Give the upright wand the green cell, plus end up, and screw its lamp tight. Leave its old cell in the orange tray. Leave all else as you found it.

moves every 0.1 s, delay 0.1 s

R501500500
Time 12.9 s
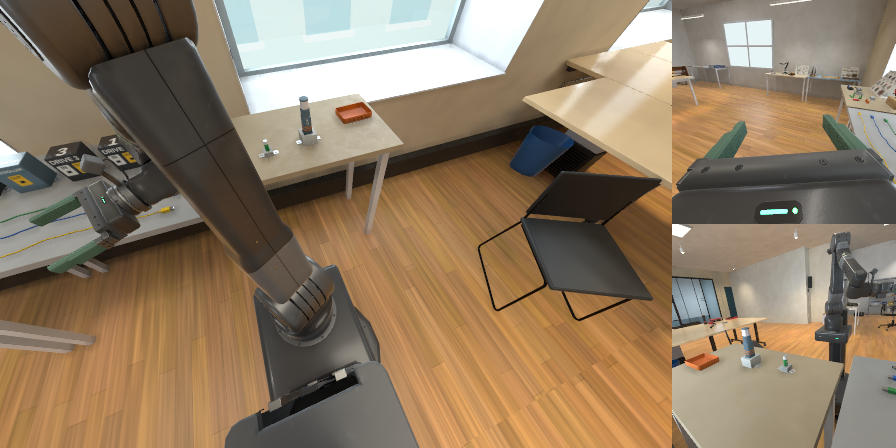C556 R372583297427507432432488572110e460504301

B504498500
B515491500
B529483500
B540477500
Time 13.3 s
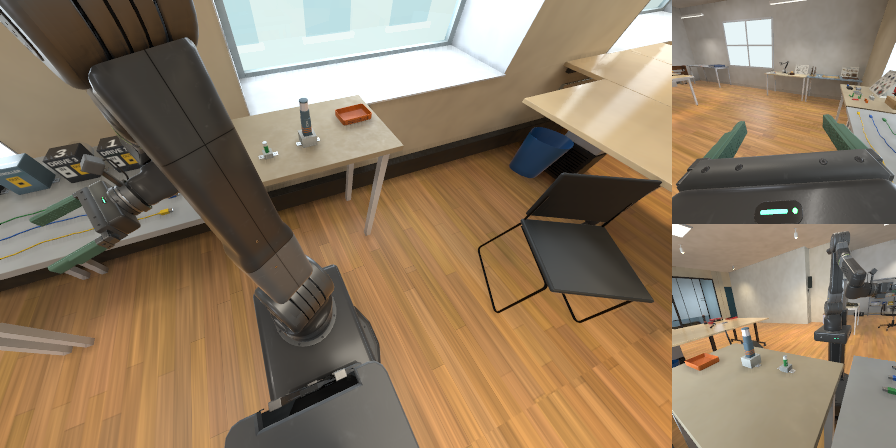C555 R372583297427507432432488572110e460504301

B545474500
B545474500
B540477500
B529483499
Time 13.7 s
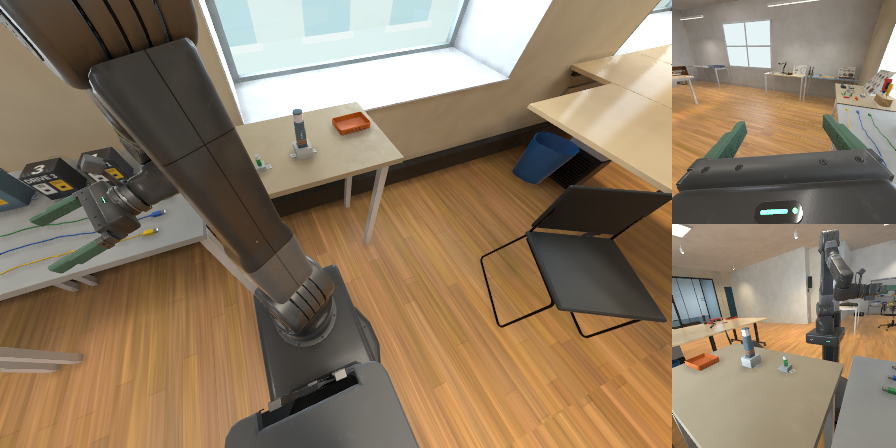C556 R372583297427507432432488572110e460504298

B514492499
hold
hold
hold
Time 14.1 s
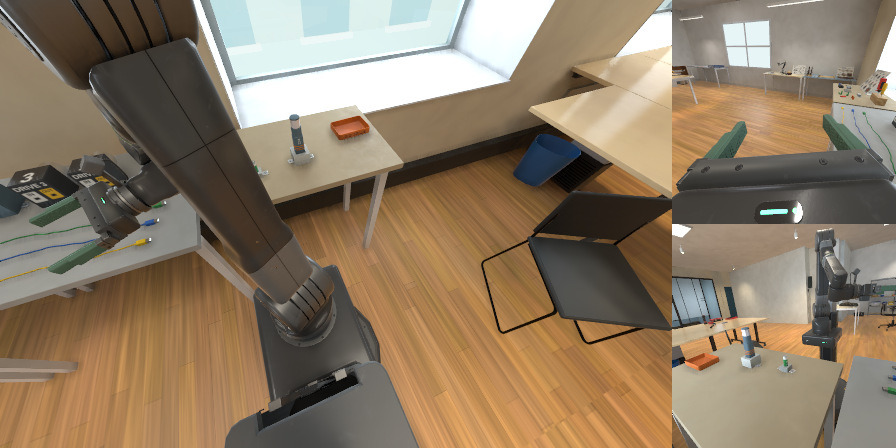C556 R372583296427507432432488572110e461504301

hold
R501499501
hold
hold
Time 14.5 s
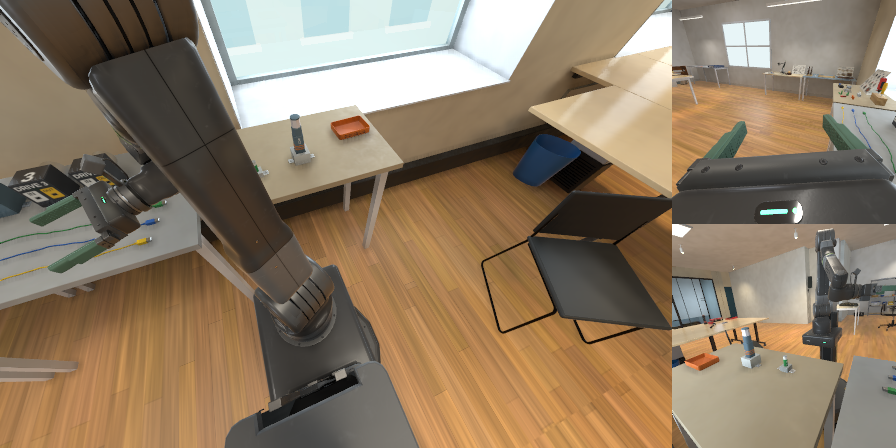C556 R372583297427507432432488572110e460504301

R508501508504499499500
R515502518509498497500
R523503528513497495500
R527505534516496494500
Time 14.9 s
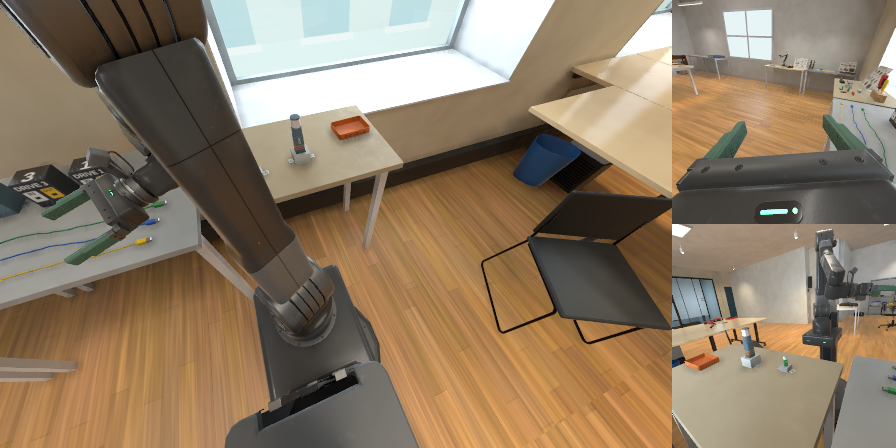C556 R376584302429515432430484570110e463503300

R530506538517496494500
R530505539518496494500
R531505539518495493500
R531506539518495493500
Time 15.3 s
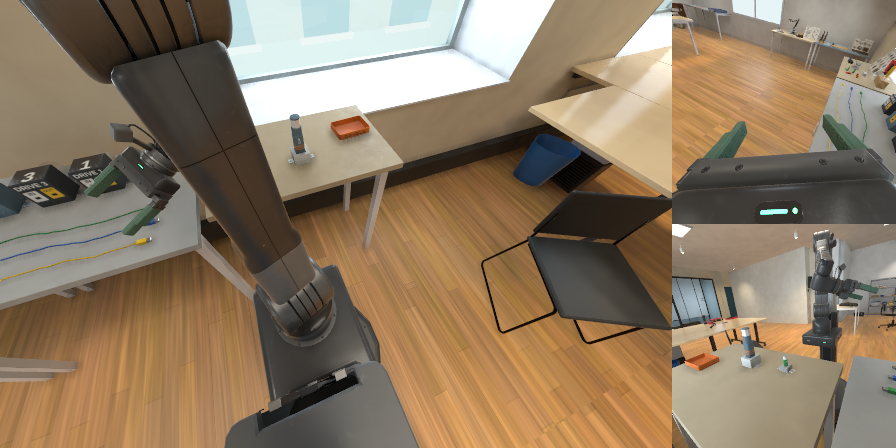C556 R389586318435538434424474560110e468502299

R531506540519496493500
R531505540519496493500
R531505541519495493500
R531506541518495493500
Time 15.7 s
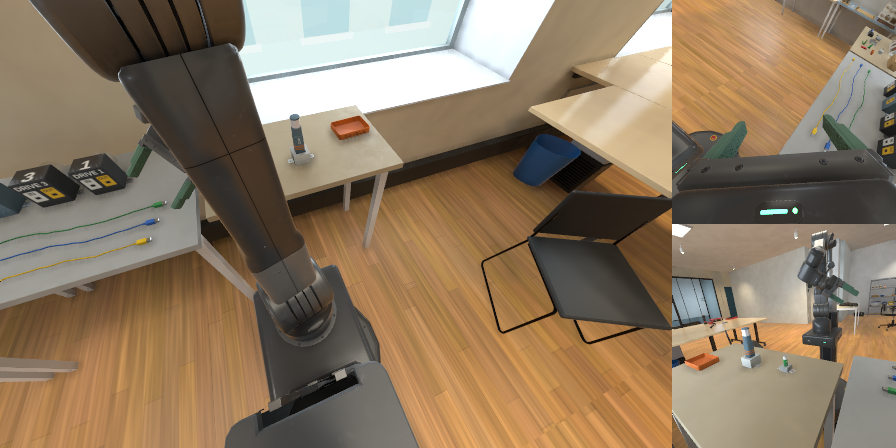C556 R402588335444561444418468547110e471502298

R531505541518495493500
R531504541519496493500
R531504542519496493500
R531505542518495493500
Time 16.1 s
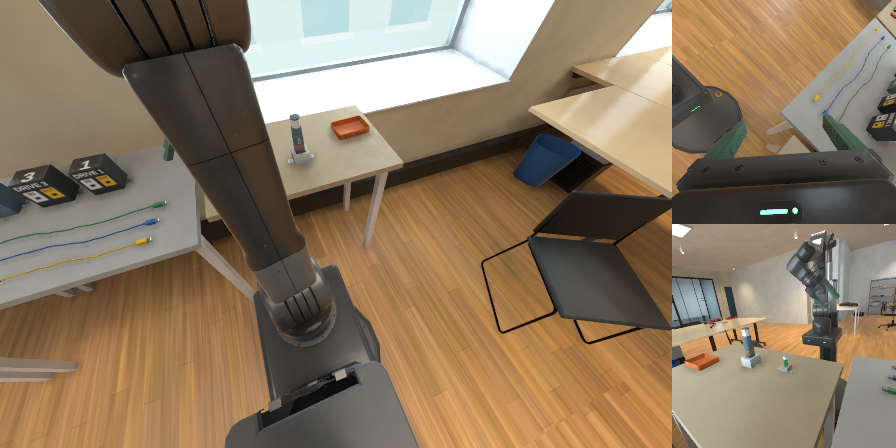C556 R415590353454579459412466533110e472502299

R531505542518495493500
R531504542519496493500
R531503542519496493500
R531502543519495493500
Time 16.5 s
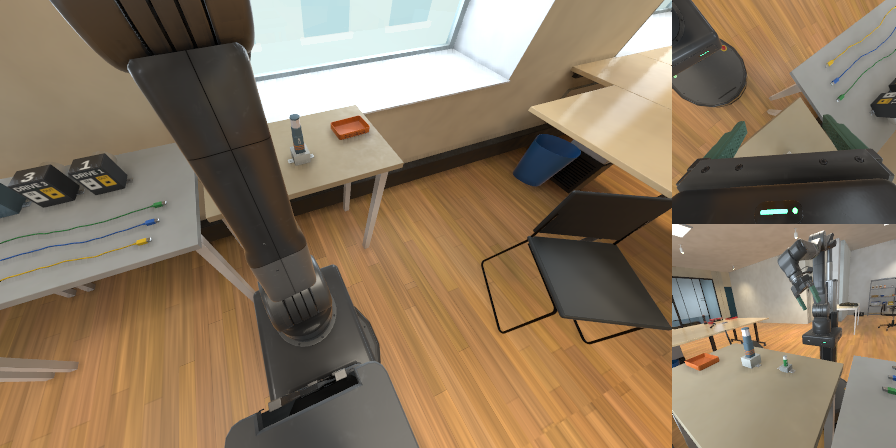C556 R429592371464591479407468518110e473502300

R531502543519495493500
R531502543519496493500
R531502543519496493500
R531502543519495493500
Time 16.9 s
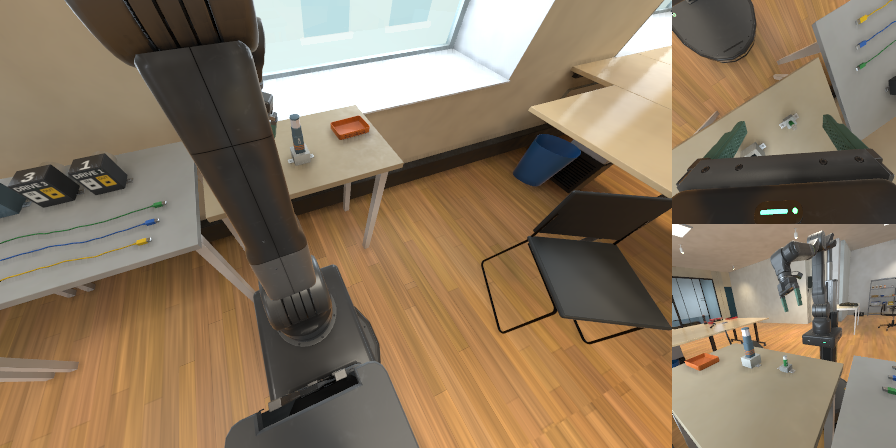C556 R442593389474597502403474504110e473502303

R531502543519495493500
R531501542519496493500
R531500542519496494500
R530500542519496494500
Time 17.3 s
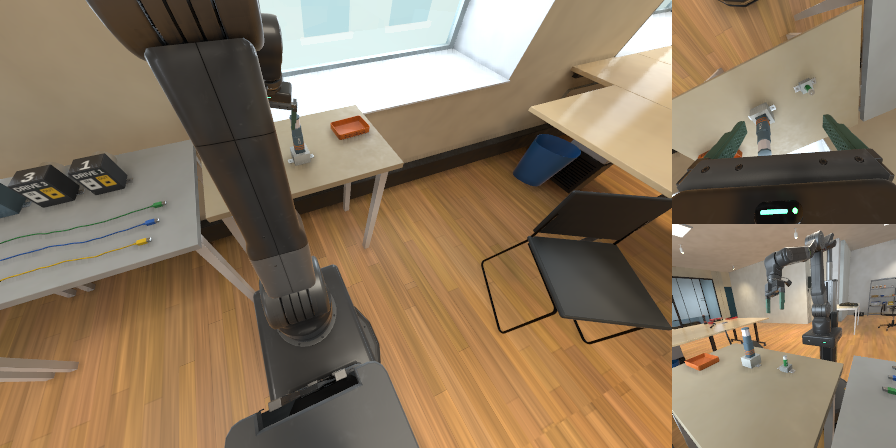C556 R455594408483595526402484492110e474503306

R530500542518496493500
R528500539517496493500
R522500531514496495500
R515499521511498496500
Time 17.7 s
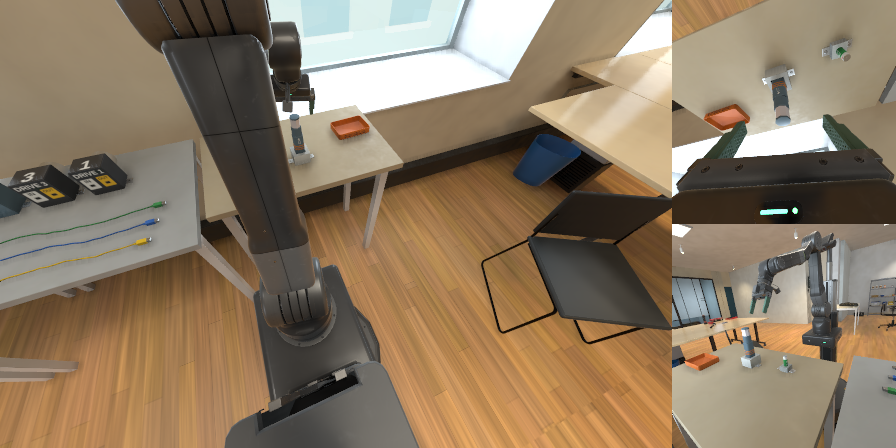C556 R467594425489587548401496483110e475504312

R508499511506499498500
hold
hold
hold
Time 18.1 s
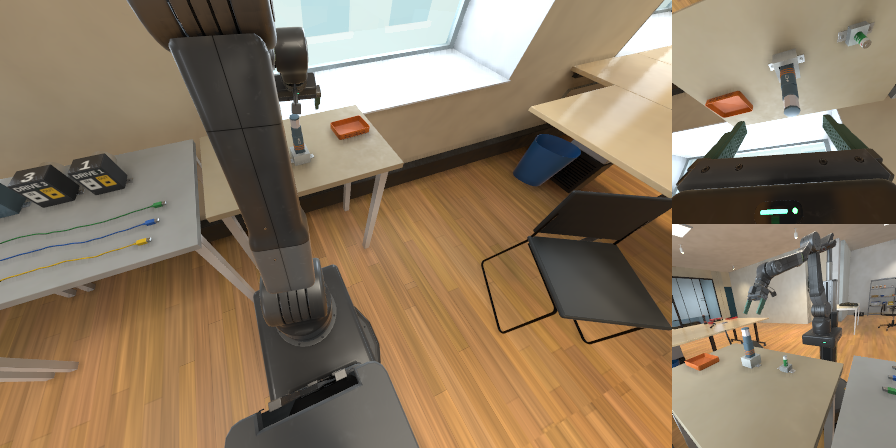C556 R470594429490584554402500481110e475505314

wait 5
R500499498
hold
hold
hold
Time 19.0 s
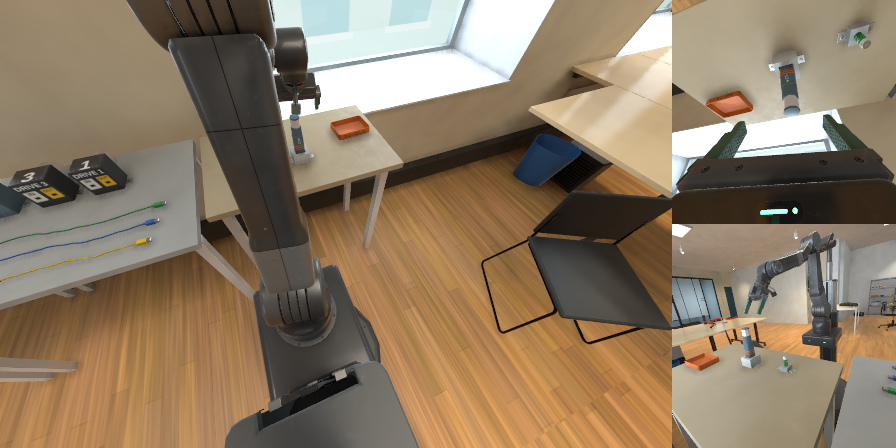C556 R470594429490584554402500481110e475505314

R499501501498503500460
R498503504494506500460
R496506507490508500460
R495508509488510501460
R495509510487511501474
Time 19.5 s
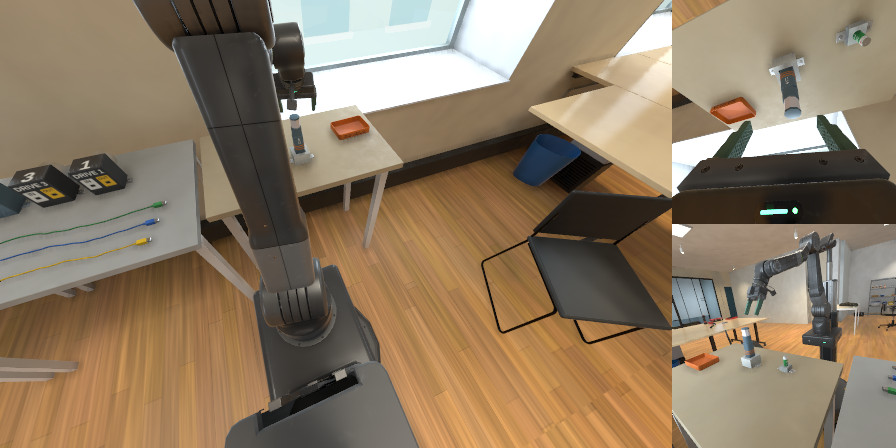C556 R469595431493588547401498489082e474506318

R495510510486511501500
R495511509486512501500
R495512509486512501500
R495513509486511501500
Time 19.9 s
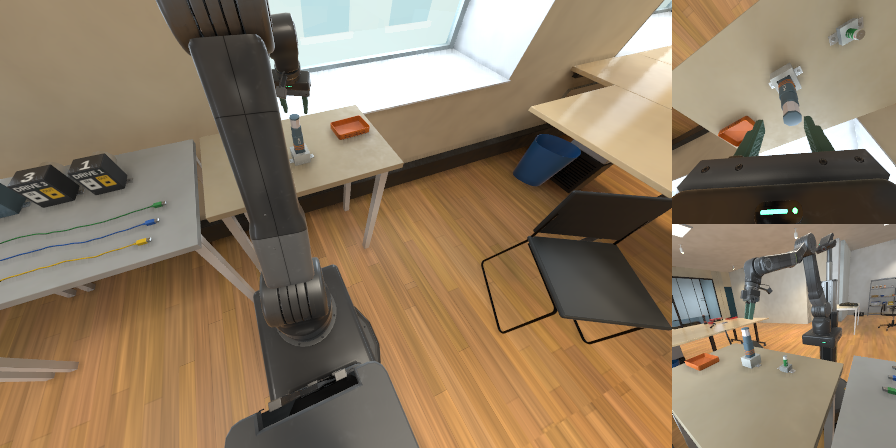C556 R467600435498596529400496507056e470512331

R494517509486511501500
R495524509487511501500
R495530508488510501500
R497532505491507500500
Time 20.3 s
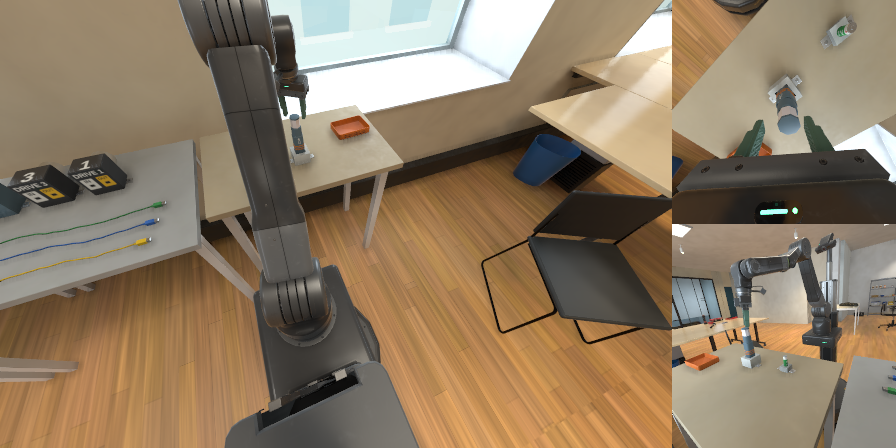C556 R465608439500600509403498524056e467521346

R498531502496504500500
R499524500
R500515499
R500507499500500500500
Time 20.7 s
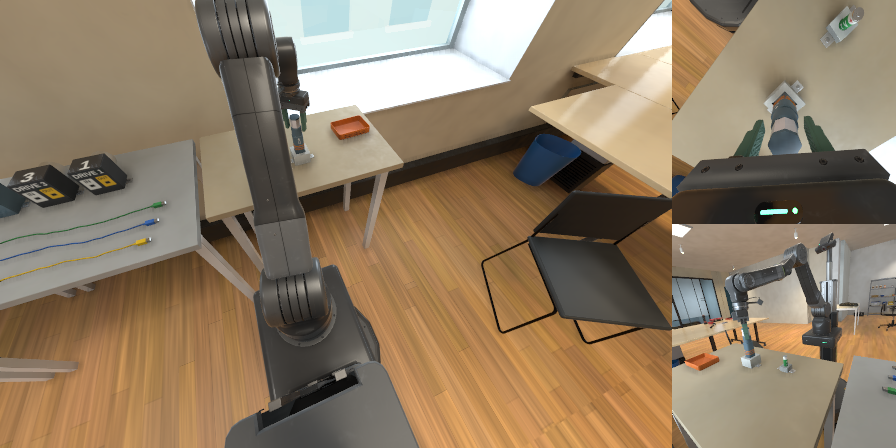C556 R464621441500600500405500531056e466528354

hold
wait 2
R500499499500500500460
R500499499500500500460
R500499499500500500460
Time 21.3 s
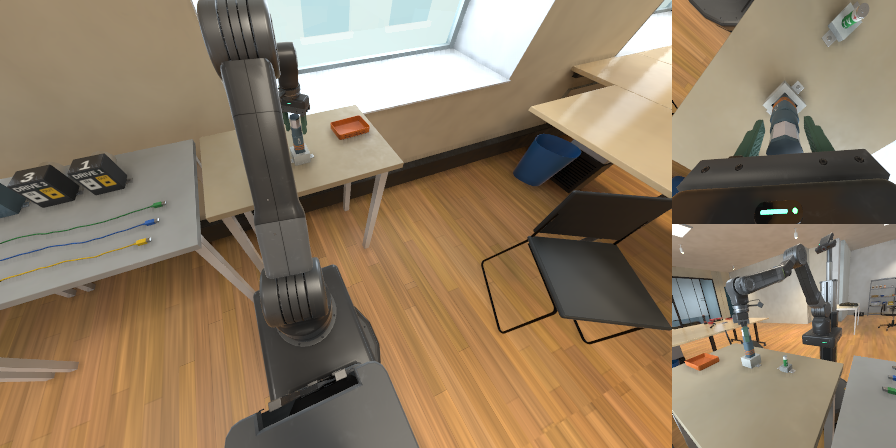C556 R464623441500600500405500531056e465528355

hold
R500500499500500500462
hold
R500499499500488500500
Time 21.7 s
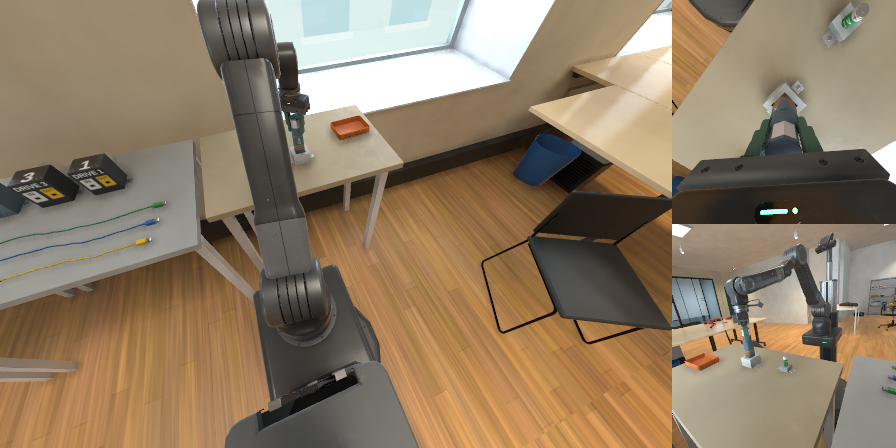C556 R464623441500600500405500531037e465529355

R500499499500468500500
R500499499500454500500
R500499498500449500500
R500499498500448500500
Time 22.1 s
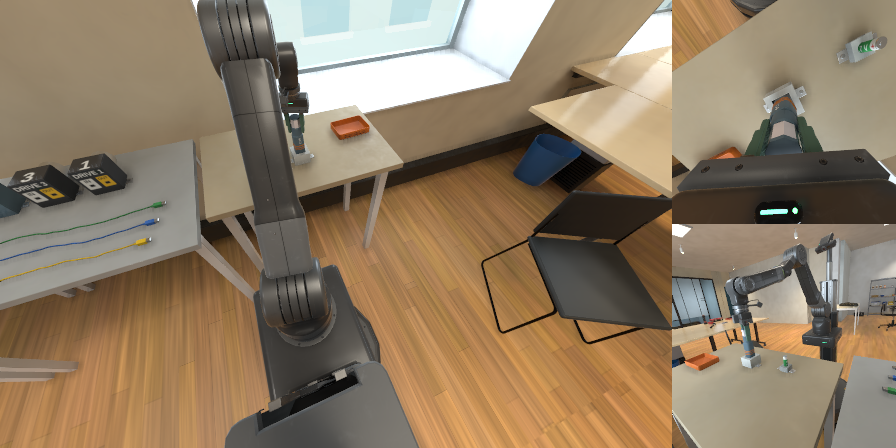C556 R464623441501600500400501492037e465529355

R500499499500448500500
R500499499499448500500
R500499498499448500500
R500499498499448500500
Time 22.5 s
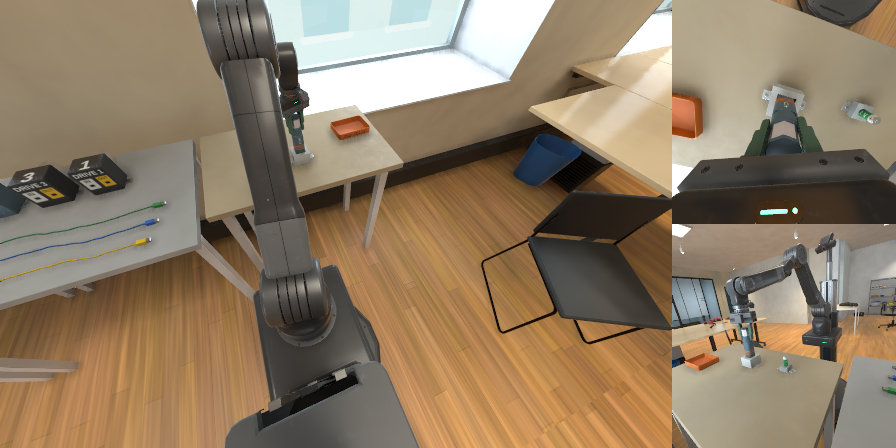C556 R464623441501600501434501425037e465528355

R500499498499448500500
R500499498499448500500
R500499498499449500500
R500499498499449500500
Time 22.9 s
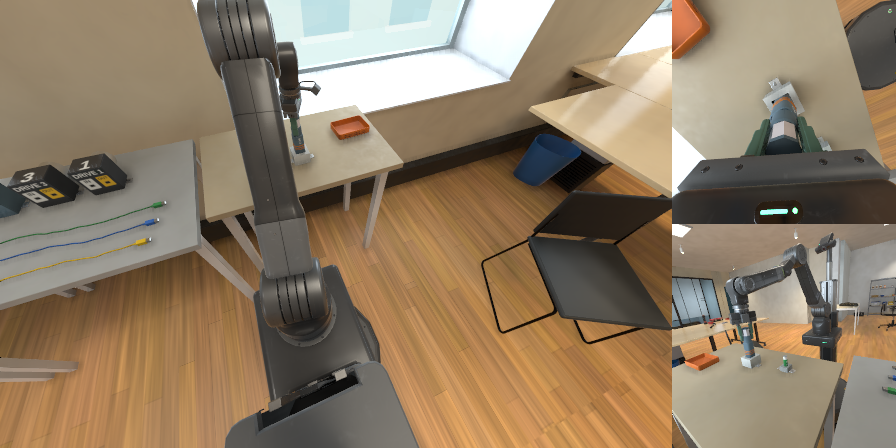C556 R464623441500600501505501400037e466528355

R500499498499448499500
R500500498499448499500
R500500498499448499500
R500500498499448499500
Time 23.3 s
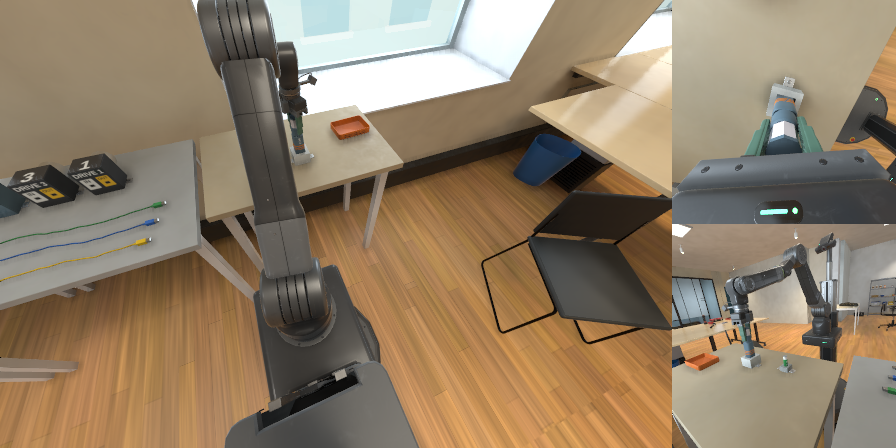C556 R464623441500600501573501432037e466528355

R500500498500448499500
R501500497500460499500
R501500498499480499500
hold
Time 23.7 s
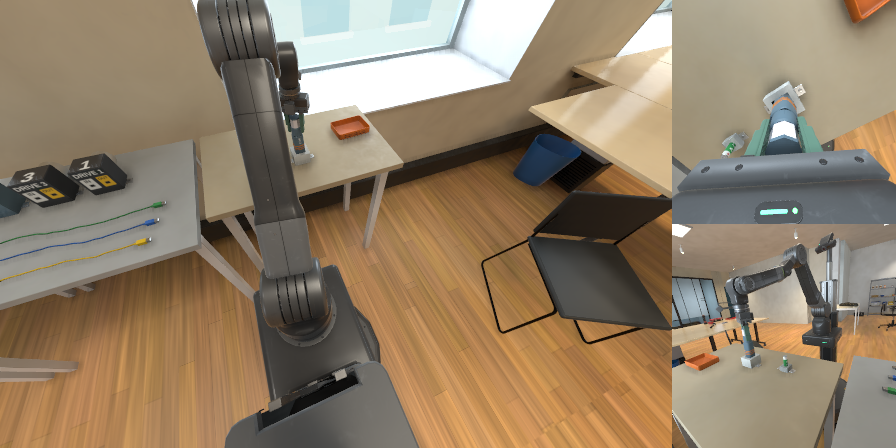C556 R464622441500600501600500495037e466528355

hold
hold
R501500498500501499510
hold
hold
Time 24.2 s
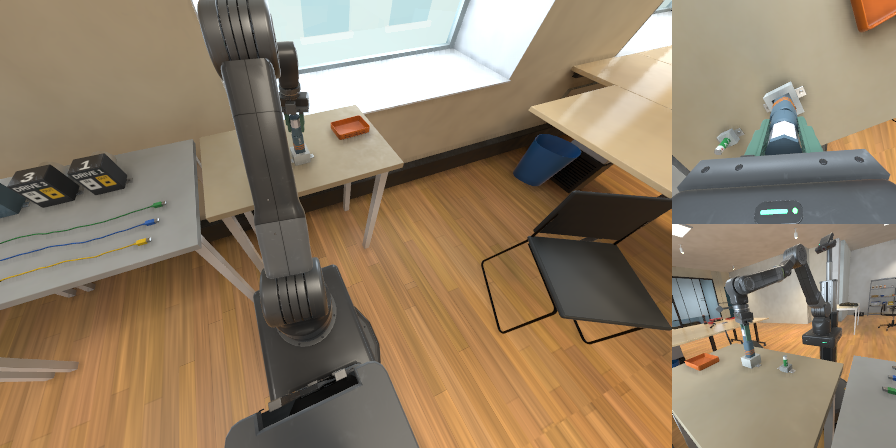C556 R464622441500600501600500500037e466528355

hold
hold
hold
R499499499500513500500
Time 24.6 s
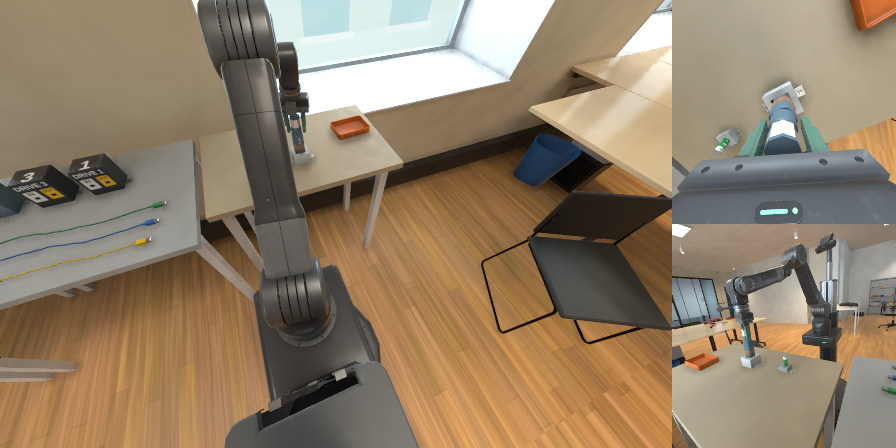C556 R464623441500600501600500500047e466528355

R500499499500535500500
R500499499500550500500
R500499499500556500500
R500499498500557500500
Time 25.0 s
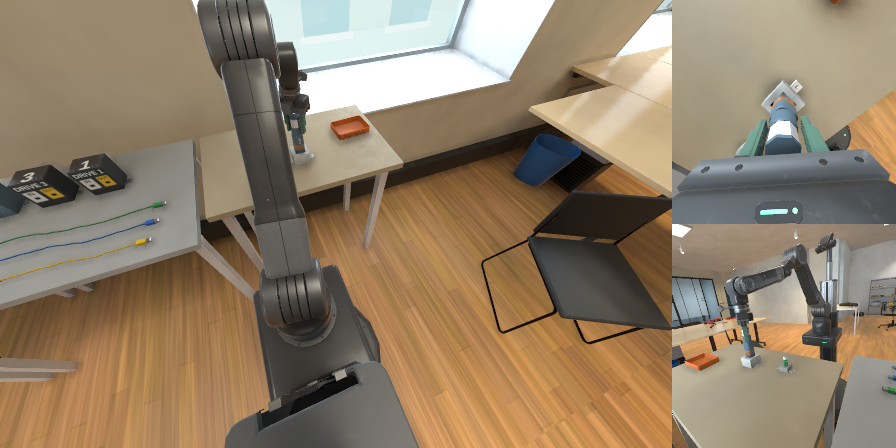C556 R464623441500600500591500458047e465529355

R500499498500556500500
R500499499500556500500
R500499499500556500500
R500500499500557500500
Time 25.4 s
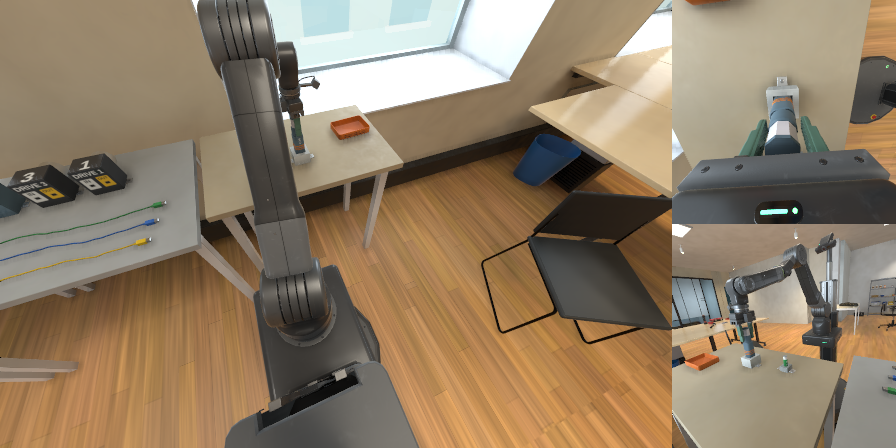C556 R464623441500600500529500404047e465529355

R500499499501557500500
R500499499501556500500
R500499499500556500500
R500499499500556500500
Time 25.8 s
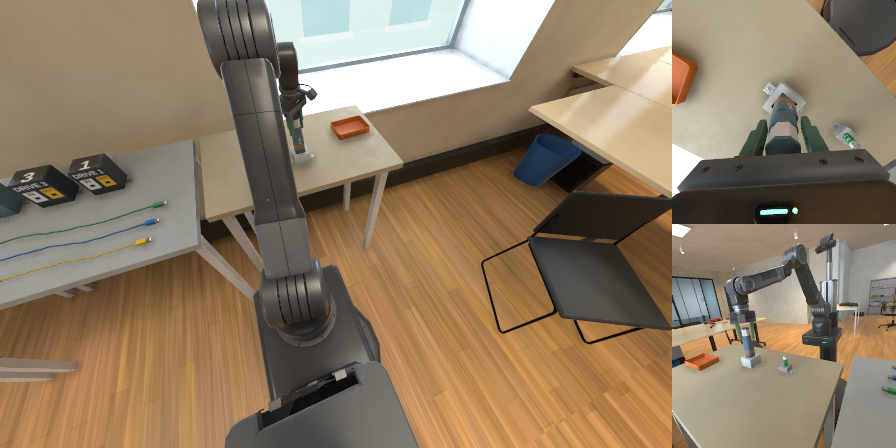C556 R464623441500600501448501414047e466528355

R500499499500557500500
R500499499500557500500
R500499499500556500500
R500500499500556500500
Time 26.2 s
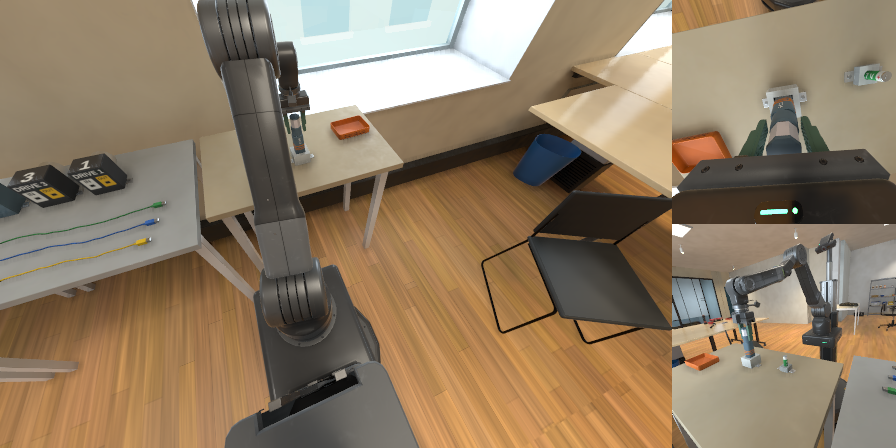C556 R464622441500600500402501481047e465529355

R500499498501556500500
R500499499501557500500
R500499499500557501500
R500500499500556501500
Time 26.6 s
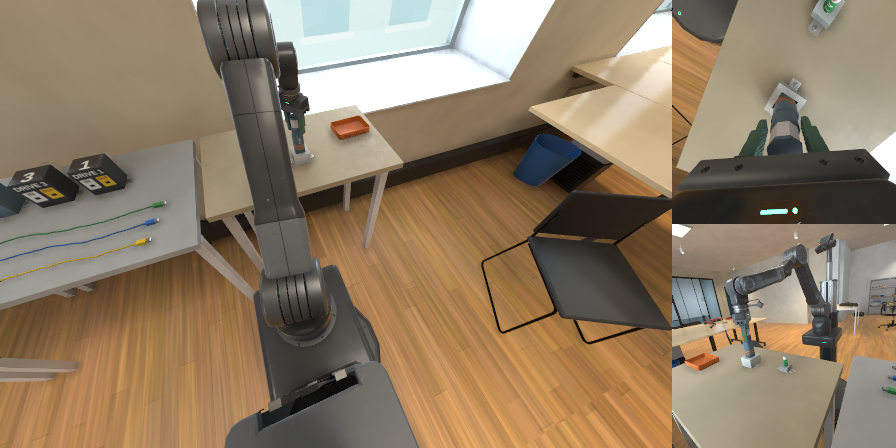C556 R464622441501600500420500560047e465528355

R500499499500556500500
R499499499500556500500
R500499499501557500500
R500499499501557500500
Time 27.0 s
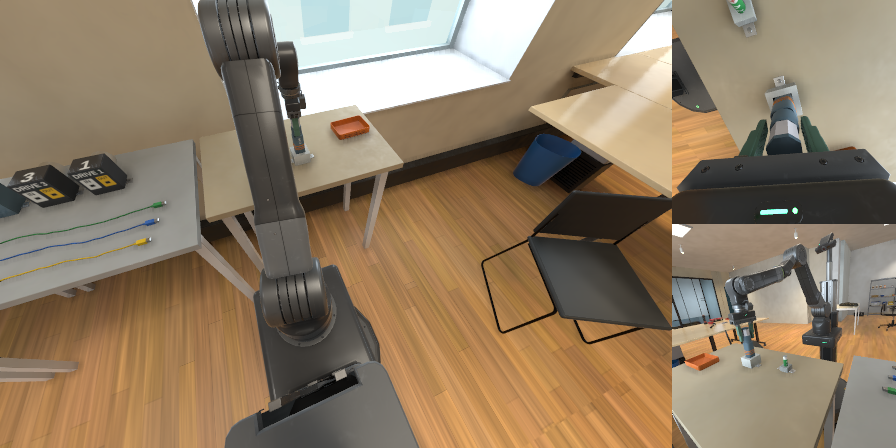C556 R464623441500600500491500600047e466529355

R500499498500556500500
R500499499500556500500
R500499499500556500500
R500499499500544500500
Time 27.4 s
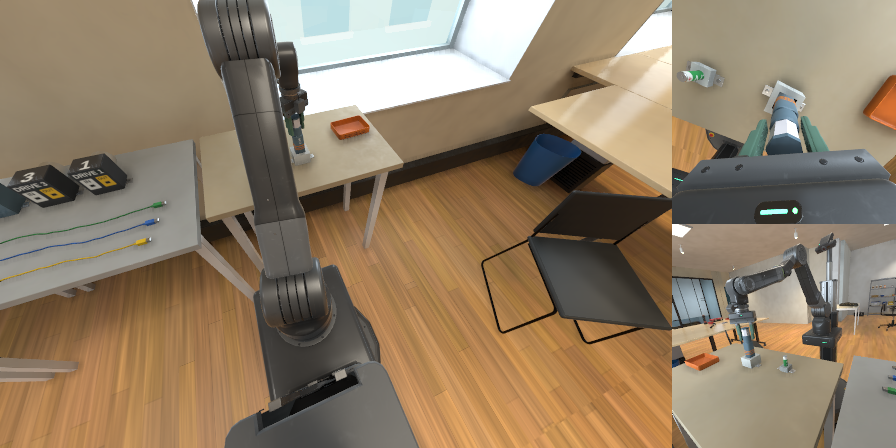C556 R464623441500600500568500573047e466528355

R500500499500522500500
hold
hold
hold
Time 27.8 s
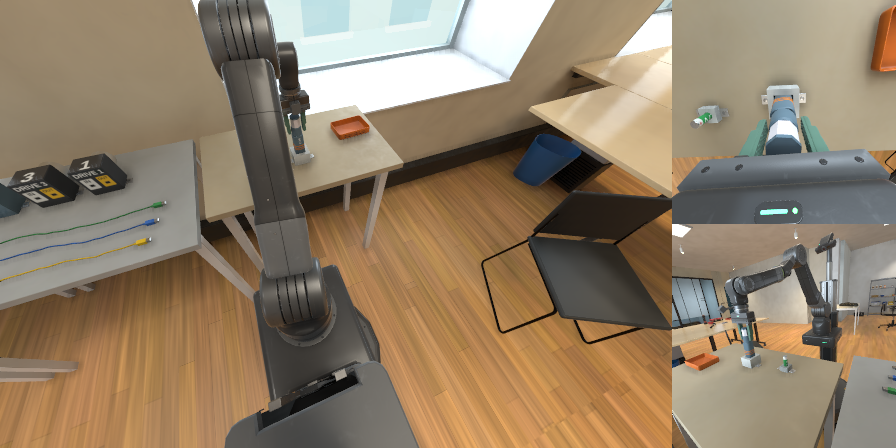C556 R464623441500600500591500541047e466529355

R500499499501500500460
R500499499500500500460
R500499498500500500460
R500499499
hold
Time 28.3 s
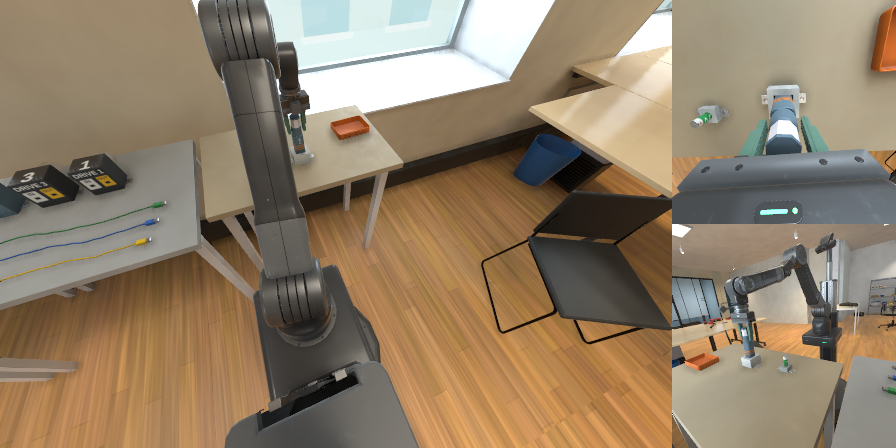C556 R464623441500600500591500540047e466529355

R500499499500500500490
R500499499500487500490
R500499499500465500490
R500499499500450500500
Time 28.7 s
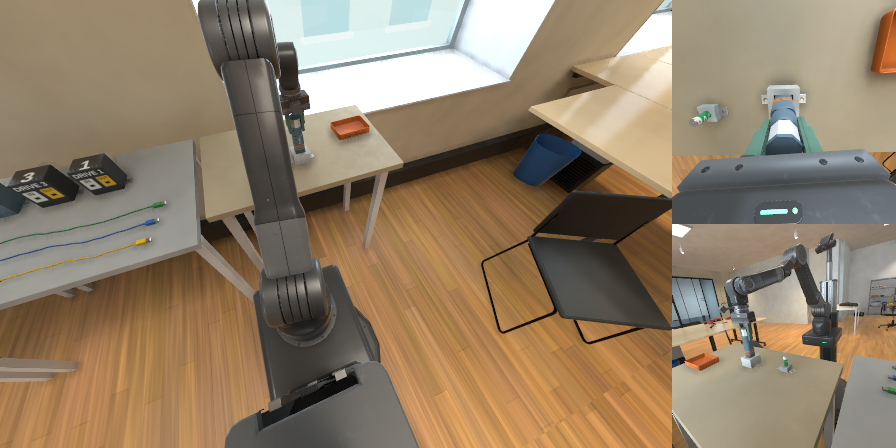C556 R464623441500600500588500547037e466529355

R499499499500445500500
R499499499500443500500
R500499498500443500500
R500499498500444500500
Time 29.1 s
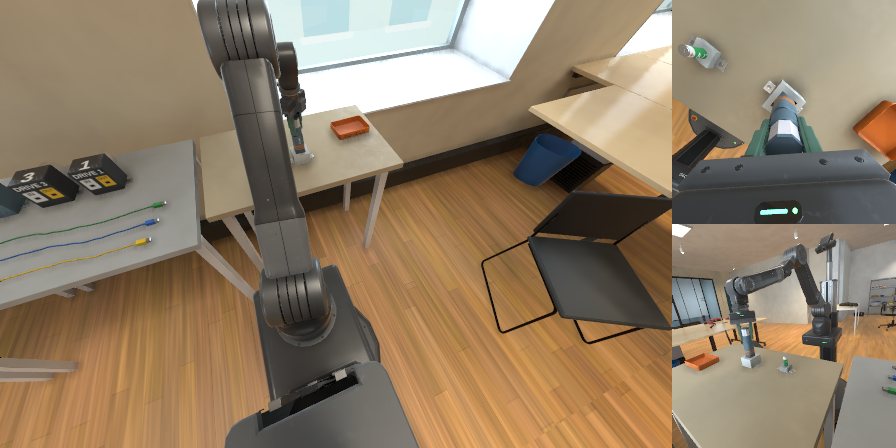C556 R464623441501600500529499596037e465528355

R500499498499444500500
R500499498499443500500
R500499498499443500500
R500499498499444500500
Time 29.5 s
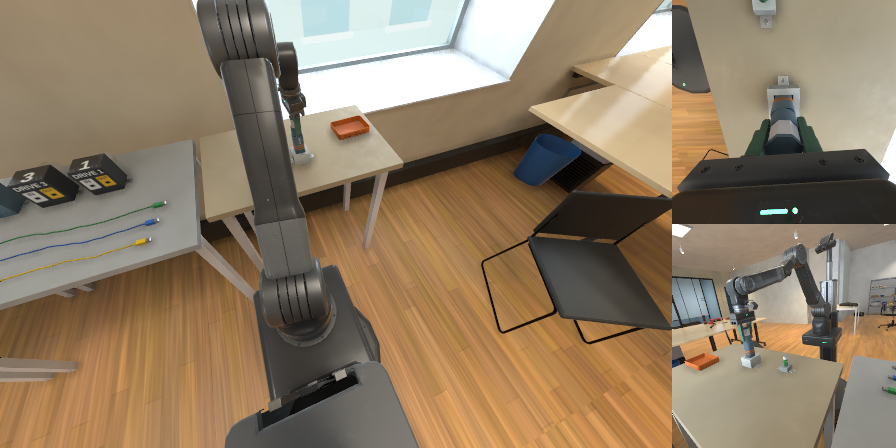C556 R464623441500600501449499586037e466528355

R500499498499444499500
R500499498499443499500
R500499498499443499500
R500499498499444499500
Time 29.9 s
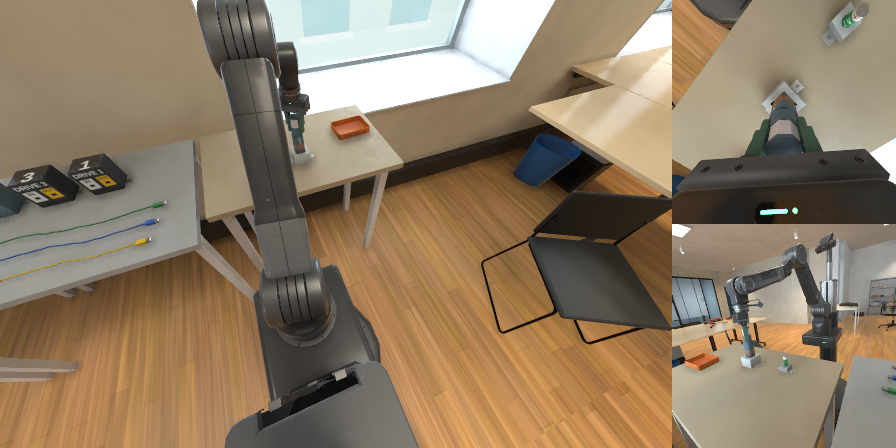C556 R464622441500600501402500519037e466528355

R501499498499444499500
R501499498499443499500
R501499498499443499500
R501499498500444499500
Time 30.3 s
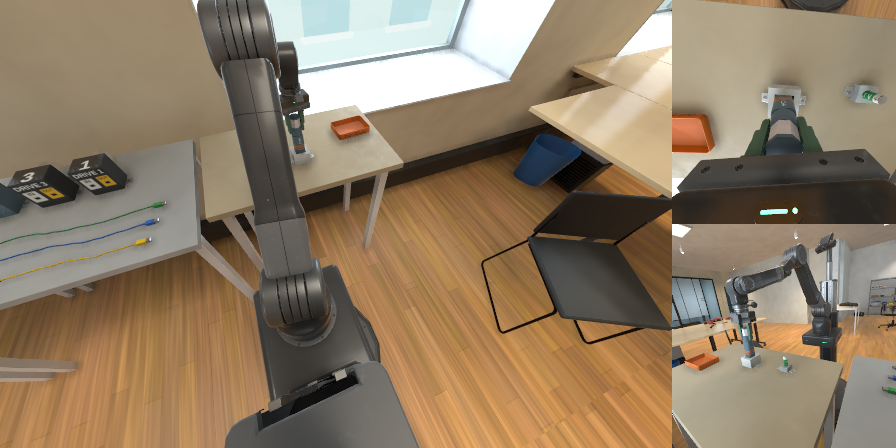C556 R464622441499600501420500440037e466528355

R501499498500444499500
R501499498500444499500
R501499499500444499500
R501499499500443499500
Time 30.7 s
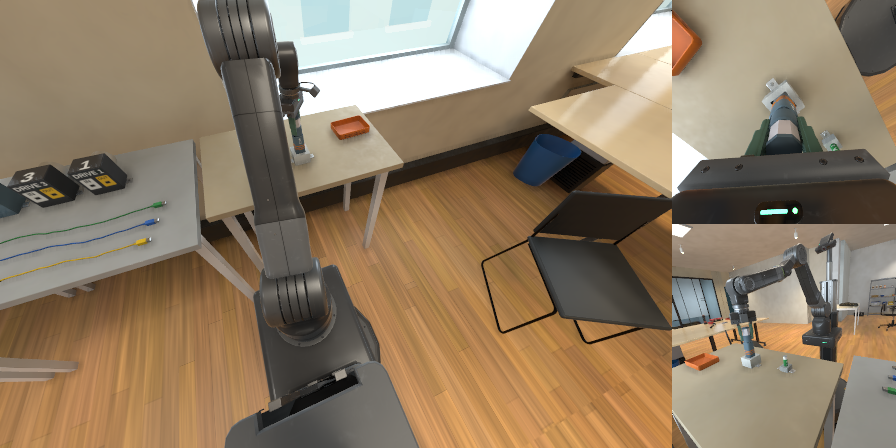C556 R464622441499600501491500400037e466528355

R501499499500443499500
R501499499500444499500
R501499499500444499500
R501499499501443499500
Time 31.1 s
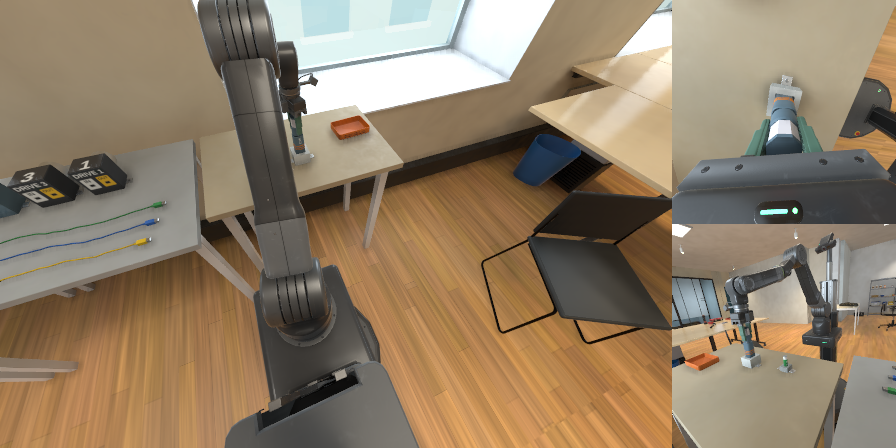C556 R464622441500600500568500426037e466528355

R501499499501443500500
R501499499500456500500
R500499500500478500500
hold
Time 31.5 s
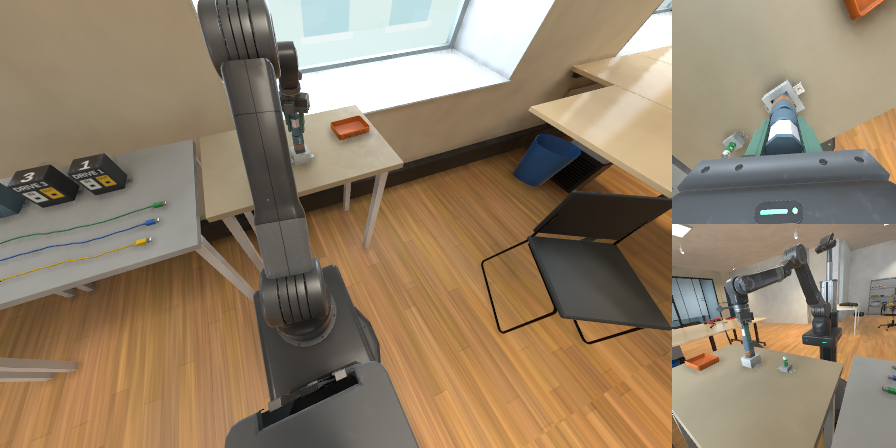C556 R464622441500600500600500494037e466528355

hold
R500499499501501500510
hold
hold
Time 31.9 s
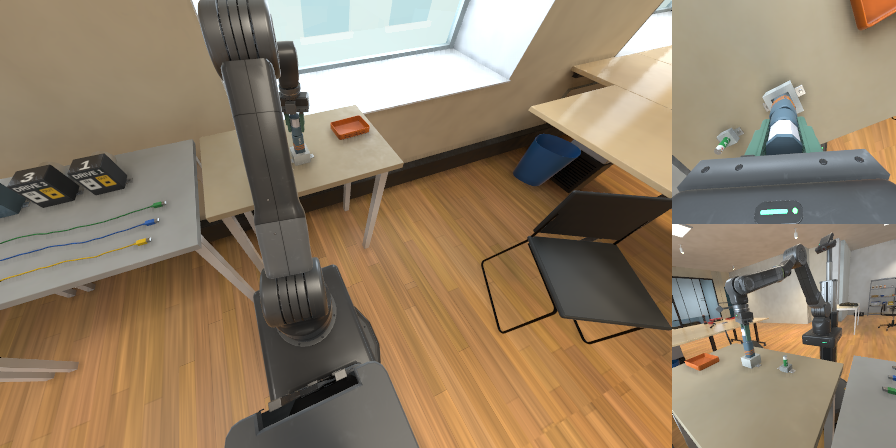C556 R464622441500600500600500499037e466528355

hold
hold
hold
R500499499500503500500
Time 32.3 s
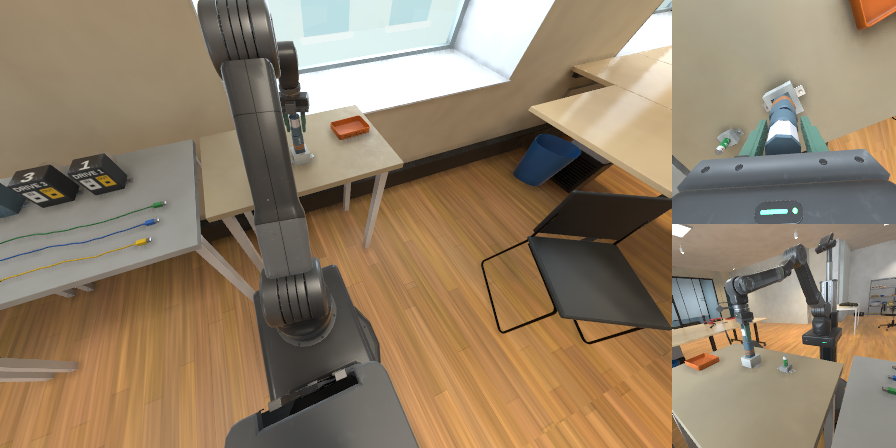C556 R464622441500600500600500499047e466528355

R500499499500523500500
R500500499500544500500
R500500499500554500500
R500499499500556500500
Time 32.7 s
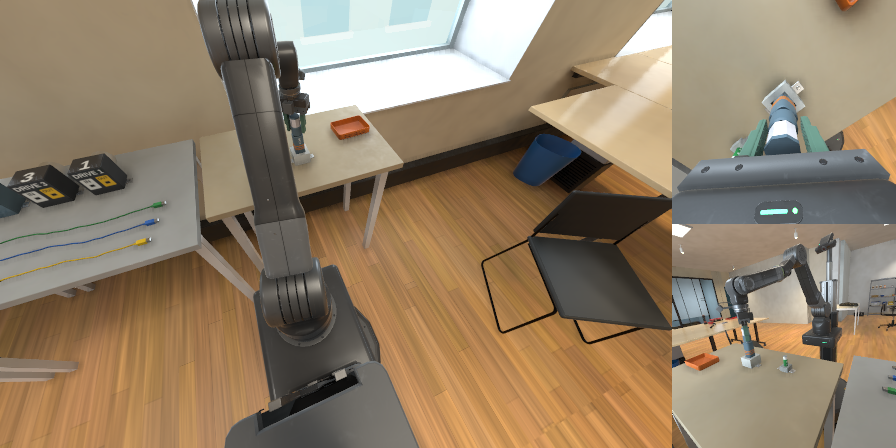C556 R464622441500600500594500467047e466528355

R500499499500557500500
R500499498500557500500
R500499498500556500500
R500499499500556500500
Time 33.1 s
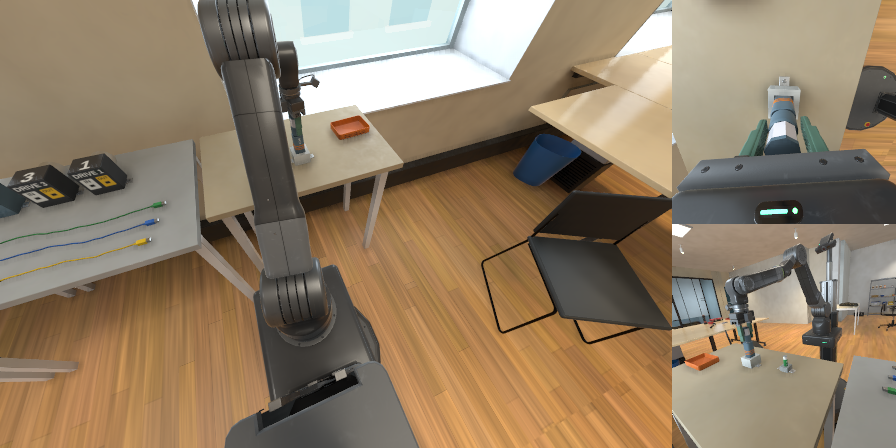C556 R464622441500600500538500408047e466528355

R500499499500556500500
R500499499500556500500
R500499499500556500500
R500499499500557500500
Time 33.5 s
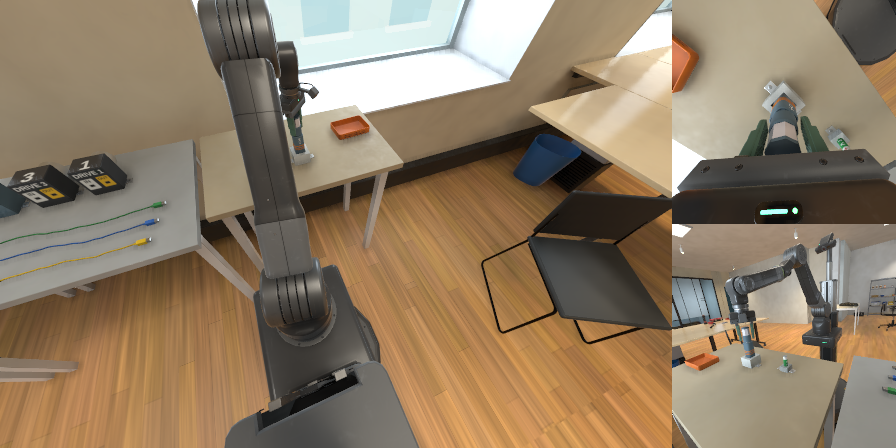C556 R464622441500600500458500409047e466528355

R500499499500557500500
R500499499500556500500
R499499499500556500500
R499500499500556500500
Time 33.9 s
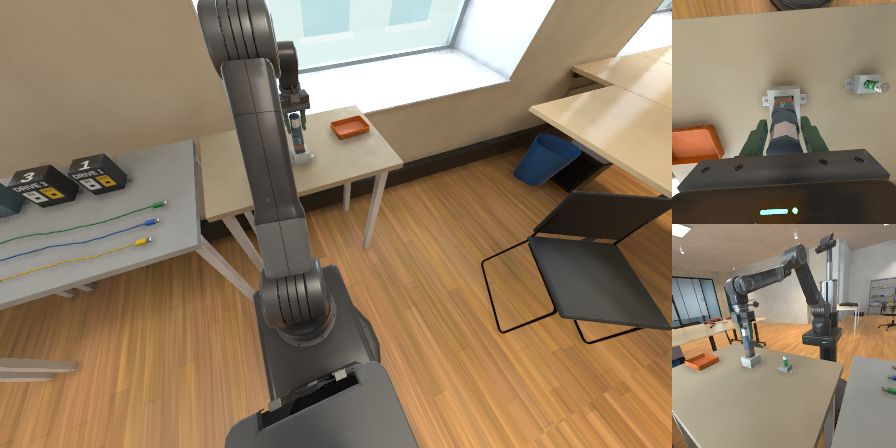C556 R464622441500600500404500471047e466528355

R500500499500556500500
R501499499500557500500
R500499499500557500500
R500499499501556500500
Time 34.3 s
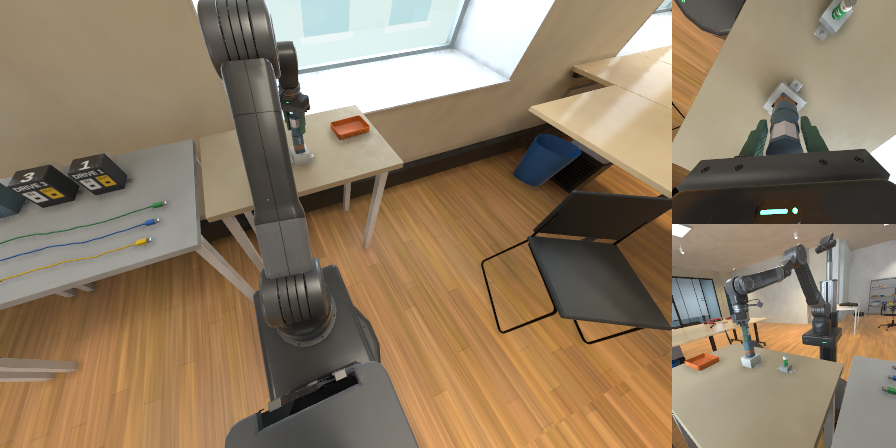C556 R464622441500600500414500551047e466529355

R500499499501556500500
R500499498500556500500
R500499499500556500500
R500499499500557500500
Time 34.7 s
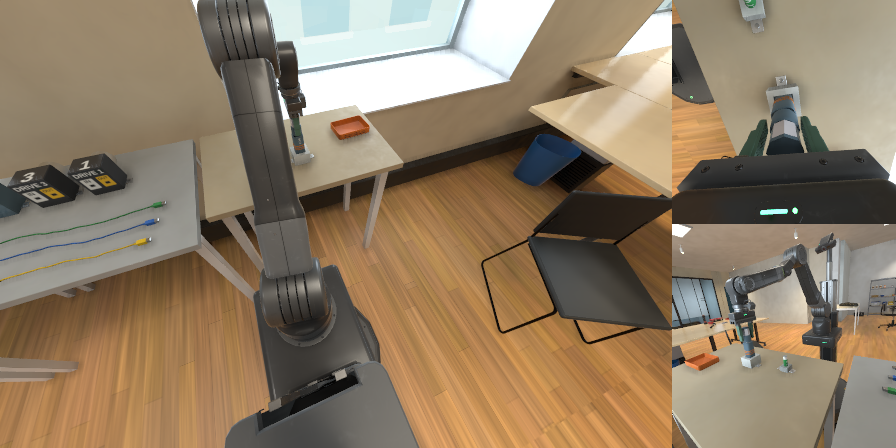C556 R464622441500600500480500598047e465528355

R500499499501557500500
R500499499501556500500
R500499499500556500500
R500499499500553500500
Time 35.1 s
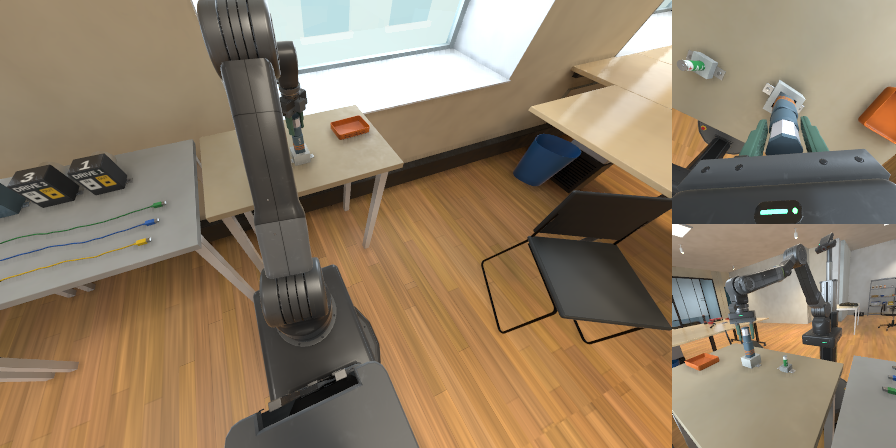C556 R464622441500600500560499580047e465528355

R500500499500533500500
R500499498501512500500
hold
hold
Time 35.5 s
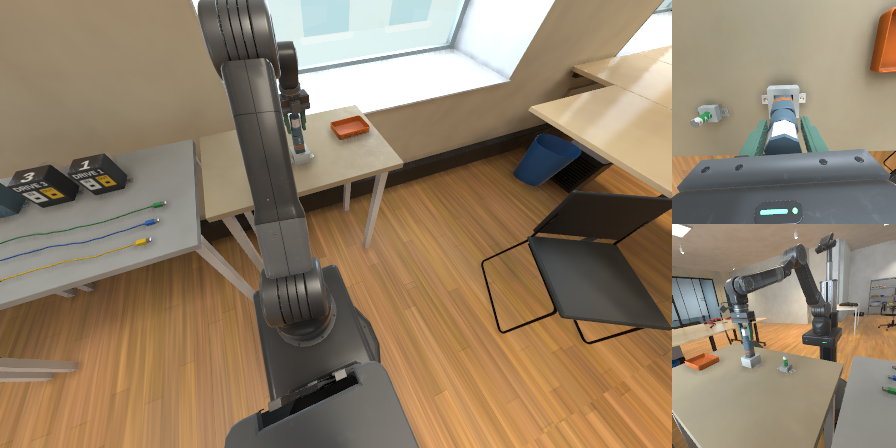C556 R464622441500600500591500541047e466528355

R499500500500500500460
R499500500500500500460
R500499499500500500460
R500499498500499500462
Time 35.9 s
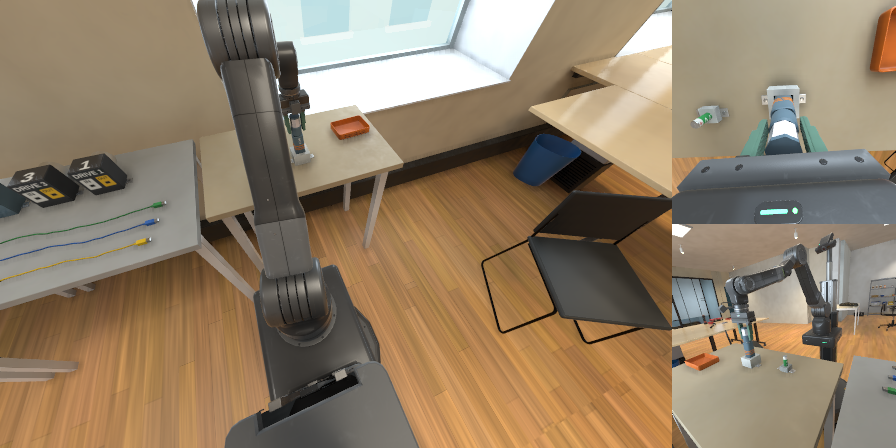C556 R464622441500600500591500541038e465528355

R500499498500496500500
R500499499500477500500
R500499499500456500500
R500499499499446500500
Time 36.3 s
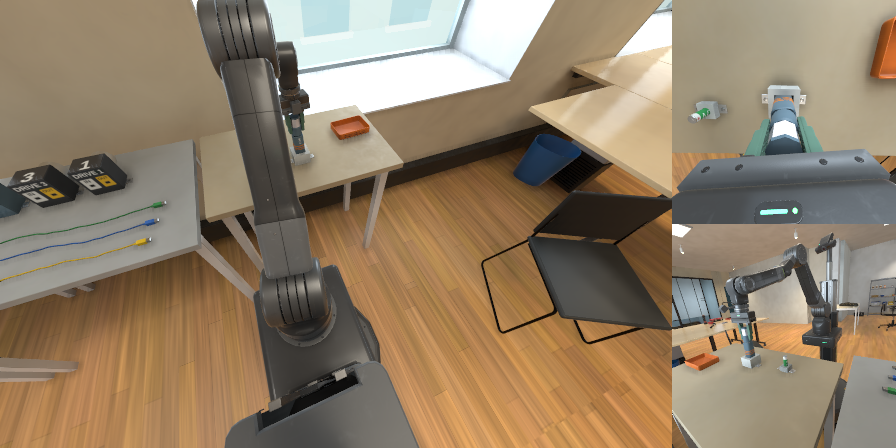C556 R464622441500600501585499553037e465528355

R500498498499444500500
R500499498500443500500
R500499498500443500500
R500499498499444500500
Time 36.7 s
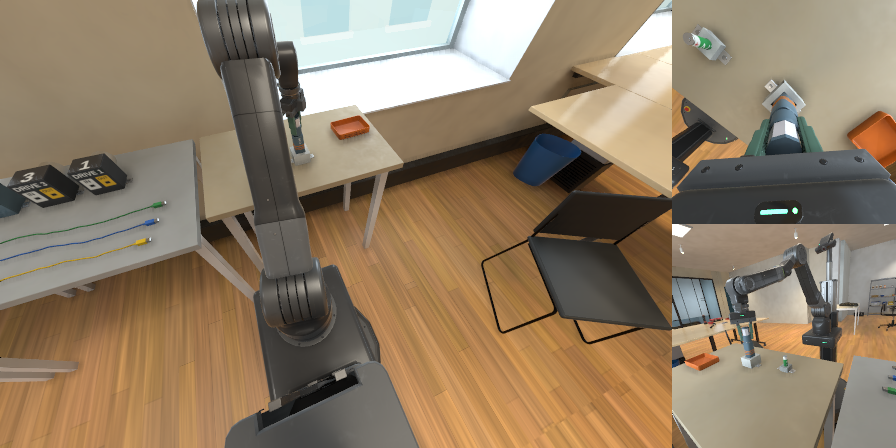C556 R464622441500600501519499598037e466528355

R500499498499444499500
R500499498499443499500
R500499498499443499500
R501499498499444499500
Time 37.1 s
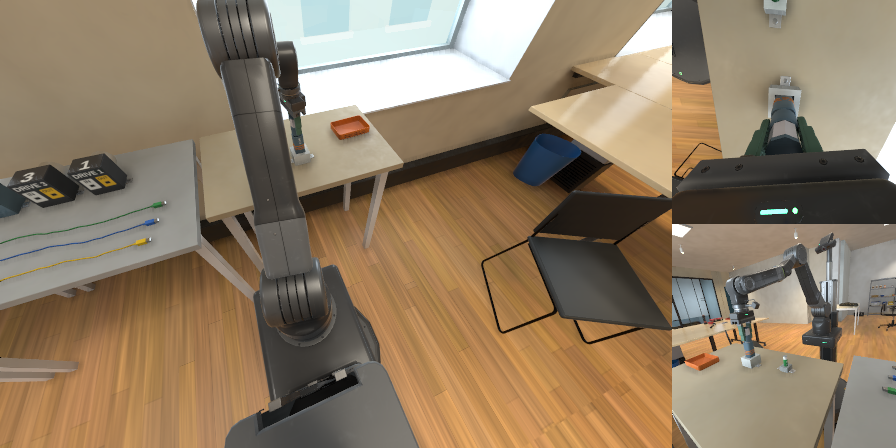C556 R464622441500600501440499580037e466528355

R501499498499444499500
R501499498499444499500
R501499498500443499500
R501499498500443499500
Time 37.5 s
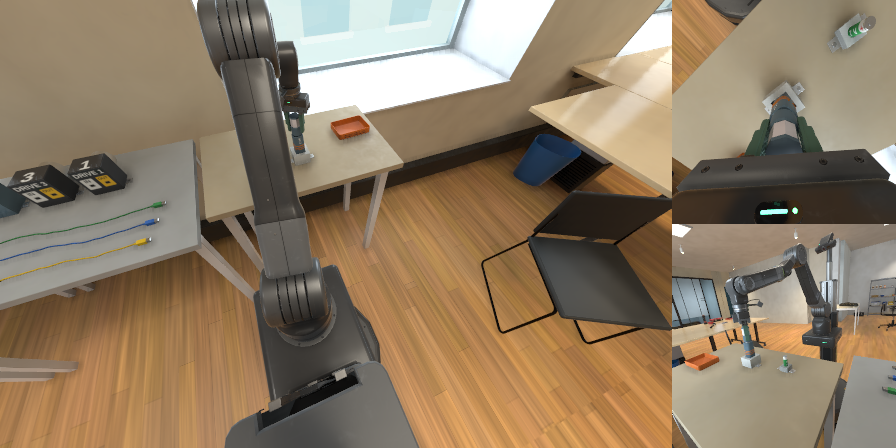C556 R464622441500600501400500509037e466528355

R500499498500444499500
R500499499500444499500
R501499499500443499500
R501499499500443499500
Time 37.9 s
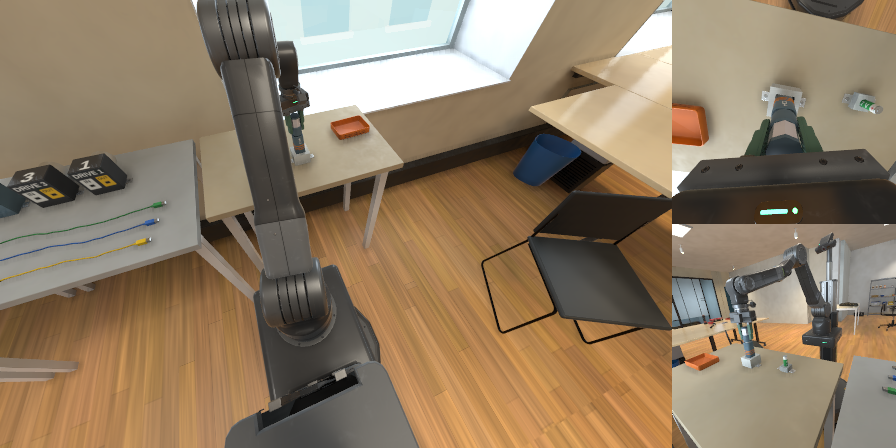C556 R464622441500600501427500432037e466528355

R501499499500444499500
R500499499500444499500
R500499499500443499500
R500499499500443499500
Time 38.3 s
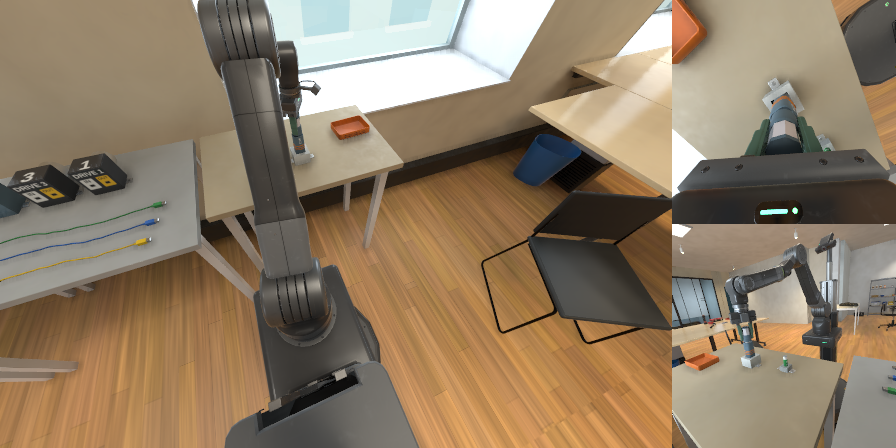C556 R464622441500600500501500400037e466528355

R501499499500444500500
R501499499500444500500
R501499498500444500500
R500499498500443500500
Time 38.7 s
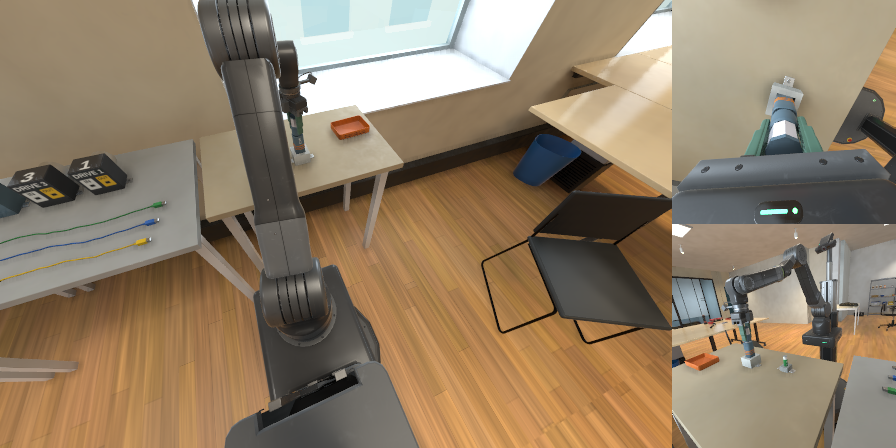C556 R464622441500600500575500434037e466528355

R500499499500447500500
R500499499500467500500
R500499499500488500500
hold
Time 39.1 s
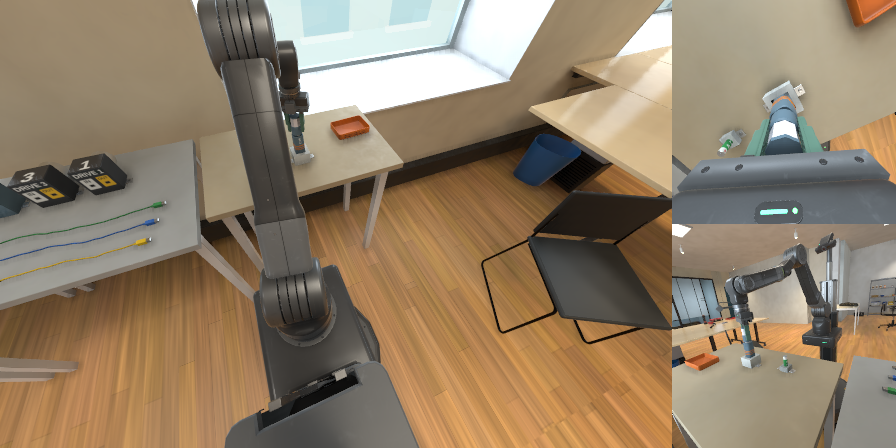C556 R464622441500600500600500498037e466528355

hold
R500499499500500500510
hold
hold
hold
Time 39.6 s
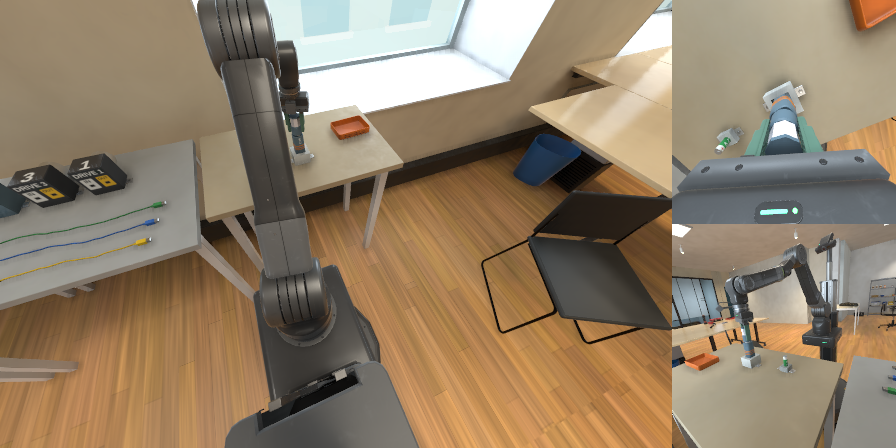C556 R464622441500600500600500500041e466528355

R500499498500504500500
R500499498500523500500
R500499499500544500500
R500499499500554500500
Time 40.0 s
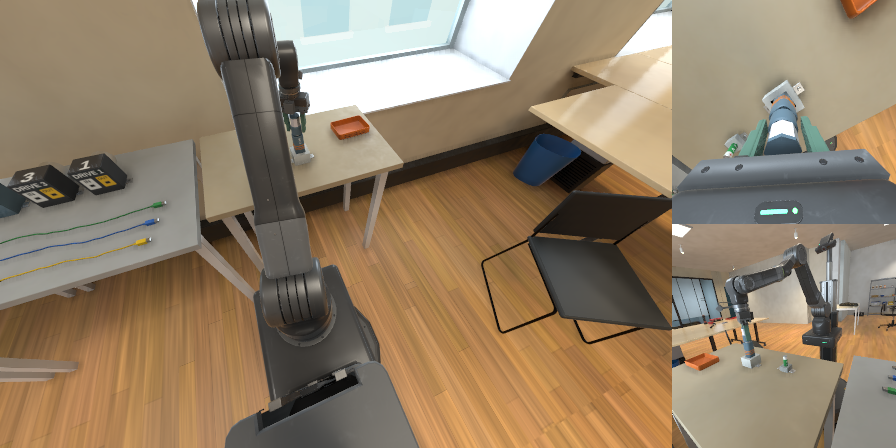C556 R464622441500600500597500477047e466528355

R500500499500556500500
R500499499500557500500
R500499499500557500500
R500499499500556500500
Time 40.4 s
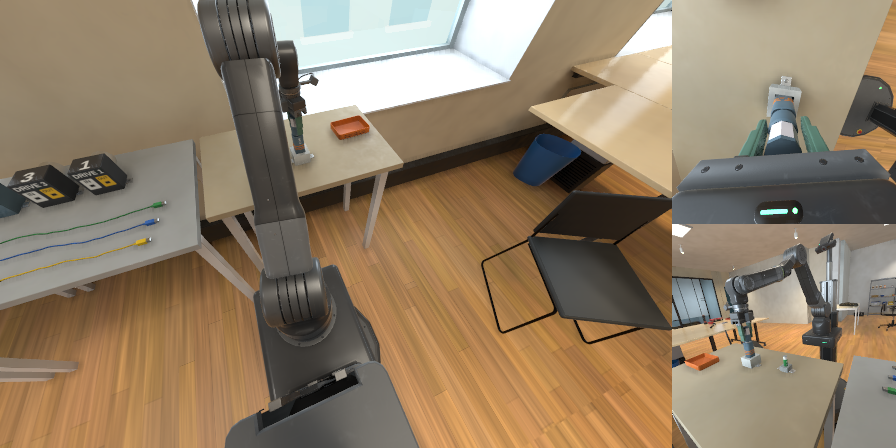C556 R464622441500600500548500412047e466528355

R500499499500556500500
R500499499500556500500
R500499499500556499500
R500499499500556500500
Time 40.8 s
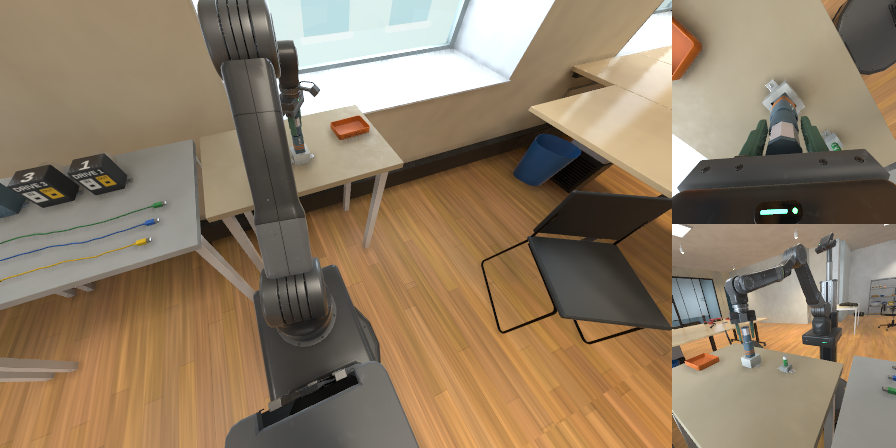C556 R464622441500600500468500405047e466528355

R499500499500557500500
R500499499500557500500
R500499499500556500500
R500499499501556500500
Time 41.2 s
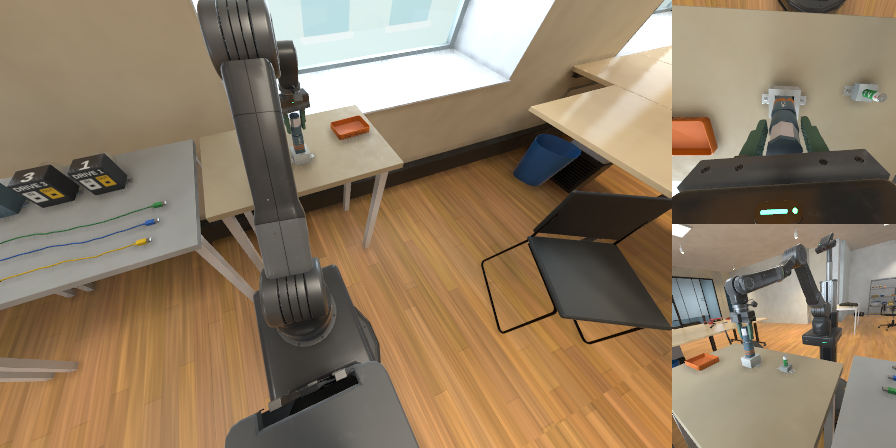C556 R464622441500600500408500461047e466528355

R500499498501556500500
R500499498500556500500
R500499499500556500500
R500500499500557500500
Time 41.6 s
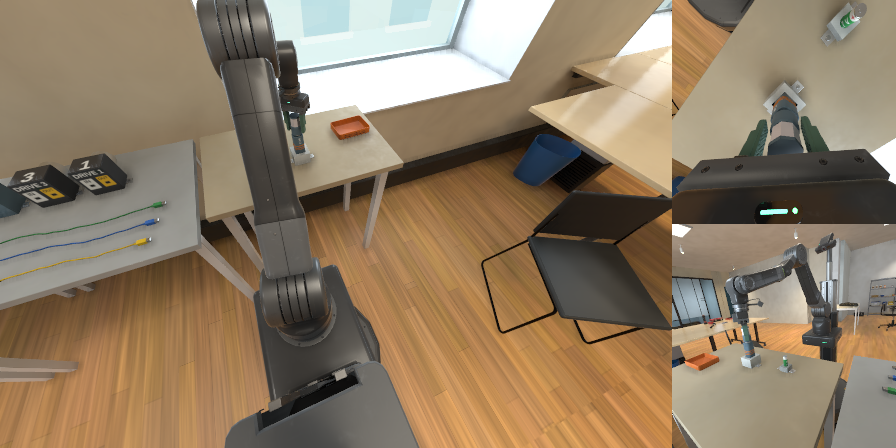C556 R464622441500600500409500542047e466528355

R500500499500557500500
R500499499500556500500
R500499499501556500500
R500499499501556500500
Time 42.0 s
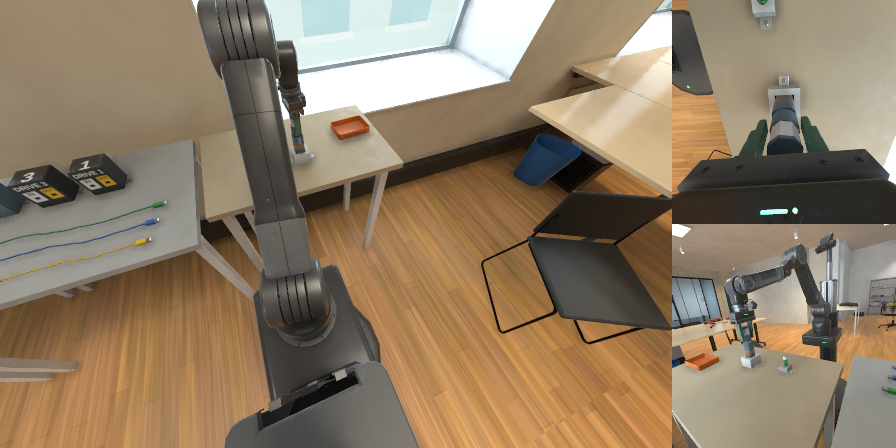C556 R464622441501600500470500595047e465528355

R500499499501556500500
R500499499500557500500
R500499499500557501500
R500499499501556500500
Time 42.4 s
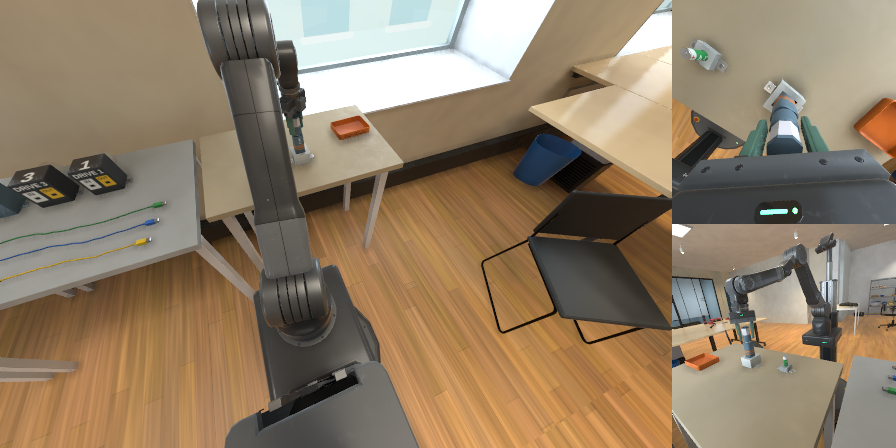C556 R464622441500600500551500586047e465528355

R500499499501552500500
R499499498500533500500
R500499499500512500500
R500500499500502500500
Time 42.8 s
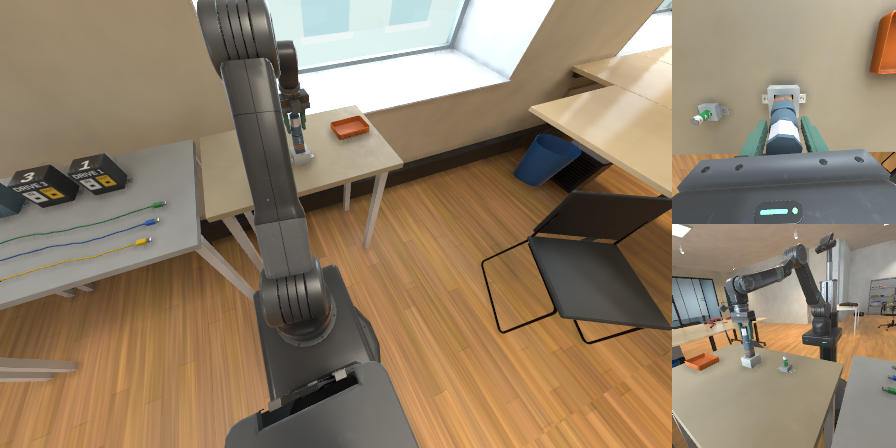C556 R464622441500600500591500542047e466528355

hold
R500499499500500500460
R500499499500499500460
R500499499500499500460
hold
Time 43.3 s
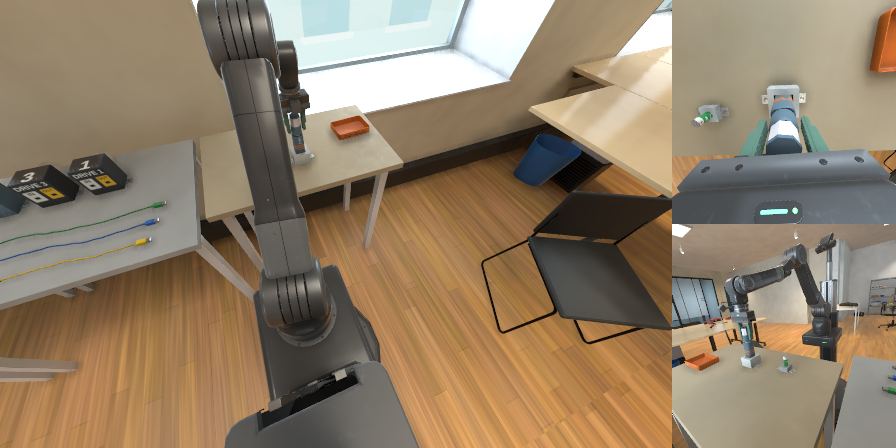C556 R464622441500600500591500542047e466528355

hold
R500499499500500500490
R500499499500497500490
R500499499500478500490
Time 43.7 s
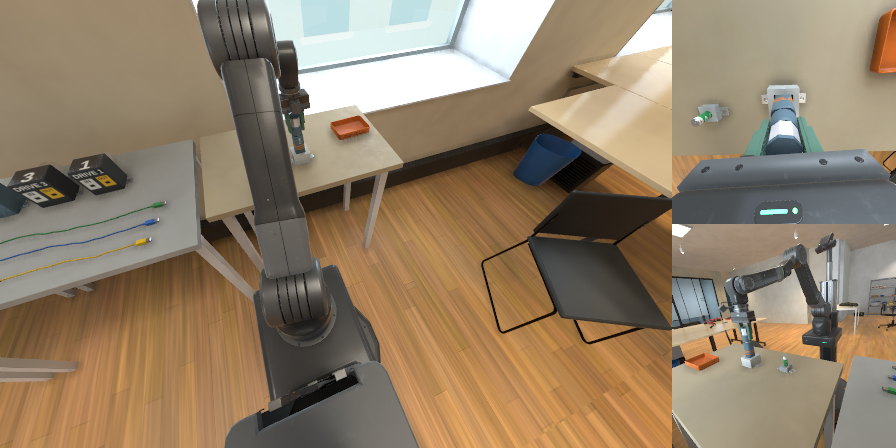C556 R464622441500600500591500542038e466528355

R500499499500457500500
R500499499500447500500
R500499498500445500500
R500499498500444500500
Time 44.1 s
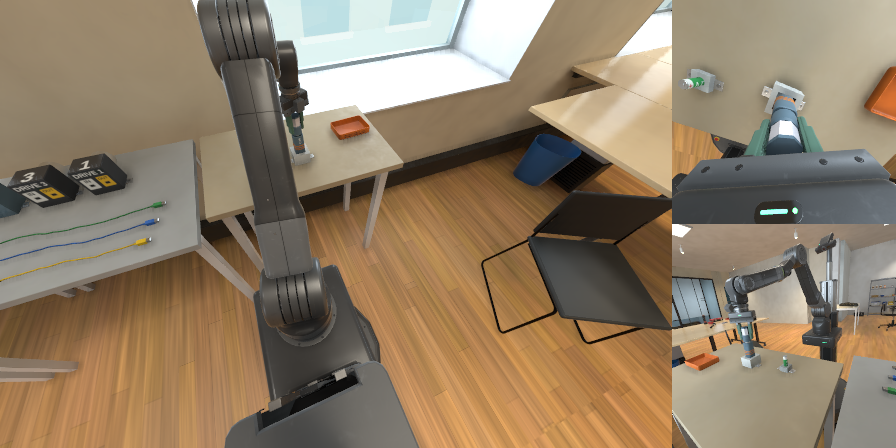C556 R464622441500600500558500582038e465528355

R500499498500444500500
R500499498499445500500
R500499498499445500500
R500499498499445500500
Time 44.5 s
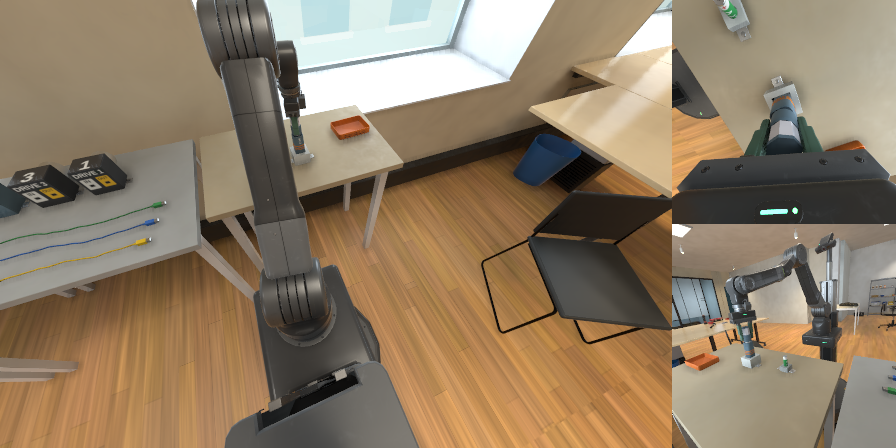C556 R464622441500600501479499598038e466528355

R500499498499445500500
R500499498499445499500
R500499498499444499500
R500499498499444499500
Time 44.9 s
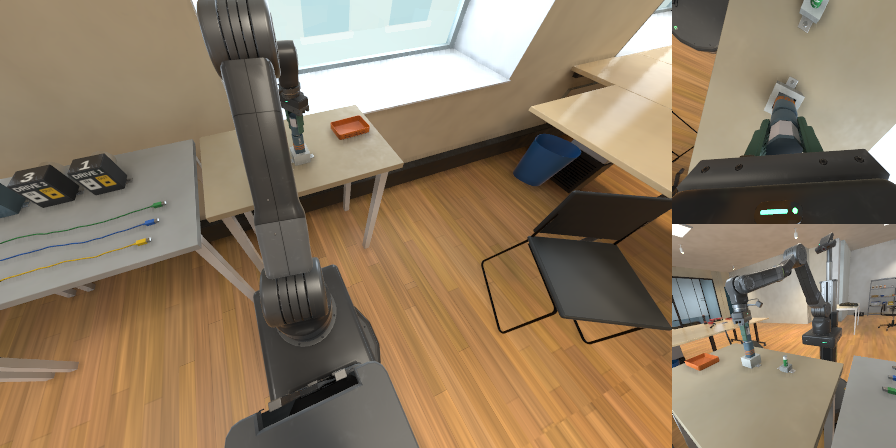C556 R464622441500600501415499552038e466528355

R500499498499445499500
R501499498499445499500
R501499498500445499500
R501499498500445499500
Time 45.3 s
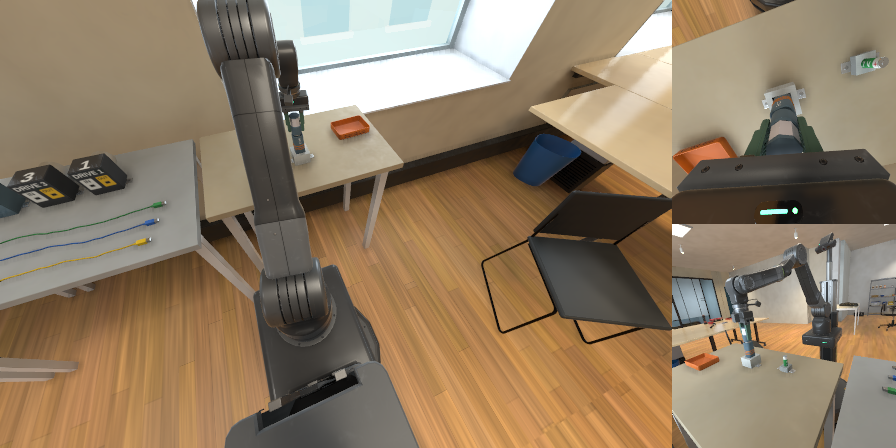C556 R464622441500600501404500473038e466528355

R501499498500445499500
R501499498500444499500
R501498498500444499500
R501497498500445499500
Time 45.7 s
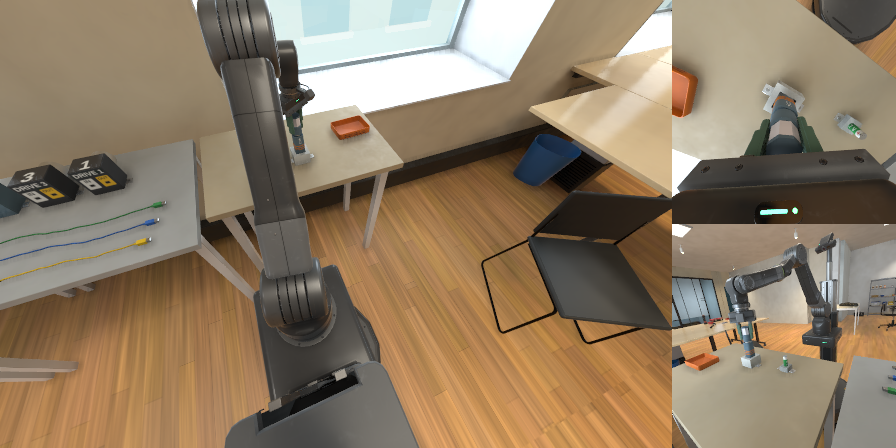C556 R464622441499600501454500411038e466528355

R500496499500449499500
R500492499500468499500
R500488499500488500500
R500484499
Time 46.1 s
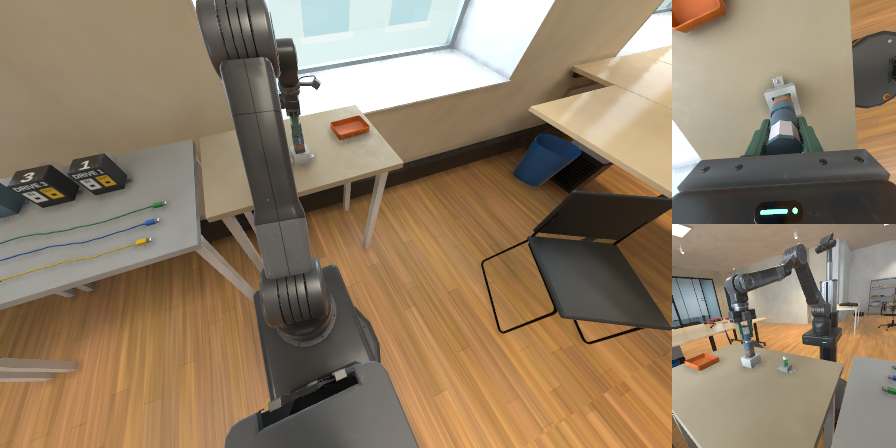C556 R464620441500600500520500402038e466528354

R500483499
R500487499
R500492499
hold
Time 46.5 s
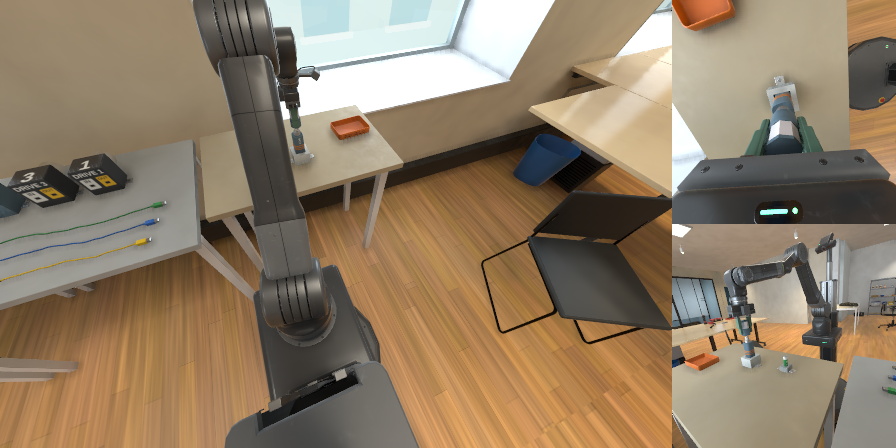C556 R464614441500600500522500403038e466526353

hold
hold
R501487498
R502476497500502500500
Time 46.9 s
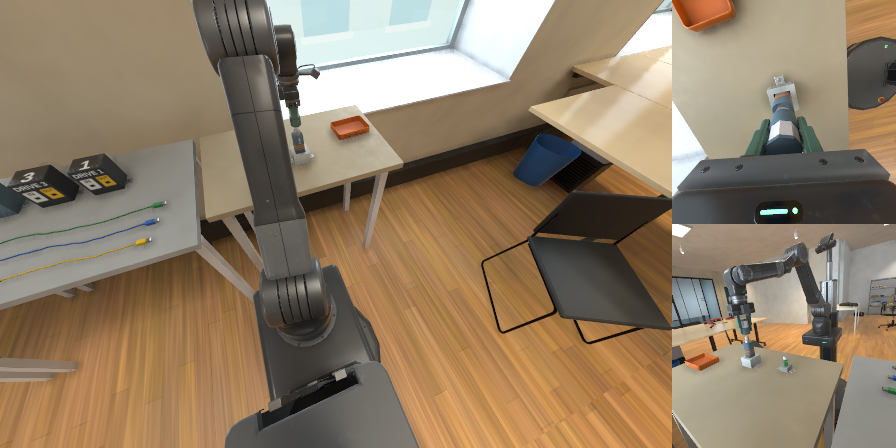C556 R464613441500600500522500402038e466526352

R506478494500507500500
R511490490500512500500
R515506487500516500500
R518519485500518500500
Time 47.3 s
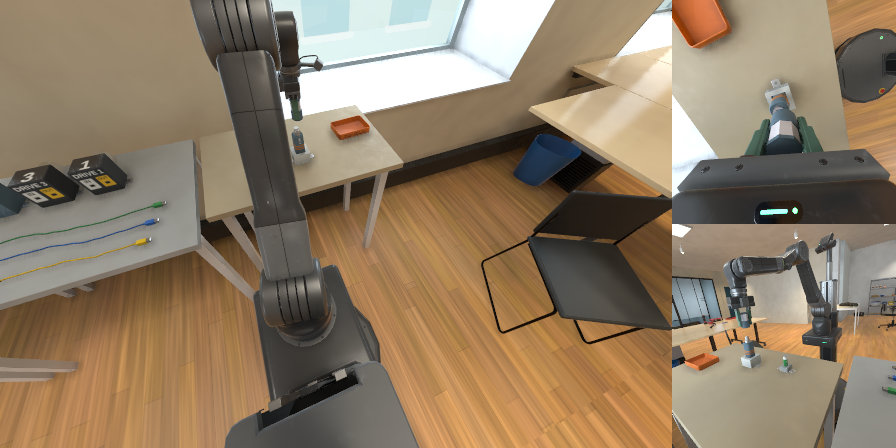C556 R467606438500600501510501400038e468523349

R519529484500519500500
R518532484500519500500
R518532484500519500500
R519532485500519500500
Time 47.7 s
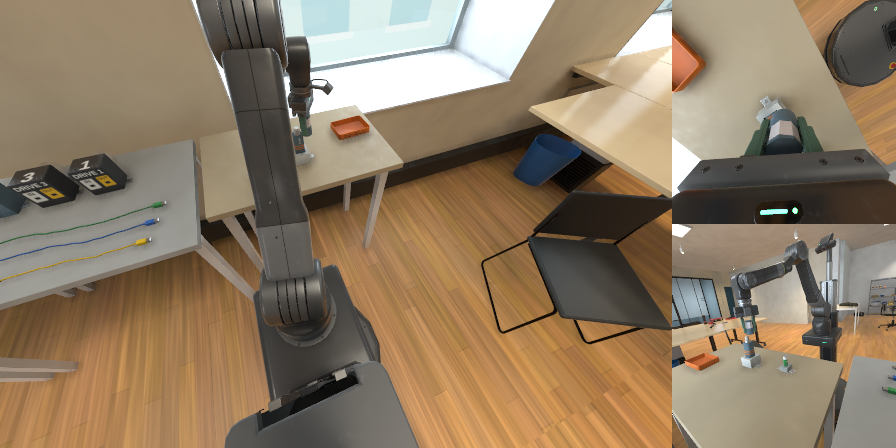C556 R475619432500600500481500402038e471522348

R519533484500520500500
R518535484500519500500
R515541486500517500500
R512546489500513499500
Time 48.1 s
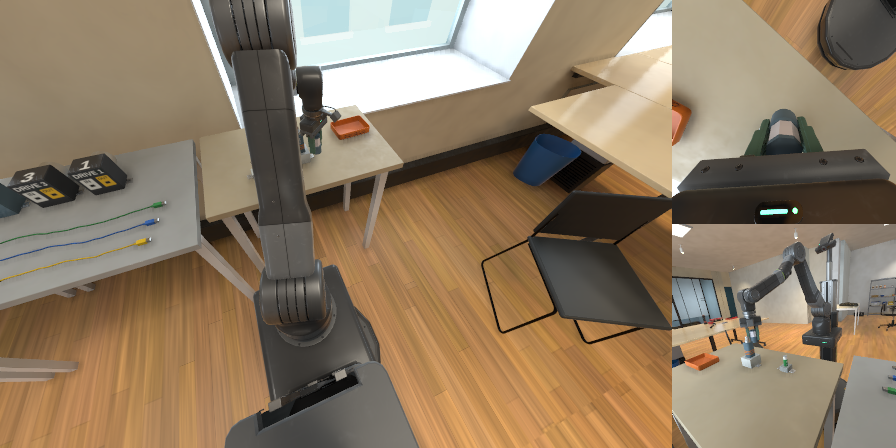C556 R483634426500600500454500411038e474522349

R507543494500508499500
R503534497
R500523498
R500513499
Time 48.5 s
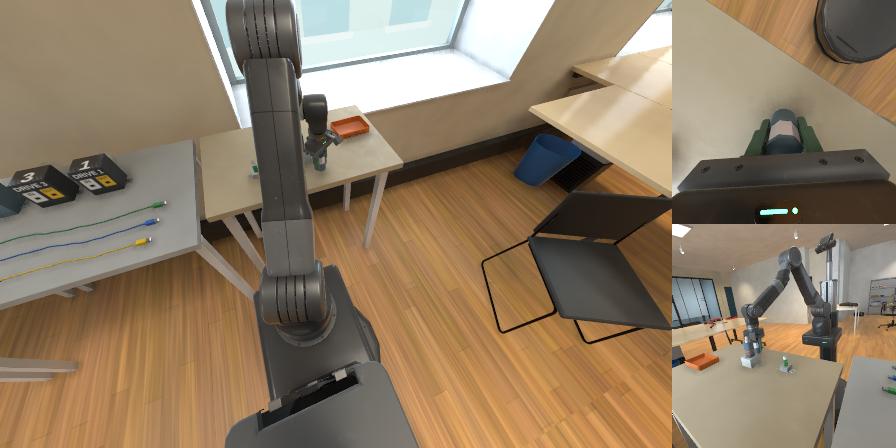C556 R486651424500600500446500416038e475529357

R500505499
R500501499
hold
hold
R500499499
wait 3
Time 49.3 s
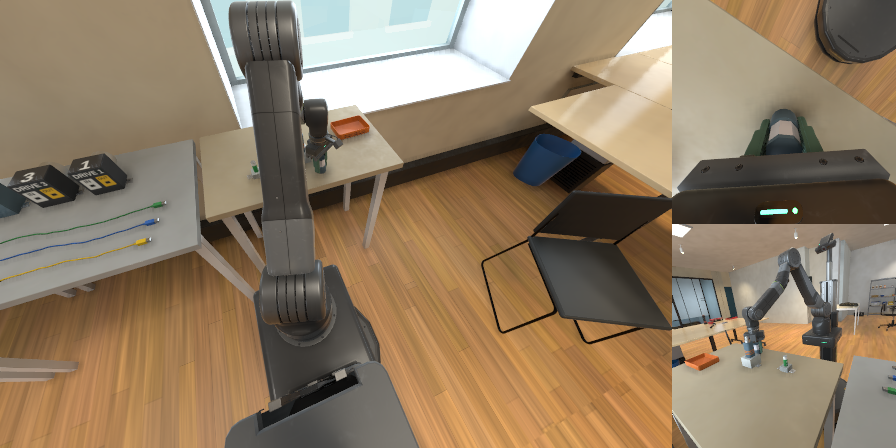C556 R486653424500600500446500416038e475530358

R500499499500500500516
hold
hold
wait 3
R499495499
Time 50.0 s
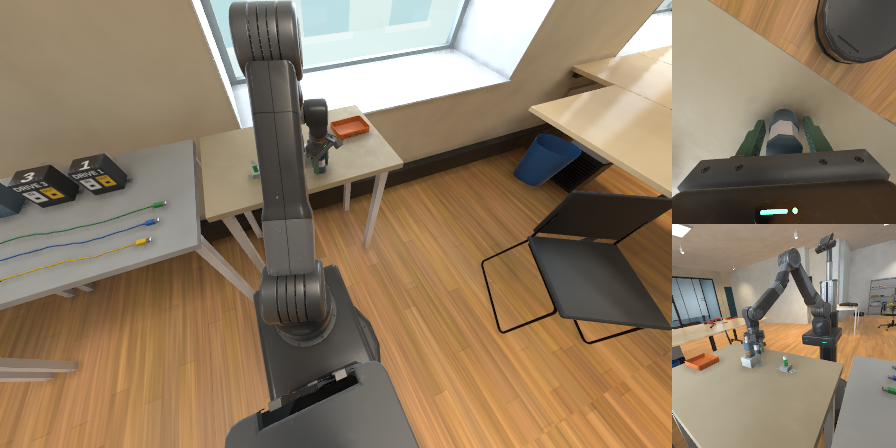C556 R486653424500600500446500416054e475530358

R499485499
R499472499
R499459499
R497454500502502501500
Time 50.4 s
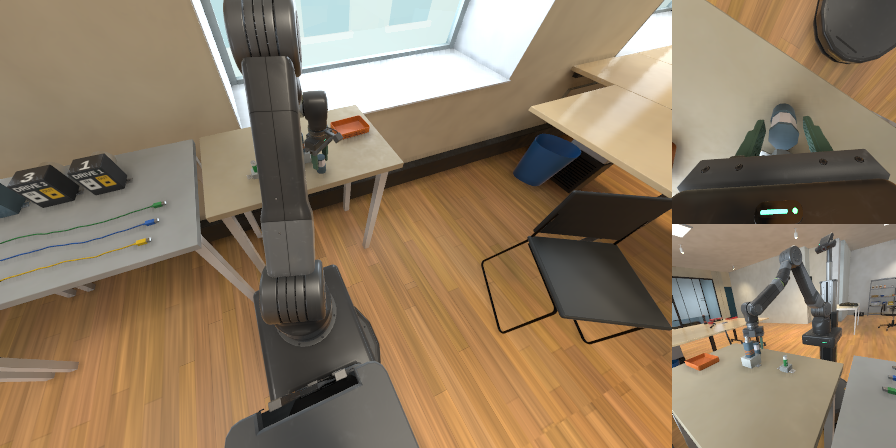C556 R486645424500600500446500416054e475527355

R492459502506507504500
R488469505508512506500
R486479507509514507500
R486486507510514507500
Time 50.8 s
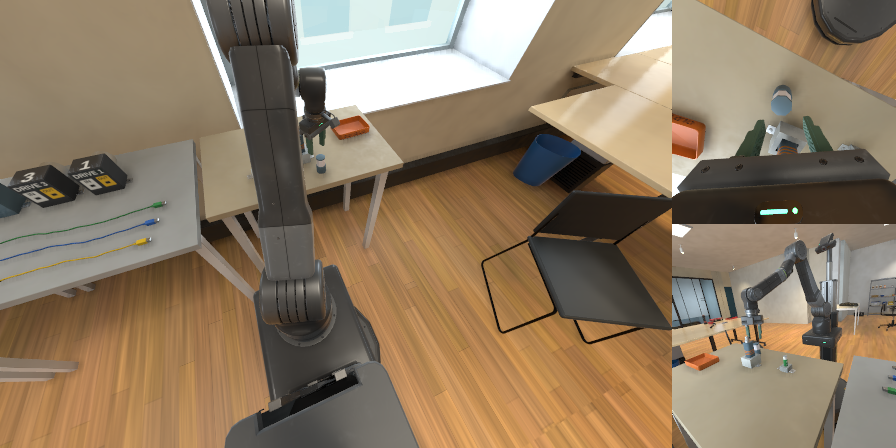C556 R482630426495599509436504423054e475519345

R486489506510514507500
R486489506511514507500
R486490507511514507500
R487489507510514507500
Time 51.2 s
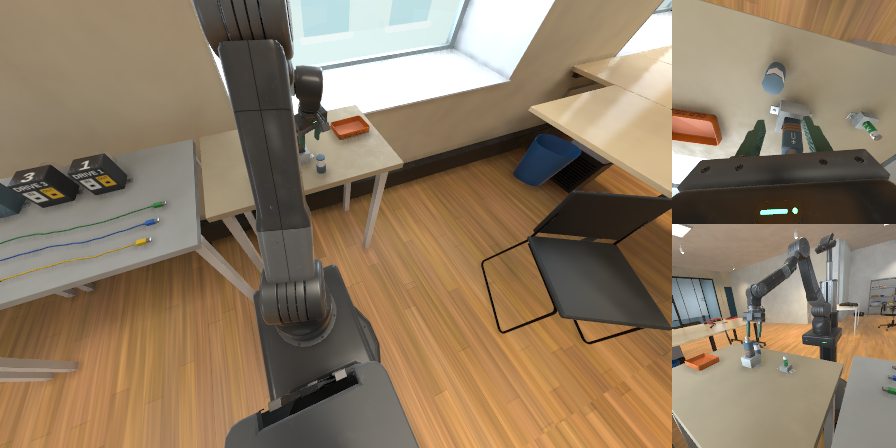C556 R476625429488596526421507440054e475516339

R487489507510514508500
R487489506510514507500
R487489506510513507500
R486490507511513507500
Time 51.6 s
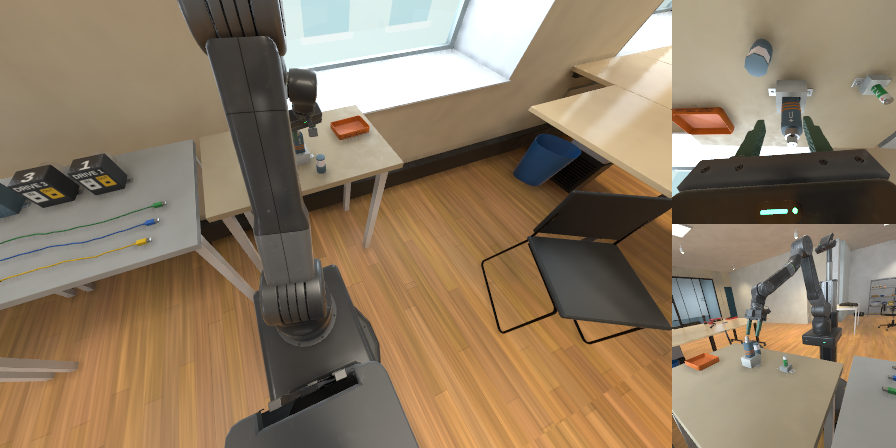C556 R470621433486589542409505458054e474513334

R488491508511514507500
R488494511509512506500
R490500515506508504500
R493506516503505502500
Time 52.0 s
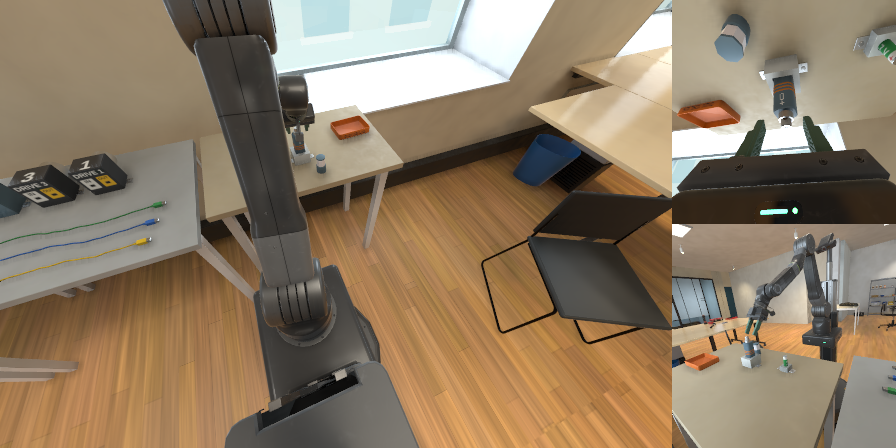C556 R465618437487581557403501476054e471512332

R496507513502502501500
R498505508
hold
R500500500
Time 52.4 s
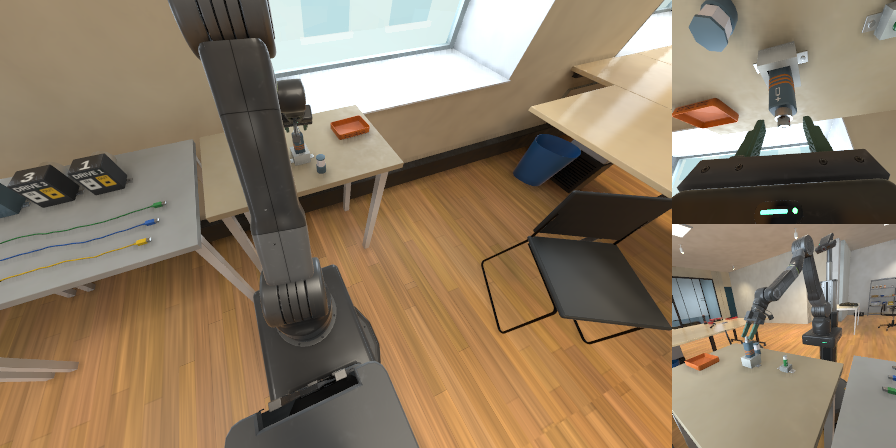C556 R464621442487580559402500479054e470514336

R500499499
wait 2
R500499500500500500460
R499498501500500500460
R500498501500500500460
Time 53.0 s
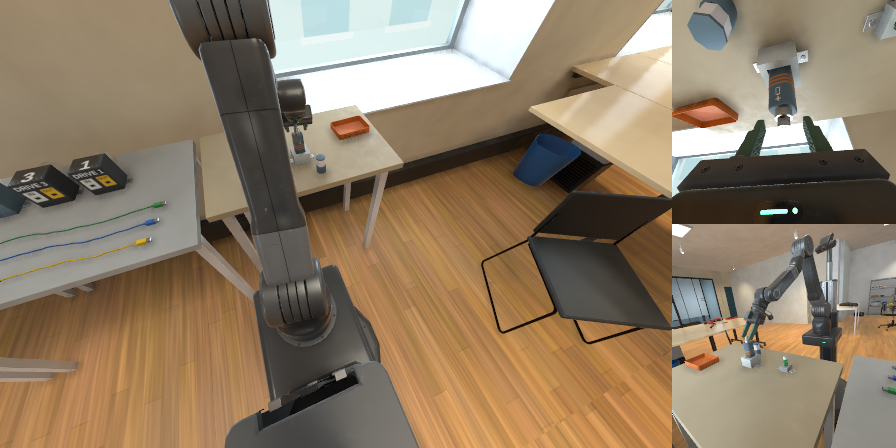C556 R464621443487580559402500479054e469515337

R500499500
R500499499500500500460
R500499499500500500476
R500499499
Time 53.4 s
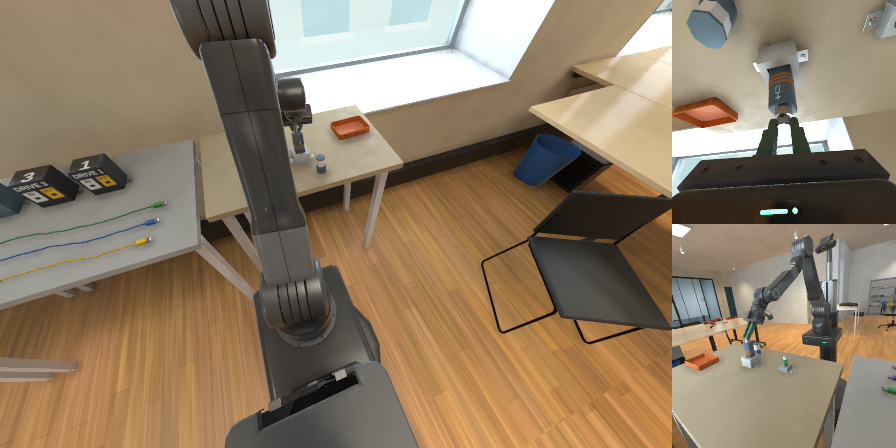C556 R463621443487580559402500479017e469515337

R500497499
R500488499
R500478499
R500470498
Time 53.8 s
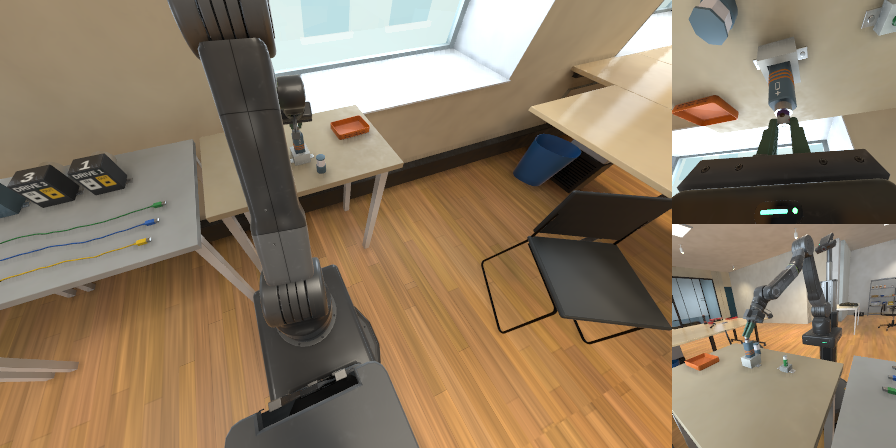C556 R463617443487580559402500479017e470514336

R500467499
R502464501
R506466504500501500500
R515477513500503500500
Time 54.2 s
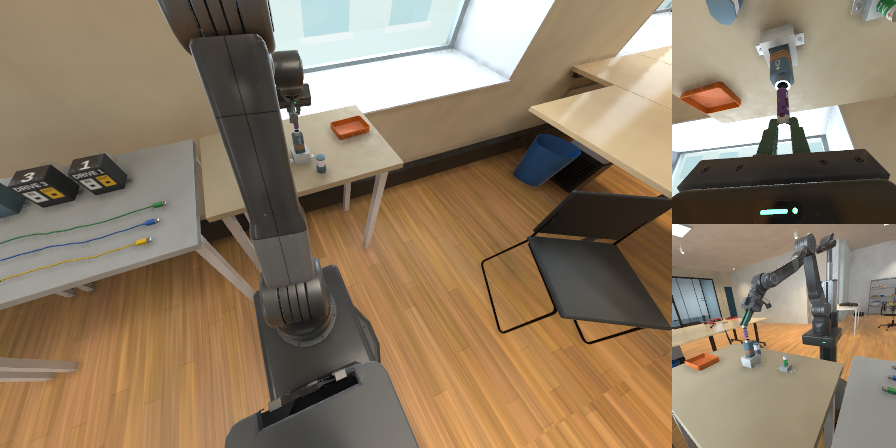C556 R464603444487580559402500479017e471511329

R524491522500504500500
R532503530500505500500
R537510533501506500500
R540513535501507500500
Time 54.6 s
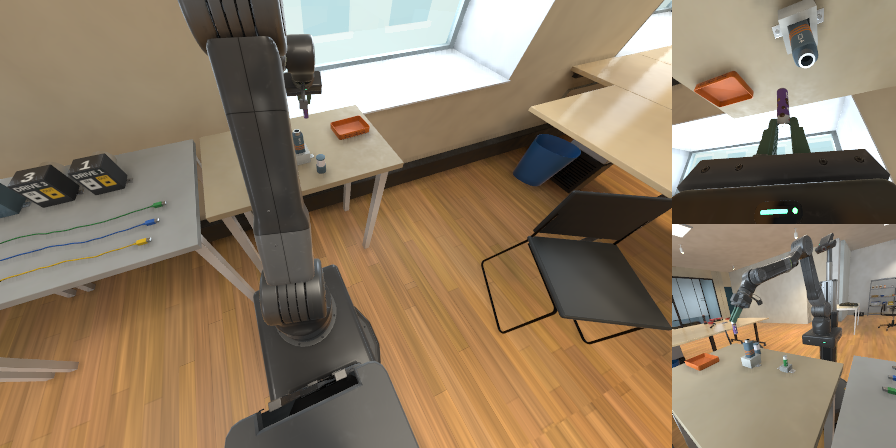C556 R475601454491580559401500485017e474513334

R540513535500507500500
R540513535500507500500
R540513535501507500500
R539513535501506500500
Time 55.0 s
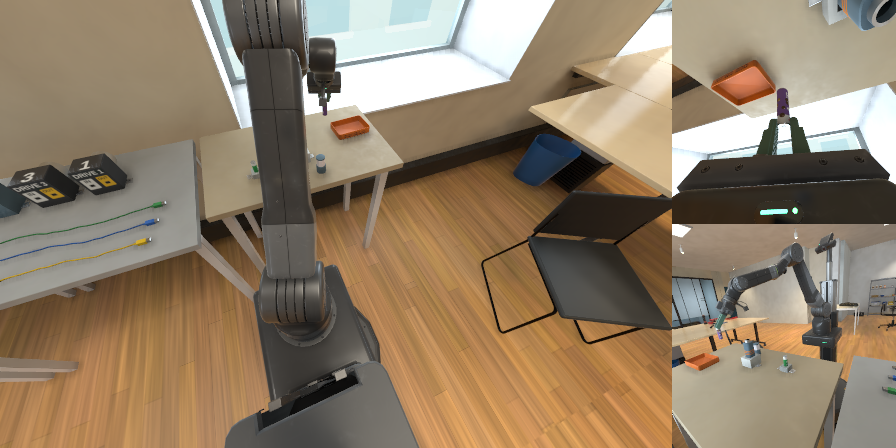C556 R492607470497580560400500495017e479522349

R539514535501506499500
R538517534500507499500
R535522531501507500500
R528531525501505500500
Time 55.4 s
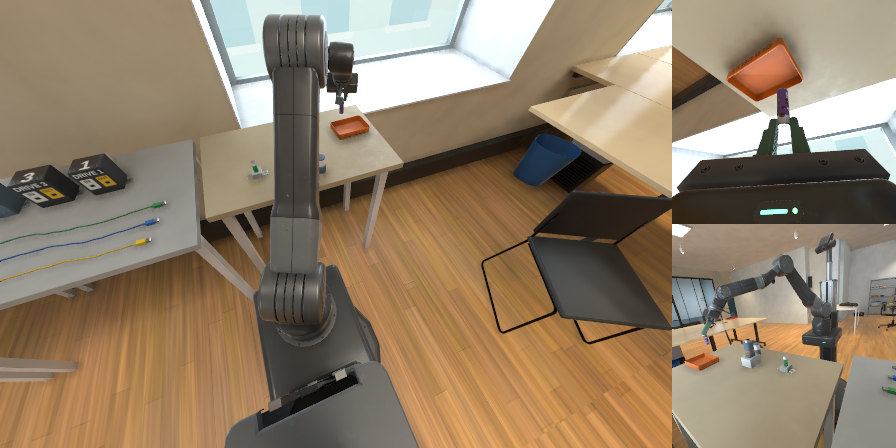C556 R509615485503580559400500505017e485535363

R520538517501503500500
R510534509
R503524502
R500511499
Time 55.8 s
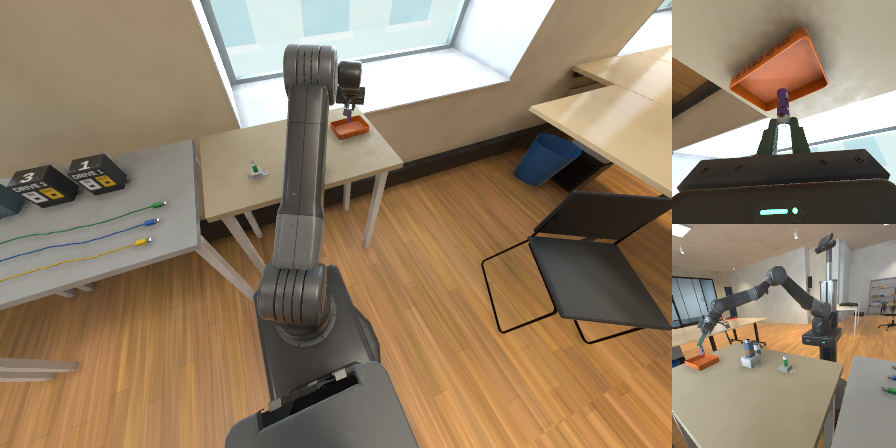C556 R516629492505580560400499509017e489548373

R499503498
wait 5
R499498499
hold
hold
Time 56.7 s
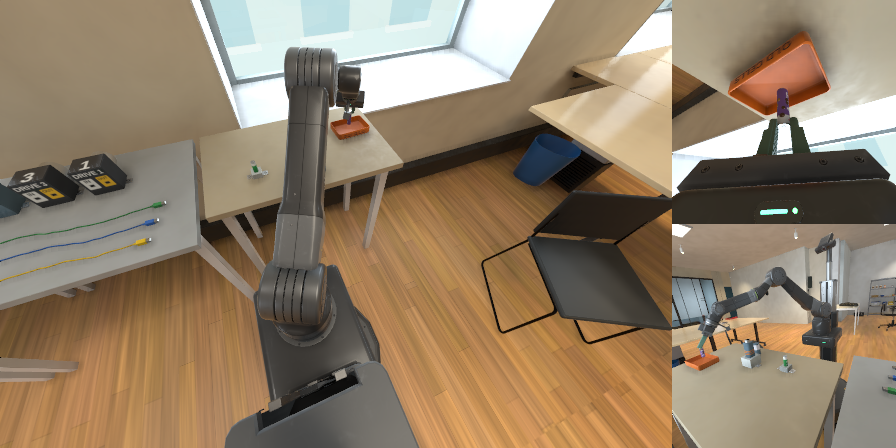C556 R516631492505580560400500509017e489549374

hold
R500506499
R500514499
R500518499
R499515499
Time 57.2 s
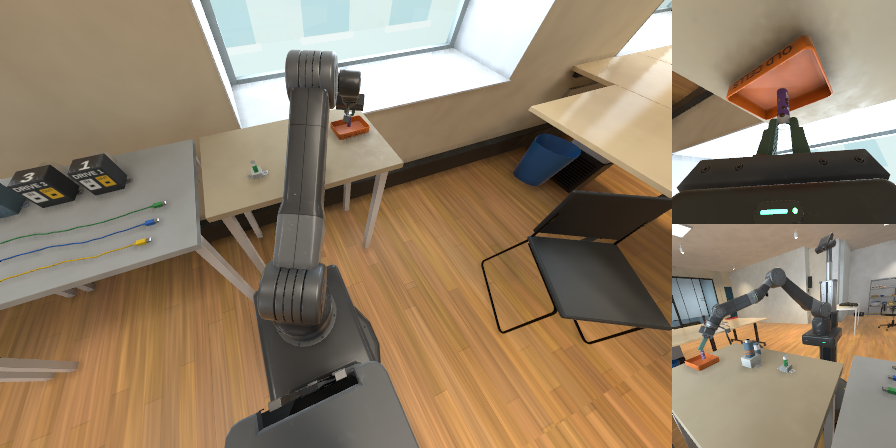C556 R516635492505580560400500509017e489550375

R499511499
R499507498
hold
hold
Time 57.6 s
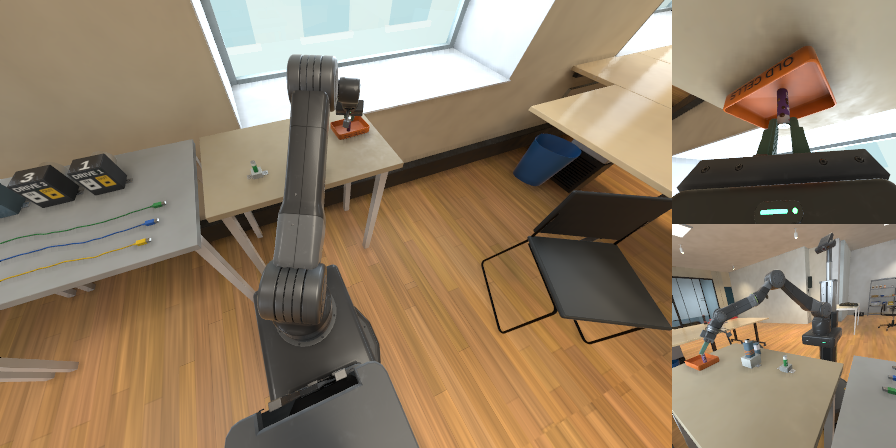C556 R516640492505580560400500509017e489553376

R500499499
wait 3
R499499499500501499527
hold
R499499499500500500500
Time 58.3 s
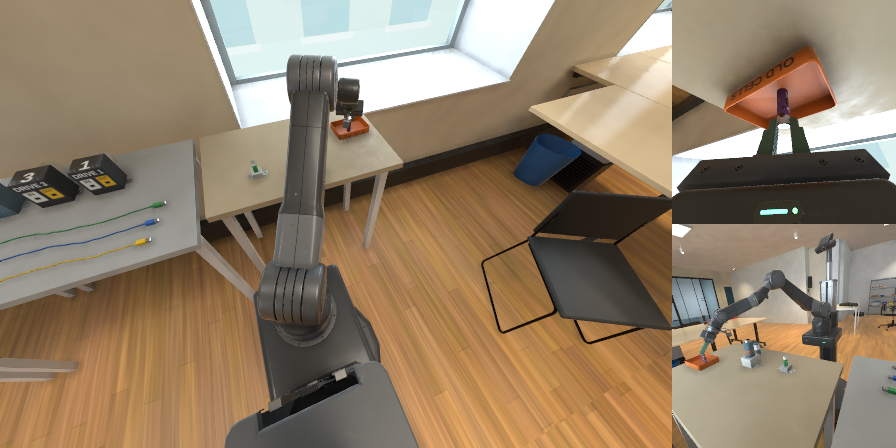C556 R516640492506580560400500509017e489553376

hold
hold
hold
hold
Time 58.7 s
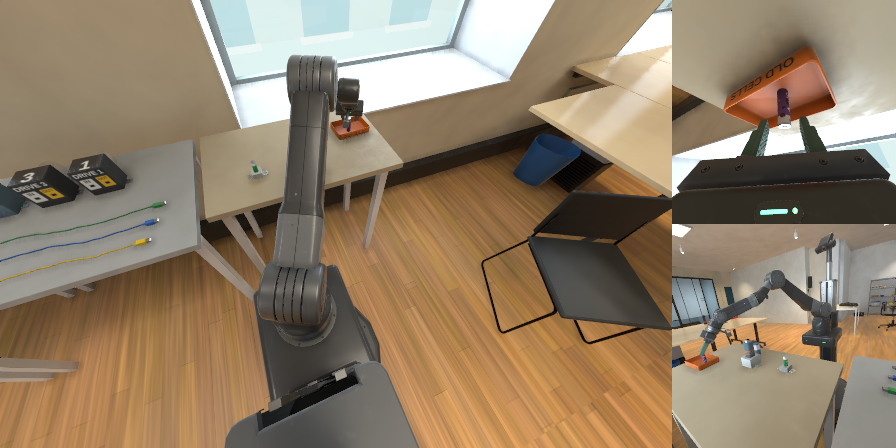C556 R516640492505580560400500509044e489553376

hold
R499493496
R499482490
R497468485
R495456482500499500500
R489452479500498500500
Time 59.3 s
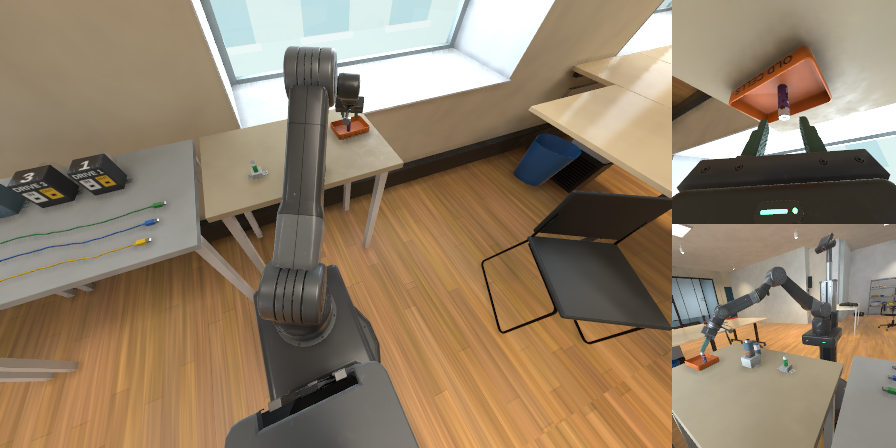C556 R516634489506580560400500509044e489547372

R482453473499497500500
R474460468499495500500
R467470464499493500500
R461481461499492500500
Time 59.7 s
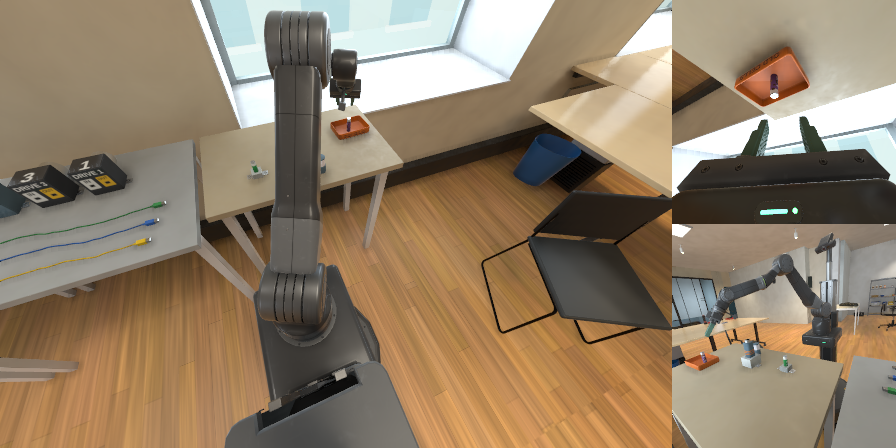C556 R509615478503580560400500504044e485532360

R457489460499492500500
R456495460499491500500
R455499460499491500500
R454501460499491500500
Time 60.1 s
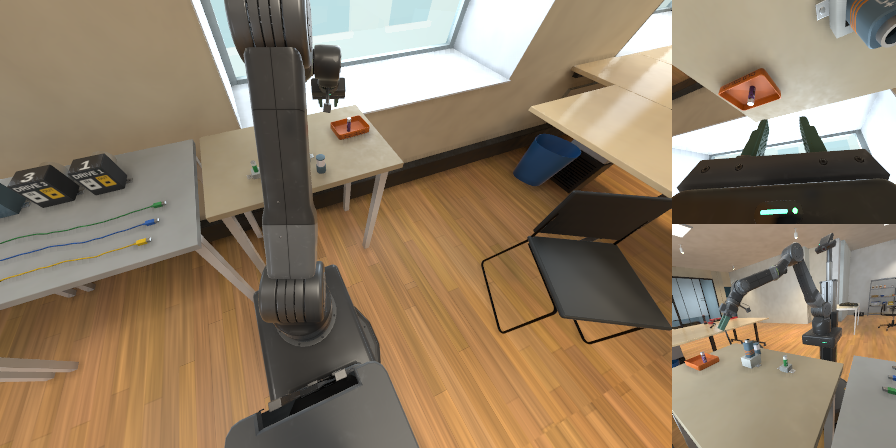C556 R492609462496581559400500492044e479520346

R454501460499491500500
R455501460499490500500
R456500460499490500500
R456501460499491500500
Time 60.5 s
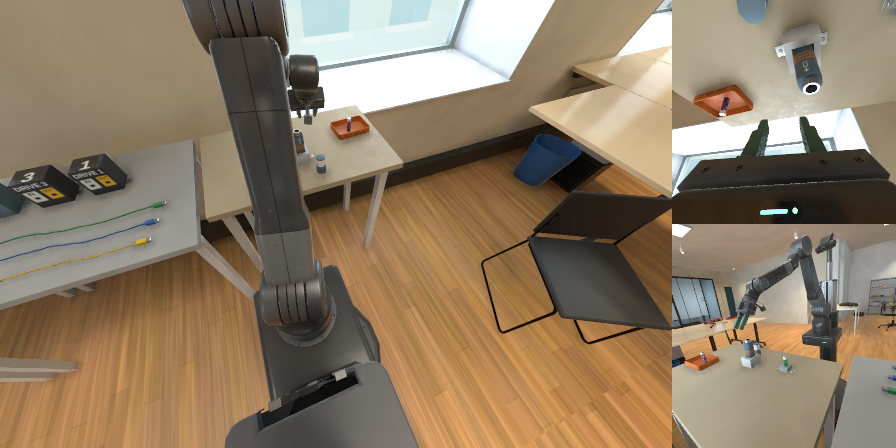C556 R472610445488581557402500479044e474512333

R455501461499491500500
R455501461499490500500
R455501461499490500500
R455506462499491500500
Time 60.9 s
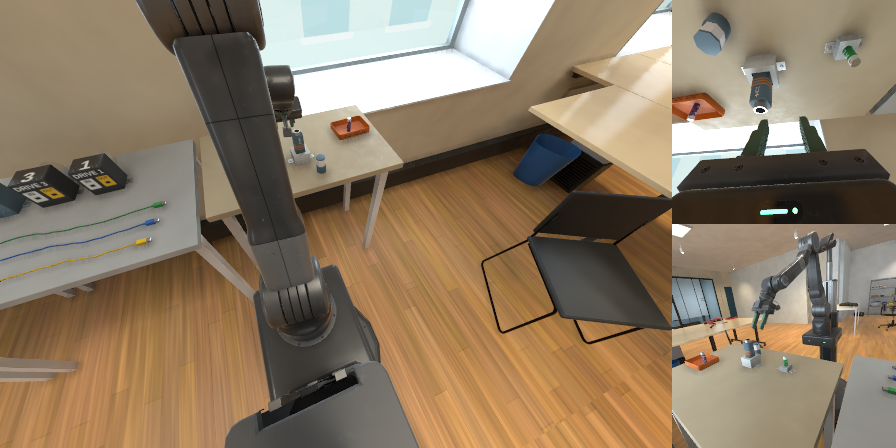C556 R453610429481582554406501466044e469508322

R455513465499491500500
R457524473499492500500
R462535483499493500500
R469543493499495500500
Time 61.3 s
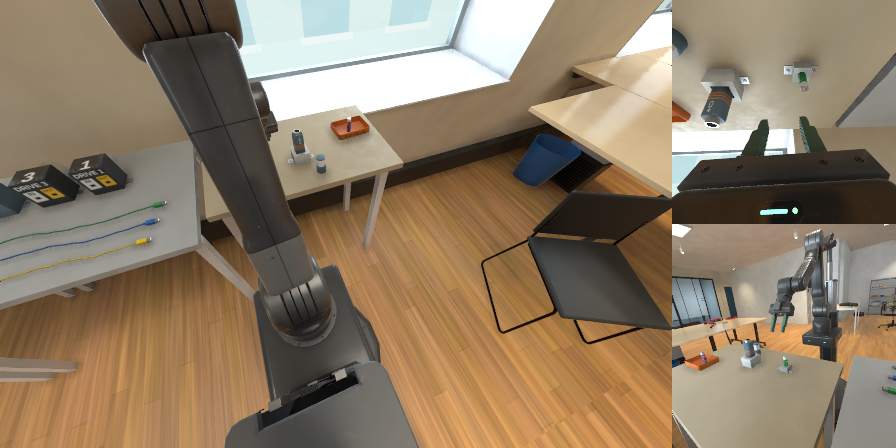C556 R434616415475582551411501454044e464507317

R478543502499497501500
R486537507
R492527510
R494518509
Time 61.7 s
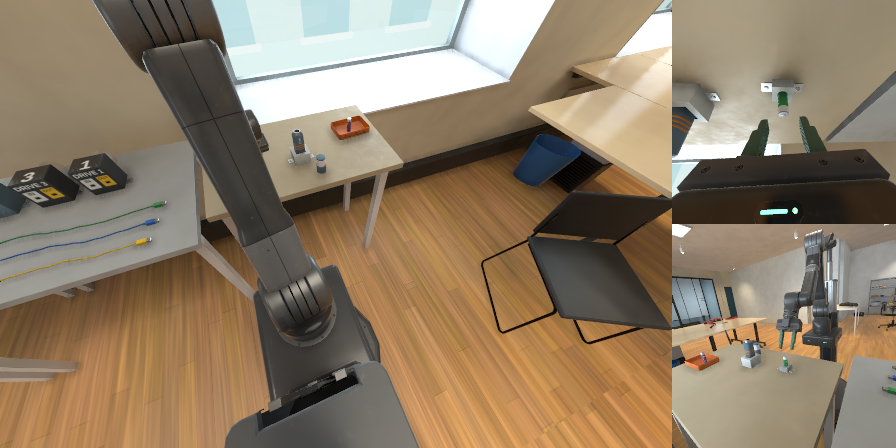C556 R424634415472583548414500450044e455514329

R496512508
R497507504
hold
R500499500
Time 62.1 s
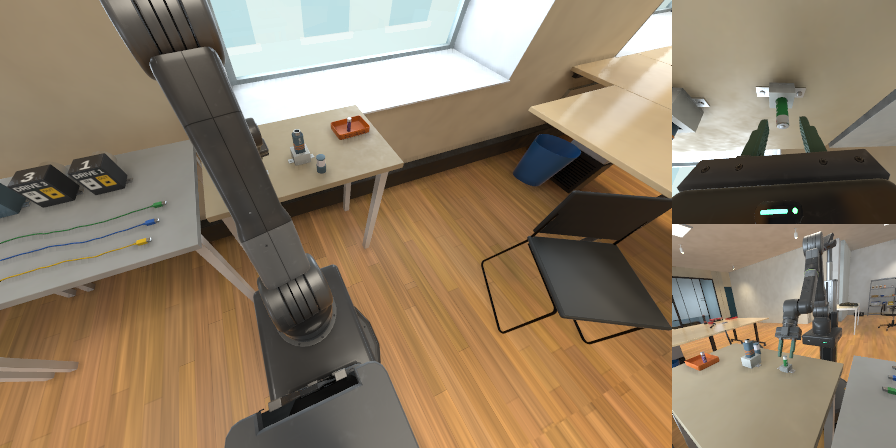C556 R421640418472583548414500450044e451518335

hold
hold
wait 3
R502500499
hold
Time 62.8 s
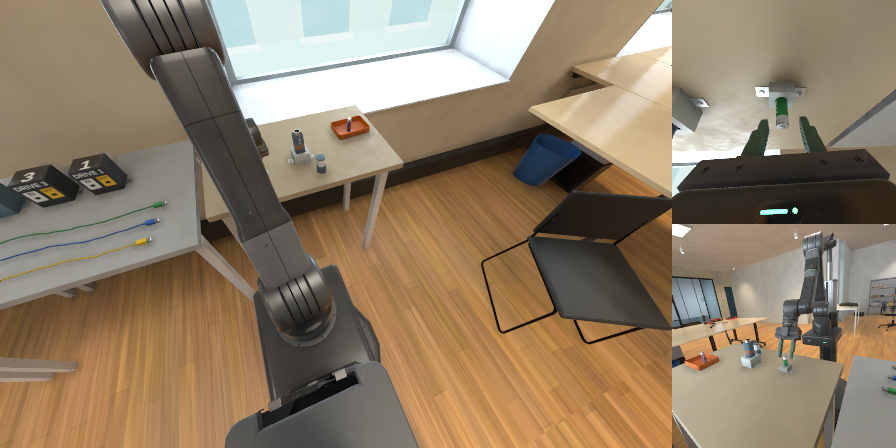C556 R421640418472583548414500449044e451518335

hold
hold
R501499500500500500460
R501499501500500500460
R501499501500500500460
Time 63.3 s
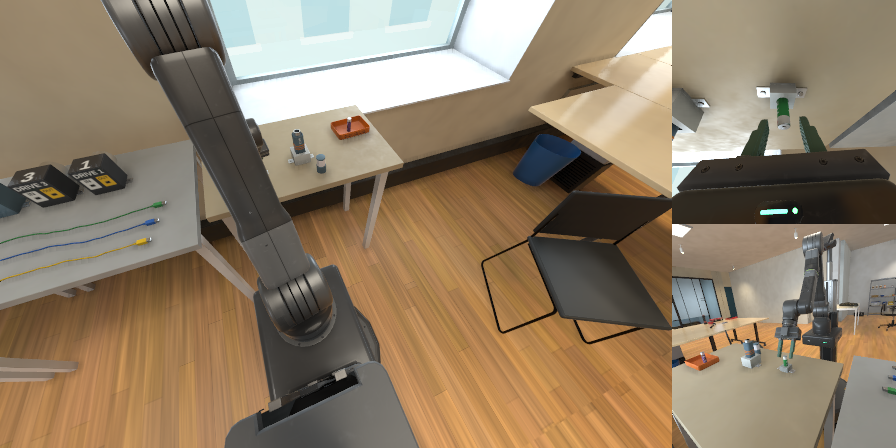C556 R422640419472583548414500449044e451518336

hold
R501500499500500500465
hold
hold
R501498499
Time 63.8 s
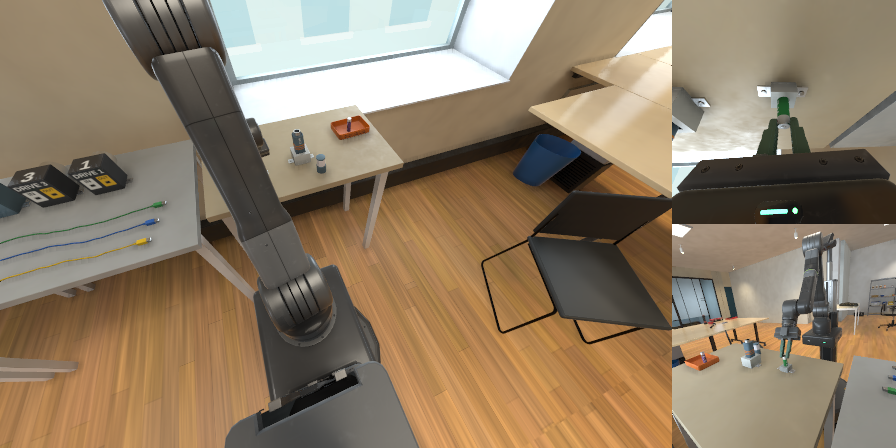C556 R422640419472583548414500449017e451518336

R501489499
R500477499
R501466499
R503461500
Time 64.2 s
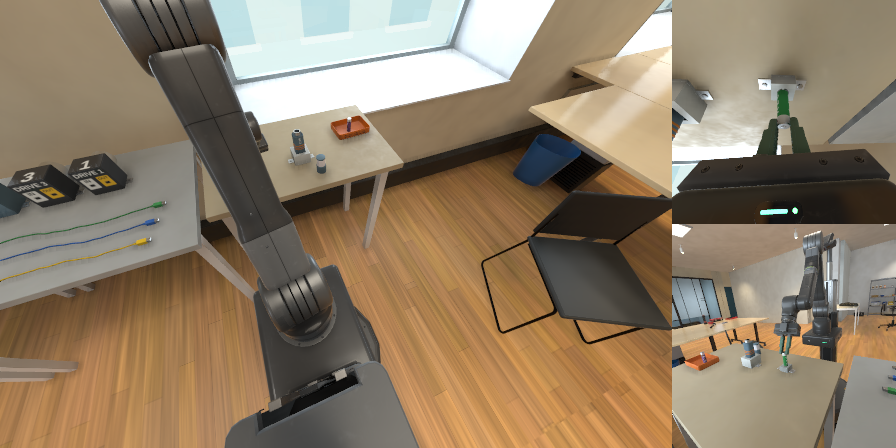C556 R422634419472583548414500449017e453516333

R509457505501502500500
R517455510500504500500
R528460516500506500500
R536467521500508500500
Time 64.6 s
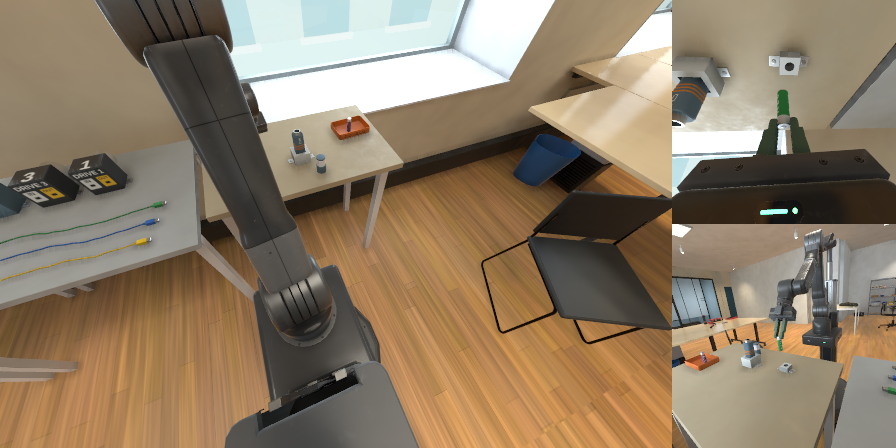C556 R427616422474583549412500453017e460510324

R541474524500509500500
R543477524501510500500
R543478524501510499500
R543478524500509499500
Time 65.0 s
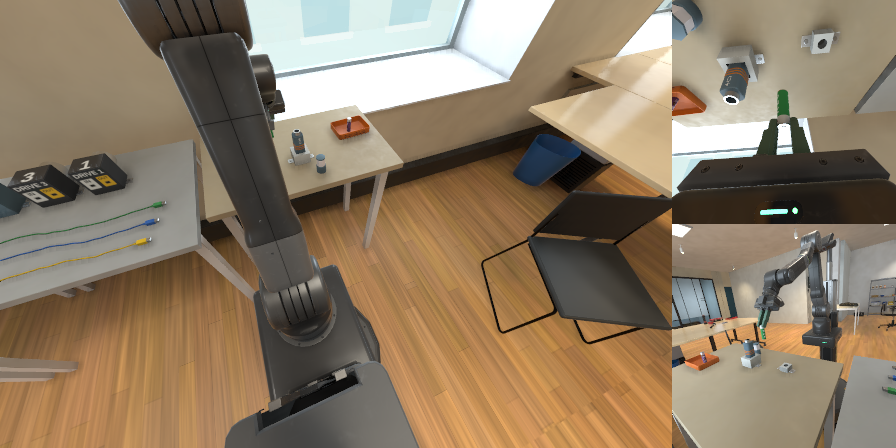C556 R445605432480583552406500465017e466508323

R540482523500509500500
R536488520501508500500
R526502514501506499500
R516515508500504500500
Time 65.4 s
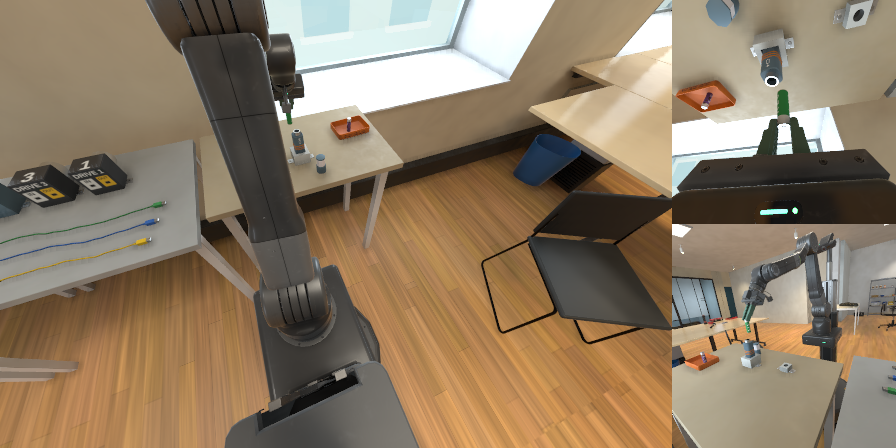C556 R461599442487583555403500477017e471509326

R507518504500502500500
R503514500
R500507498
hold
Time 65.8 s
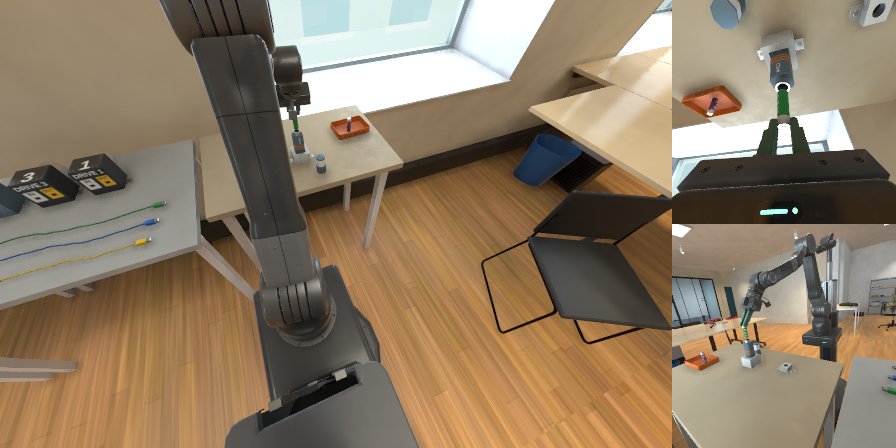C556 R464606443488583555402500479017e471511330

hold
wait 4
R500500499
R500502499
R501504498
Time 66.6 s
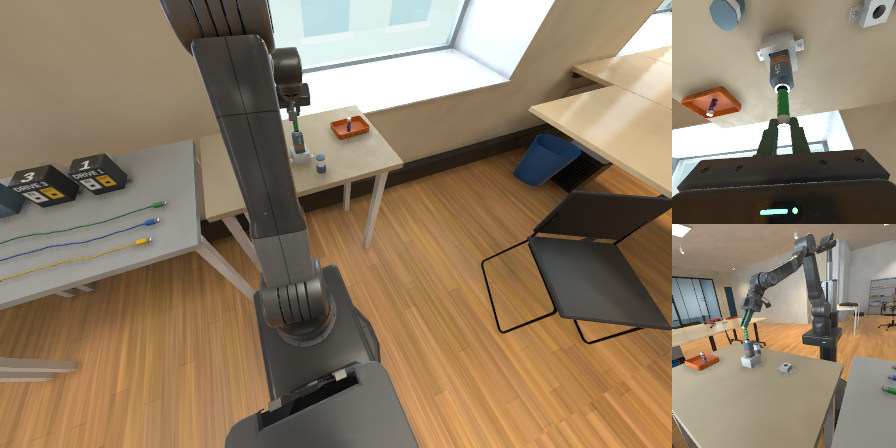C556 R463607443488583555402500479017e471511331

R501505498
R500504499
R500505499
R500505499
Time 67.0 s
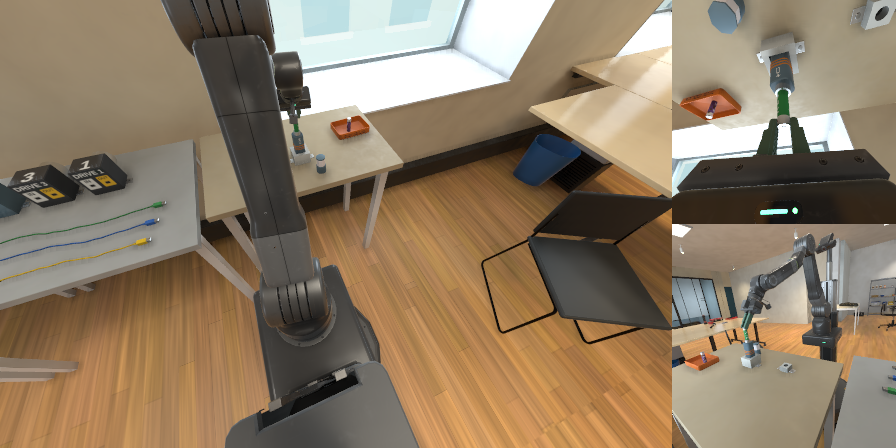C556 R464609443488583555402500479017e471512332

R500505499
R500504499
R500505499
R500505499
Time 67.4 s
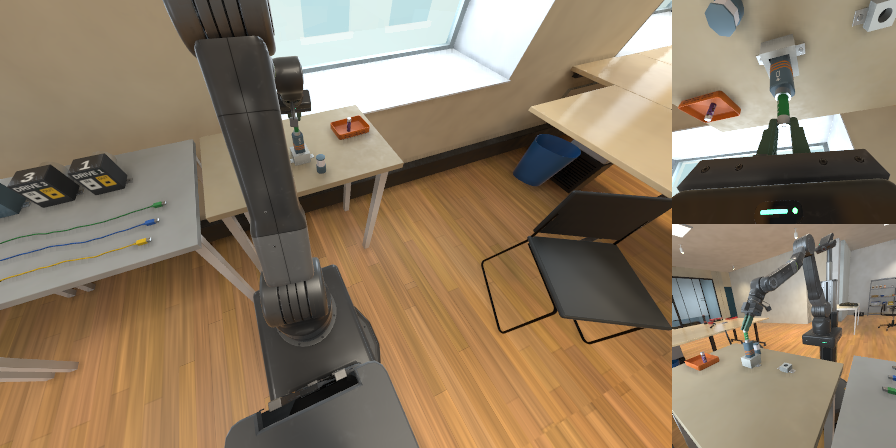C556 R464611443488583555402500479017e470513333

R500505499
R500504498
R500504499
R500505499
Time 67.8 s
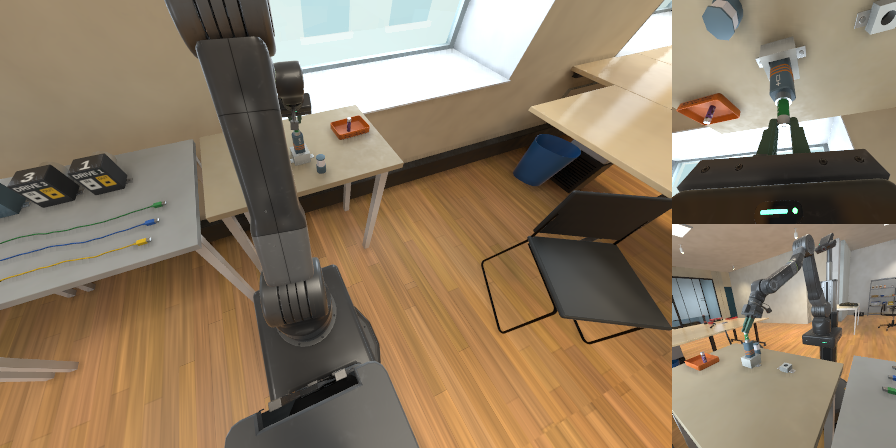C556 R464614443488583555402500479017e470513334

R500505499
R500505499
R500505499
R500505499
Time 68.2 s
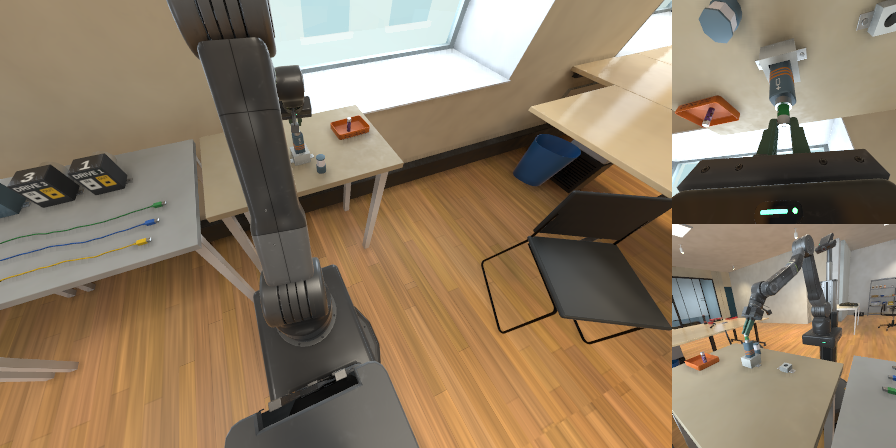C556 R464616443488583555402500479017e470514335

R500504499
R500504499
R500505499
R500505499
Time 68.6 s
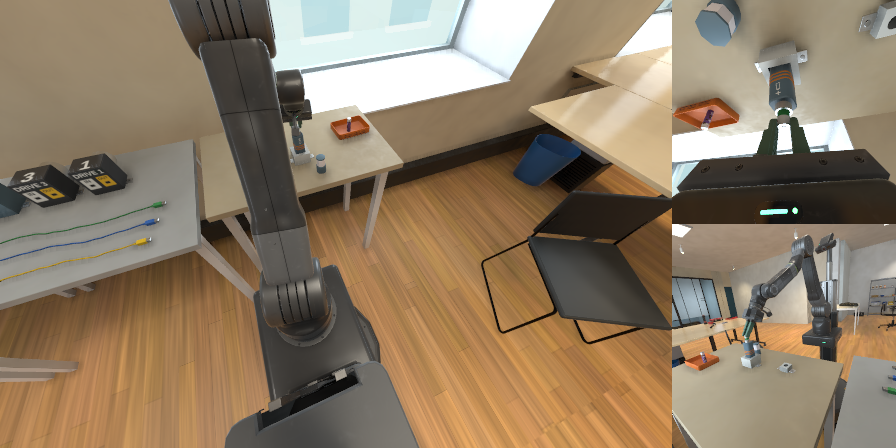C556 R464619443488583555402500479017e470515337

R500505499
R500503499
R500501499
hold
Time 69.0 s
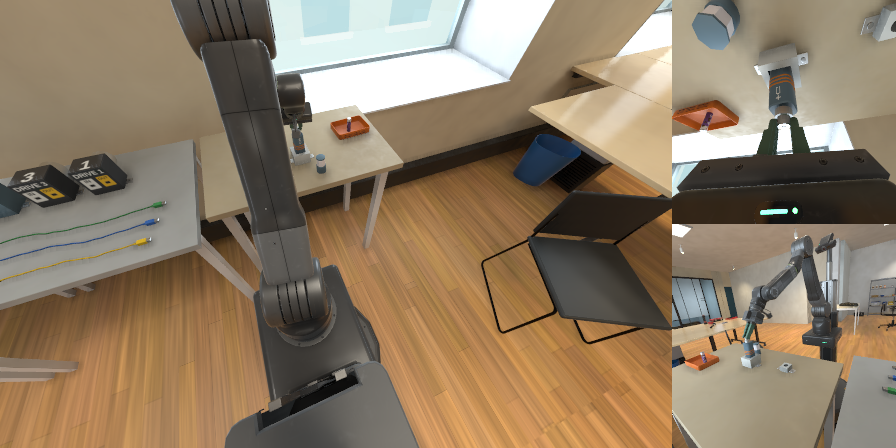C556 R464621443488583555402500479017e469515338

hold
R500500499500500500540
R500500499500500500540
R500500499500500500540
R500500499500500500540
R500500499500500500537
hold
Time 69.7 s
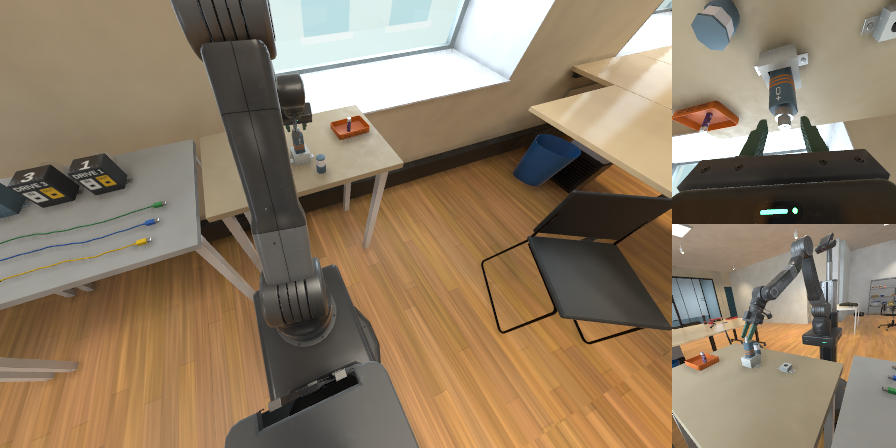C556 R464621443488583555402500479056e469515338

hold
hold
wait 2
R501493496
R502484490
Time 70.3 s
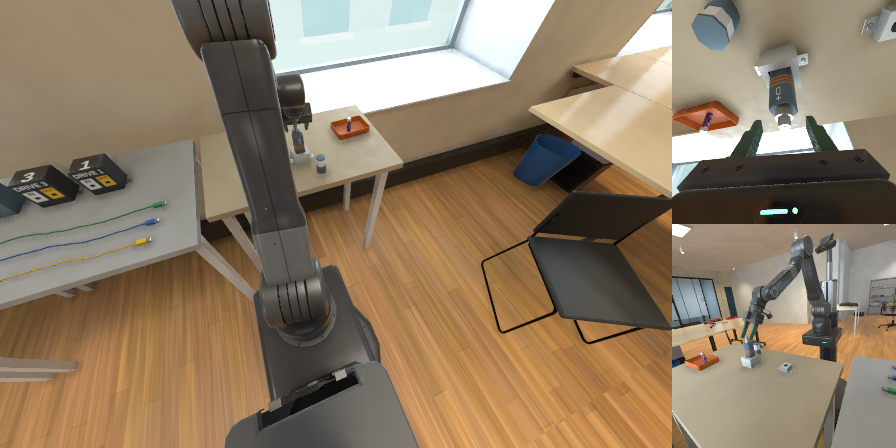C556 R464621443488583555402500479062e469515338

R505480485499498499500
R508483483496494497500
R511492485493490496500
R513500488492487494500
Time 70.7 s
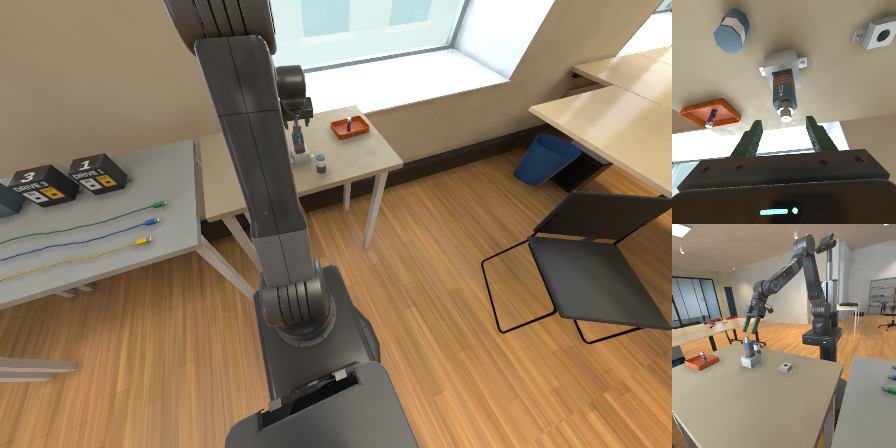C556 R466614438488585552403502475062e471512332

R514505490491485493500
R514508489490485493500
R514508489490485494500
R514508489490485493500
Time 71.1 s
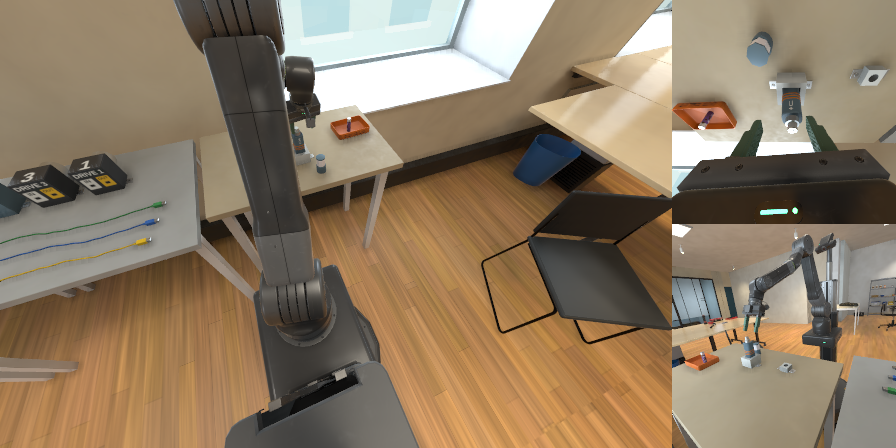C556 R471616434487592538411506455062e474512333

R515507489490485493500
R515507490490486493500
R515508490490486493500
R515508490490485493500
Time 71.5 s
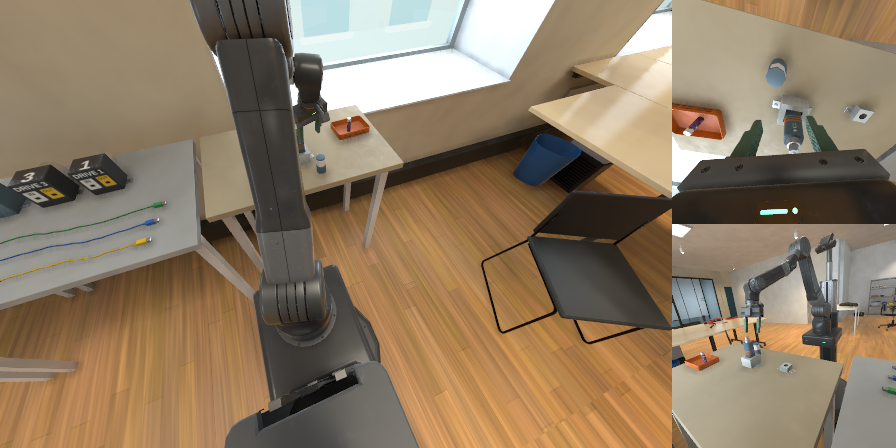C556 R478620429490597521424506436062e475515338

R515511489490485493500
R515515489491486493500
R512520491492489495500
R507521495495493497500
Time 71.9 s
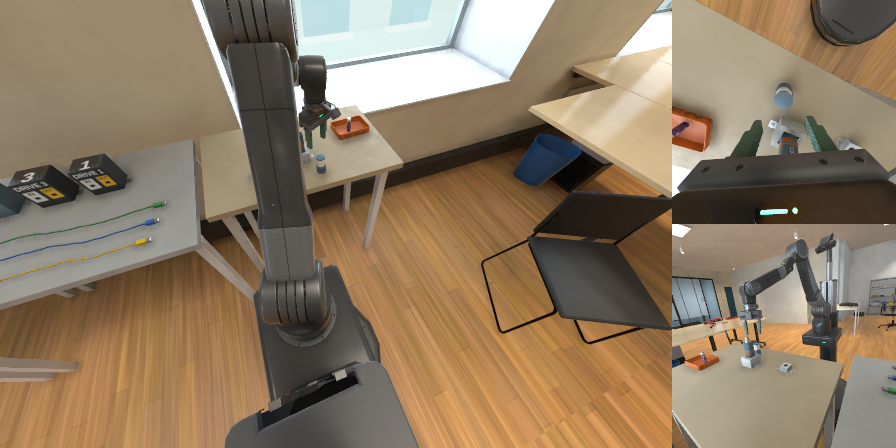C556 R484625425497600505440502420062e476518343

R503517497498496498500
hold
hold
R500499499
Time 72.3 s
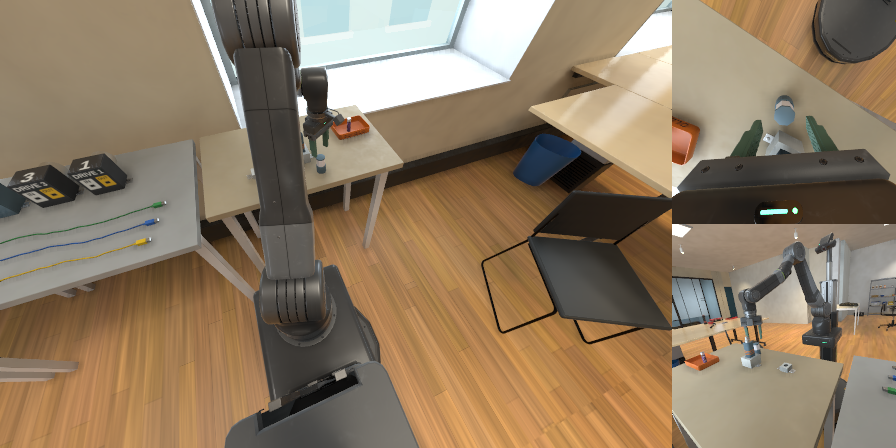C556 R486632424500600500446500416062e476521348

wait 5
R499499499
hold
hold
hold
R499514498
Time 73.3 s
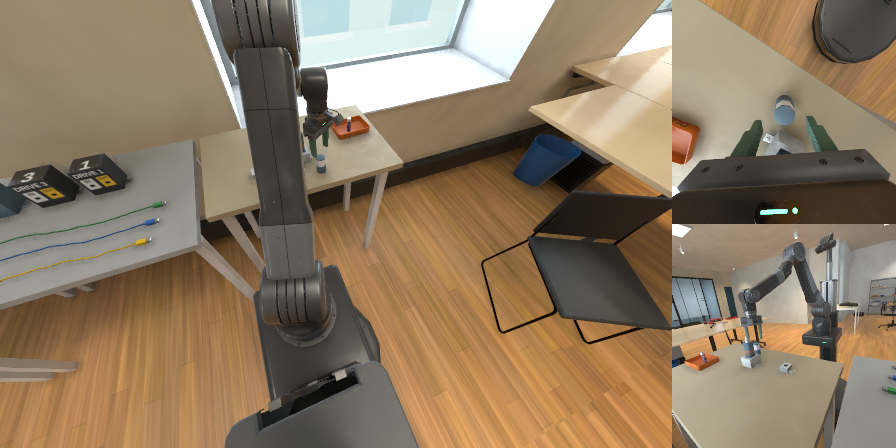C556 R486632424500600500446500416062e476521348

R499529499
R500540499
R500542499
R500534498
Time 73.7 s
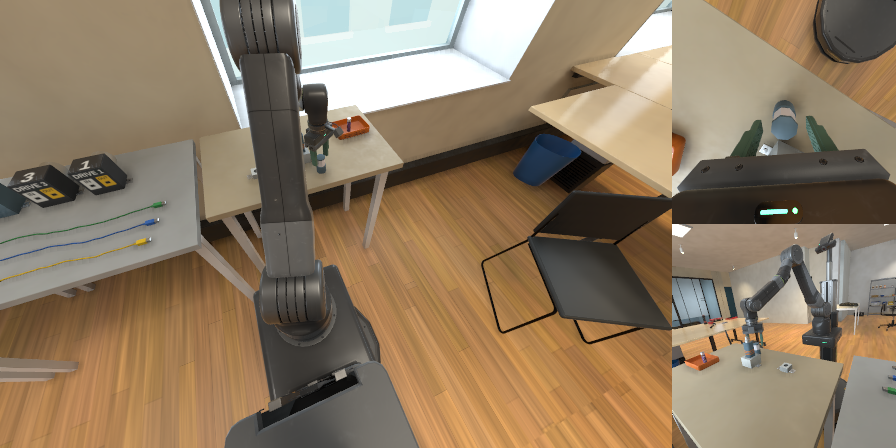C556 R486645424500600500446500416062e475525353

R500521499
R500509499
hold
hold
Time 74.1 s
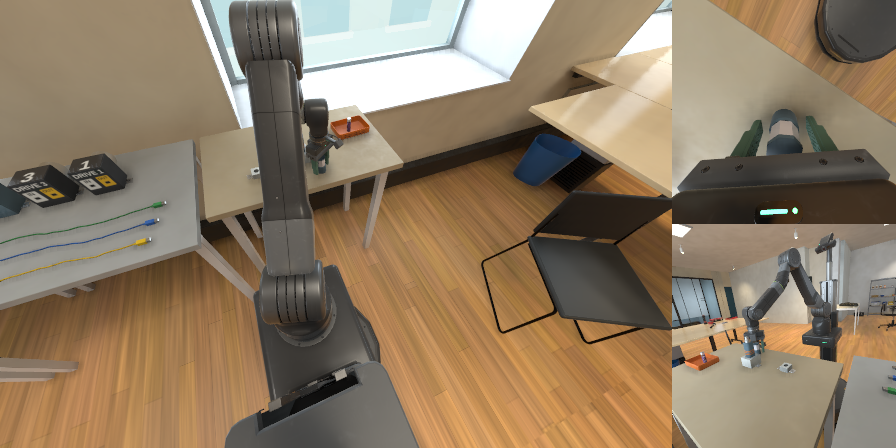C556 R486653424500600500446500416062e475530358

hold
R500499499500500500460
R500499499500500500460
R500499499500500500460
R499499499500500500460
R499499499500500500490
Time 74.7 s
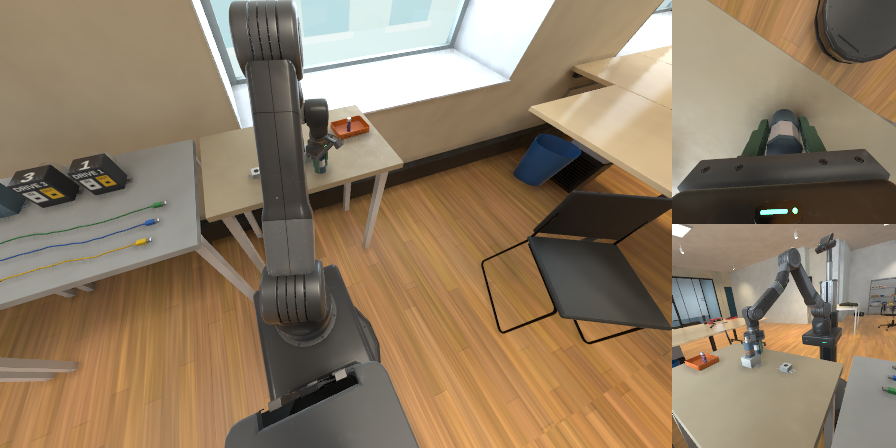C556 R486653424500600500446500416038e475530358

R500499499500500500490
R500493499500500500490
R500483499
R498471500
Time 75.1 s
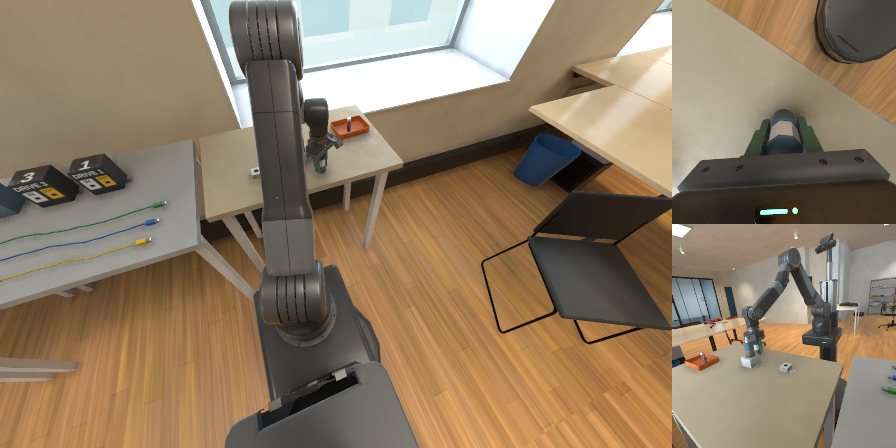C556 R486652424500600500446500416038e475529358

R496460502
R489454507501500502500
R481455513502500503500
R476459519503500504500
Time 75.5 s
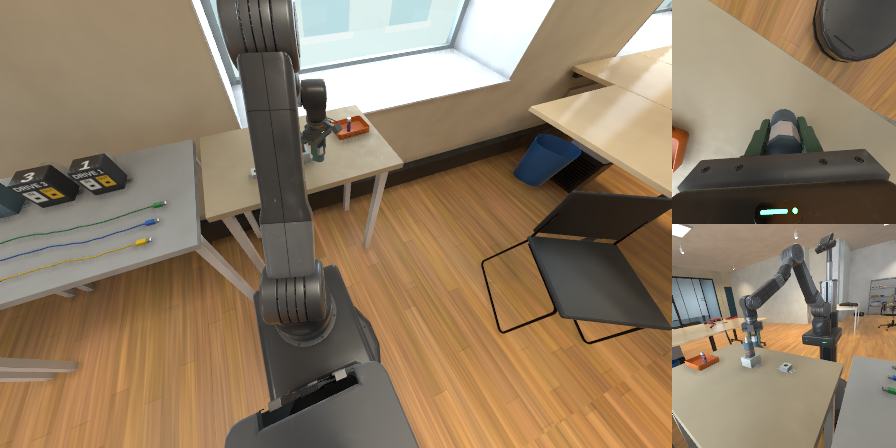C556 R484637426499600501446500416038e475524351

R473462521503500505500
R472462521503500505500
R473463520503500505500
R476470517503500504500
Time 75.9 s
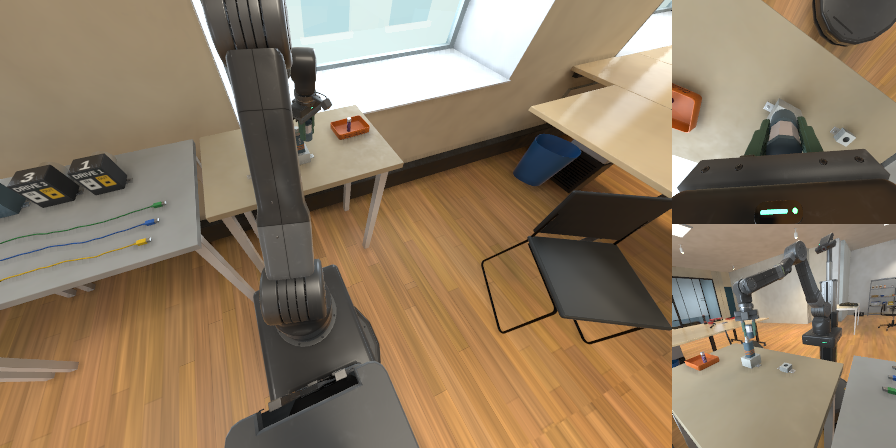C556 R473620434493600505446500416038e472522348

R481480514503500504500
R487493509
R494506504
R498510501
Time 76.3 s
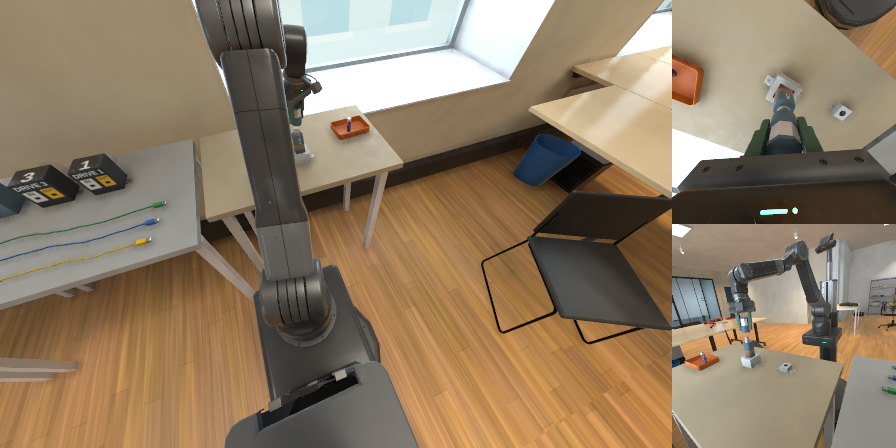C556 R465611441487599508446500416038e470522348

hold
hold
hold
hold
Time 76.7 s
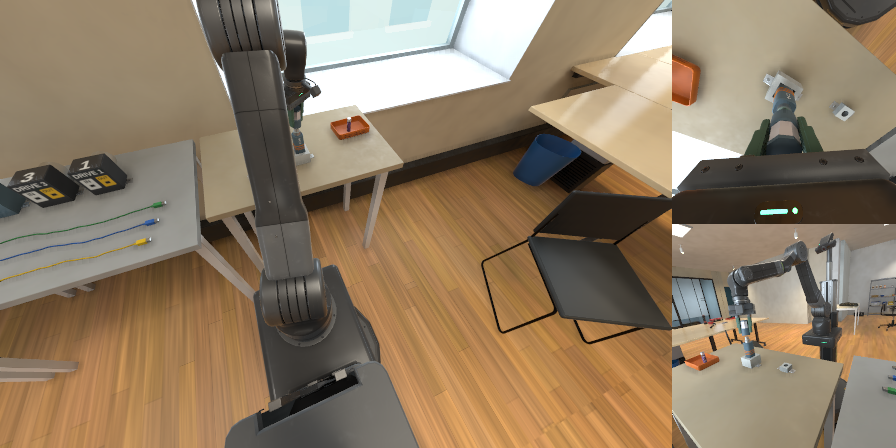C556 R464614441487599508446500416038e470523349

R500500499
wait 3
R500500498
R500502498500500501500
R500504498
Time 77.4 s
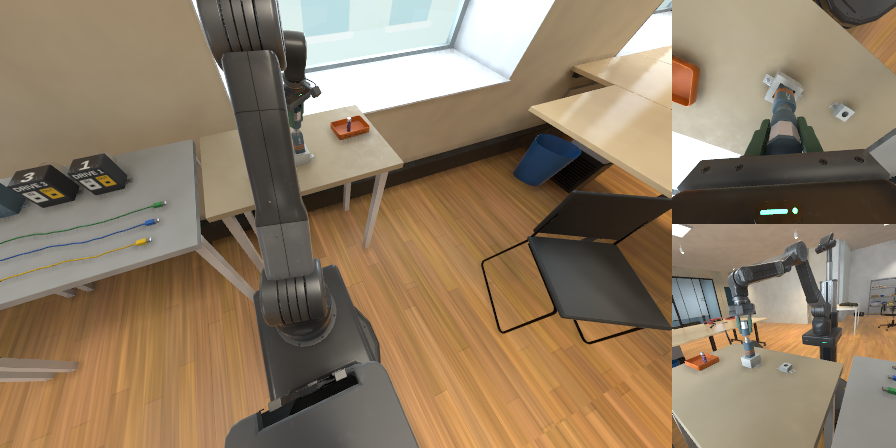C556 R464615441487599508446500416038e470523349

R500505499
R500505499
R500504499
R500504499
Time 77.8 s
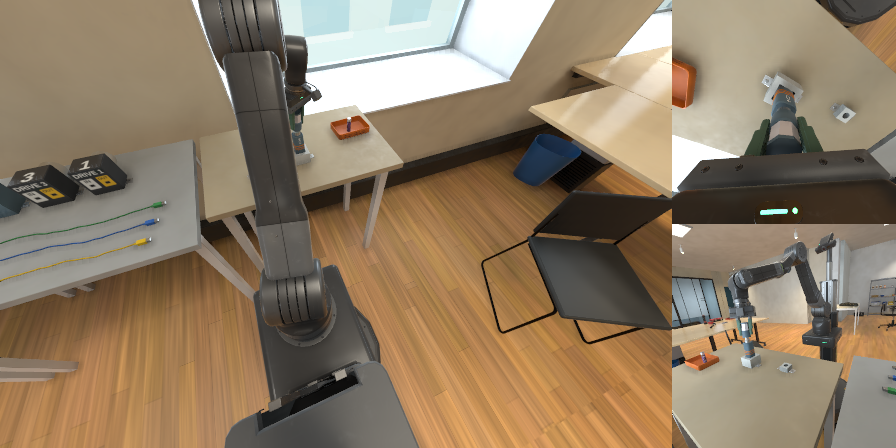C556 R464617441486599508446499416038e470524350

R500504499
R500504499
R500503499
R499502499
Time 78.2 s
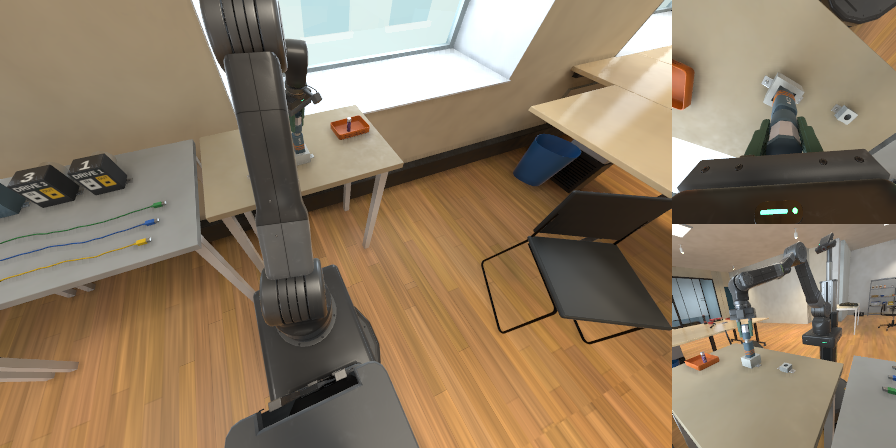C556 R464619441486599508446500416038e470524351

R497501500
R497501501500500499500
R498502500499500498500
R499502499498500496500
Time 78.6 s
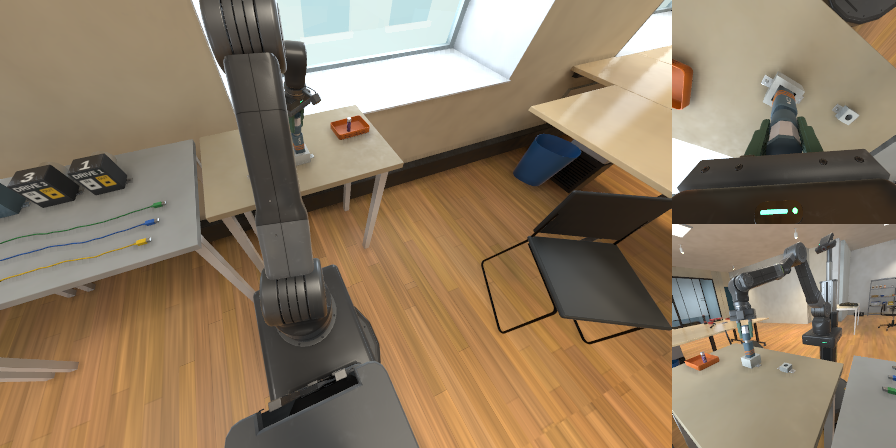C556 R464620442487599508446500416038e469525352

R499501499496500493500
R500500499495500492500
R501500499496500493500
R501500499497500496500
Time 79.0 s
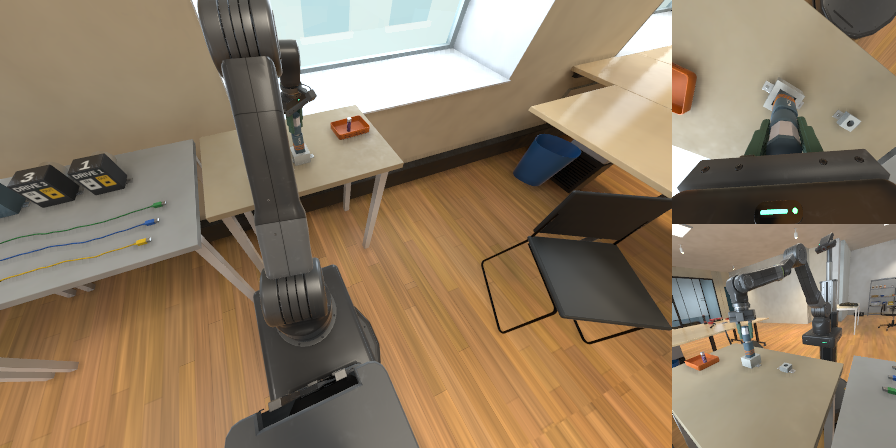C556 R464621442497600502446500416038e467527354

R500501499499500498500
R500501499
hold
hold
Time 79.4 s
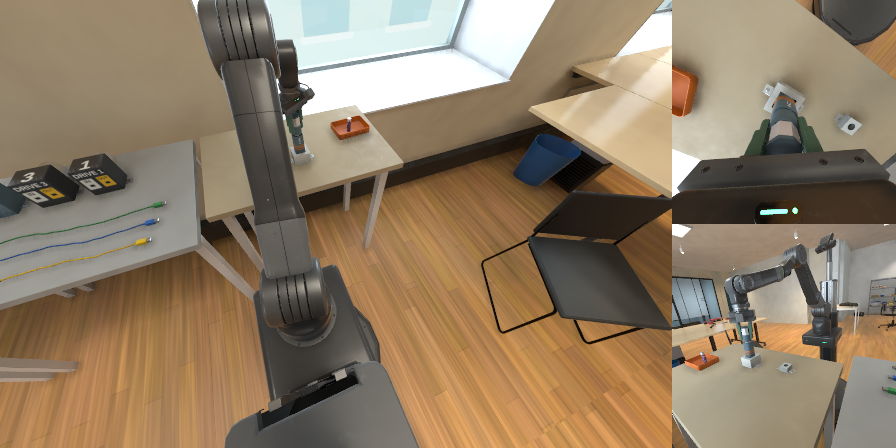C556 R464621442500600500446500416038e466528355

R500500499500523500500
R500500499500546500500
R500500499500555500500
R500500499500555500500
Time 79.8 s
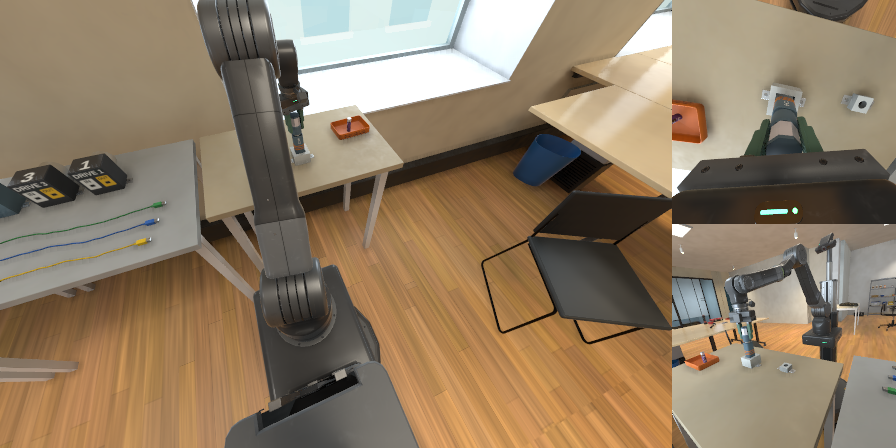C556 R464621442500600500416500446038e466528355

R500500499500556500500
R500500499500556500500
R500500499500556500500
R500500499500555500500
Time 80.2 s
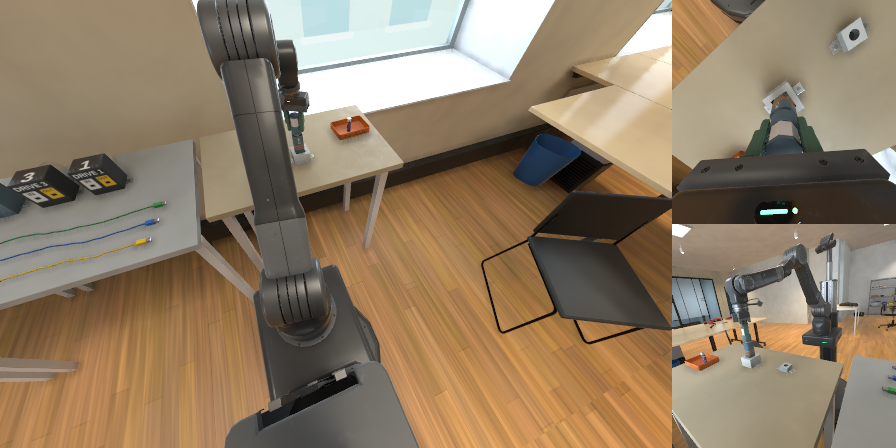C556 R464621442500600500403500525038e465528355

R500500499500555500500
R500500499500556501500
R500500499500556501500
R500500499500556500500
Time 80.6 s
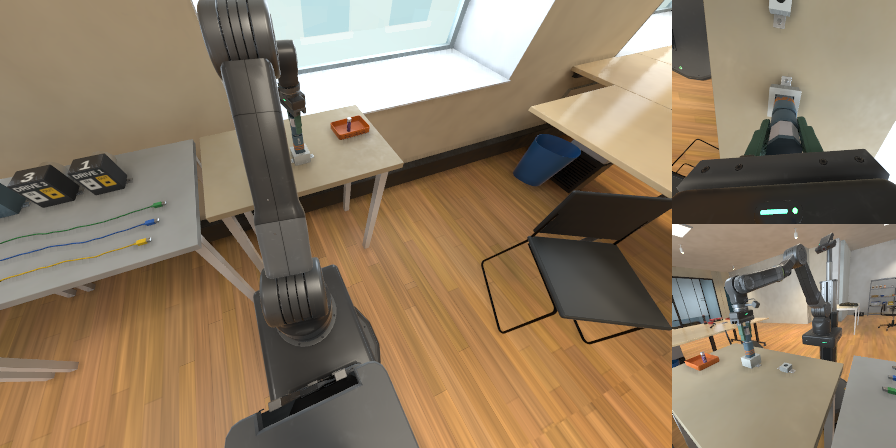C556 R464622442500600500453500588038e465528355

R500500499500556500500
R500500499500555500500
R500500499500555500500
R500500499500556500500
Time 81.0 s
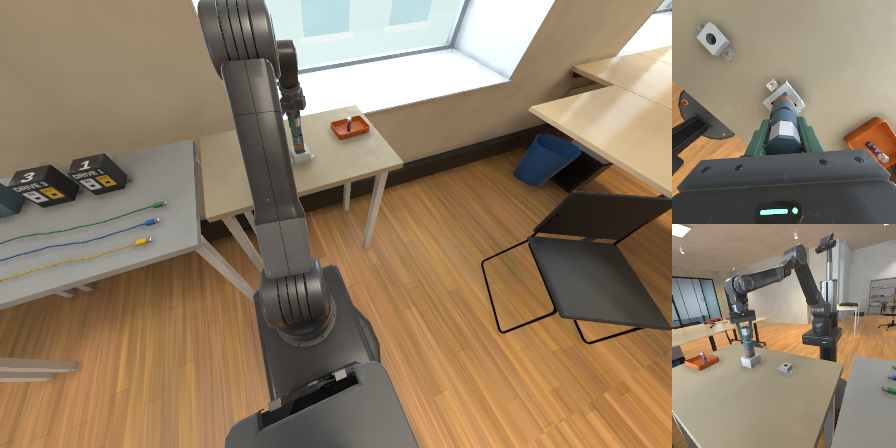C556 R464622442500600500533500595038e465529355

R500500499501556500500
R500500499501552500500
R500500499500533500500
hold
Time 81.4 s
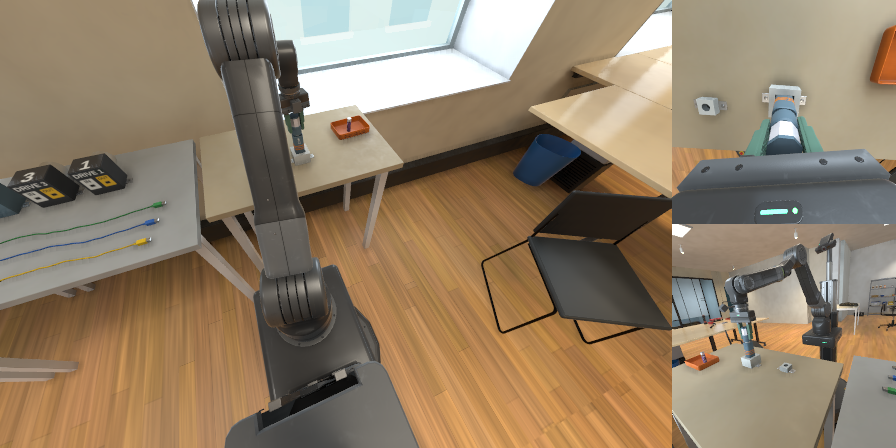C556 R464622442500600500589500545038e465529355

hold
hold
R500500499501500500510
R500500499501500500509
hold
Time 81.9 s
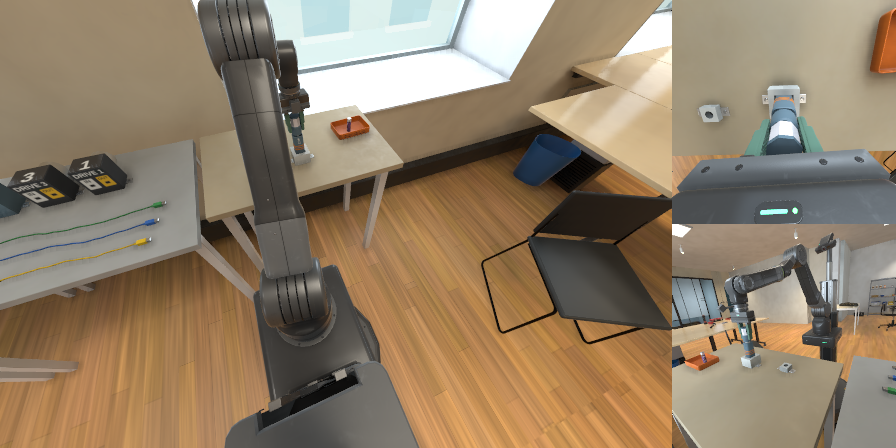C556 R464622442500600500591500541038e465528355

hold
hold
hold
R500499499500487500500
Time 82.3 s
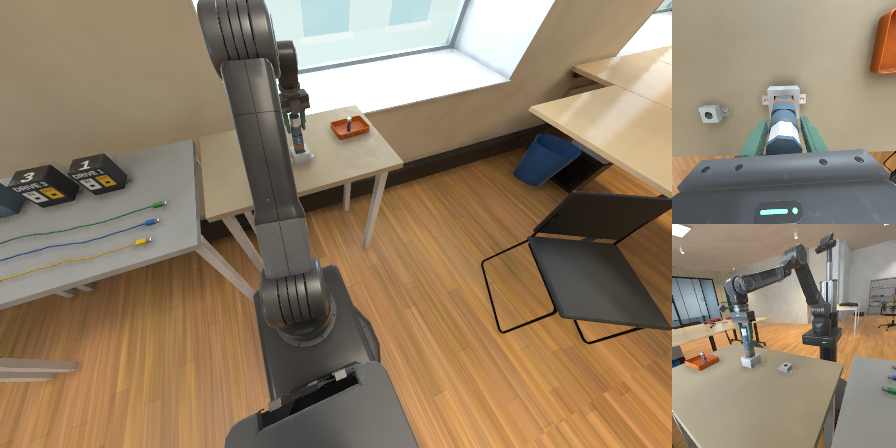C556 R464622442500600500591500541047e465528355

R500499499500465500500
R500499499500450500500
R500499499500445500500
R500499499500444500500
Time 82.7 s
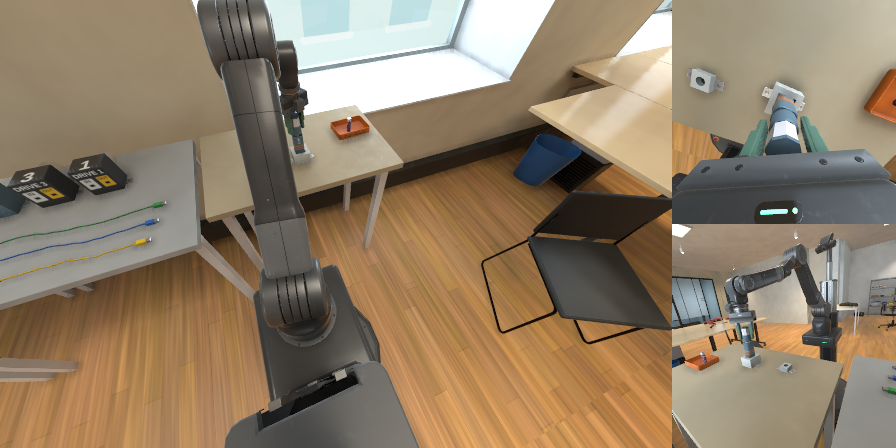C556 R464622442500600500557500582047e465528355

R500499499500443500500
R500499499500443500500
R500499499500444500500
R500499499500444500500
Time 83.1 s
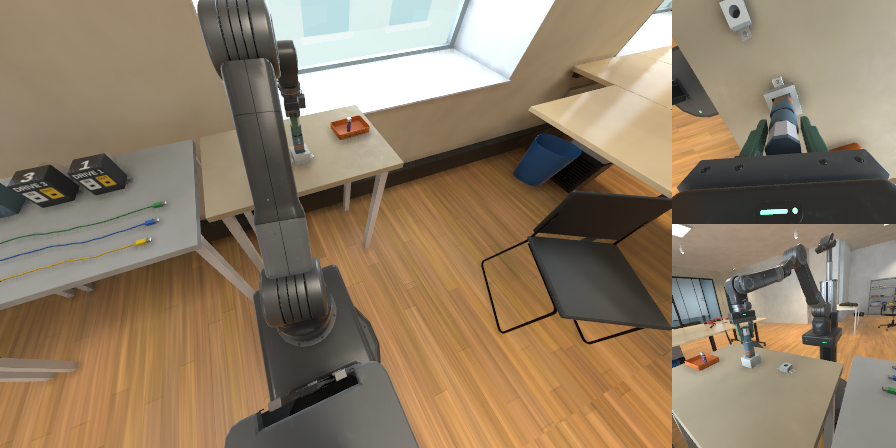C556 R464622442500600500477500597047e465529355

R500499499500444500500
R500499499500444500500
R500499499500444500500
R500499499500444500500
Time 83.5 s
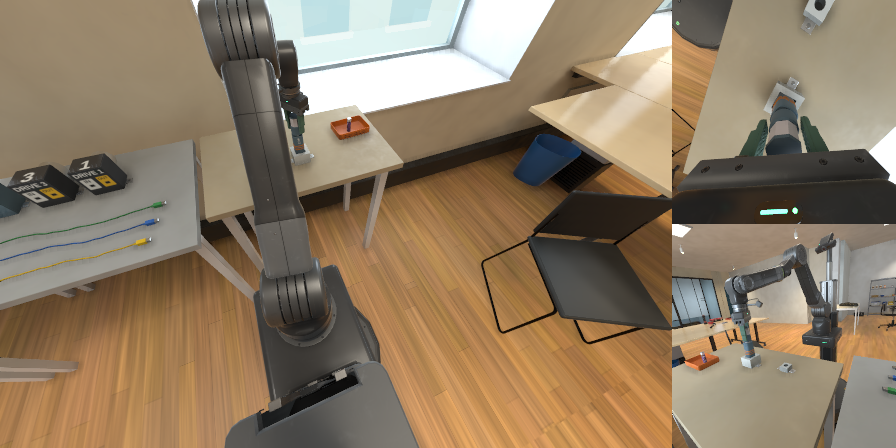C556 R464622442500600500412500548047e466529355

R500499499500443500500
R499499499500443500500
R499499499500444500500
R500499499500444500500
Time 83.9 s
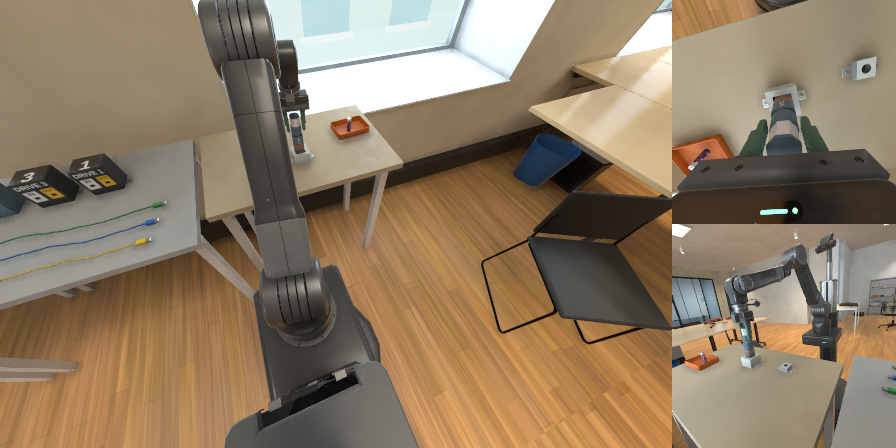C556 R463622442500600500406500467047e465529355

R500499499501444500500
R500499499501444500500
R500499498500444500500
R500499499500443500500
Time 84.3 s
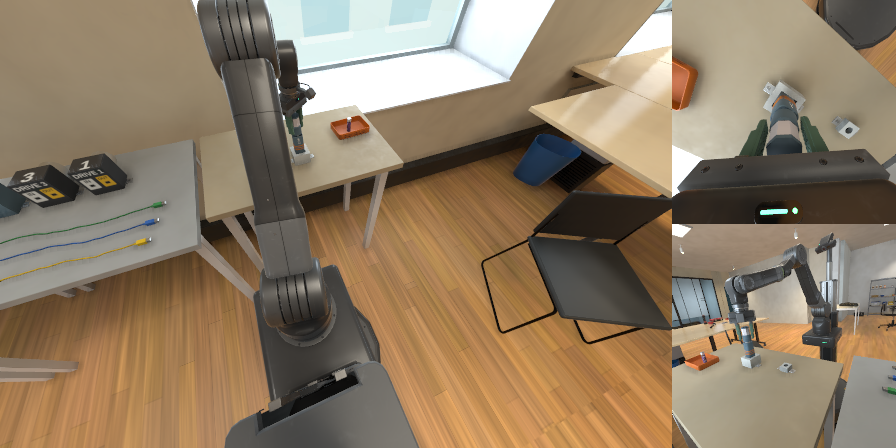C556 R464622442500600500461500408047e465528355

R500499499500443500500
R500499499500444500500
R500499499501444500500
R500499499501444500500
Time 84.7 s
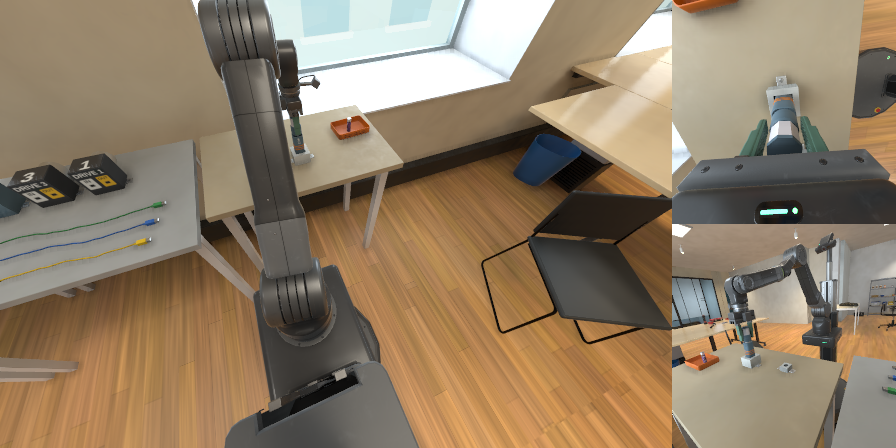C556 R464622442500600500542500409047e465529355

R500499499500444500500
R500499499500444500500
R500499499500443500500
R500499498500456500500
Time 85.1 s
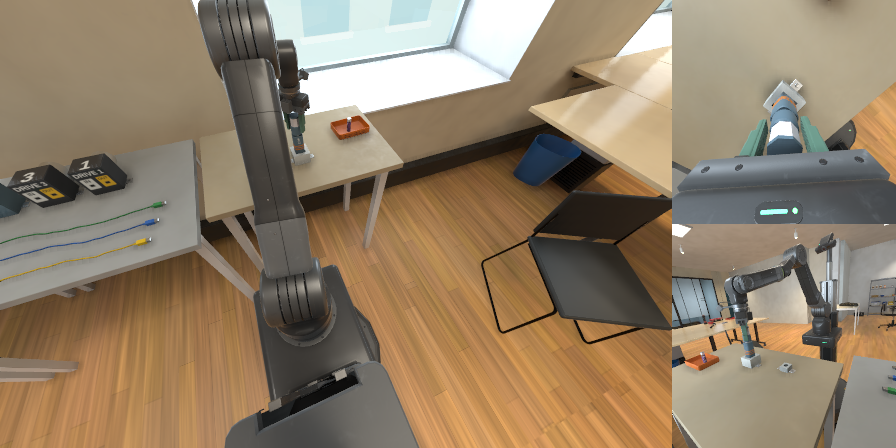C556 R464622442500600500595500470047e465529355

R500499499500478500500
hold
hold
hold
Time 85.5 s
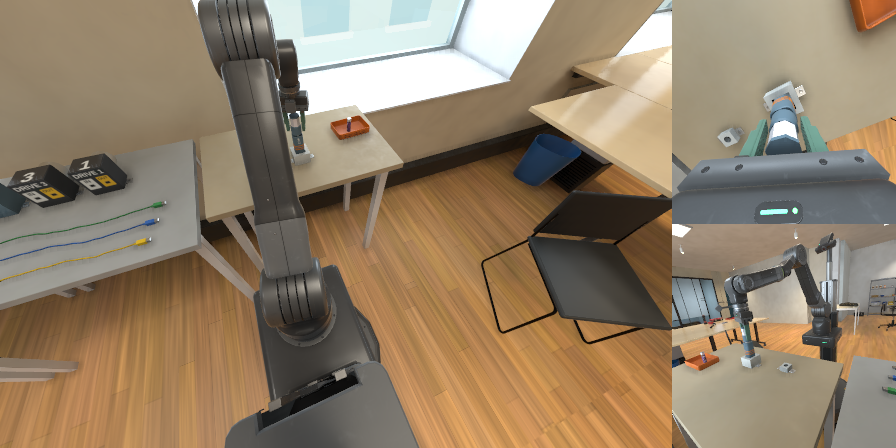C556 R464621442500600500600500500047e465529355

R500500499501501500460
R500500499501500500460
R500499498500500500460
hold
R500499499500500500490
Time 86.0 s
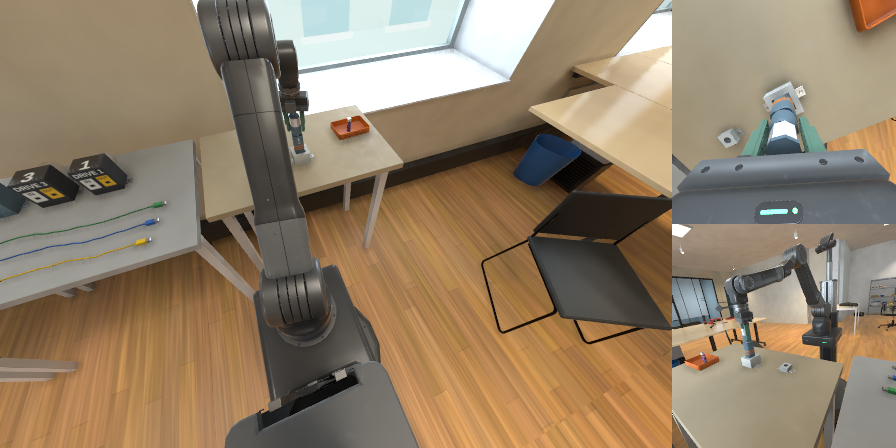C556 R464622442500600500600500500038e465528355

R500499499500500500490
R500499499500513500490
R500499499500535500500
R499499499500550500500
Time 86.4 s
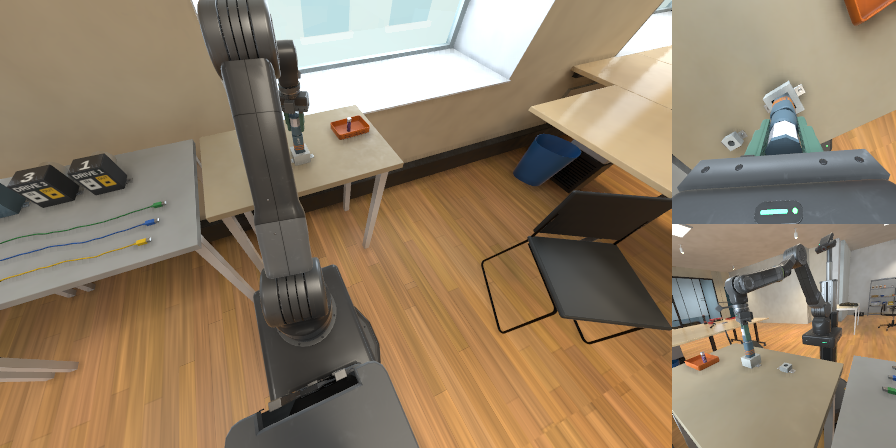C556 R464622442500600500599500485037e465528355

R499499499500555500500
R499499499500556500500
R499499499500557501500
R499499499500557501500
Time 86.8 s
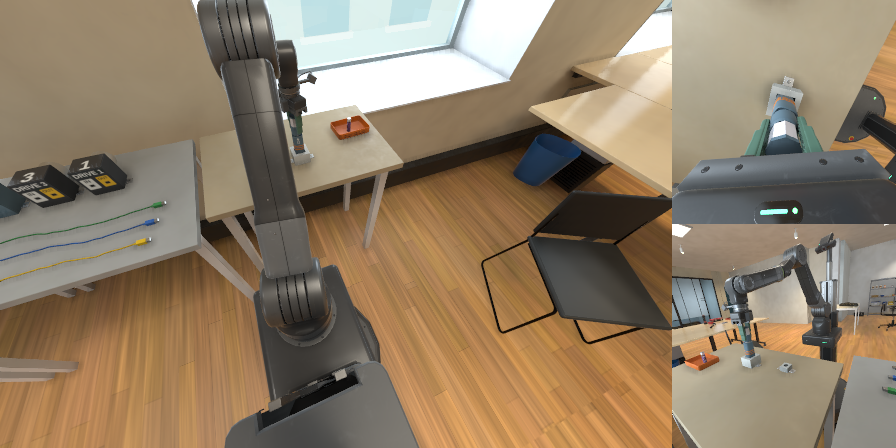C556 R464622442500600500557500418037e465529355

R499499499500556500500
R499499499500556500500
R499499499501557501500
R500499499501557501500
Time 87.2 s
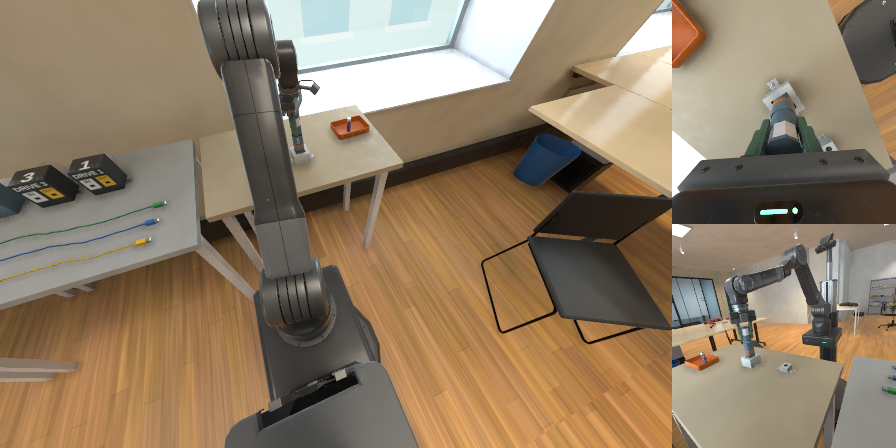C556 R464622441500600500478500403037e465529355

R499499500500556501500
R499499500500556500500
R499499500501557500500
R499500499501557500500
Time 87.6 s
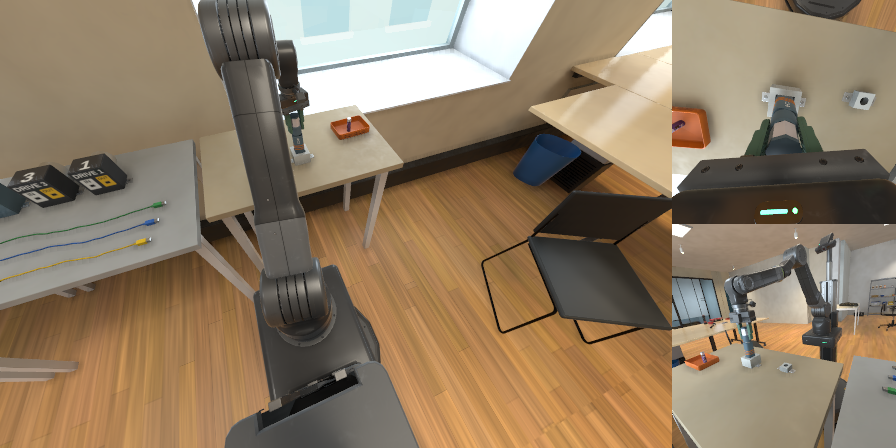C556 R464622442500600499413500451037e465529356

R500500500501556500500
R500500500501556500500
R500500500501557500500
R500500500501557500500
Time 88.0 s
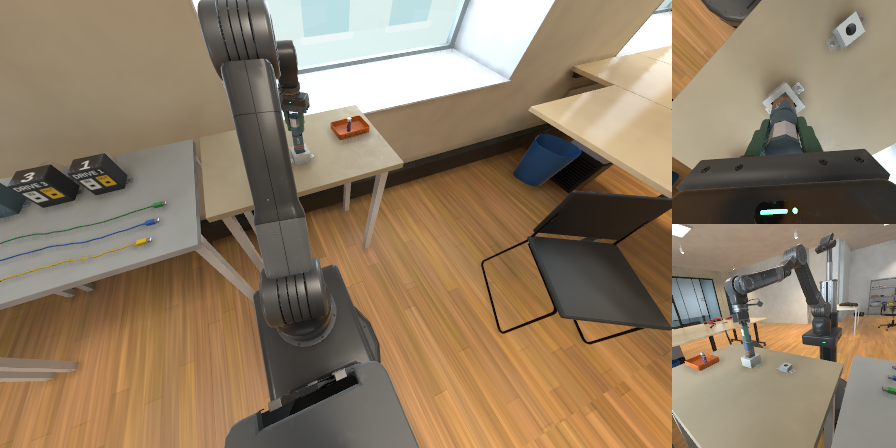C556 R464622442500600500405500532037e465529356

R500500499501556500500
R500500499501556500500
R500500499500556500500
R500500500500557500500
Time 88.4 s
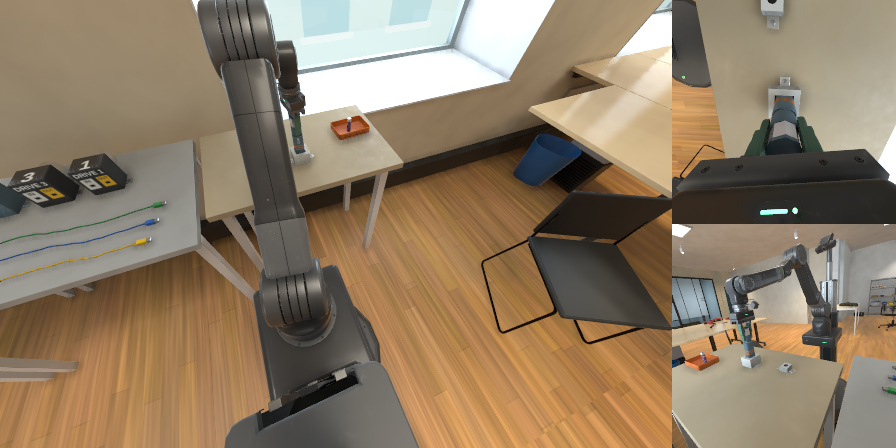C556 R464622442500600500461500592037e465529355

R500500499500557500500
R500500499501556500500
R500500499501556500500
R500500499500557500500
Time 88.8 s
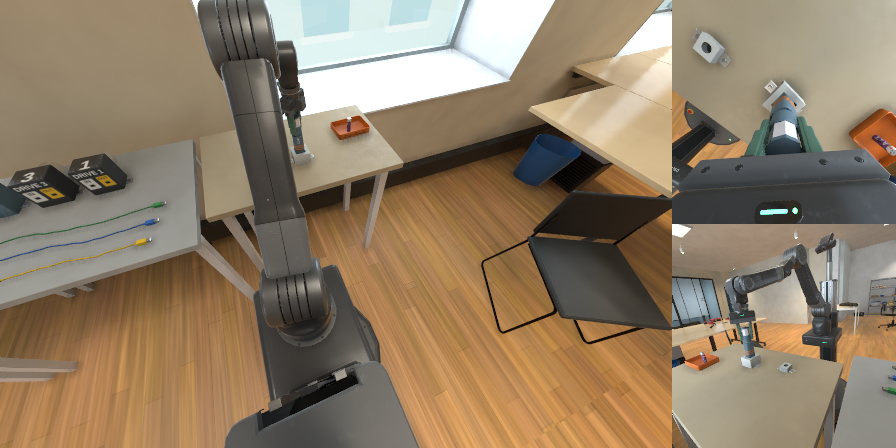C556 R464622442500600500542500591037e465529355

R500500499500557500500
R500500499500544500500
R500500499500521500500
R500500499500506500500
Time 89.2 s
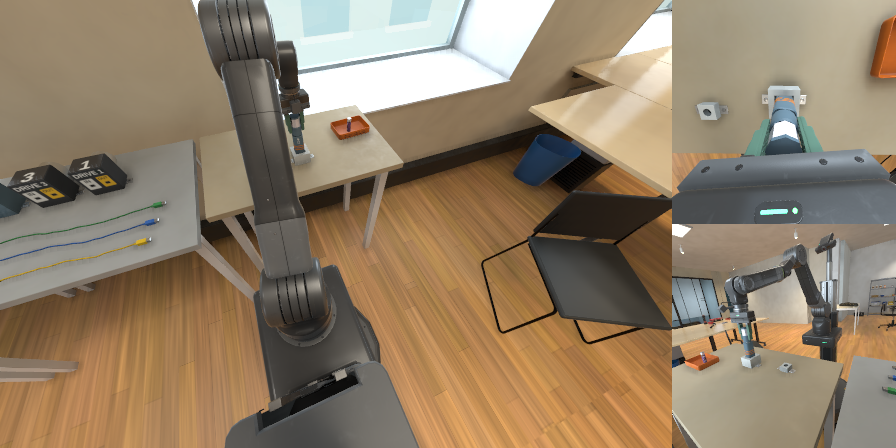C556 R464622442500600500591500542037e465529355

hold
hold
R500500499500499500510
hold
hold
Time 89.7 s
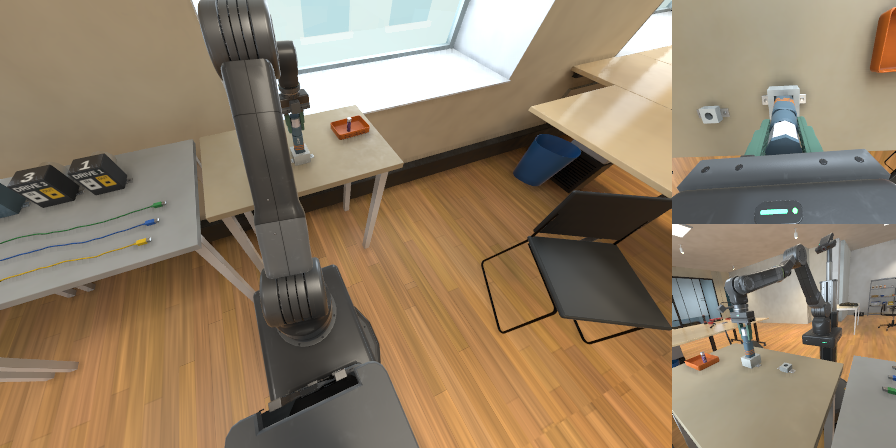C556 R464622442500600500591500541037e465529356

hold
hold
hold
R500498499500488500500
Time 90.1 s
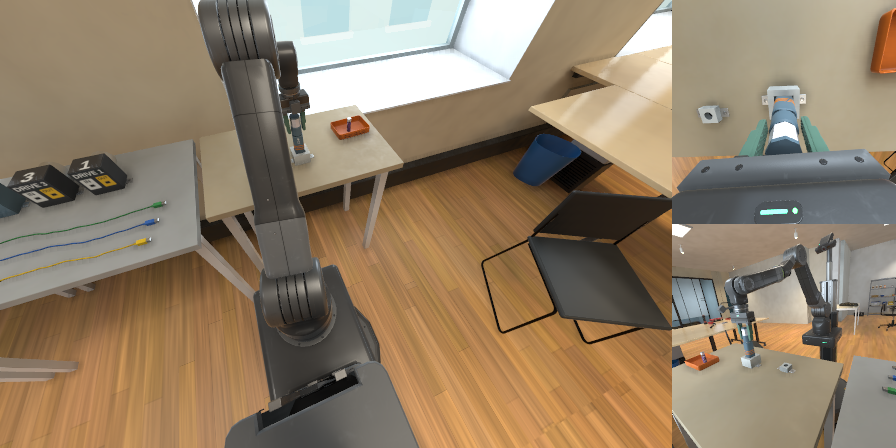C556 R464622442500600500591500541047e465529356

R500499499500466500500
R500499499500450500500
R500499499500444501500
R500499499500443501500
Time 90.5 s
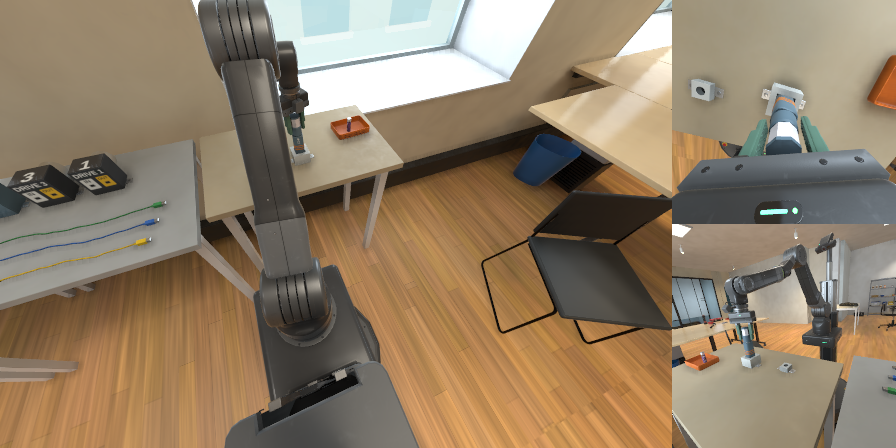C556 R464622442500600500566500575047e465529356

R500499499501444500500
R499499499501444500500
R499499498500443500500
R500499499500443500500
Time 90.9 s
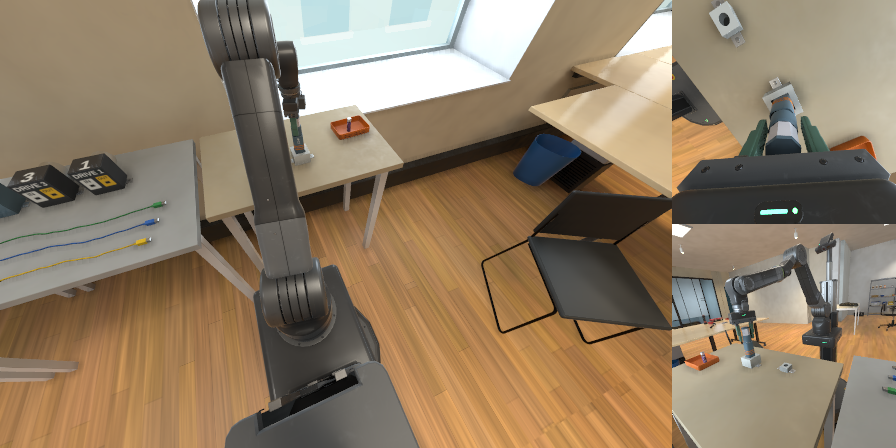C556 R464622442500600501488499599047e465529355

R500499499500444500500
R500499499500444500500
R500500499500444500500
R500500499500444500500
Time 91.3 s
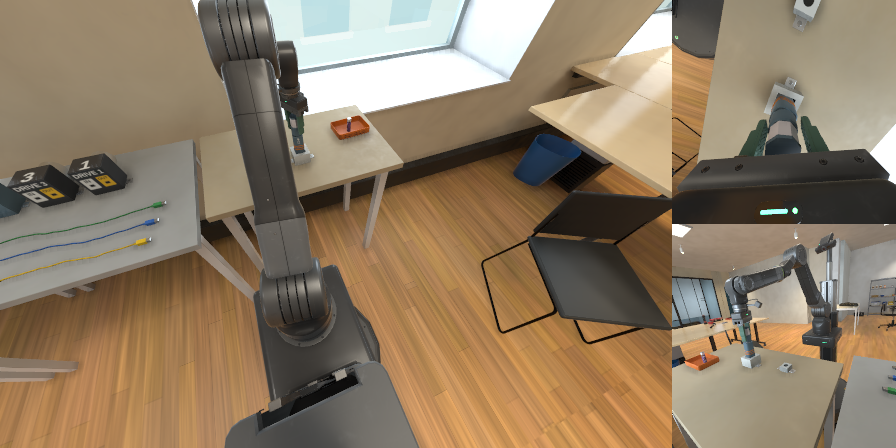C556 R463622442500600500418500557047e465529355

R500499499500443500500
R500499499501443500500
R500499499501444500500
R500499498500444500500
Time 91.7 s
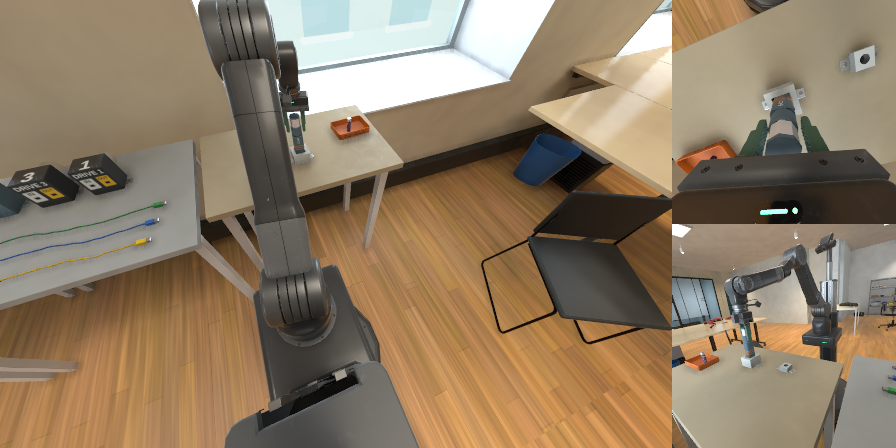C556 R463622442500600500403500477047e465529355

R500499499500444500500
R500499499500444500500
R500499499501443500500
R500499499501443500500
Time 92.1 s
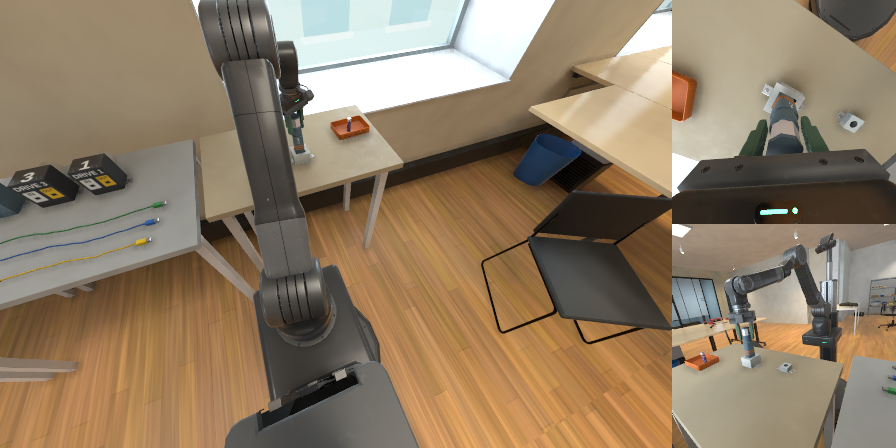C556 R464622442499600500451500413047e466529356

R500499499500444499500
R500499499500444499500
R500500499500444500500
R500499499500444501500
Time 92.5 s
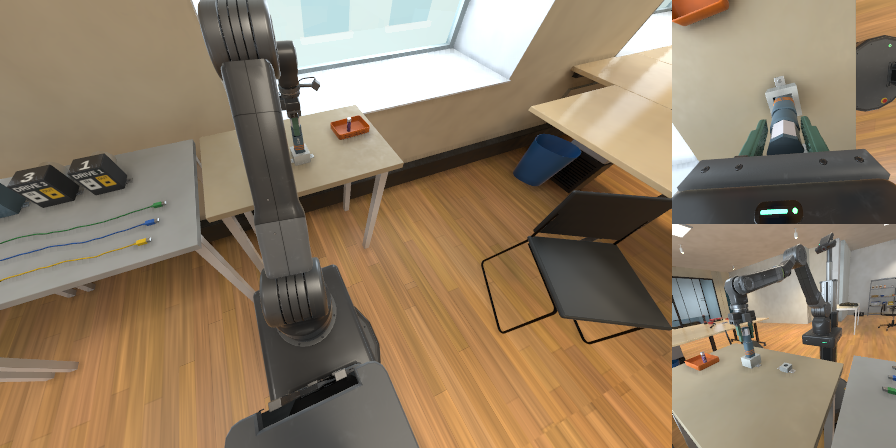C556 R463622442500600500532500405047e465529356

R500499499500443500500
R500499499501443500500
R500499498501444500500
R500499498500457500500
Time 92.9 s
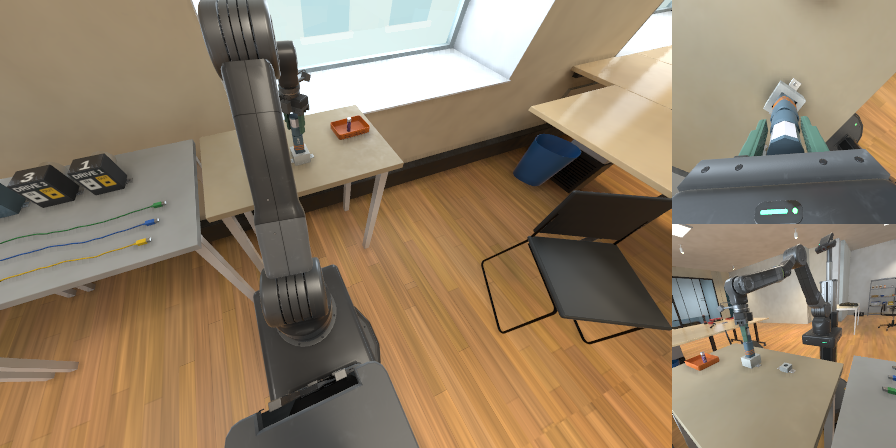C556 R463622442500600500592500461047e465529355

R500499499500478500500
hold
hold
hold
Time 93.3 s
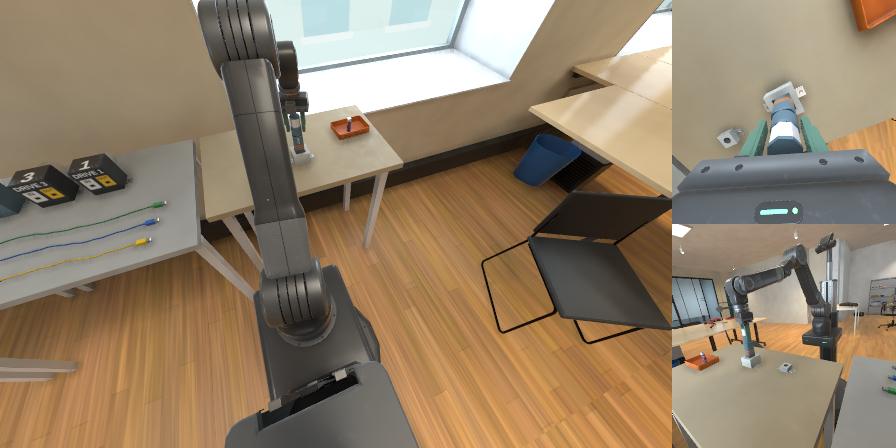C556 R464622442500600500600500500047e465529355

R500499499500500500460
R500500499500500500460
R500500499500500500460
hold
hold
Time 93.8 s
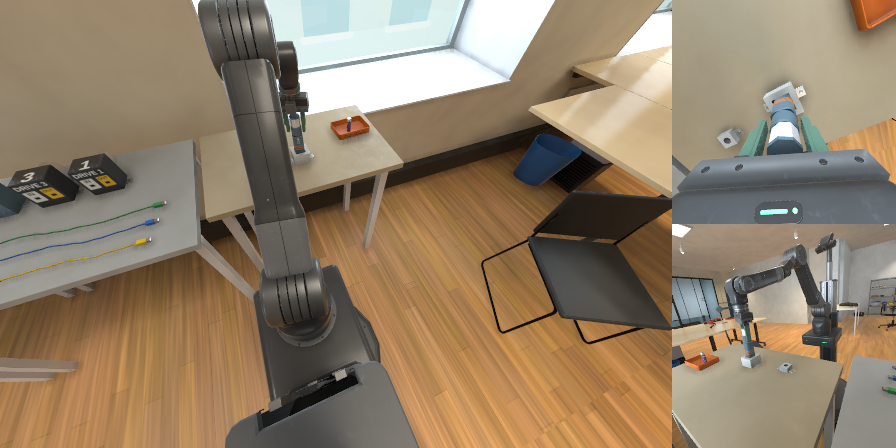C556 R464622442500600500600500500041e465529355

R500499499500501500490
R500499499500513500490
R500499499500535500490
R500499499500550500500
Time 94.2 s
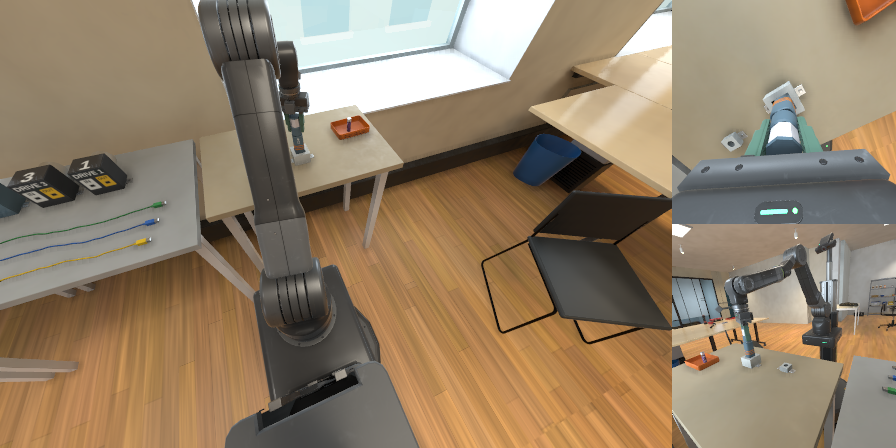C556 R464622442500600500599500486037e465529356

R500499498500555500500
R499499498500556500500
R499499499500557500500
R499499499500557500500
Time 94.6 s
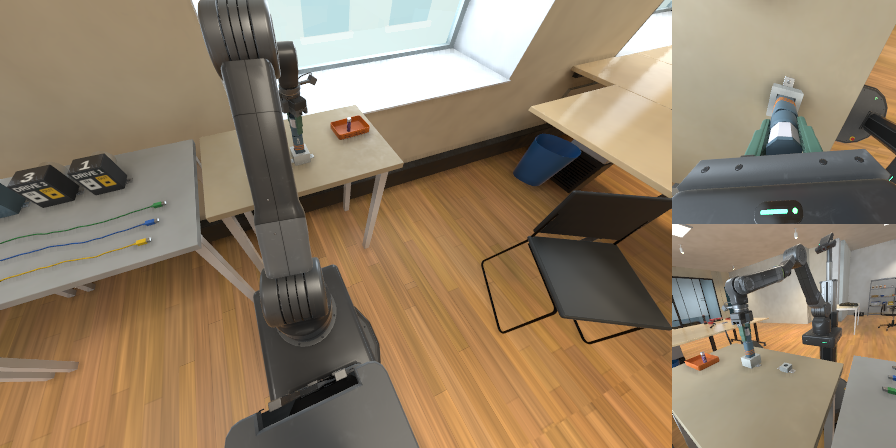C556 R464622442500600500557500418037e465529355

R499499499500556500500
R499499499500556501500
R499499499500557501500
R499499499500557501500
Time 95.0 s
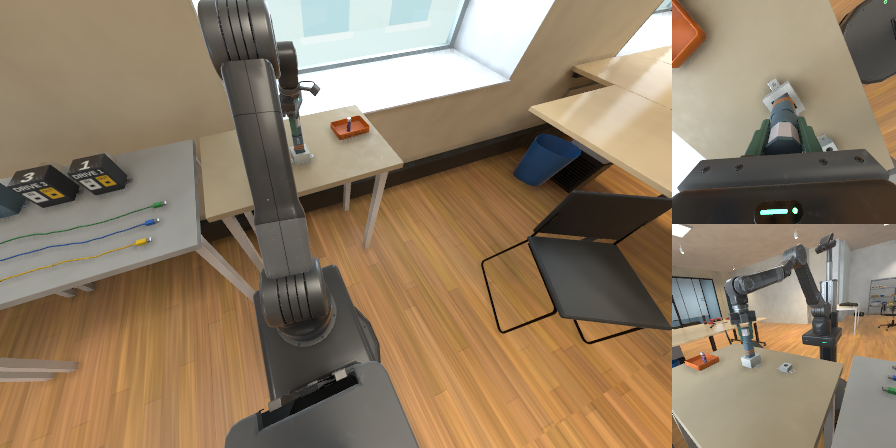C556 R464622442500600500477500403037e465529355

R499499499500556501500
R499499499500556501500
R499500500500556501500
R499500500501557500500
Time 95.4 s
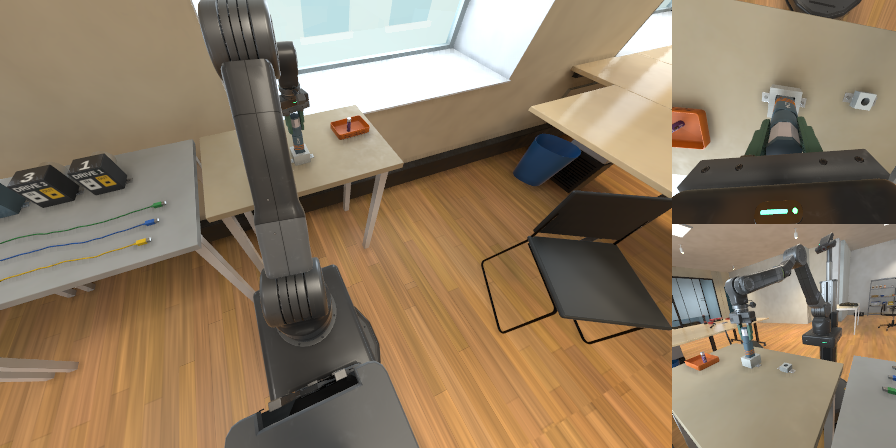C556 R464623441500600500413500451037e465529356

R499500500501557500500
R499500500501556501500
R500500500501556501500
R500500500501557501500
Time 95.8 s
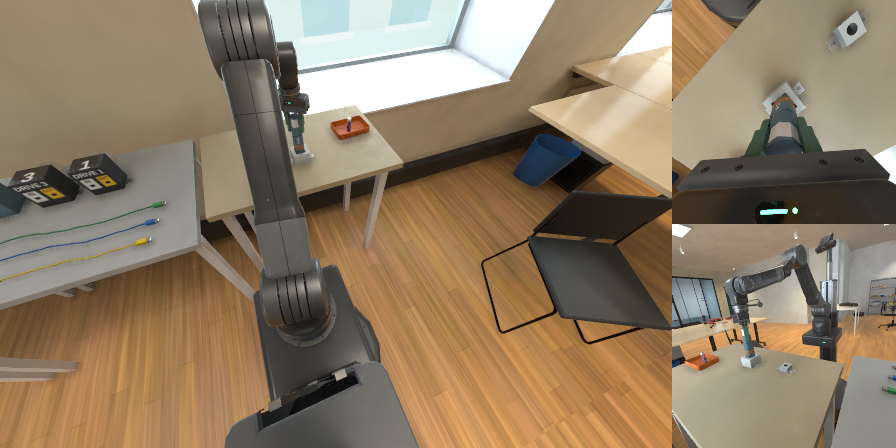C556 R464623442500600500405501532037e465529356

R500500500501557500500
R500500500501556500500
R500500500501556500500
R500500500501556500500
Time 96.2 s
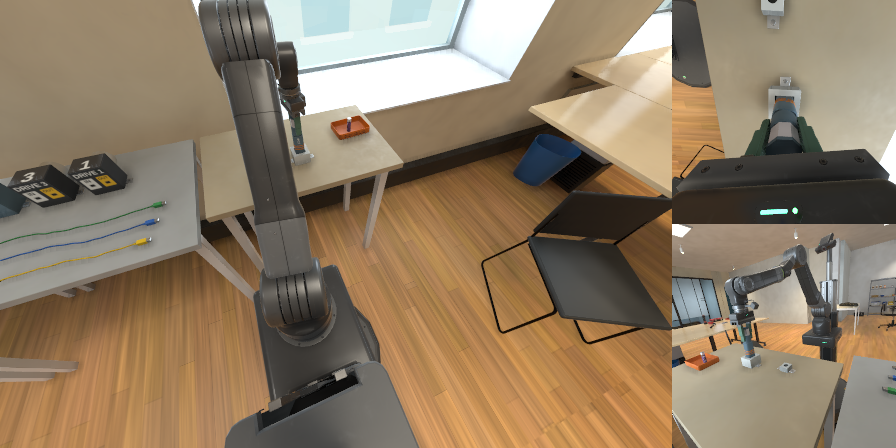C556 R464623442500600499460501592037e465529356

R500500499501557500500
R500500499501557500500
R500500499501556500500
R500500499500556500500
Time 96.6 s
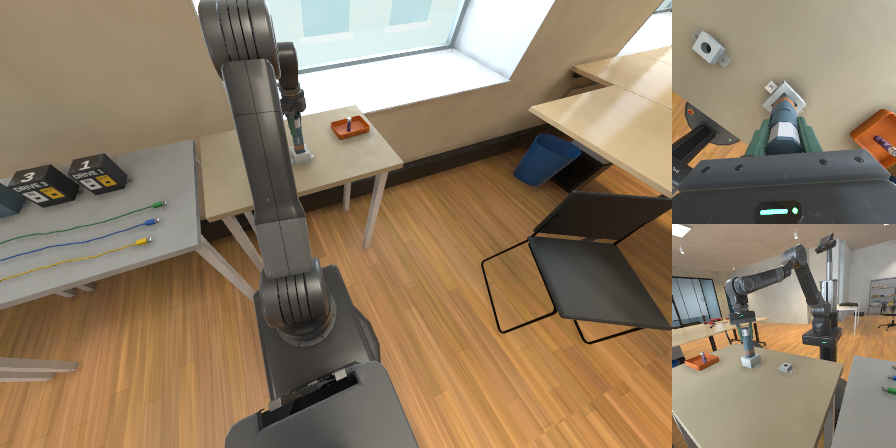C556 R464623442500600500542500591037e465529356

R500500499500556500500
R500500499500544500500
R500500499500522500500
hold
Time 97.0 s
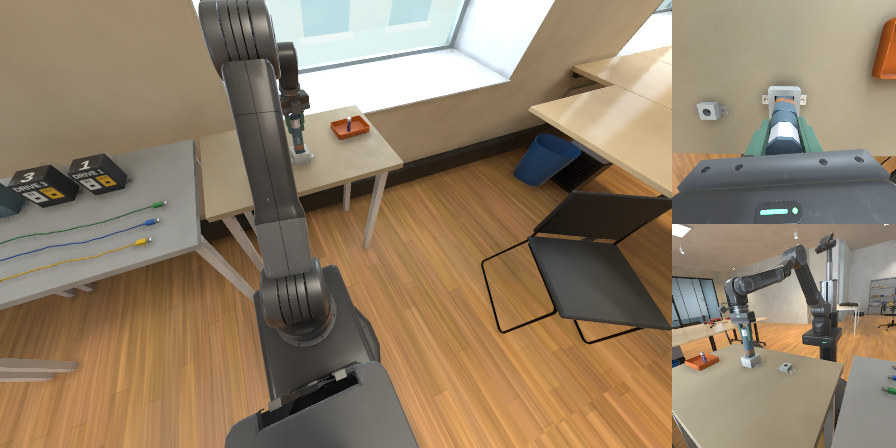C556 R464623442500600500590500543037e465529356

hold
R500500499500500500510
hold
hold
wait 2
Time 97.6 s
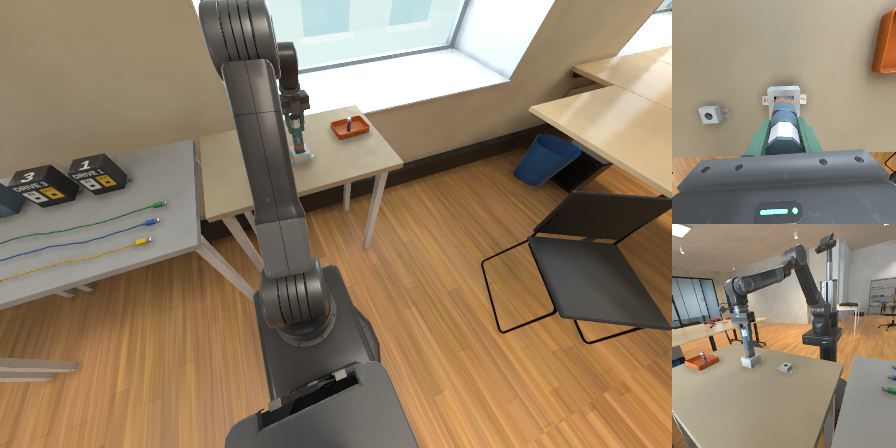C556 R464623442500600500591500541041e465529356

hold
R500498499501496500500
R500499499501477500500
R500499498500457500500
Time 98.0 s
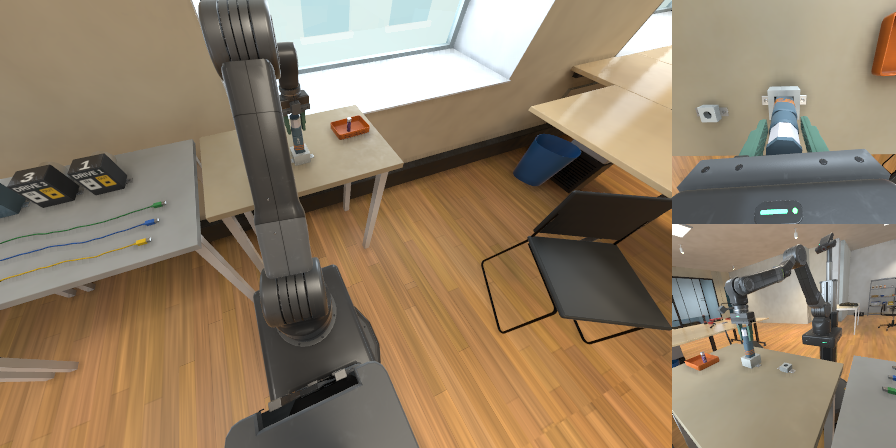C556 R464623442500600500588500547047e465529356

R500499499500447500500
R500499499500445500500
R500499499500445500500
R500499499500445500500
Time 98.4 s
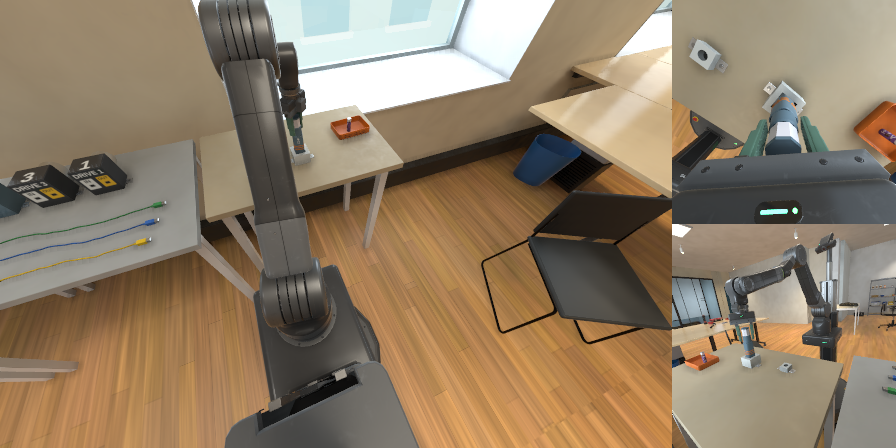C556 R464623442500600500531500595047e465529356

R500499499500445500500
R500499499500444500500
R500499499500444500500
R500500499500445500500
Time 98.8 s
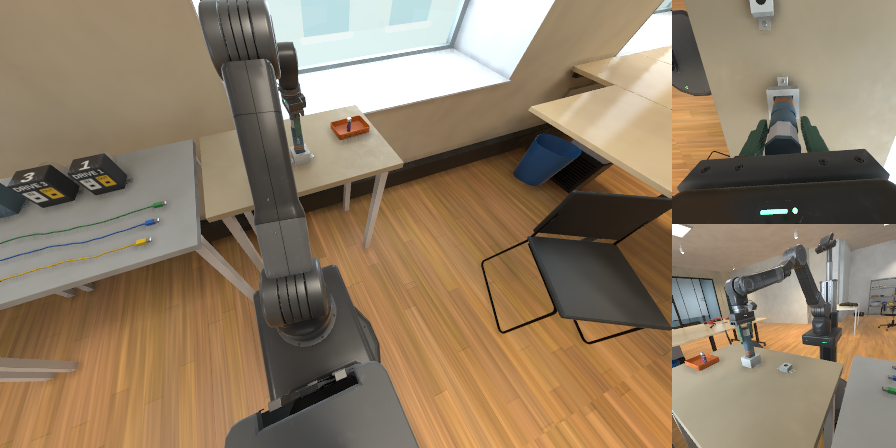C556 R464623442500600500451500587047e465529356

R500500499500445500500
R500499499500445500500
R500499499500445500500
R500499498500445500500
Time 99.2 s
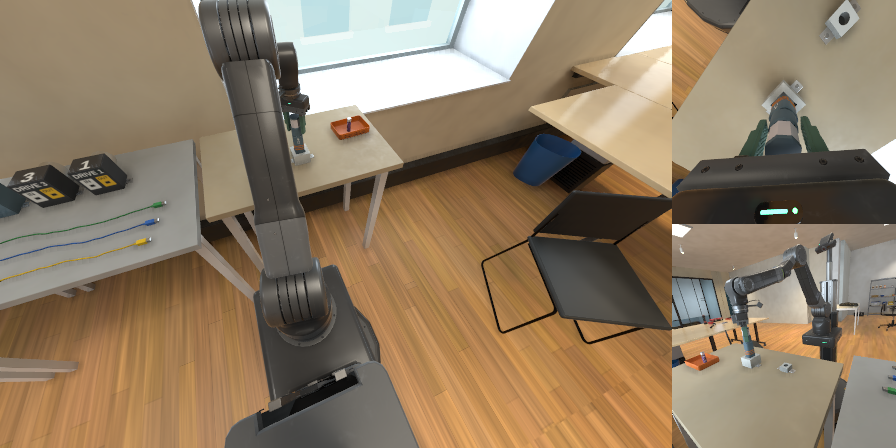C556 R464623442500600500403500524047e465529356

R500499498500445500500
R500499499500444500500
R500499499500444500500
R500499499500445500500
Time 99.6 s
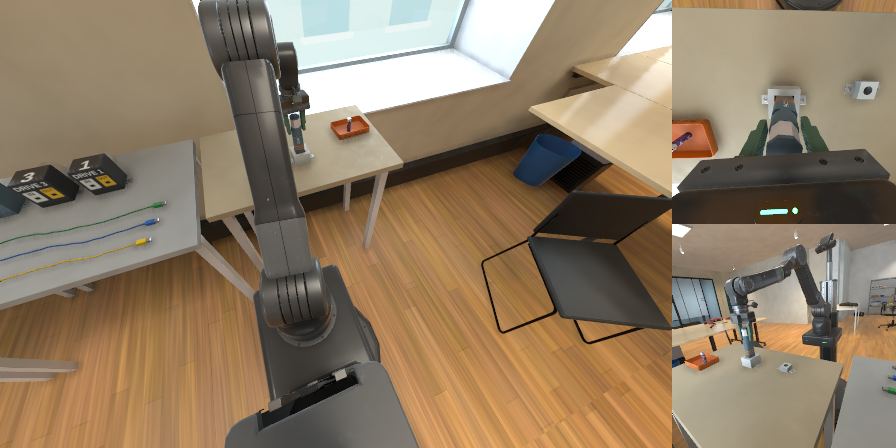C556 R464623442500600500417500445047e465529356

R500499499500445500500
R500499499501445500500
R500499499501445500500
R500499499500448500500
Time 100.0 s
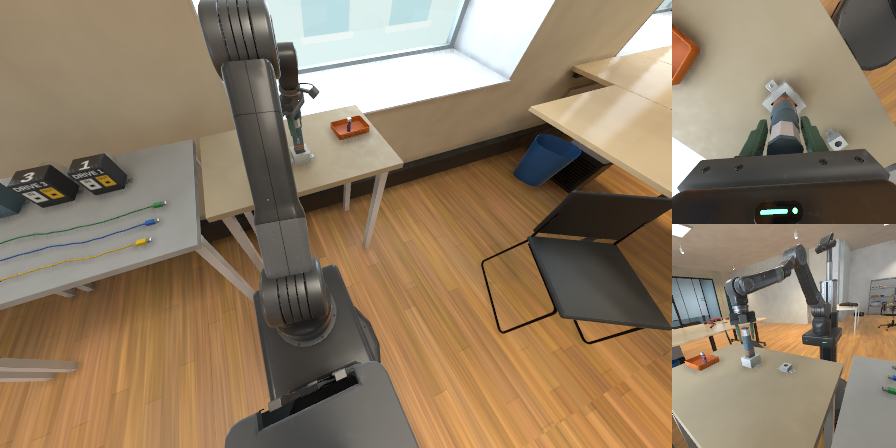C556 R464623442500600500483500401047e465529356

R500500499500467500500
R500500499500488500500
hold
hold
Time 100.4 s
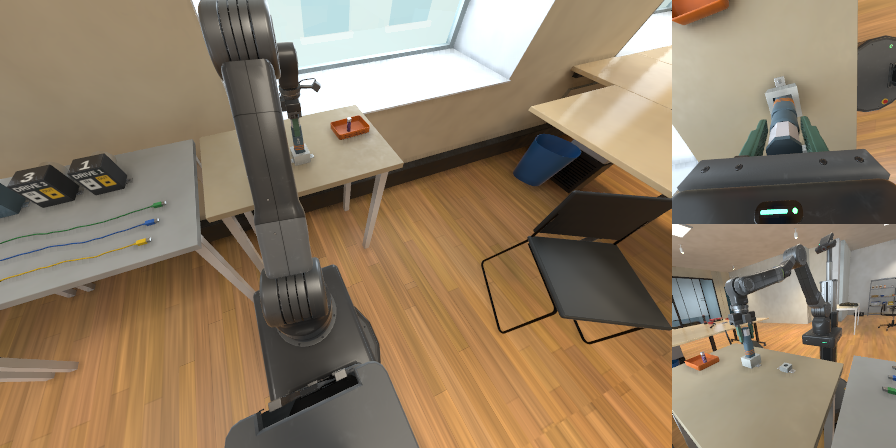C556 R464623442500600500522500403047e465529356

R499499499500501500460
R500499499500500500460
R500499499500500500460
hold
R500499499500500500460
R500499499500500500490
R500499499500504500490
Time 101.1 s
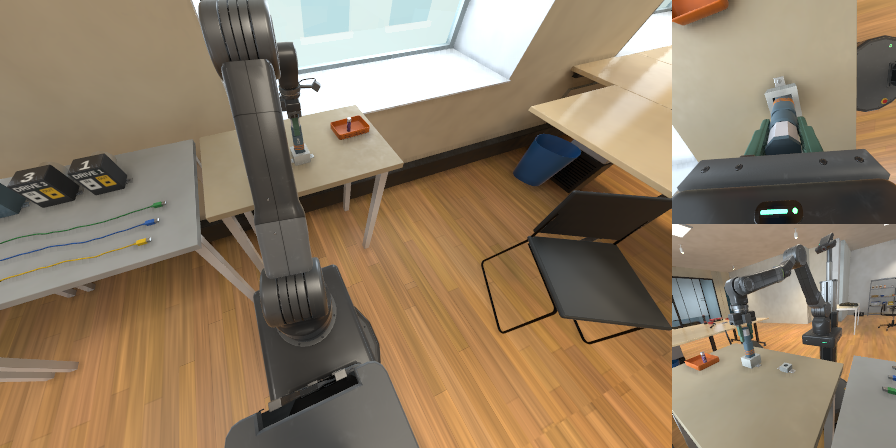C556 R464623442500600500522500403038e465529356

R500499499500522500490
R500499499500541500500
R499499499500551500500
R499499499500553500500
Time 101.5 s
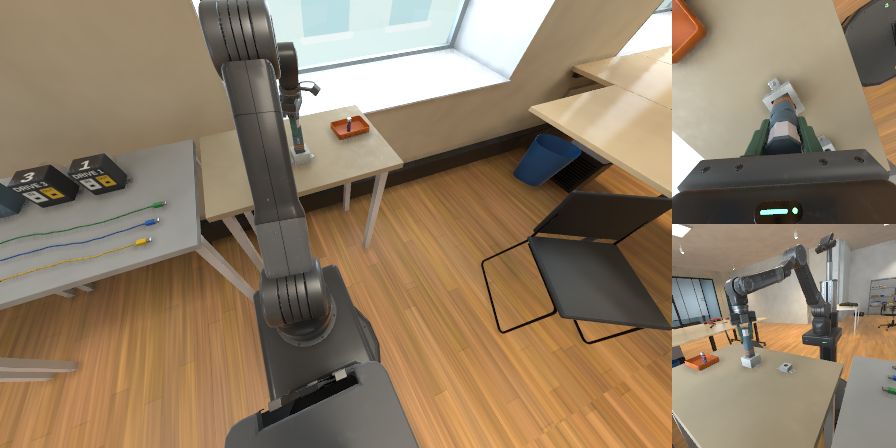C556 R464623442500600500482500402038e465529356

R499499499500553500500
R500499499500553500500
R500499499500553500500
R500499499501553501500
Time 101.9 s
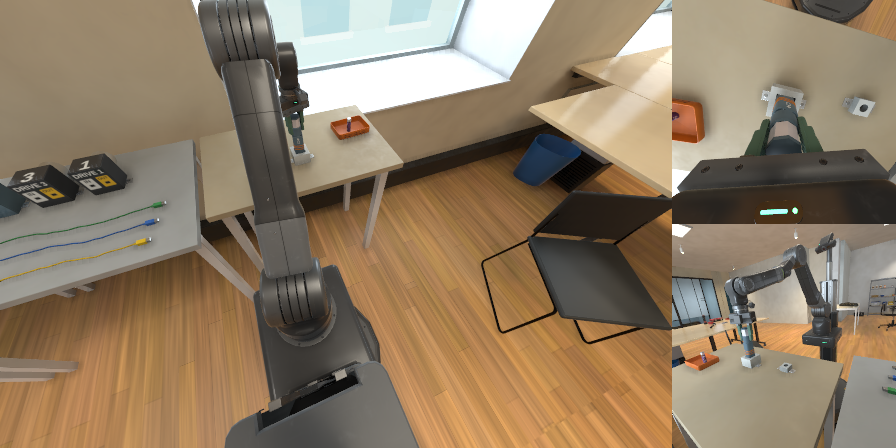C556 R464623442500600500417500444038e465529356

R500499499501553500500
R499499499500553500500
R499499499500553501500
R500499499500553501500
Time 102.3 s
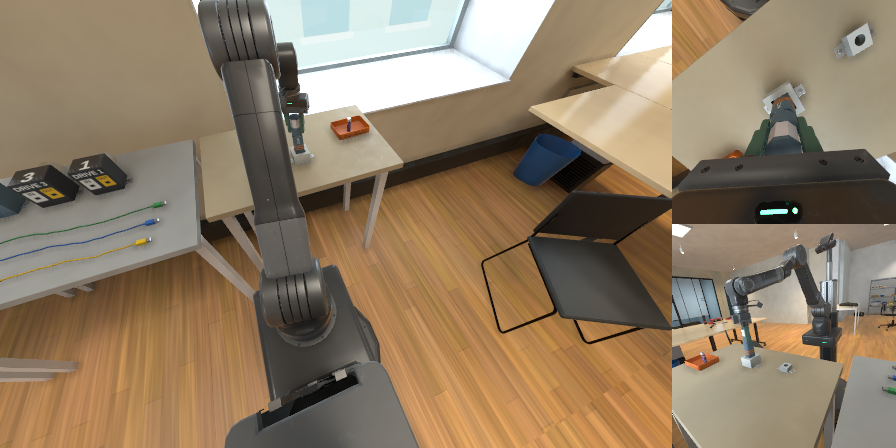C556 R464623442500600500402500518038e465529356

R500499499500553500500
R499499499500553500500
R499499499501553500500
R500499499501552500500
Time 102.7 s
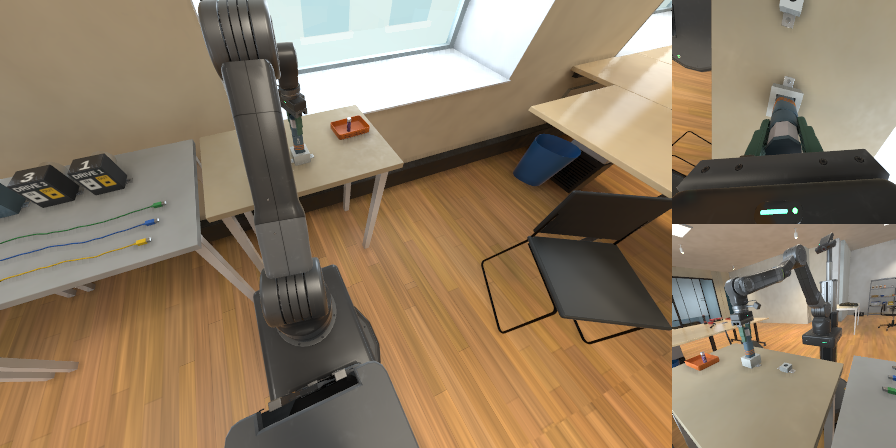C556 R464623442500600500444500583038e465529356

R500499499500543501500
R500499500500534501500
R499499499501529500500
R499499499501528500500
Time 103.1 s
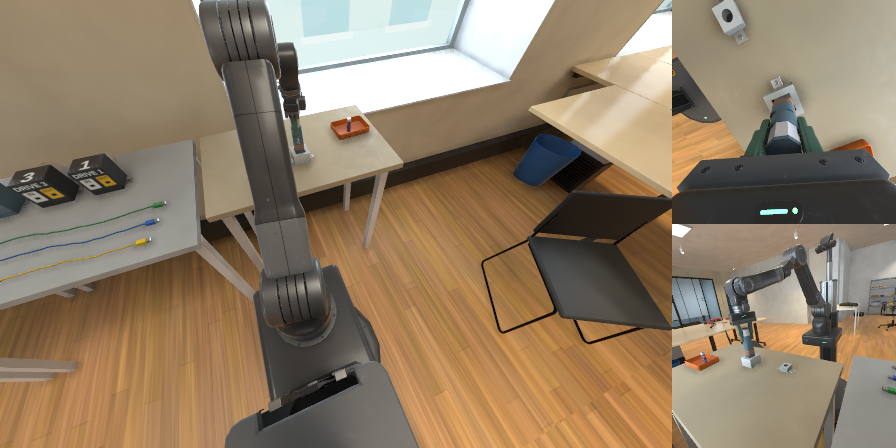C556 R464623442500600500500500600038e465529356

R499499499500528500500
R500499500500529500500
R500499500501529500500
R500499499501527500500
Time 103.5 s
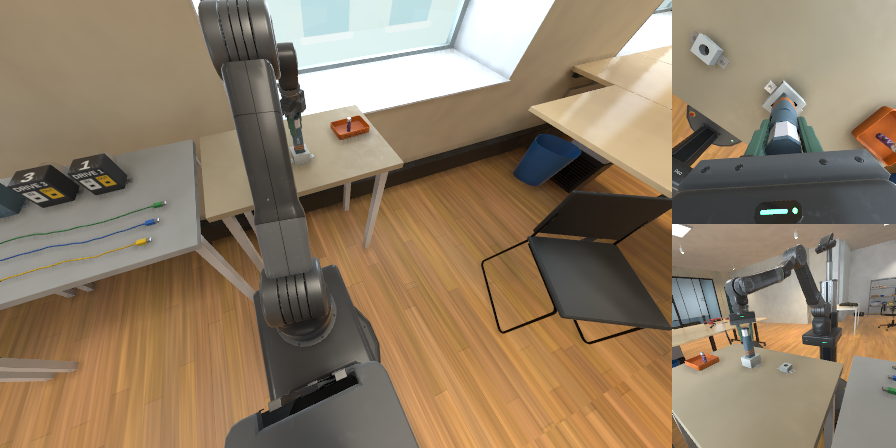C556 R464623442500600500539500592038e465529356

R501499499500518500500
R500499499500508500500
R500499499
hold
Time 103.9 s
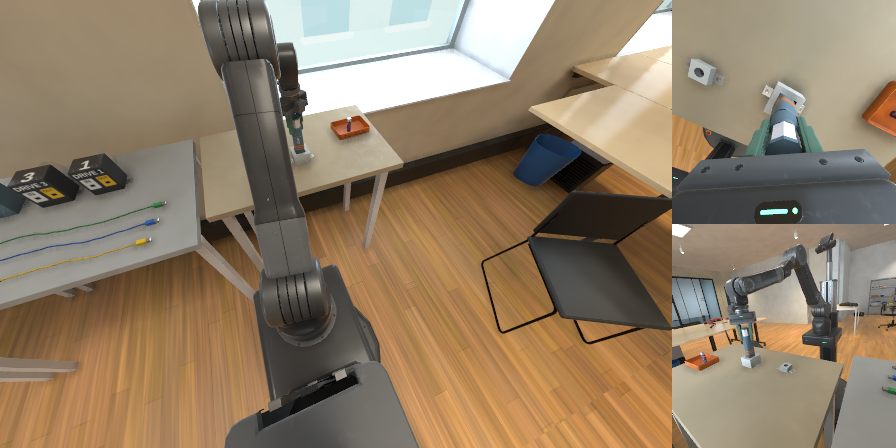C556 R464623442500600500557500582037e465529356

R500499499500502500540
R500499499500502500540
R500499499500501500540
R500499499500501500540
R500499499500502500530
hold
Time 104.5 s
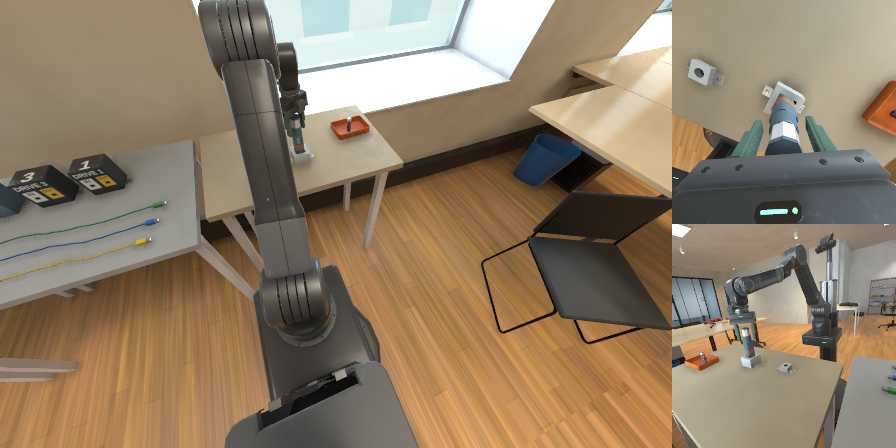C556 R464623442500600500557500582072e465529356

R500497499
R500487498
R500474498501500500500
R500460497503500501500
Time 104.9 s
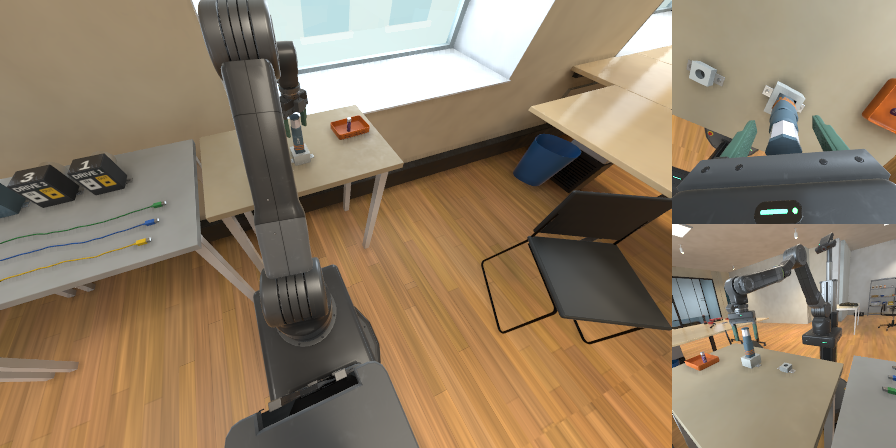C556 R464621441500600500558500581080e465528355

R501452494505500501500
R502458490511500502500
R502470486516500504500
R503480484518500504500
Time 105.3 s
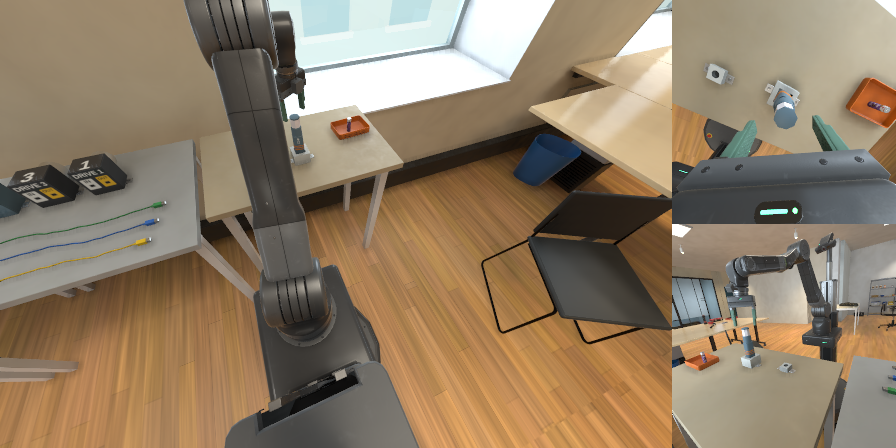C556 R464604439498600509558494581080e468520345

R503486485519500504500
R502490486518500504500
R503491486517500504500
R503493489514500503500
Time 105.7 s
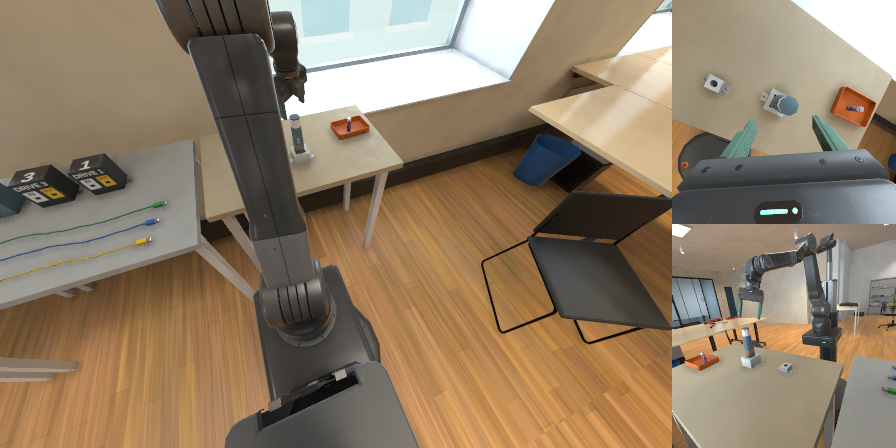C556 R465597434492593535559476577080e472509327

R502495491510500502500
hold
hold
hold
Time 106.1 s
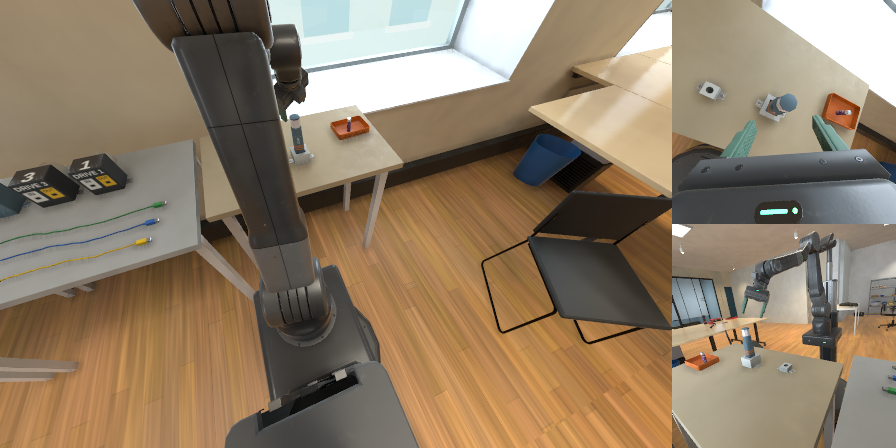C556 R466595430489587549560467572080e473506318

R500499499
hold
R500499499501500500500
hold
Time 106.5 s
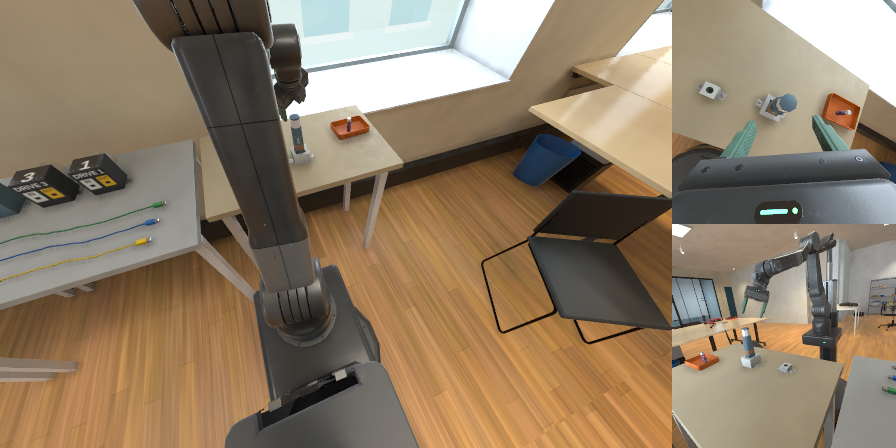C556 R466595430489587549560467573080e473506318

hold
hold
hold
hold
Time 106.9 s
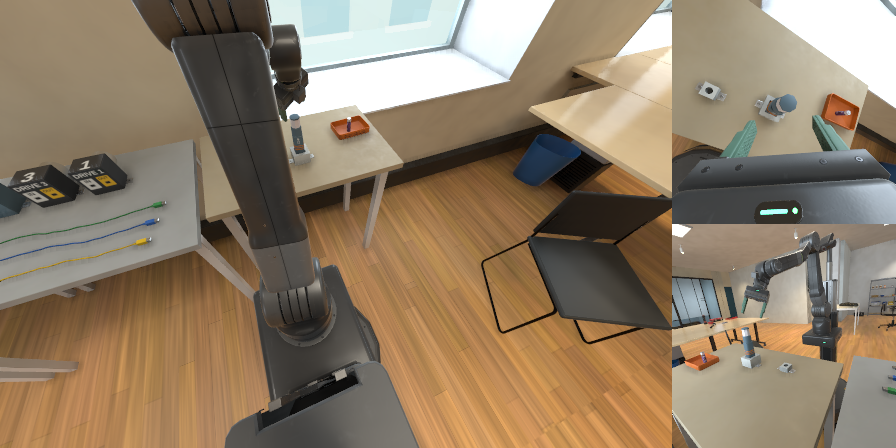C556 R466595430489586549560466572080e473506317

hold
hold
hold
hold
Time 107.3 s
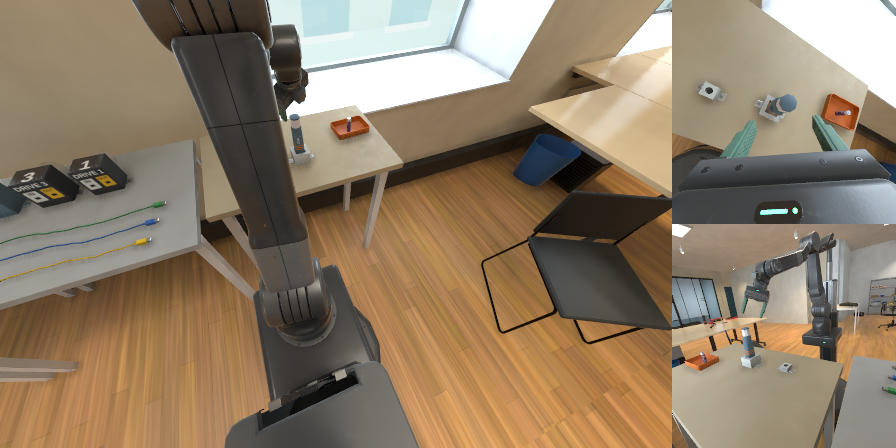C556 R466595431489586549560466572080e473506317

done
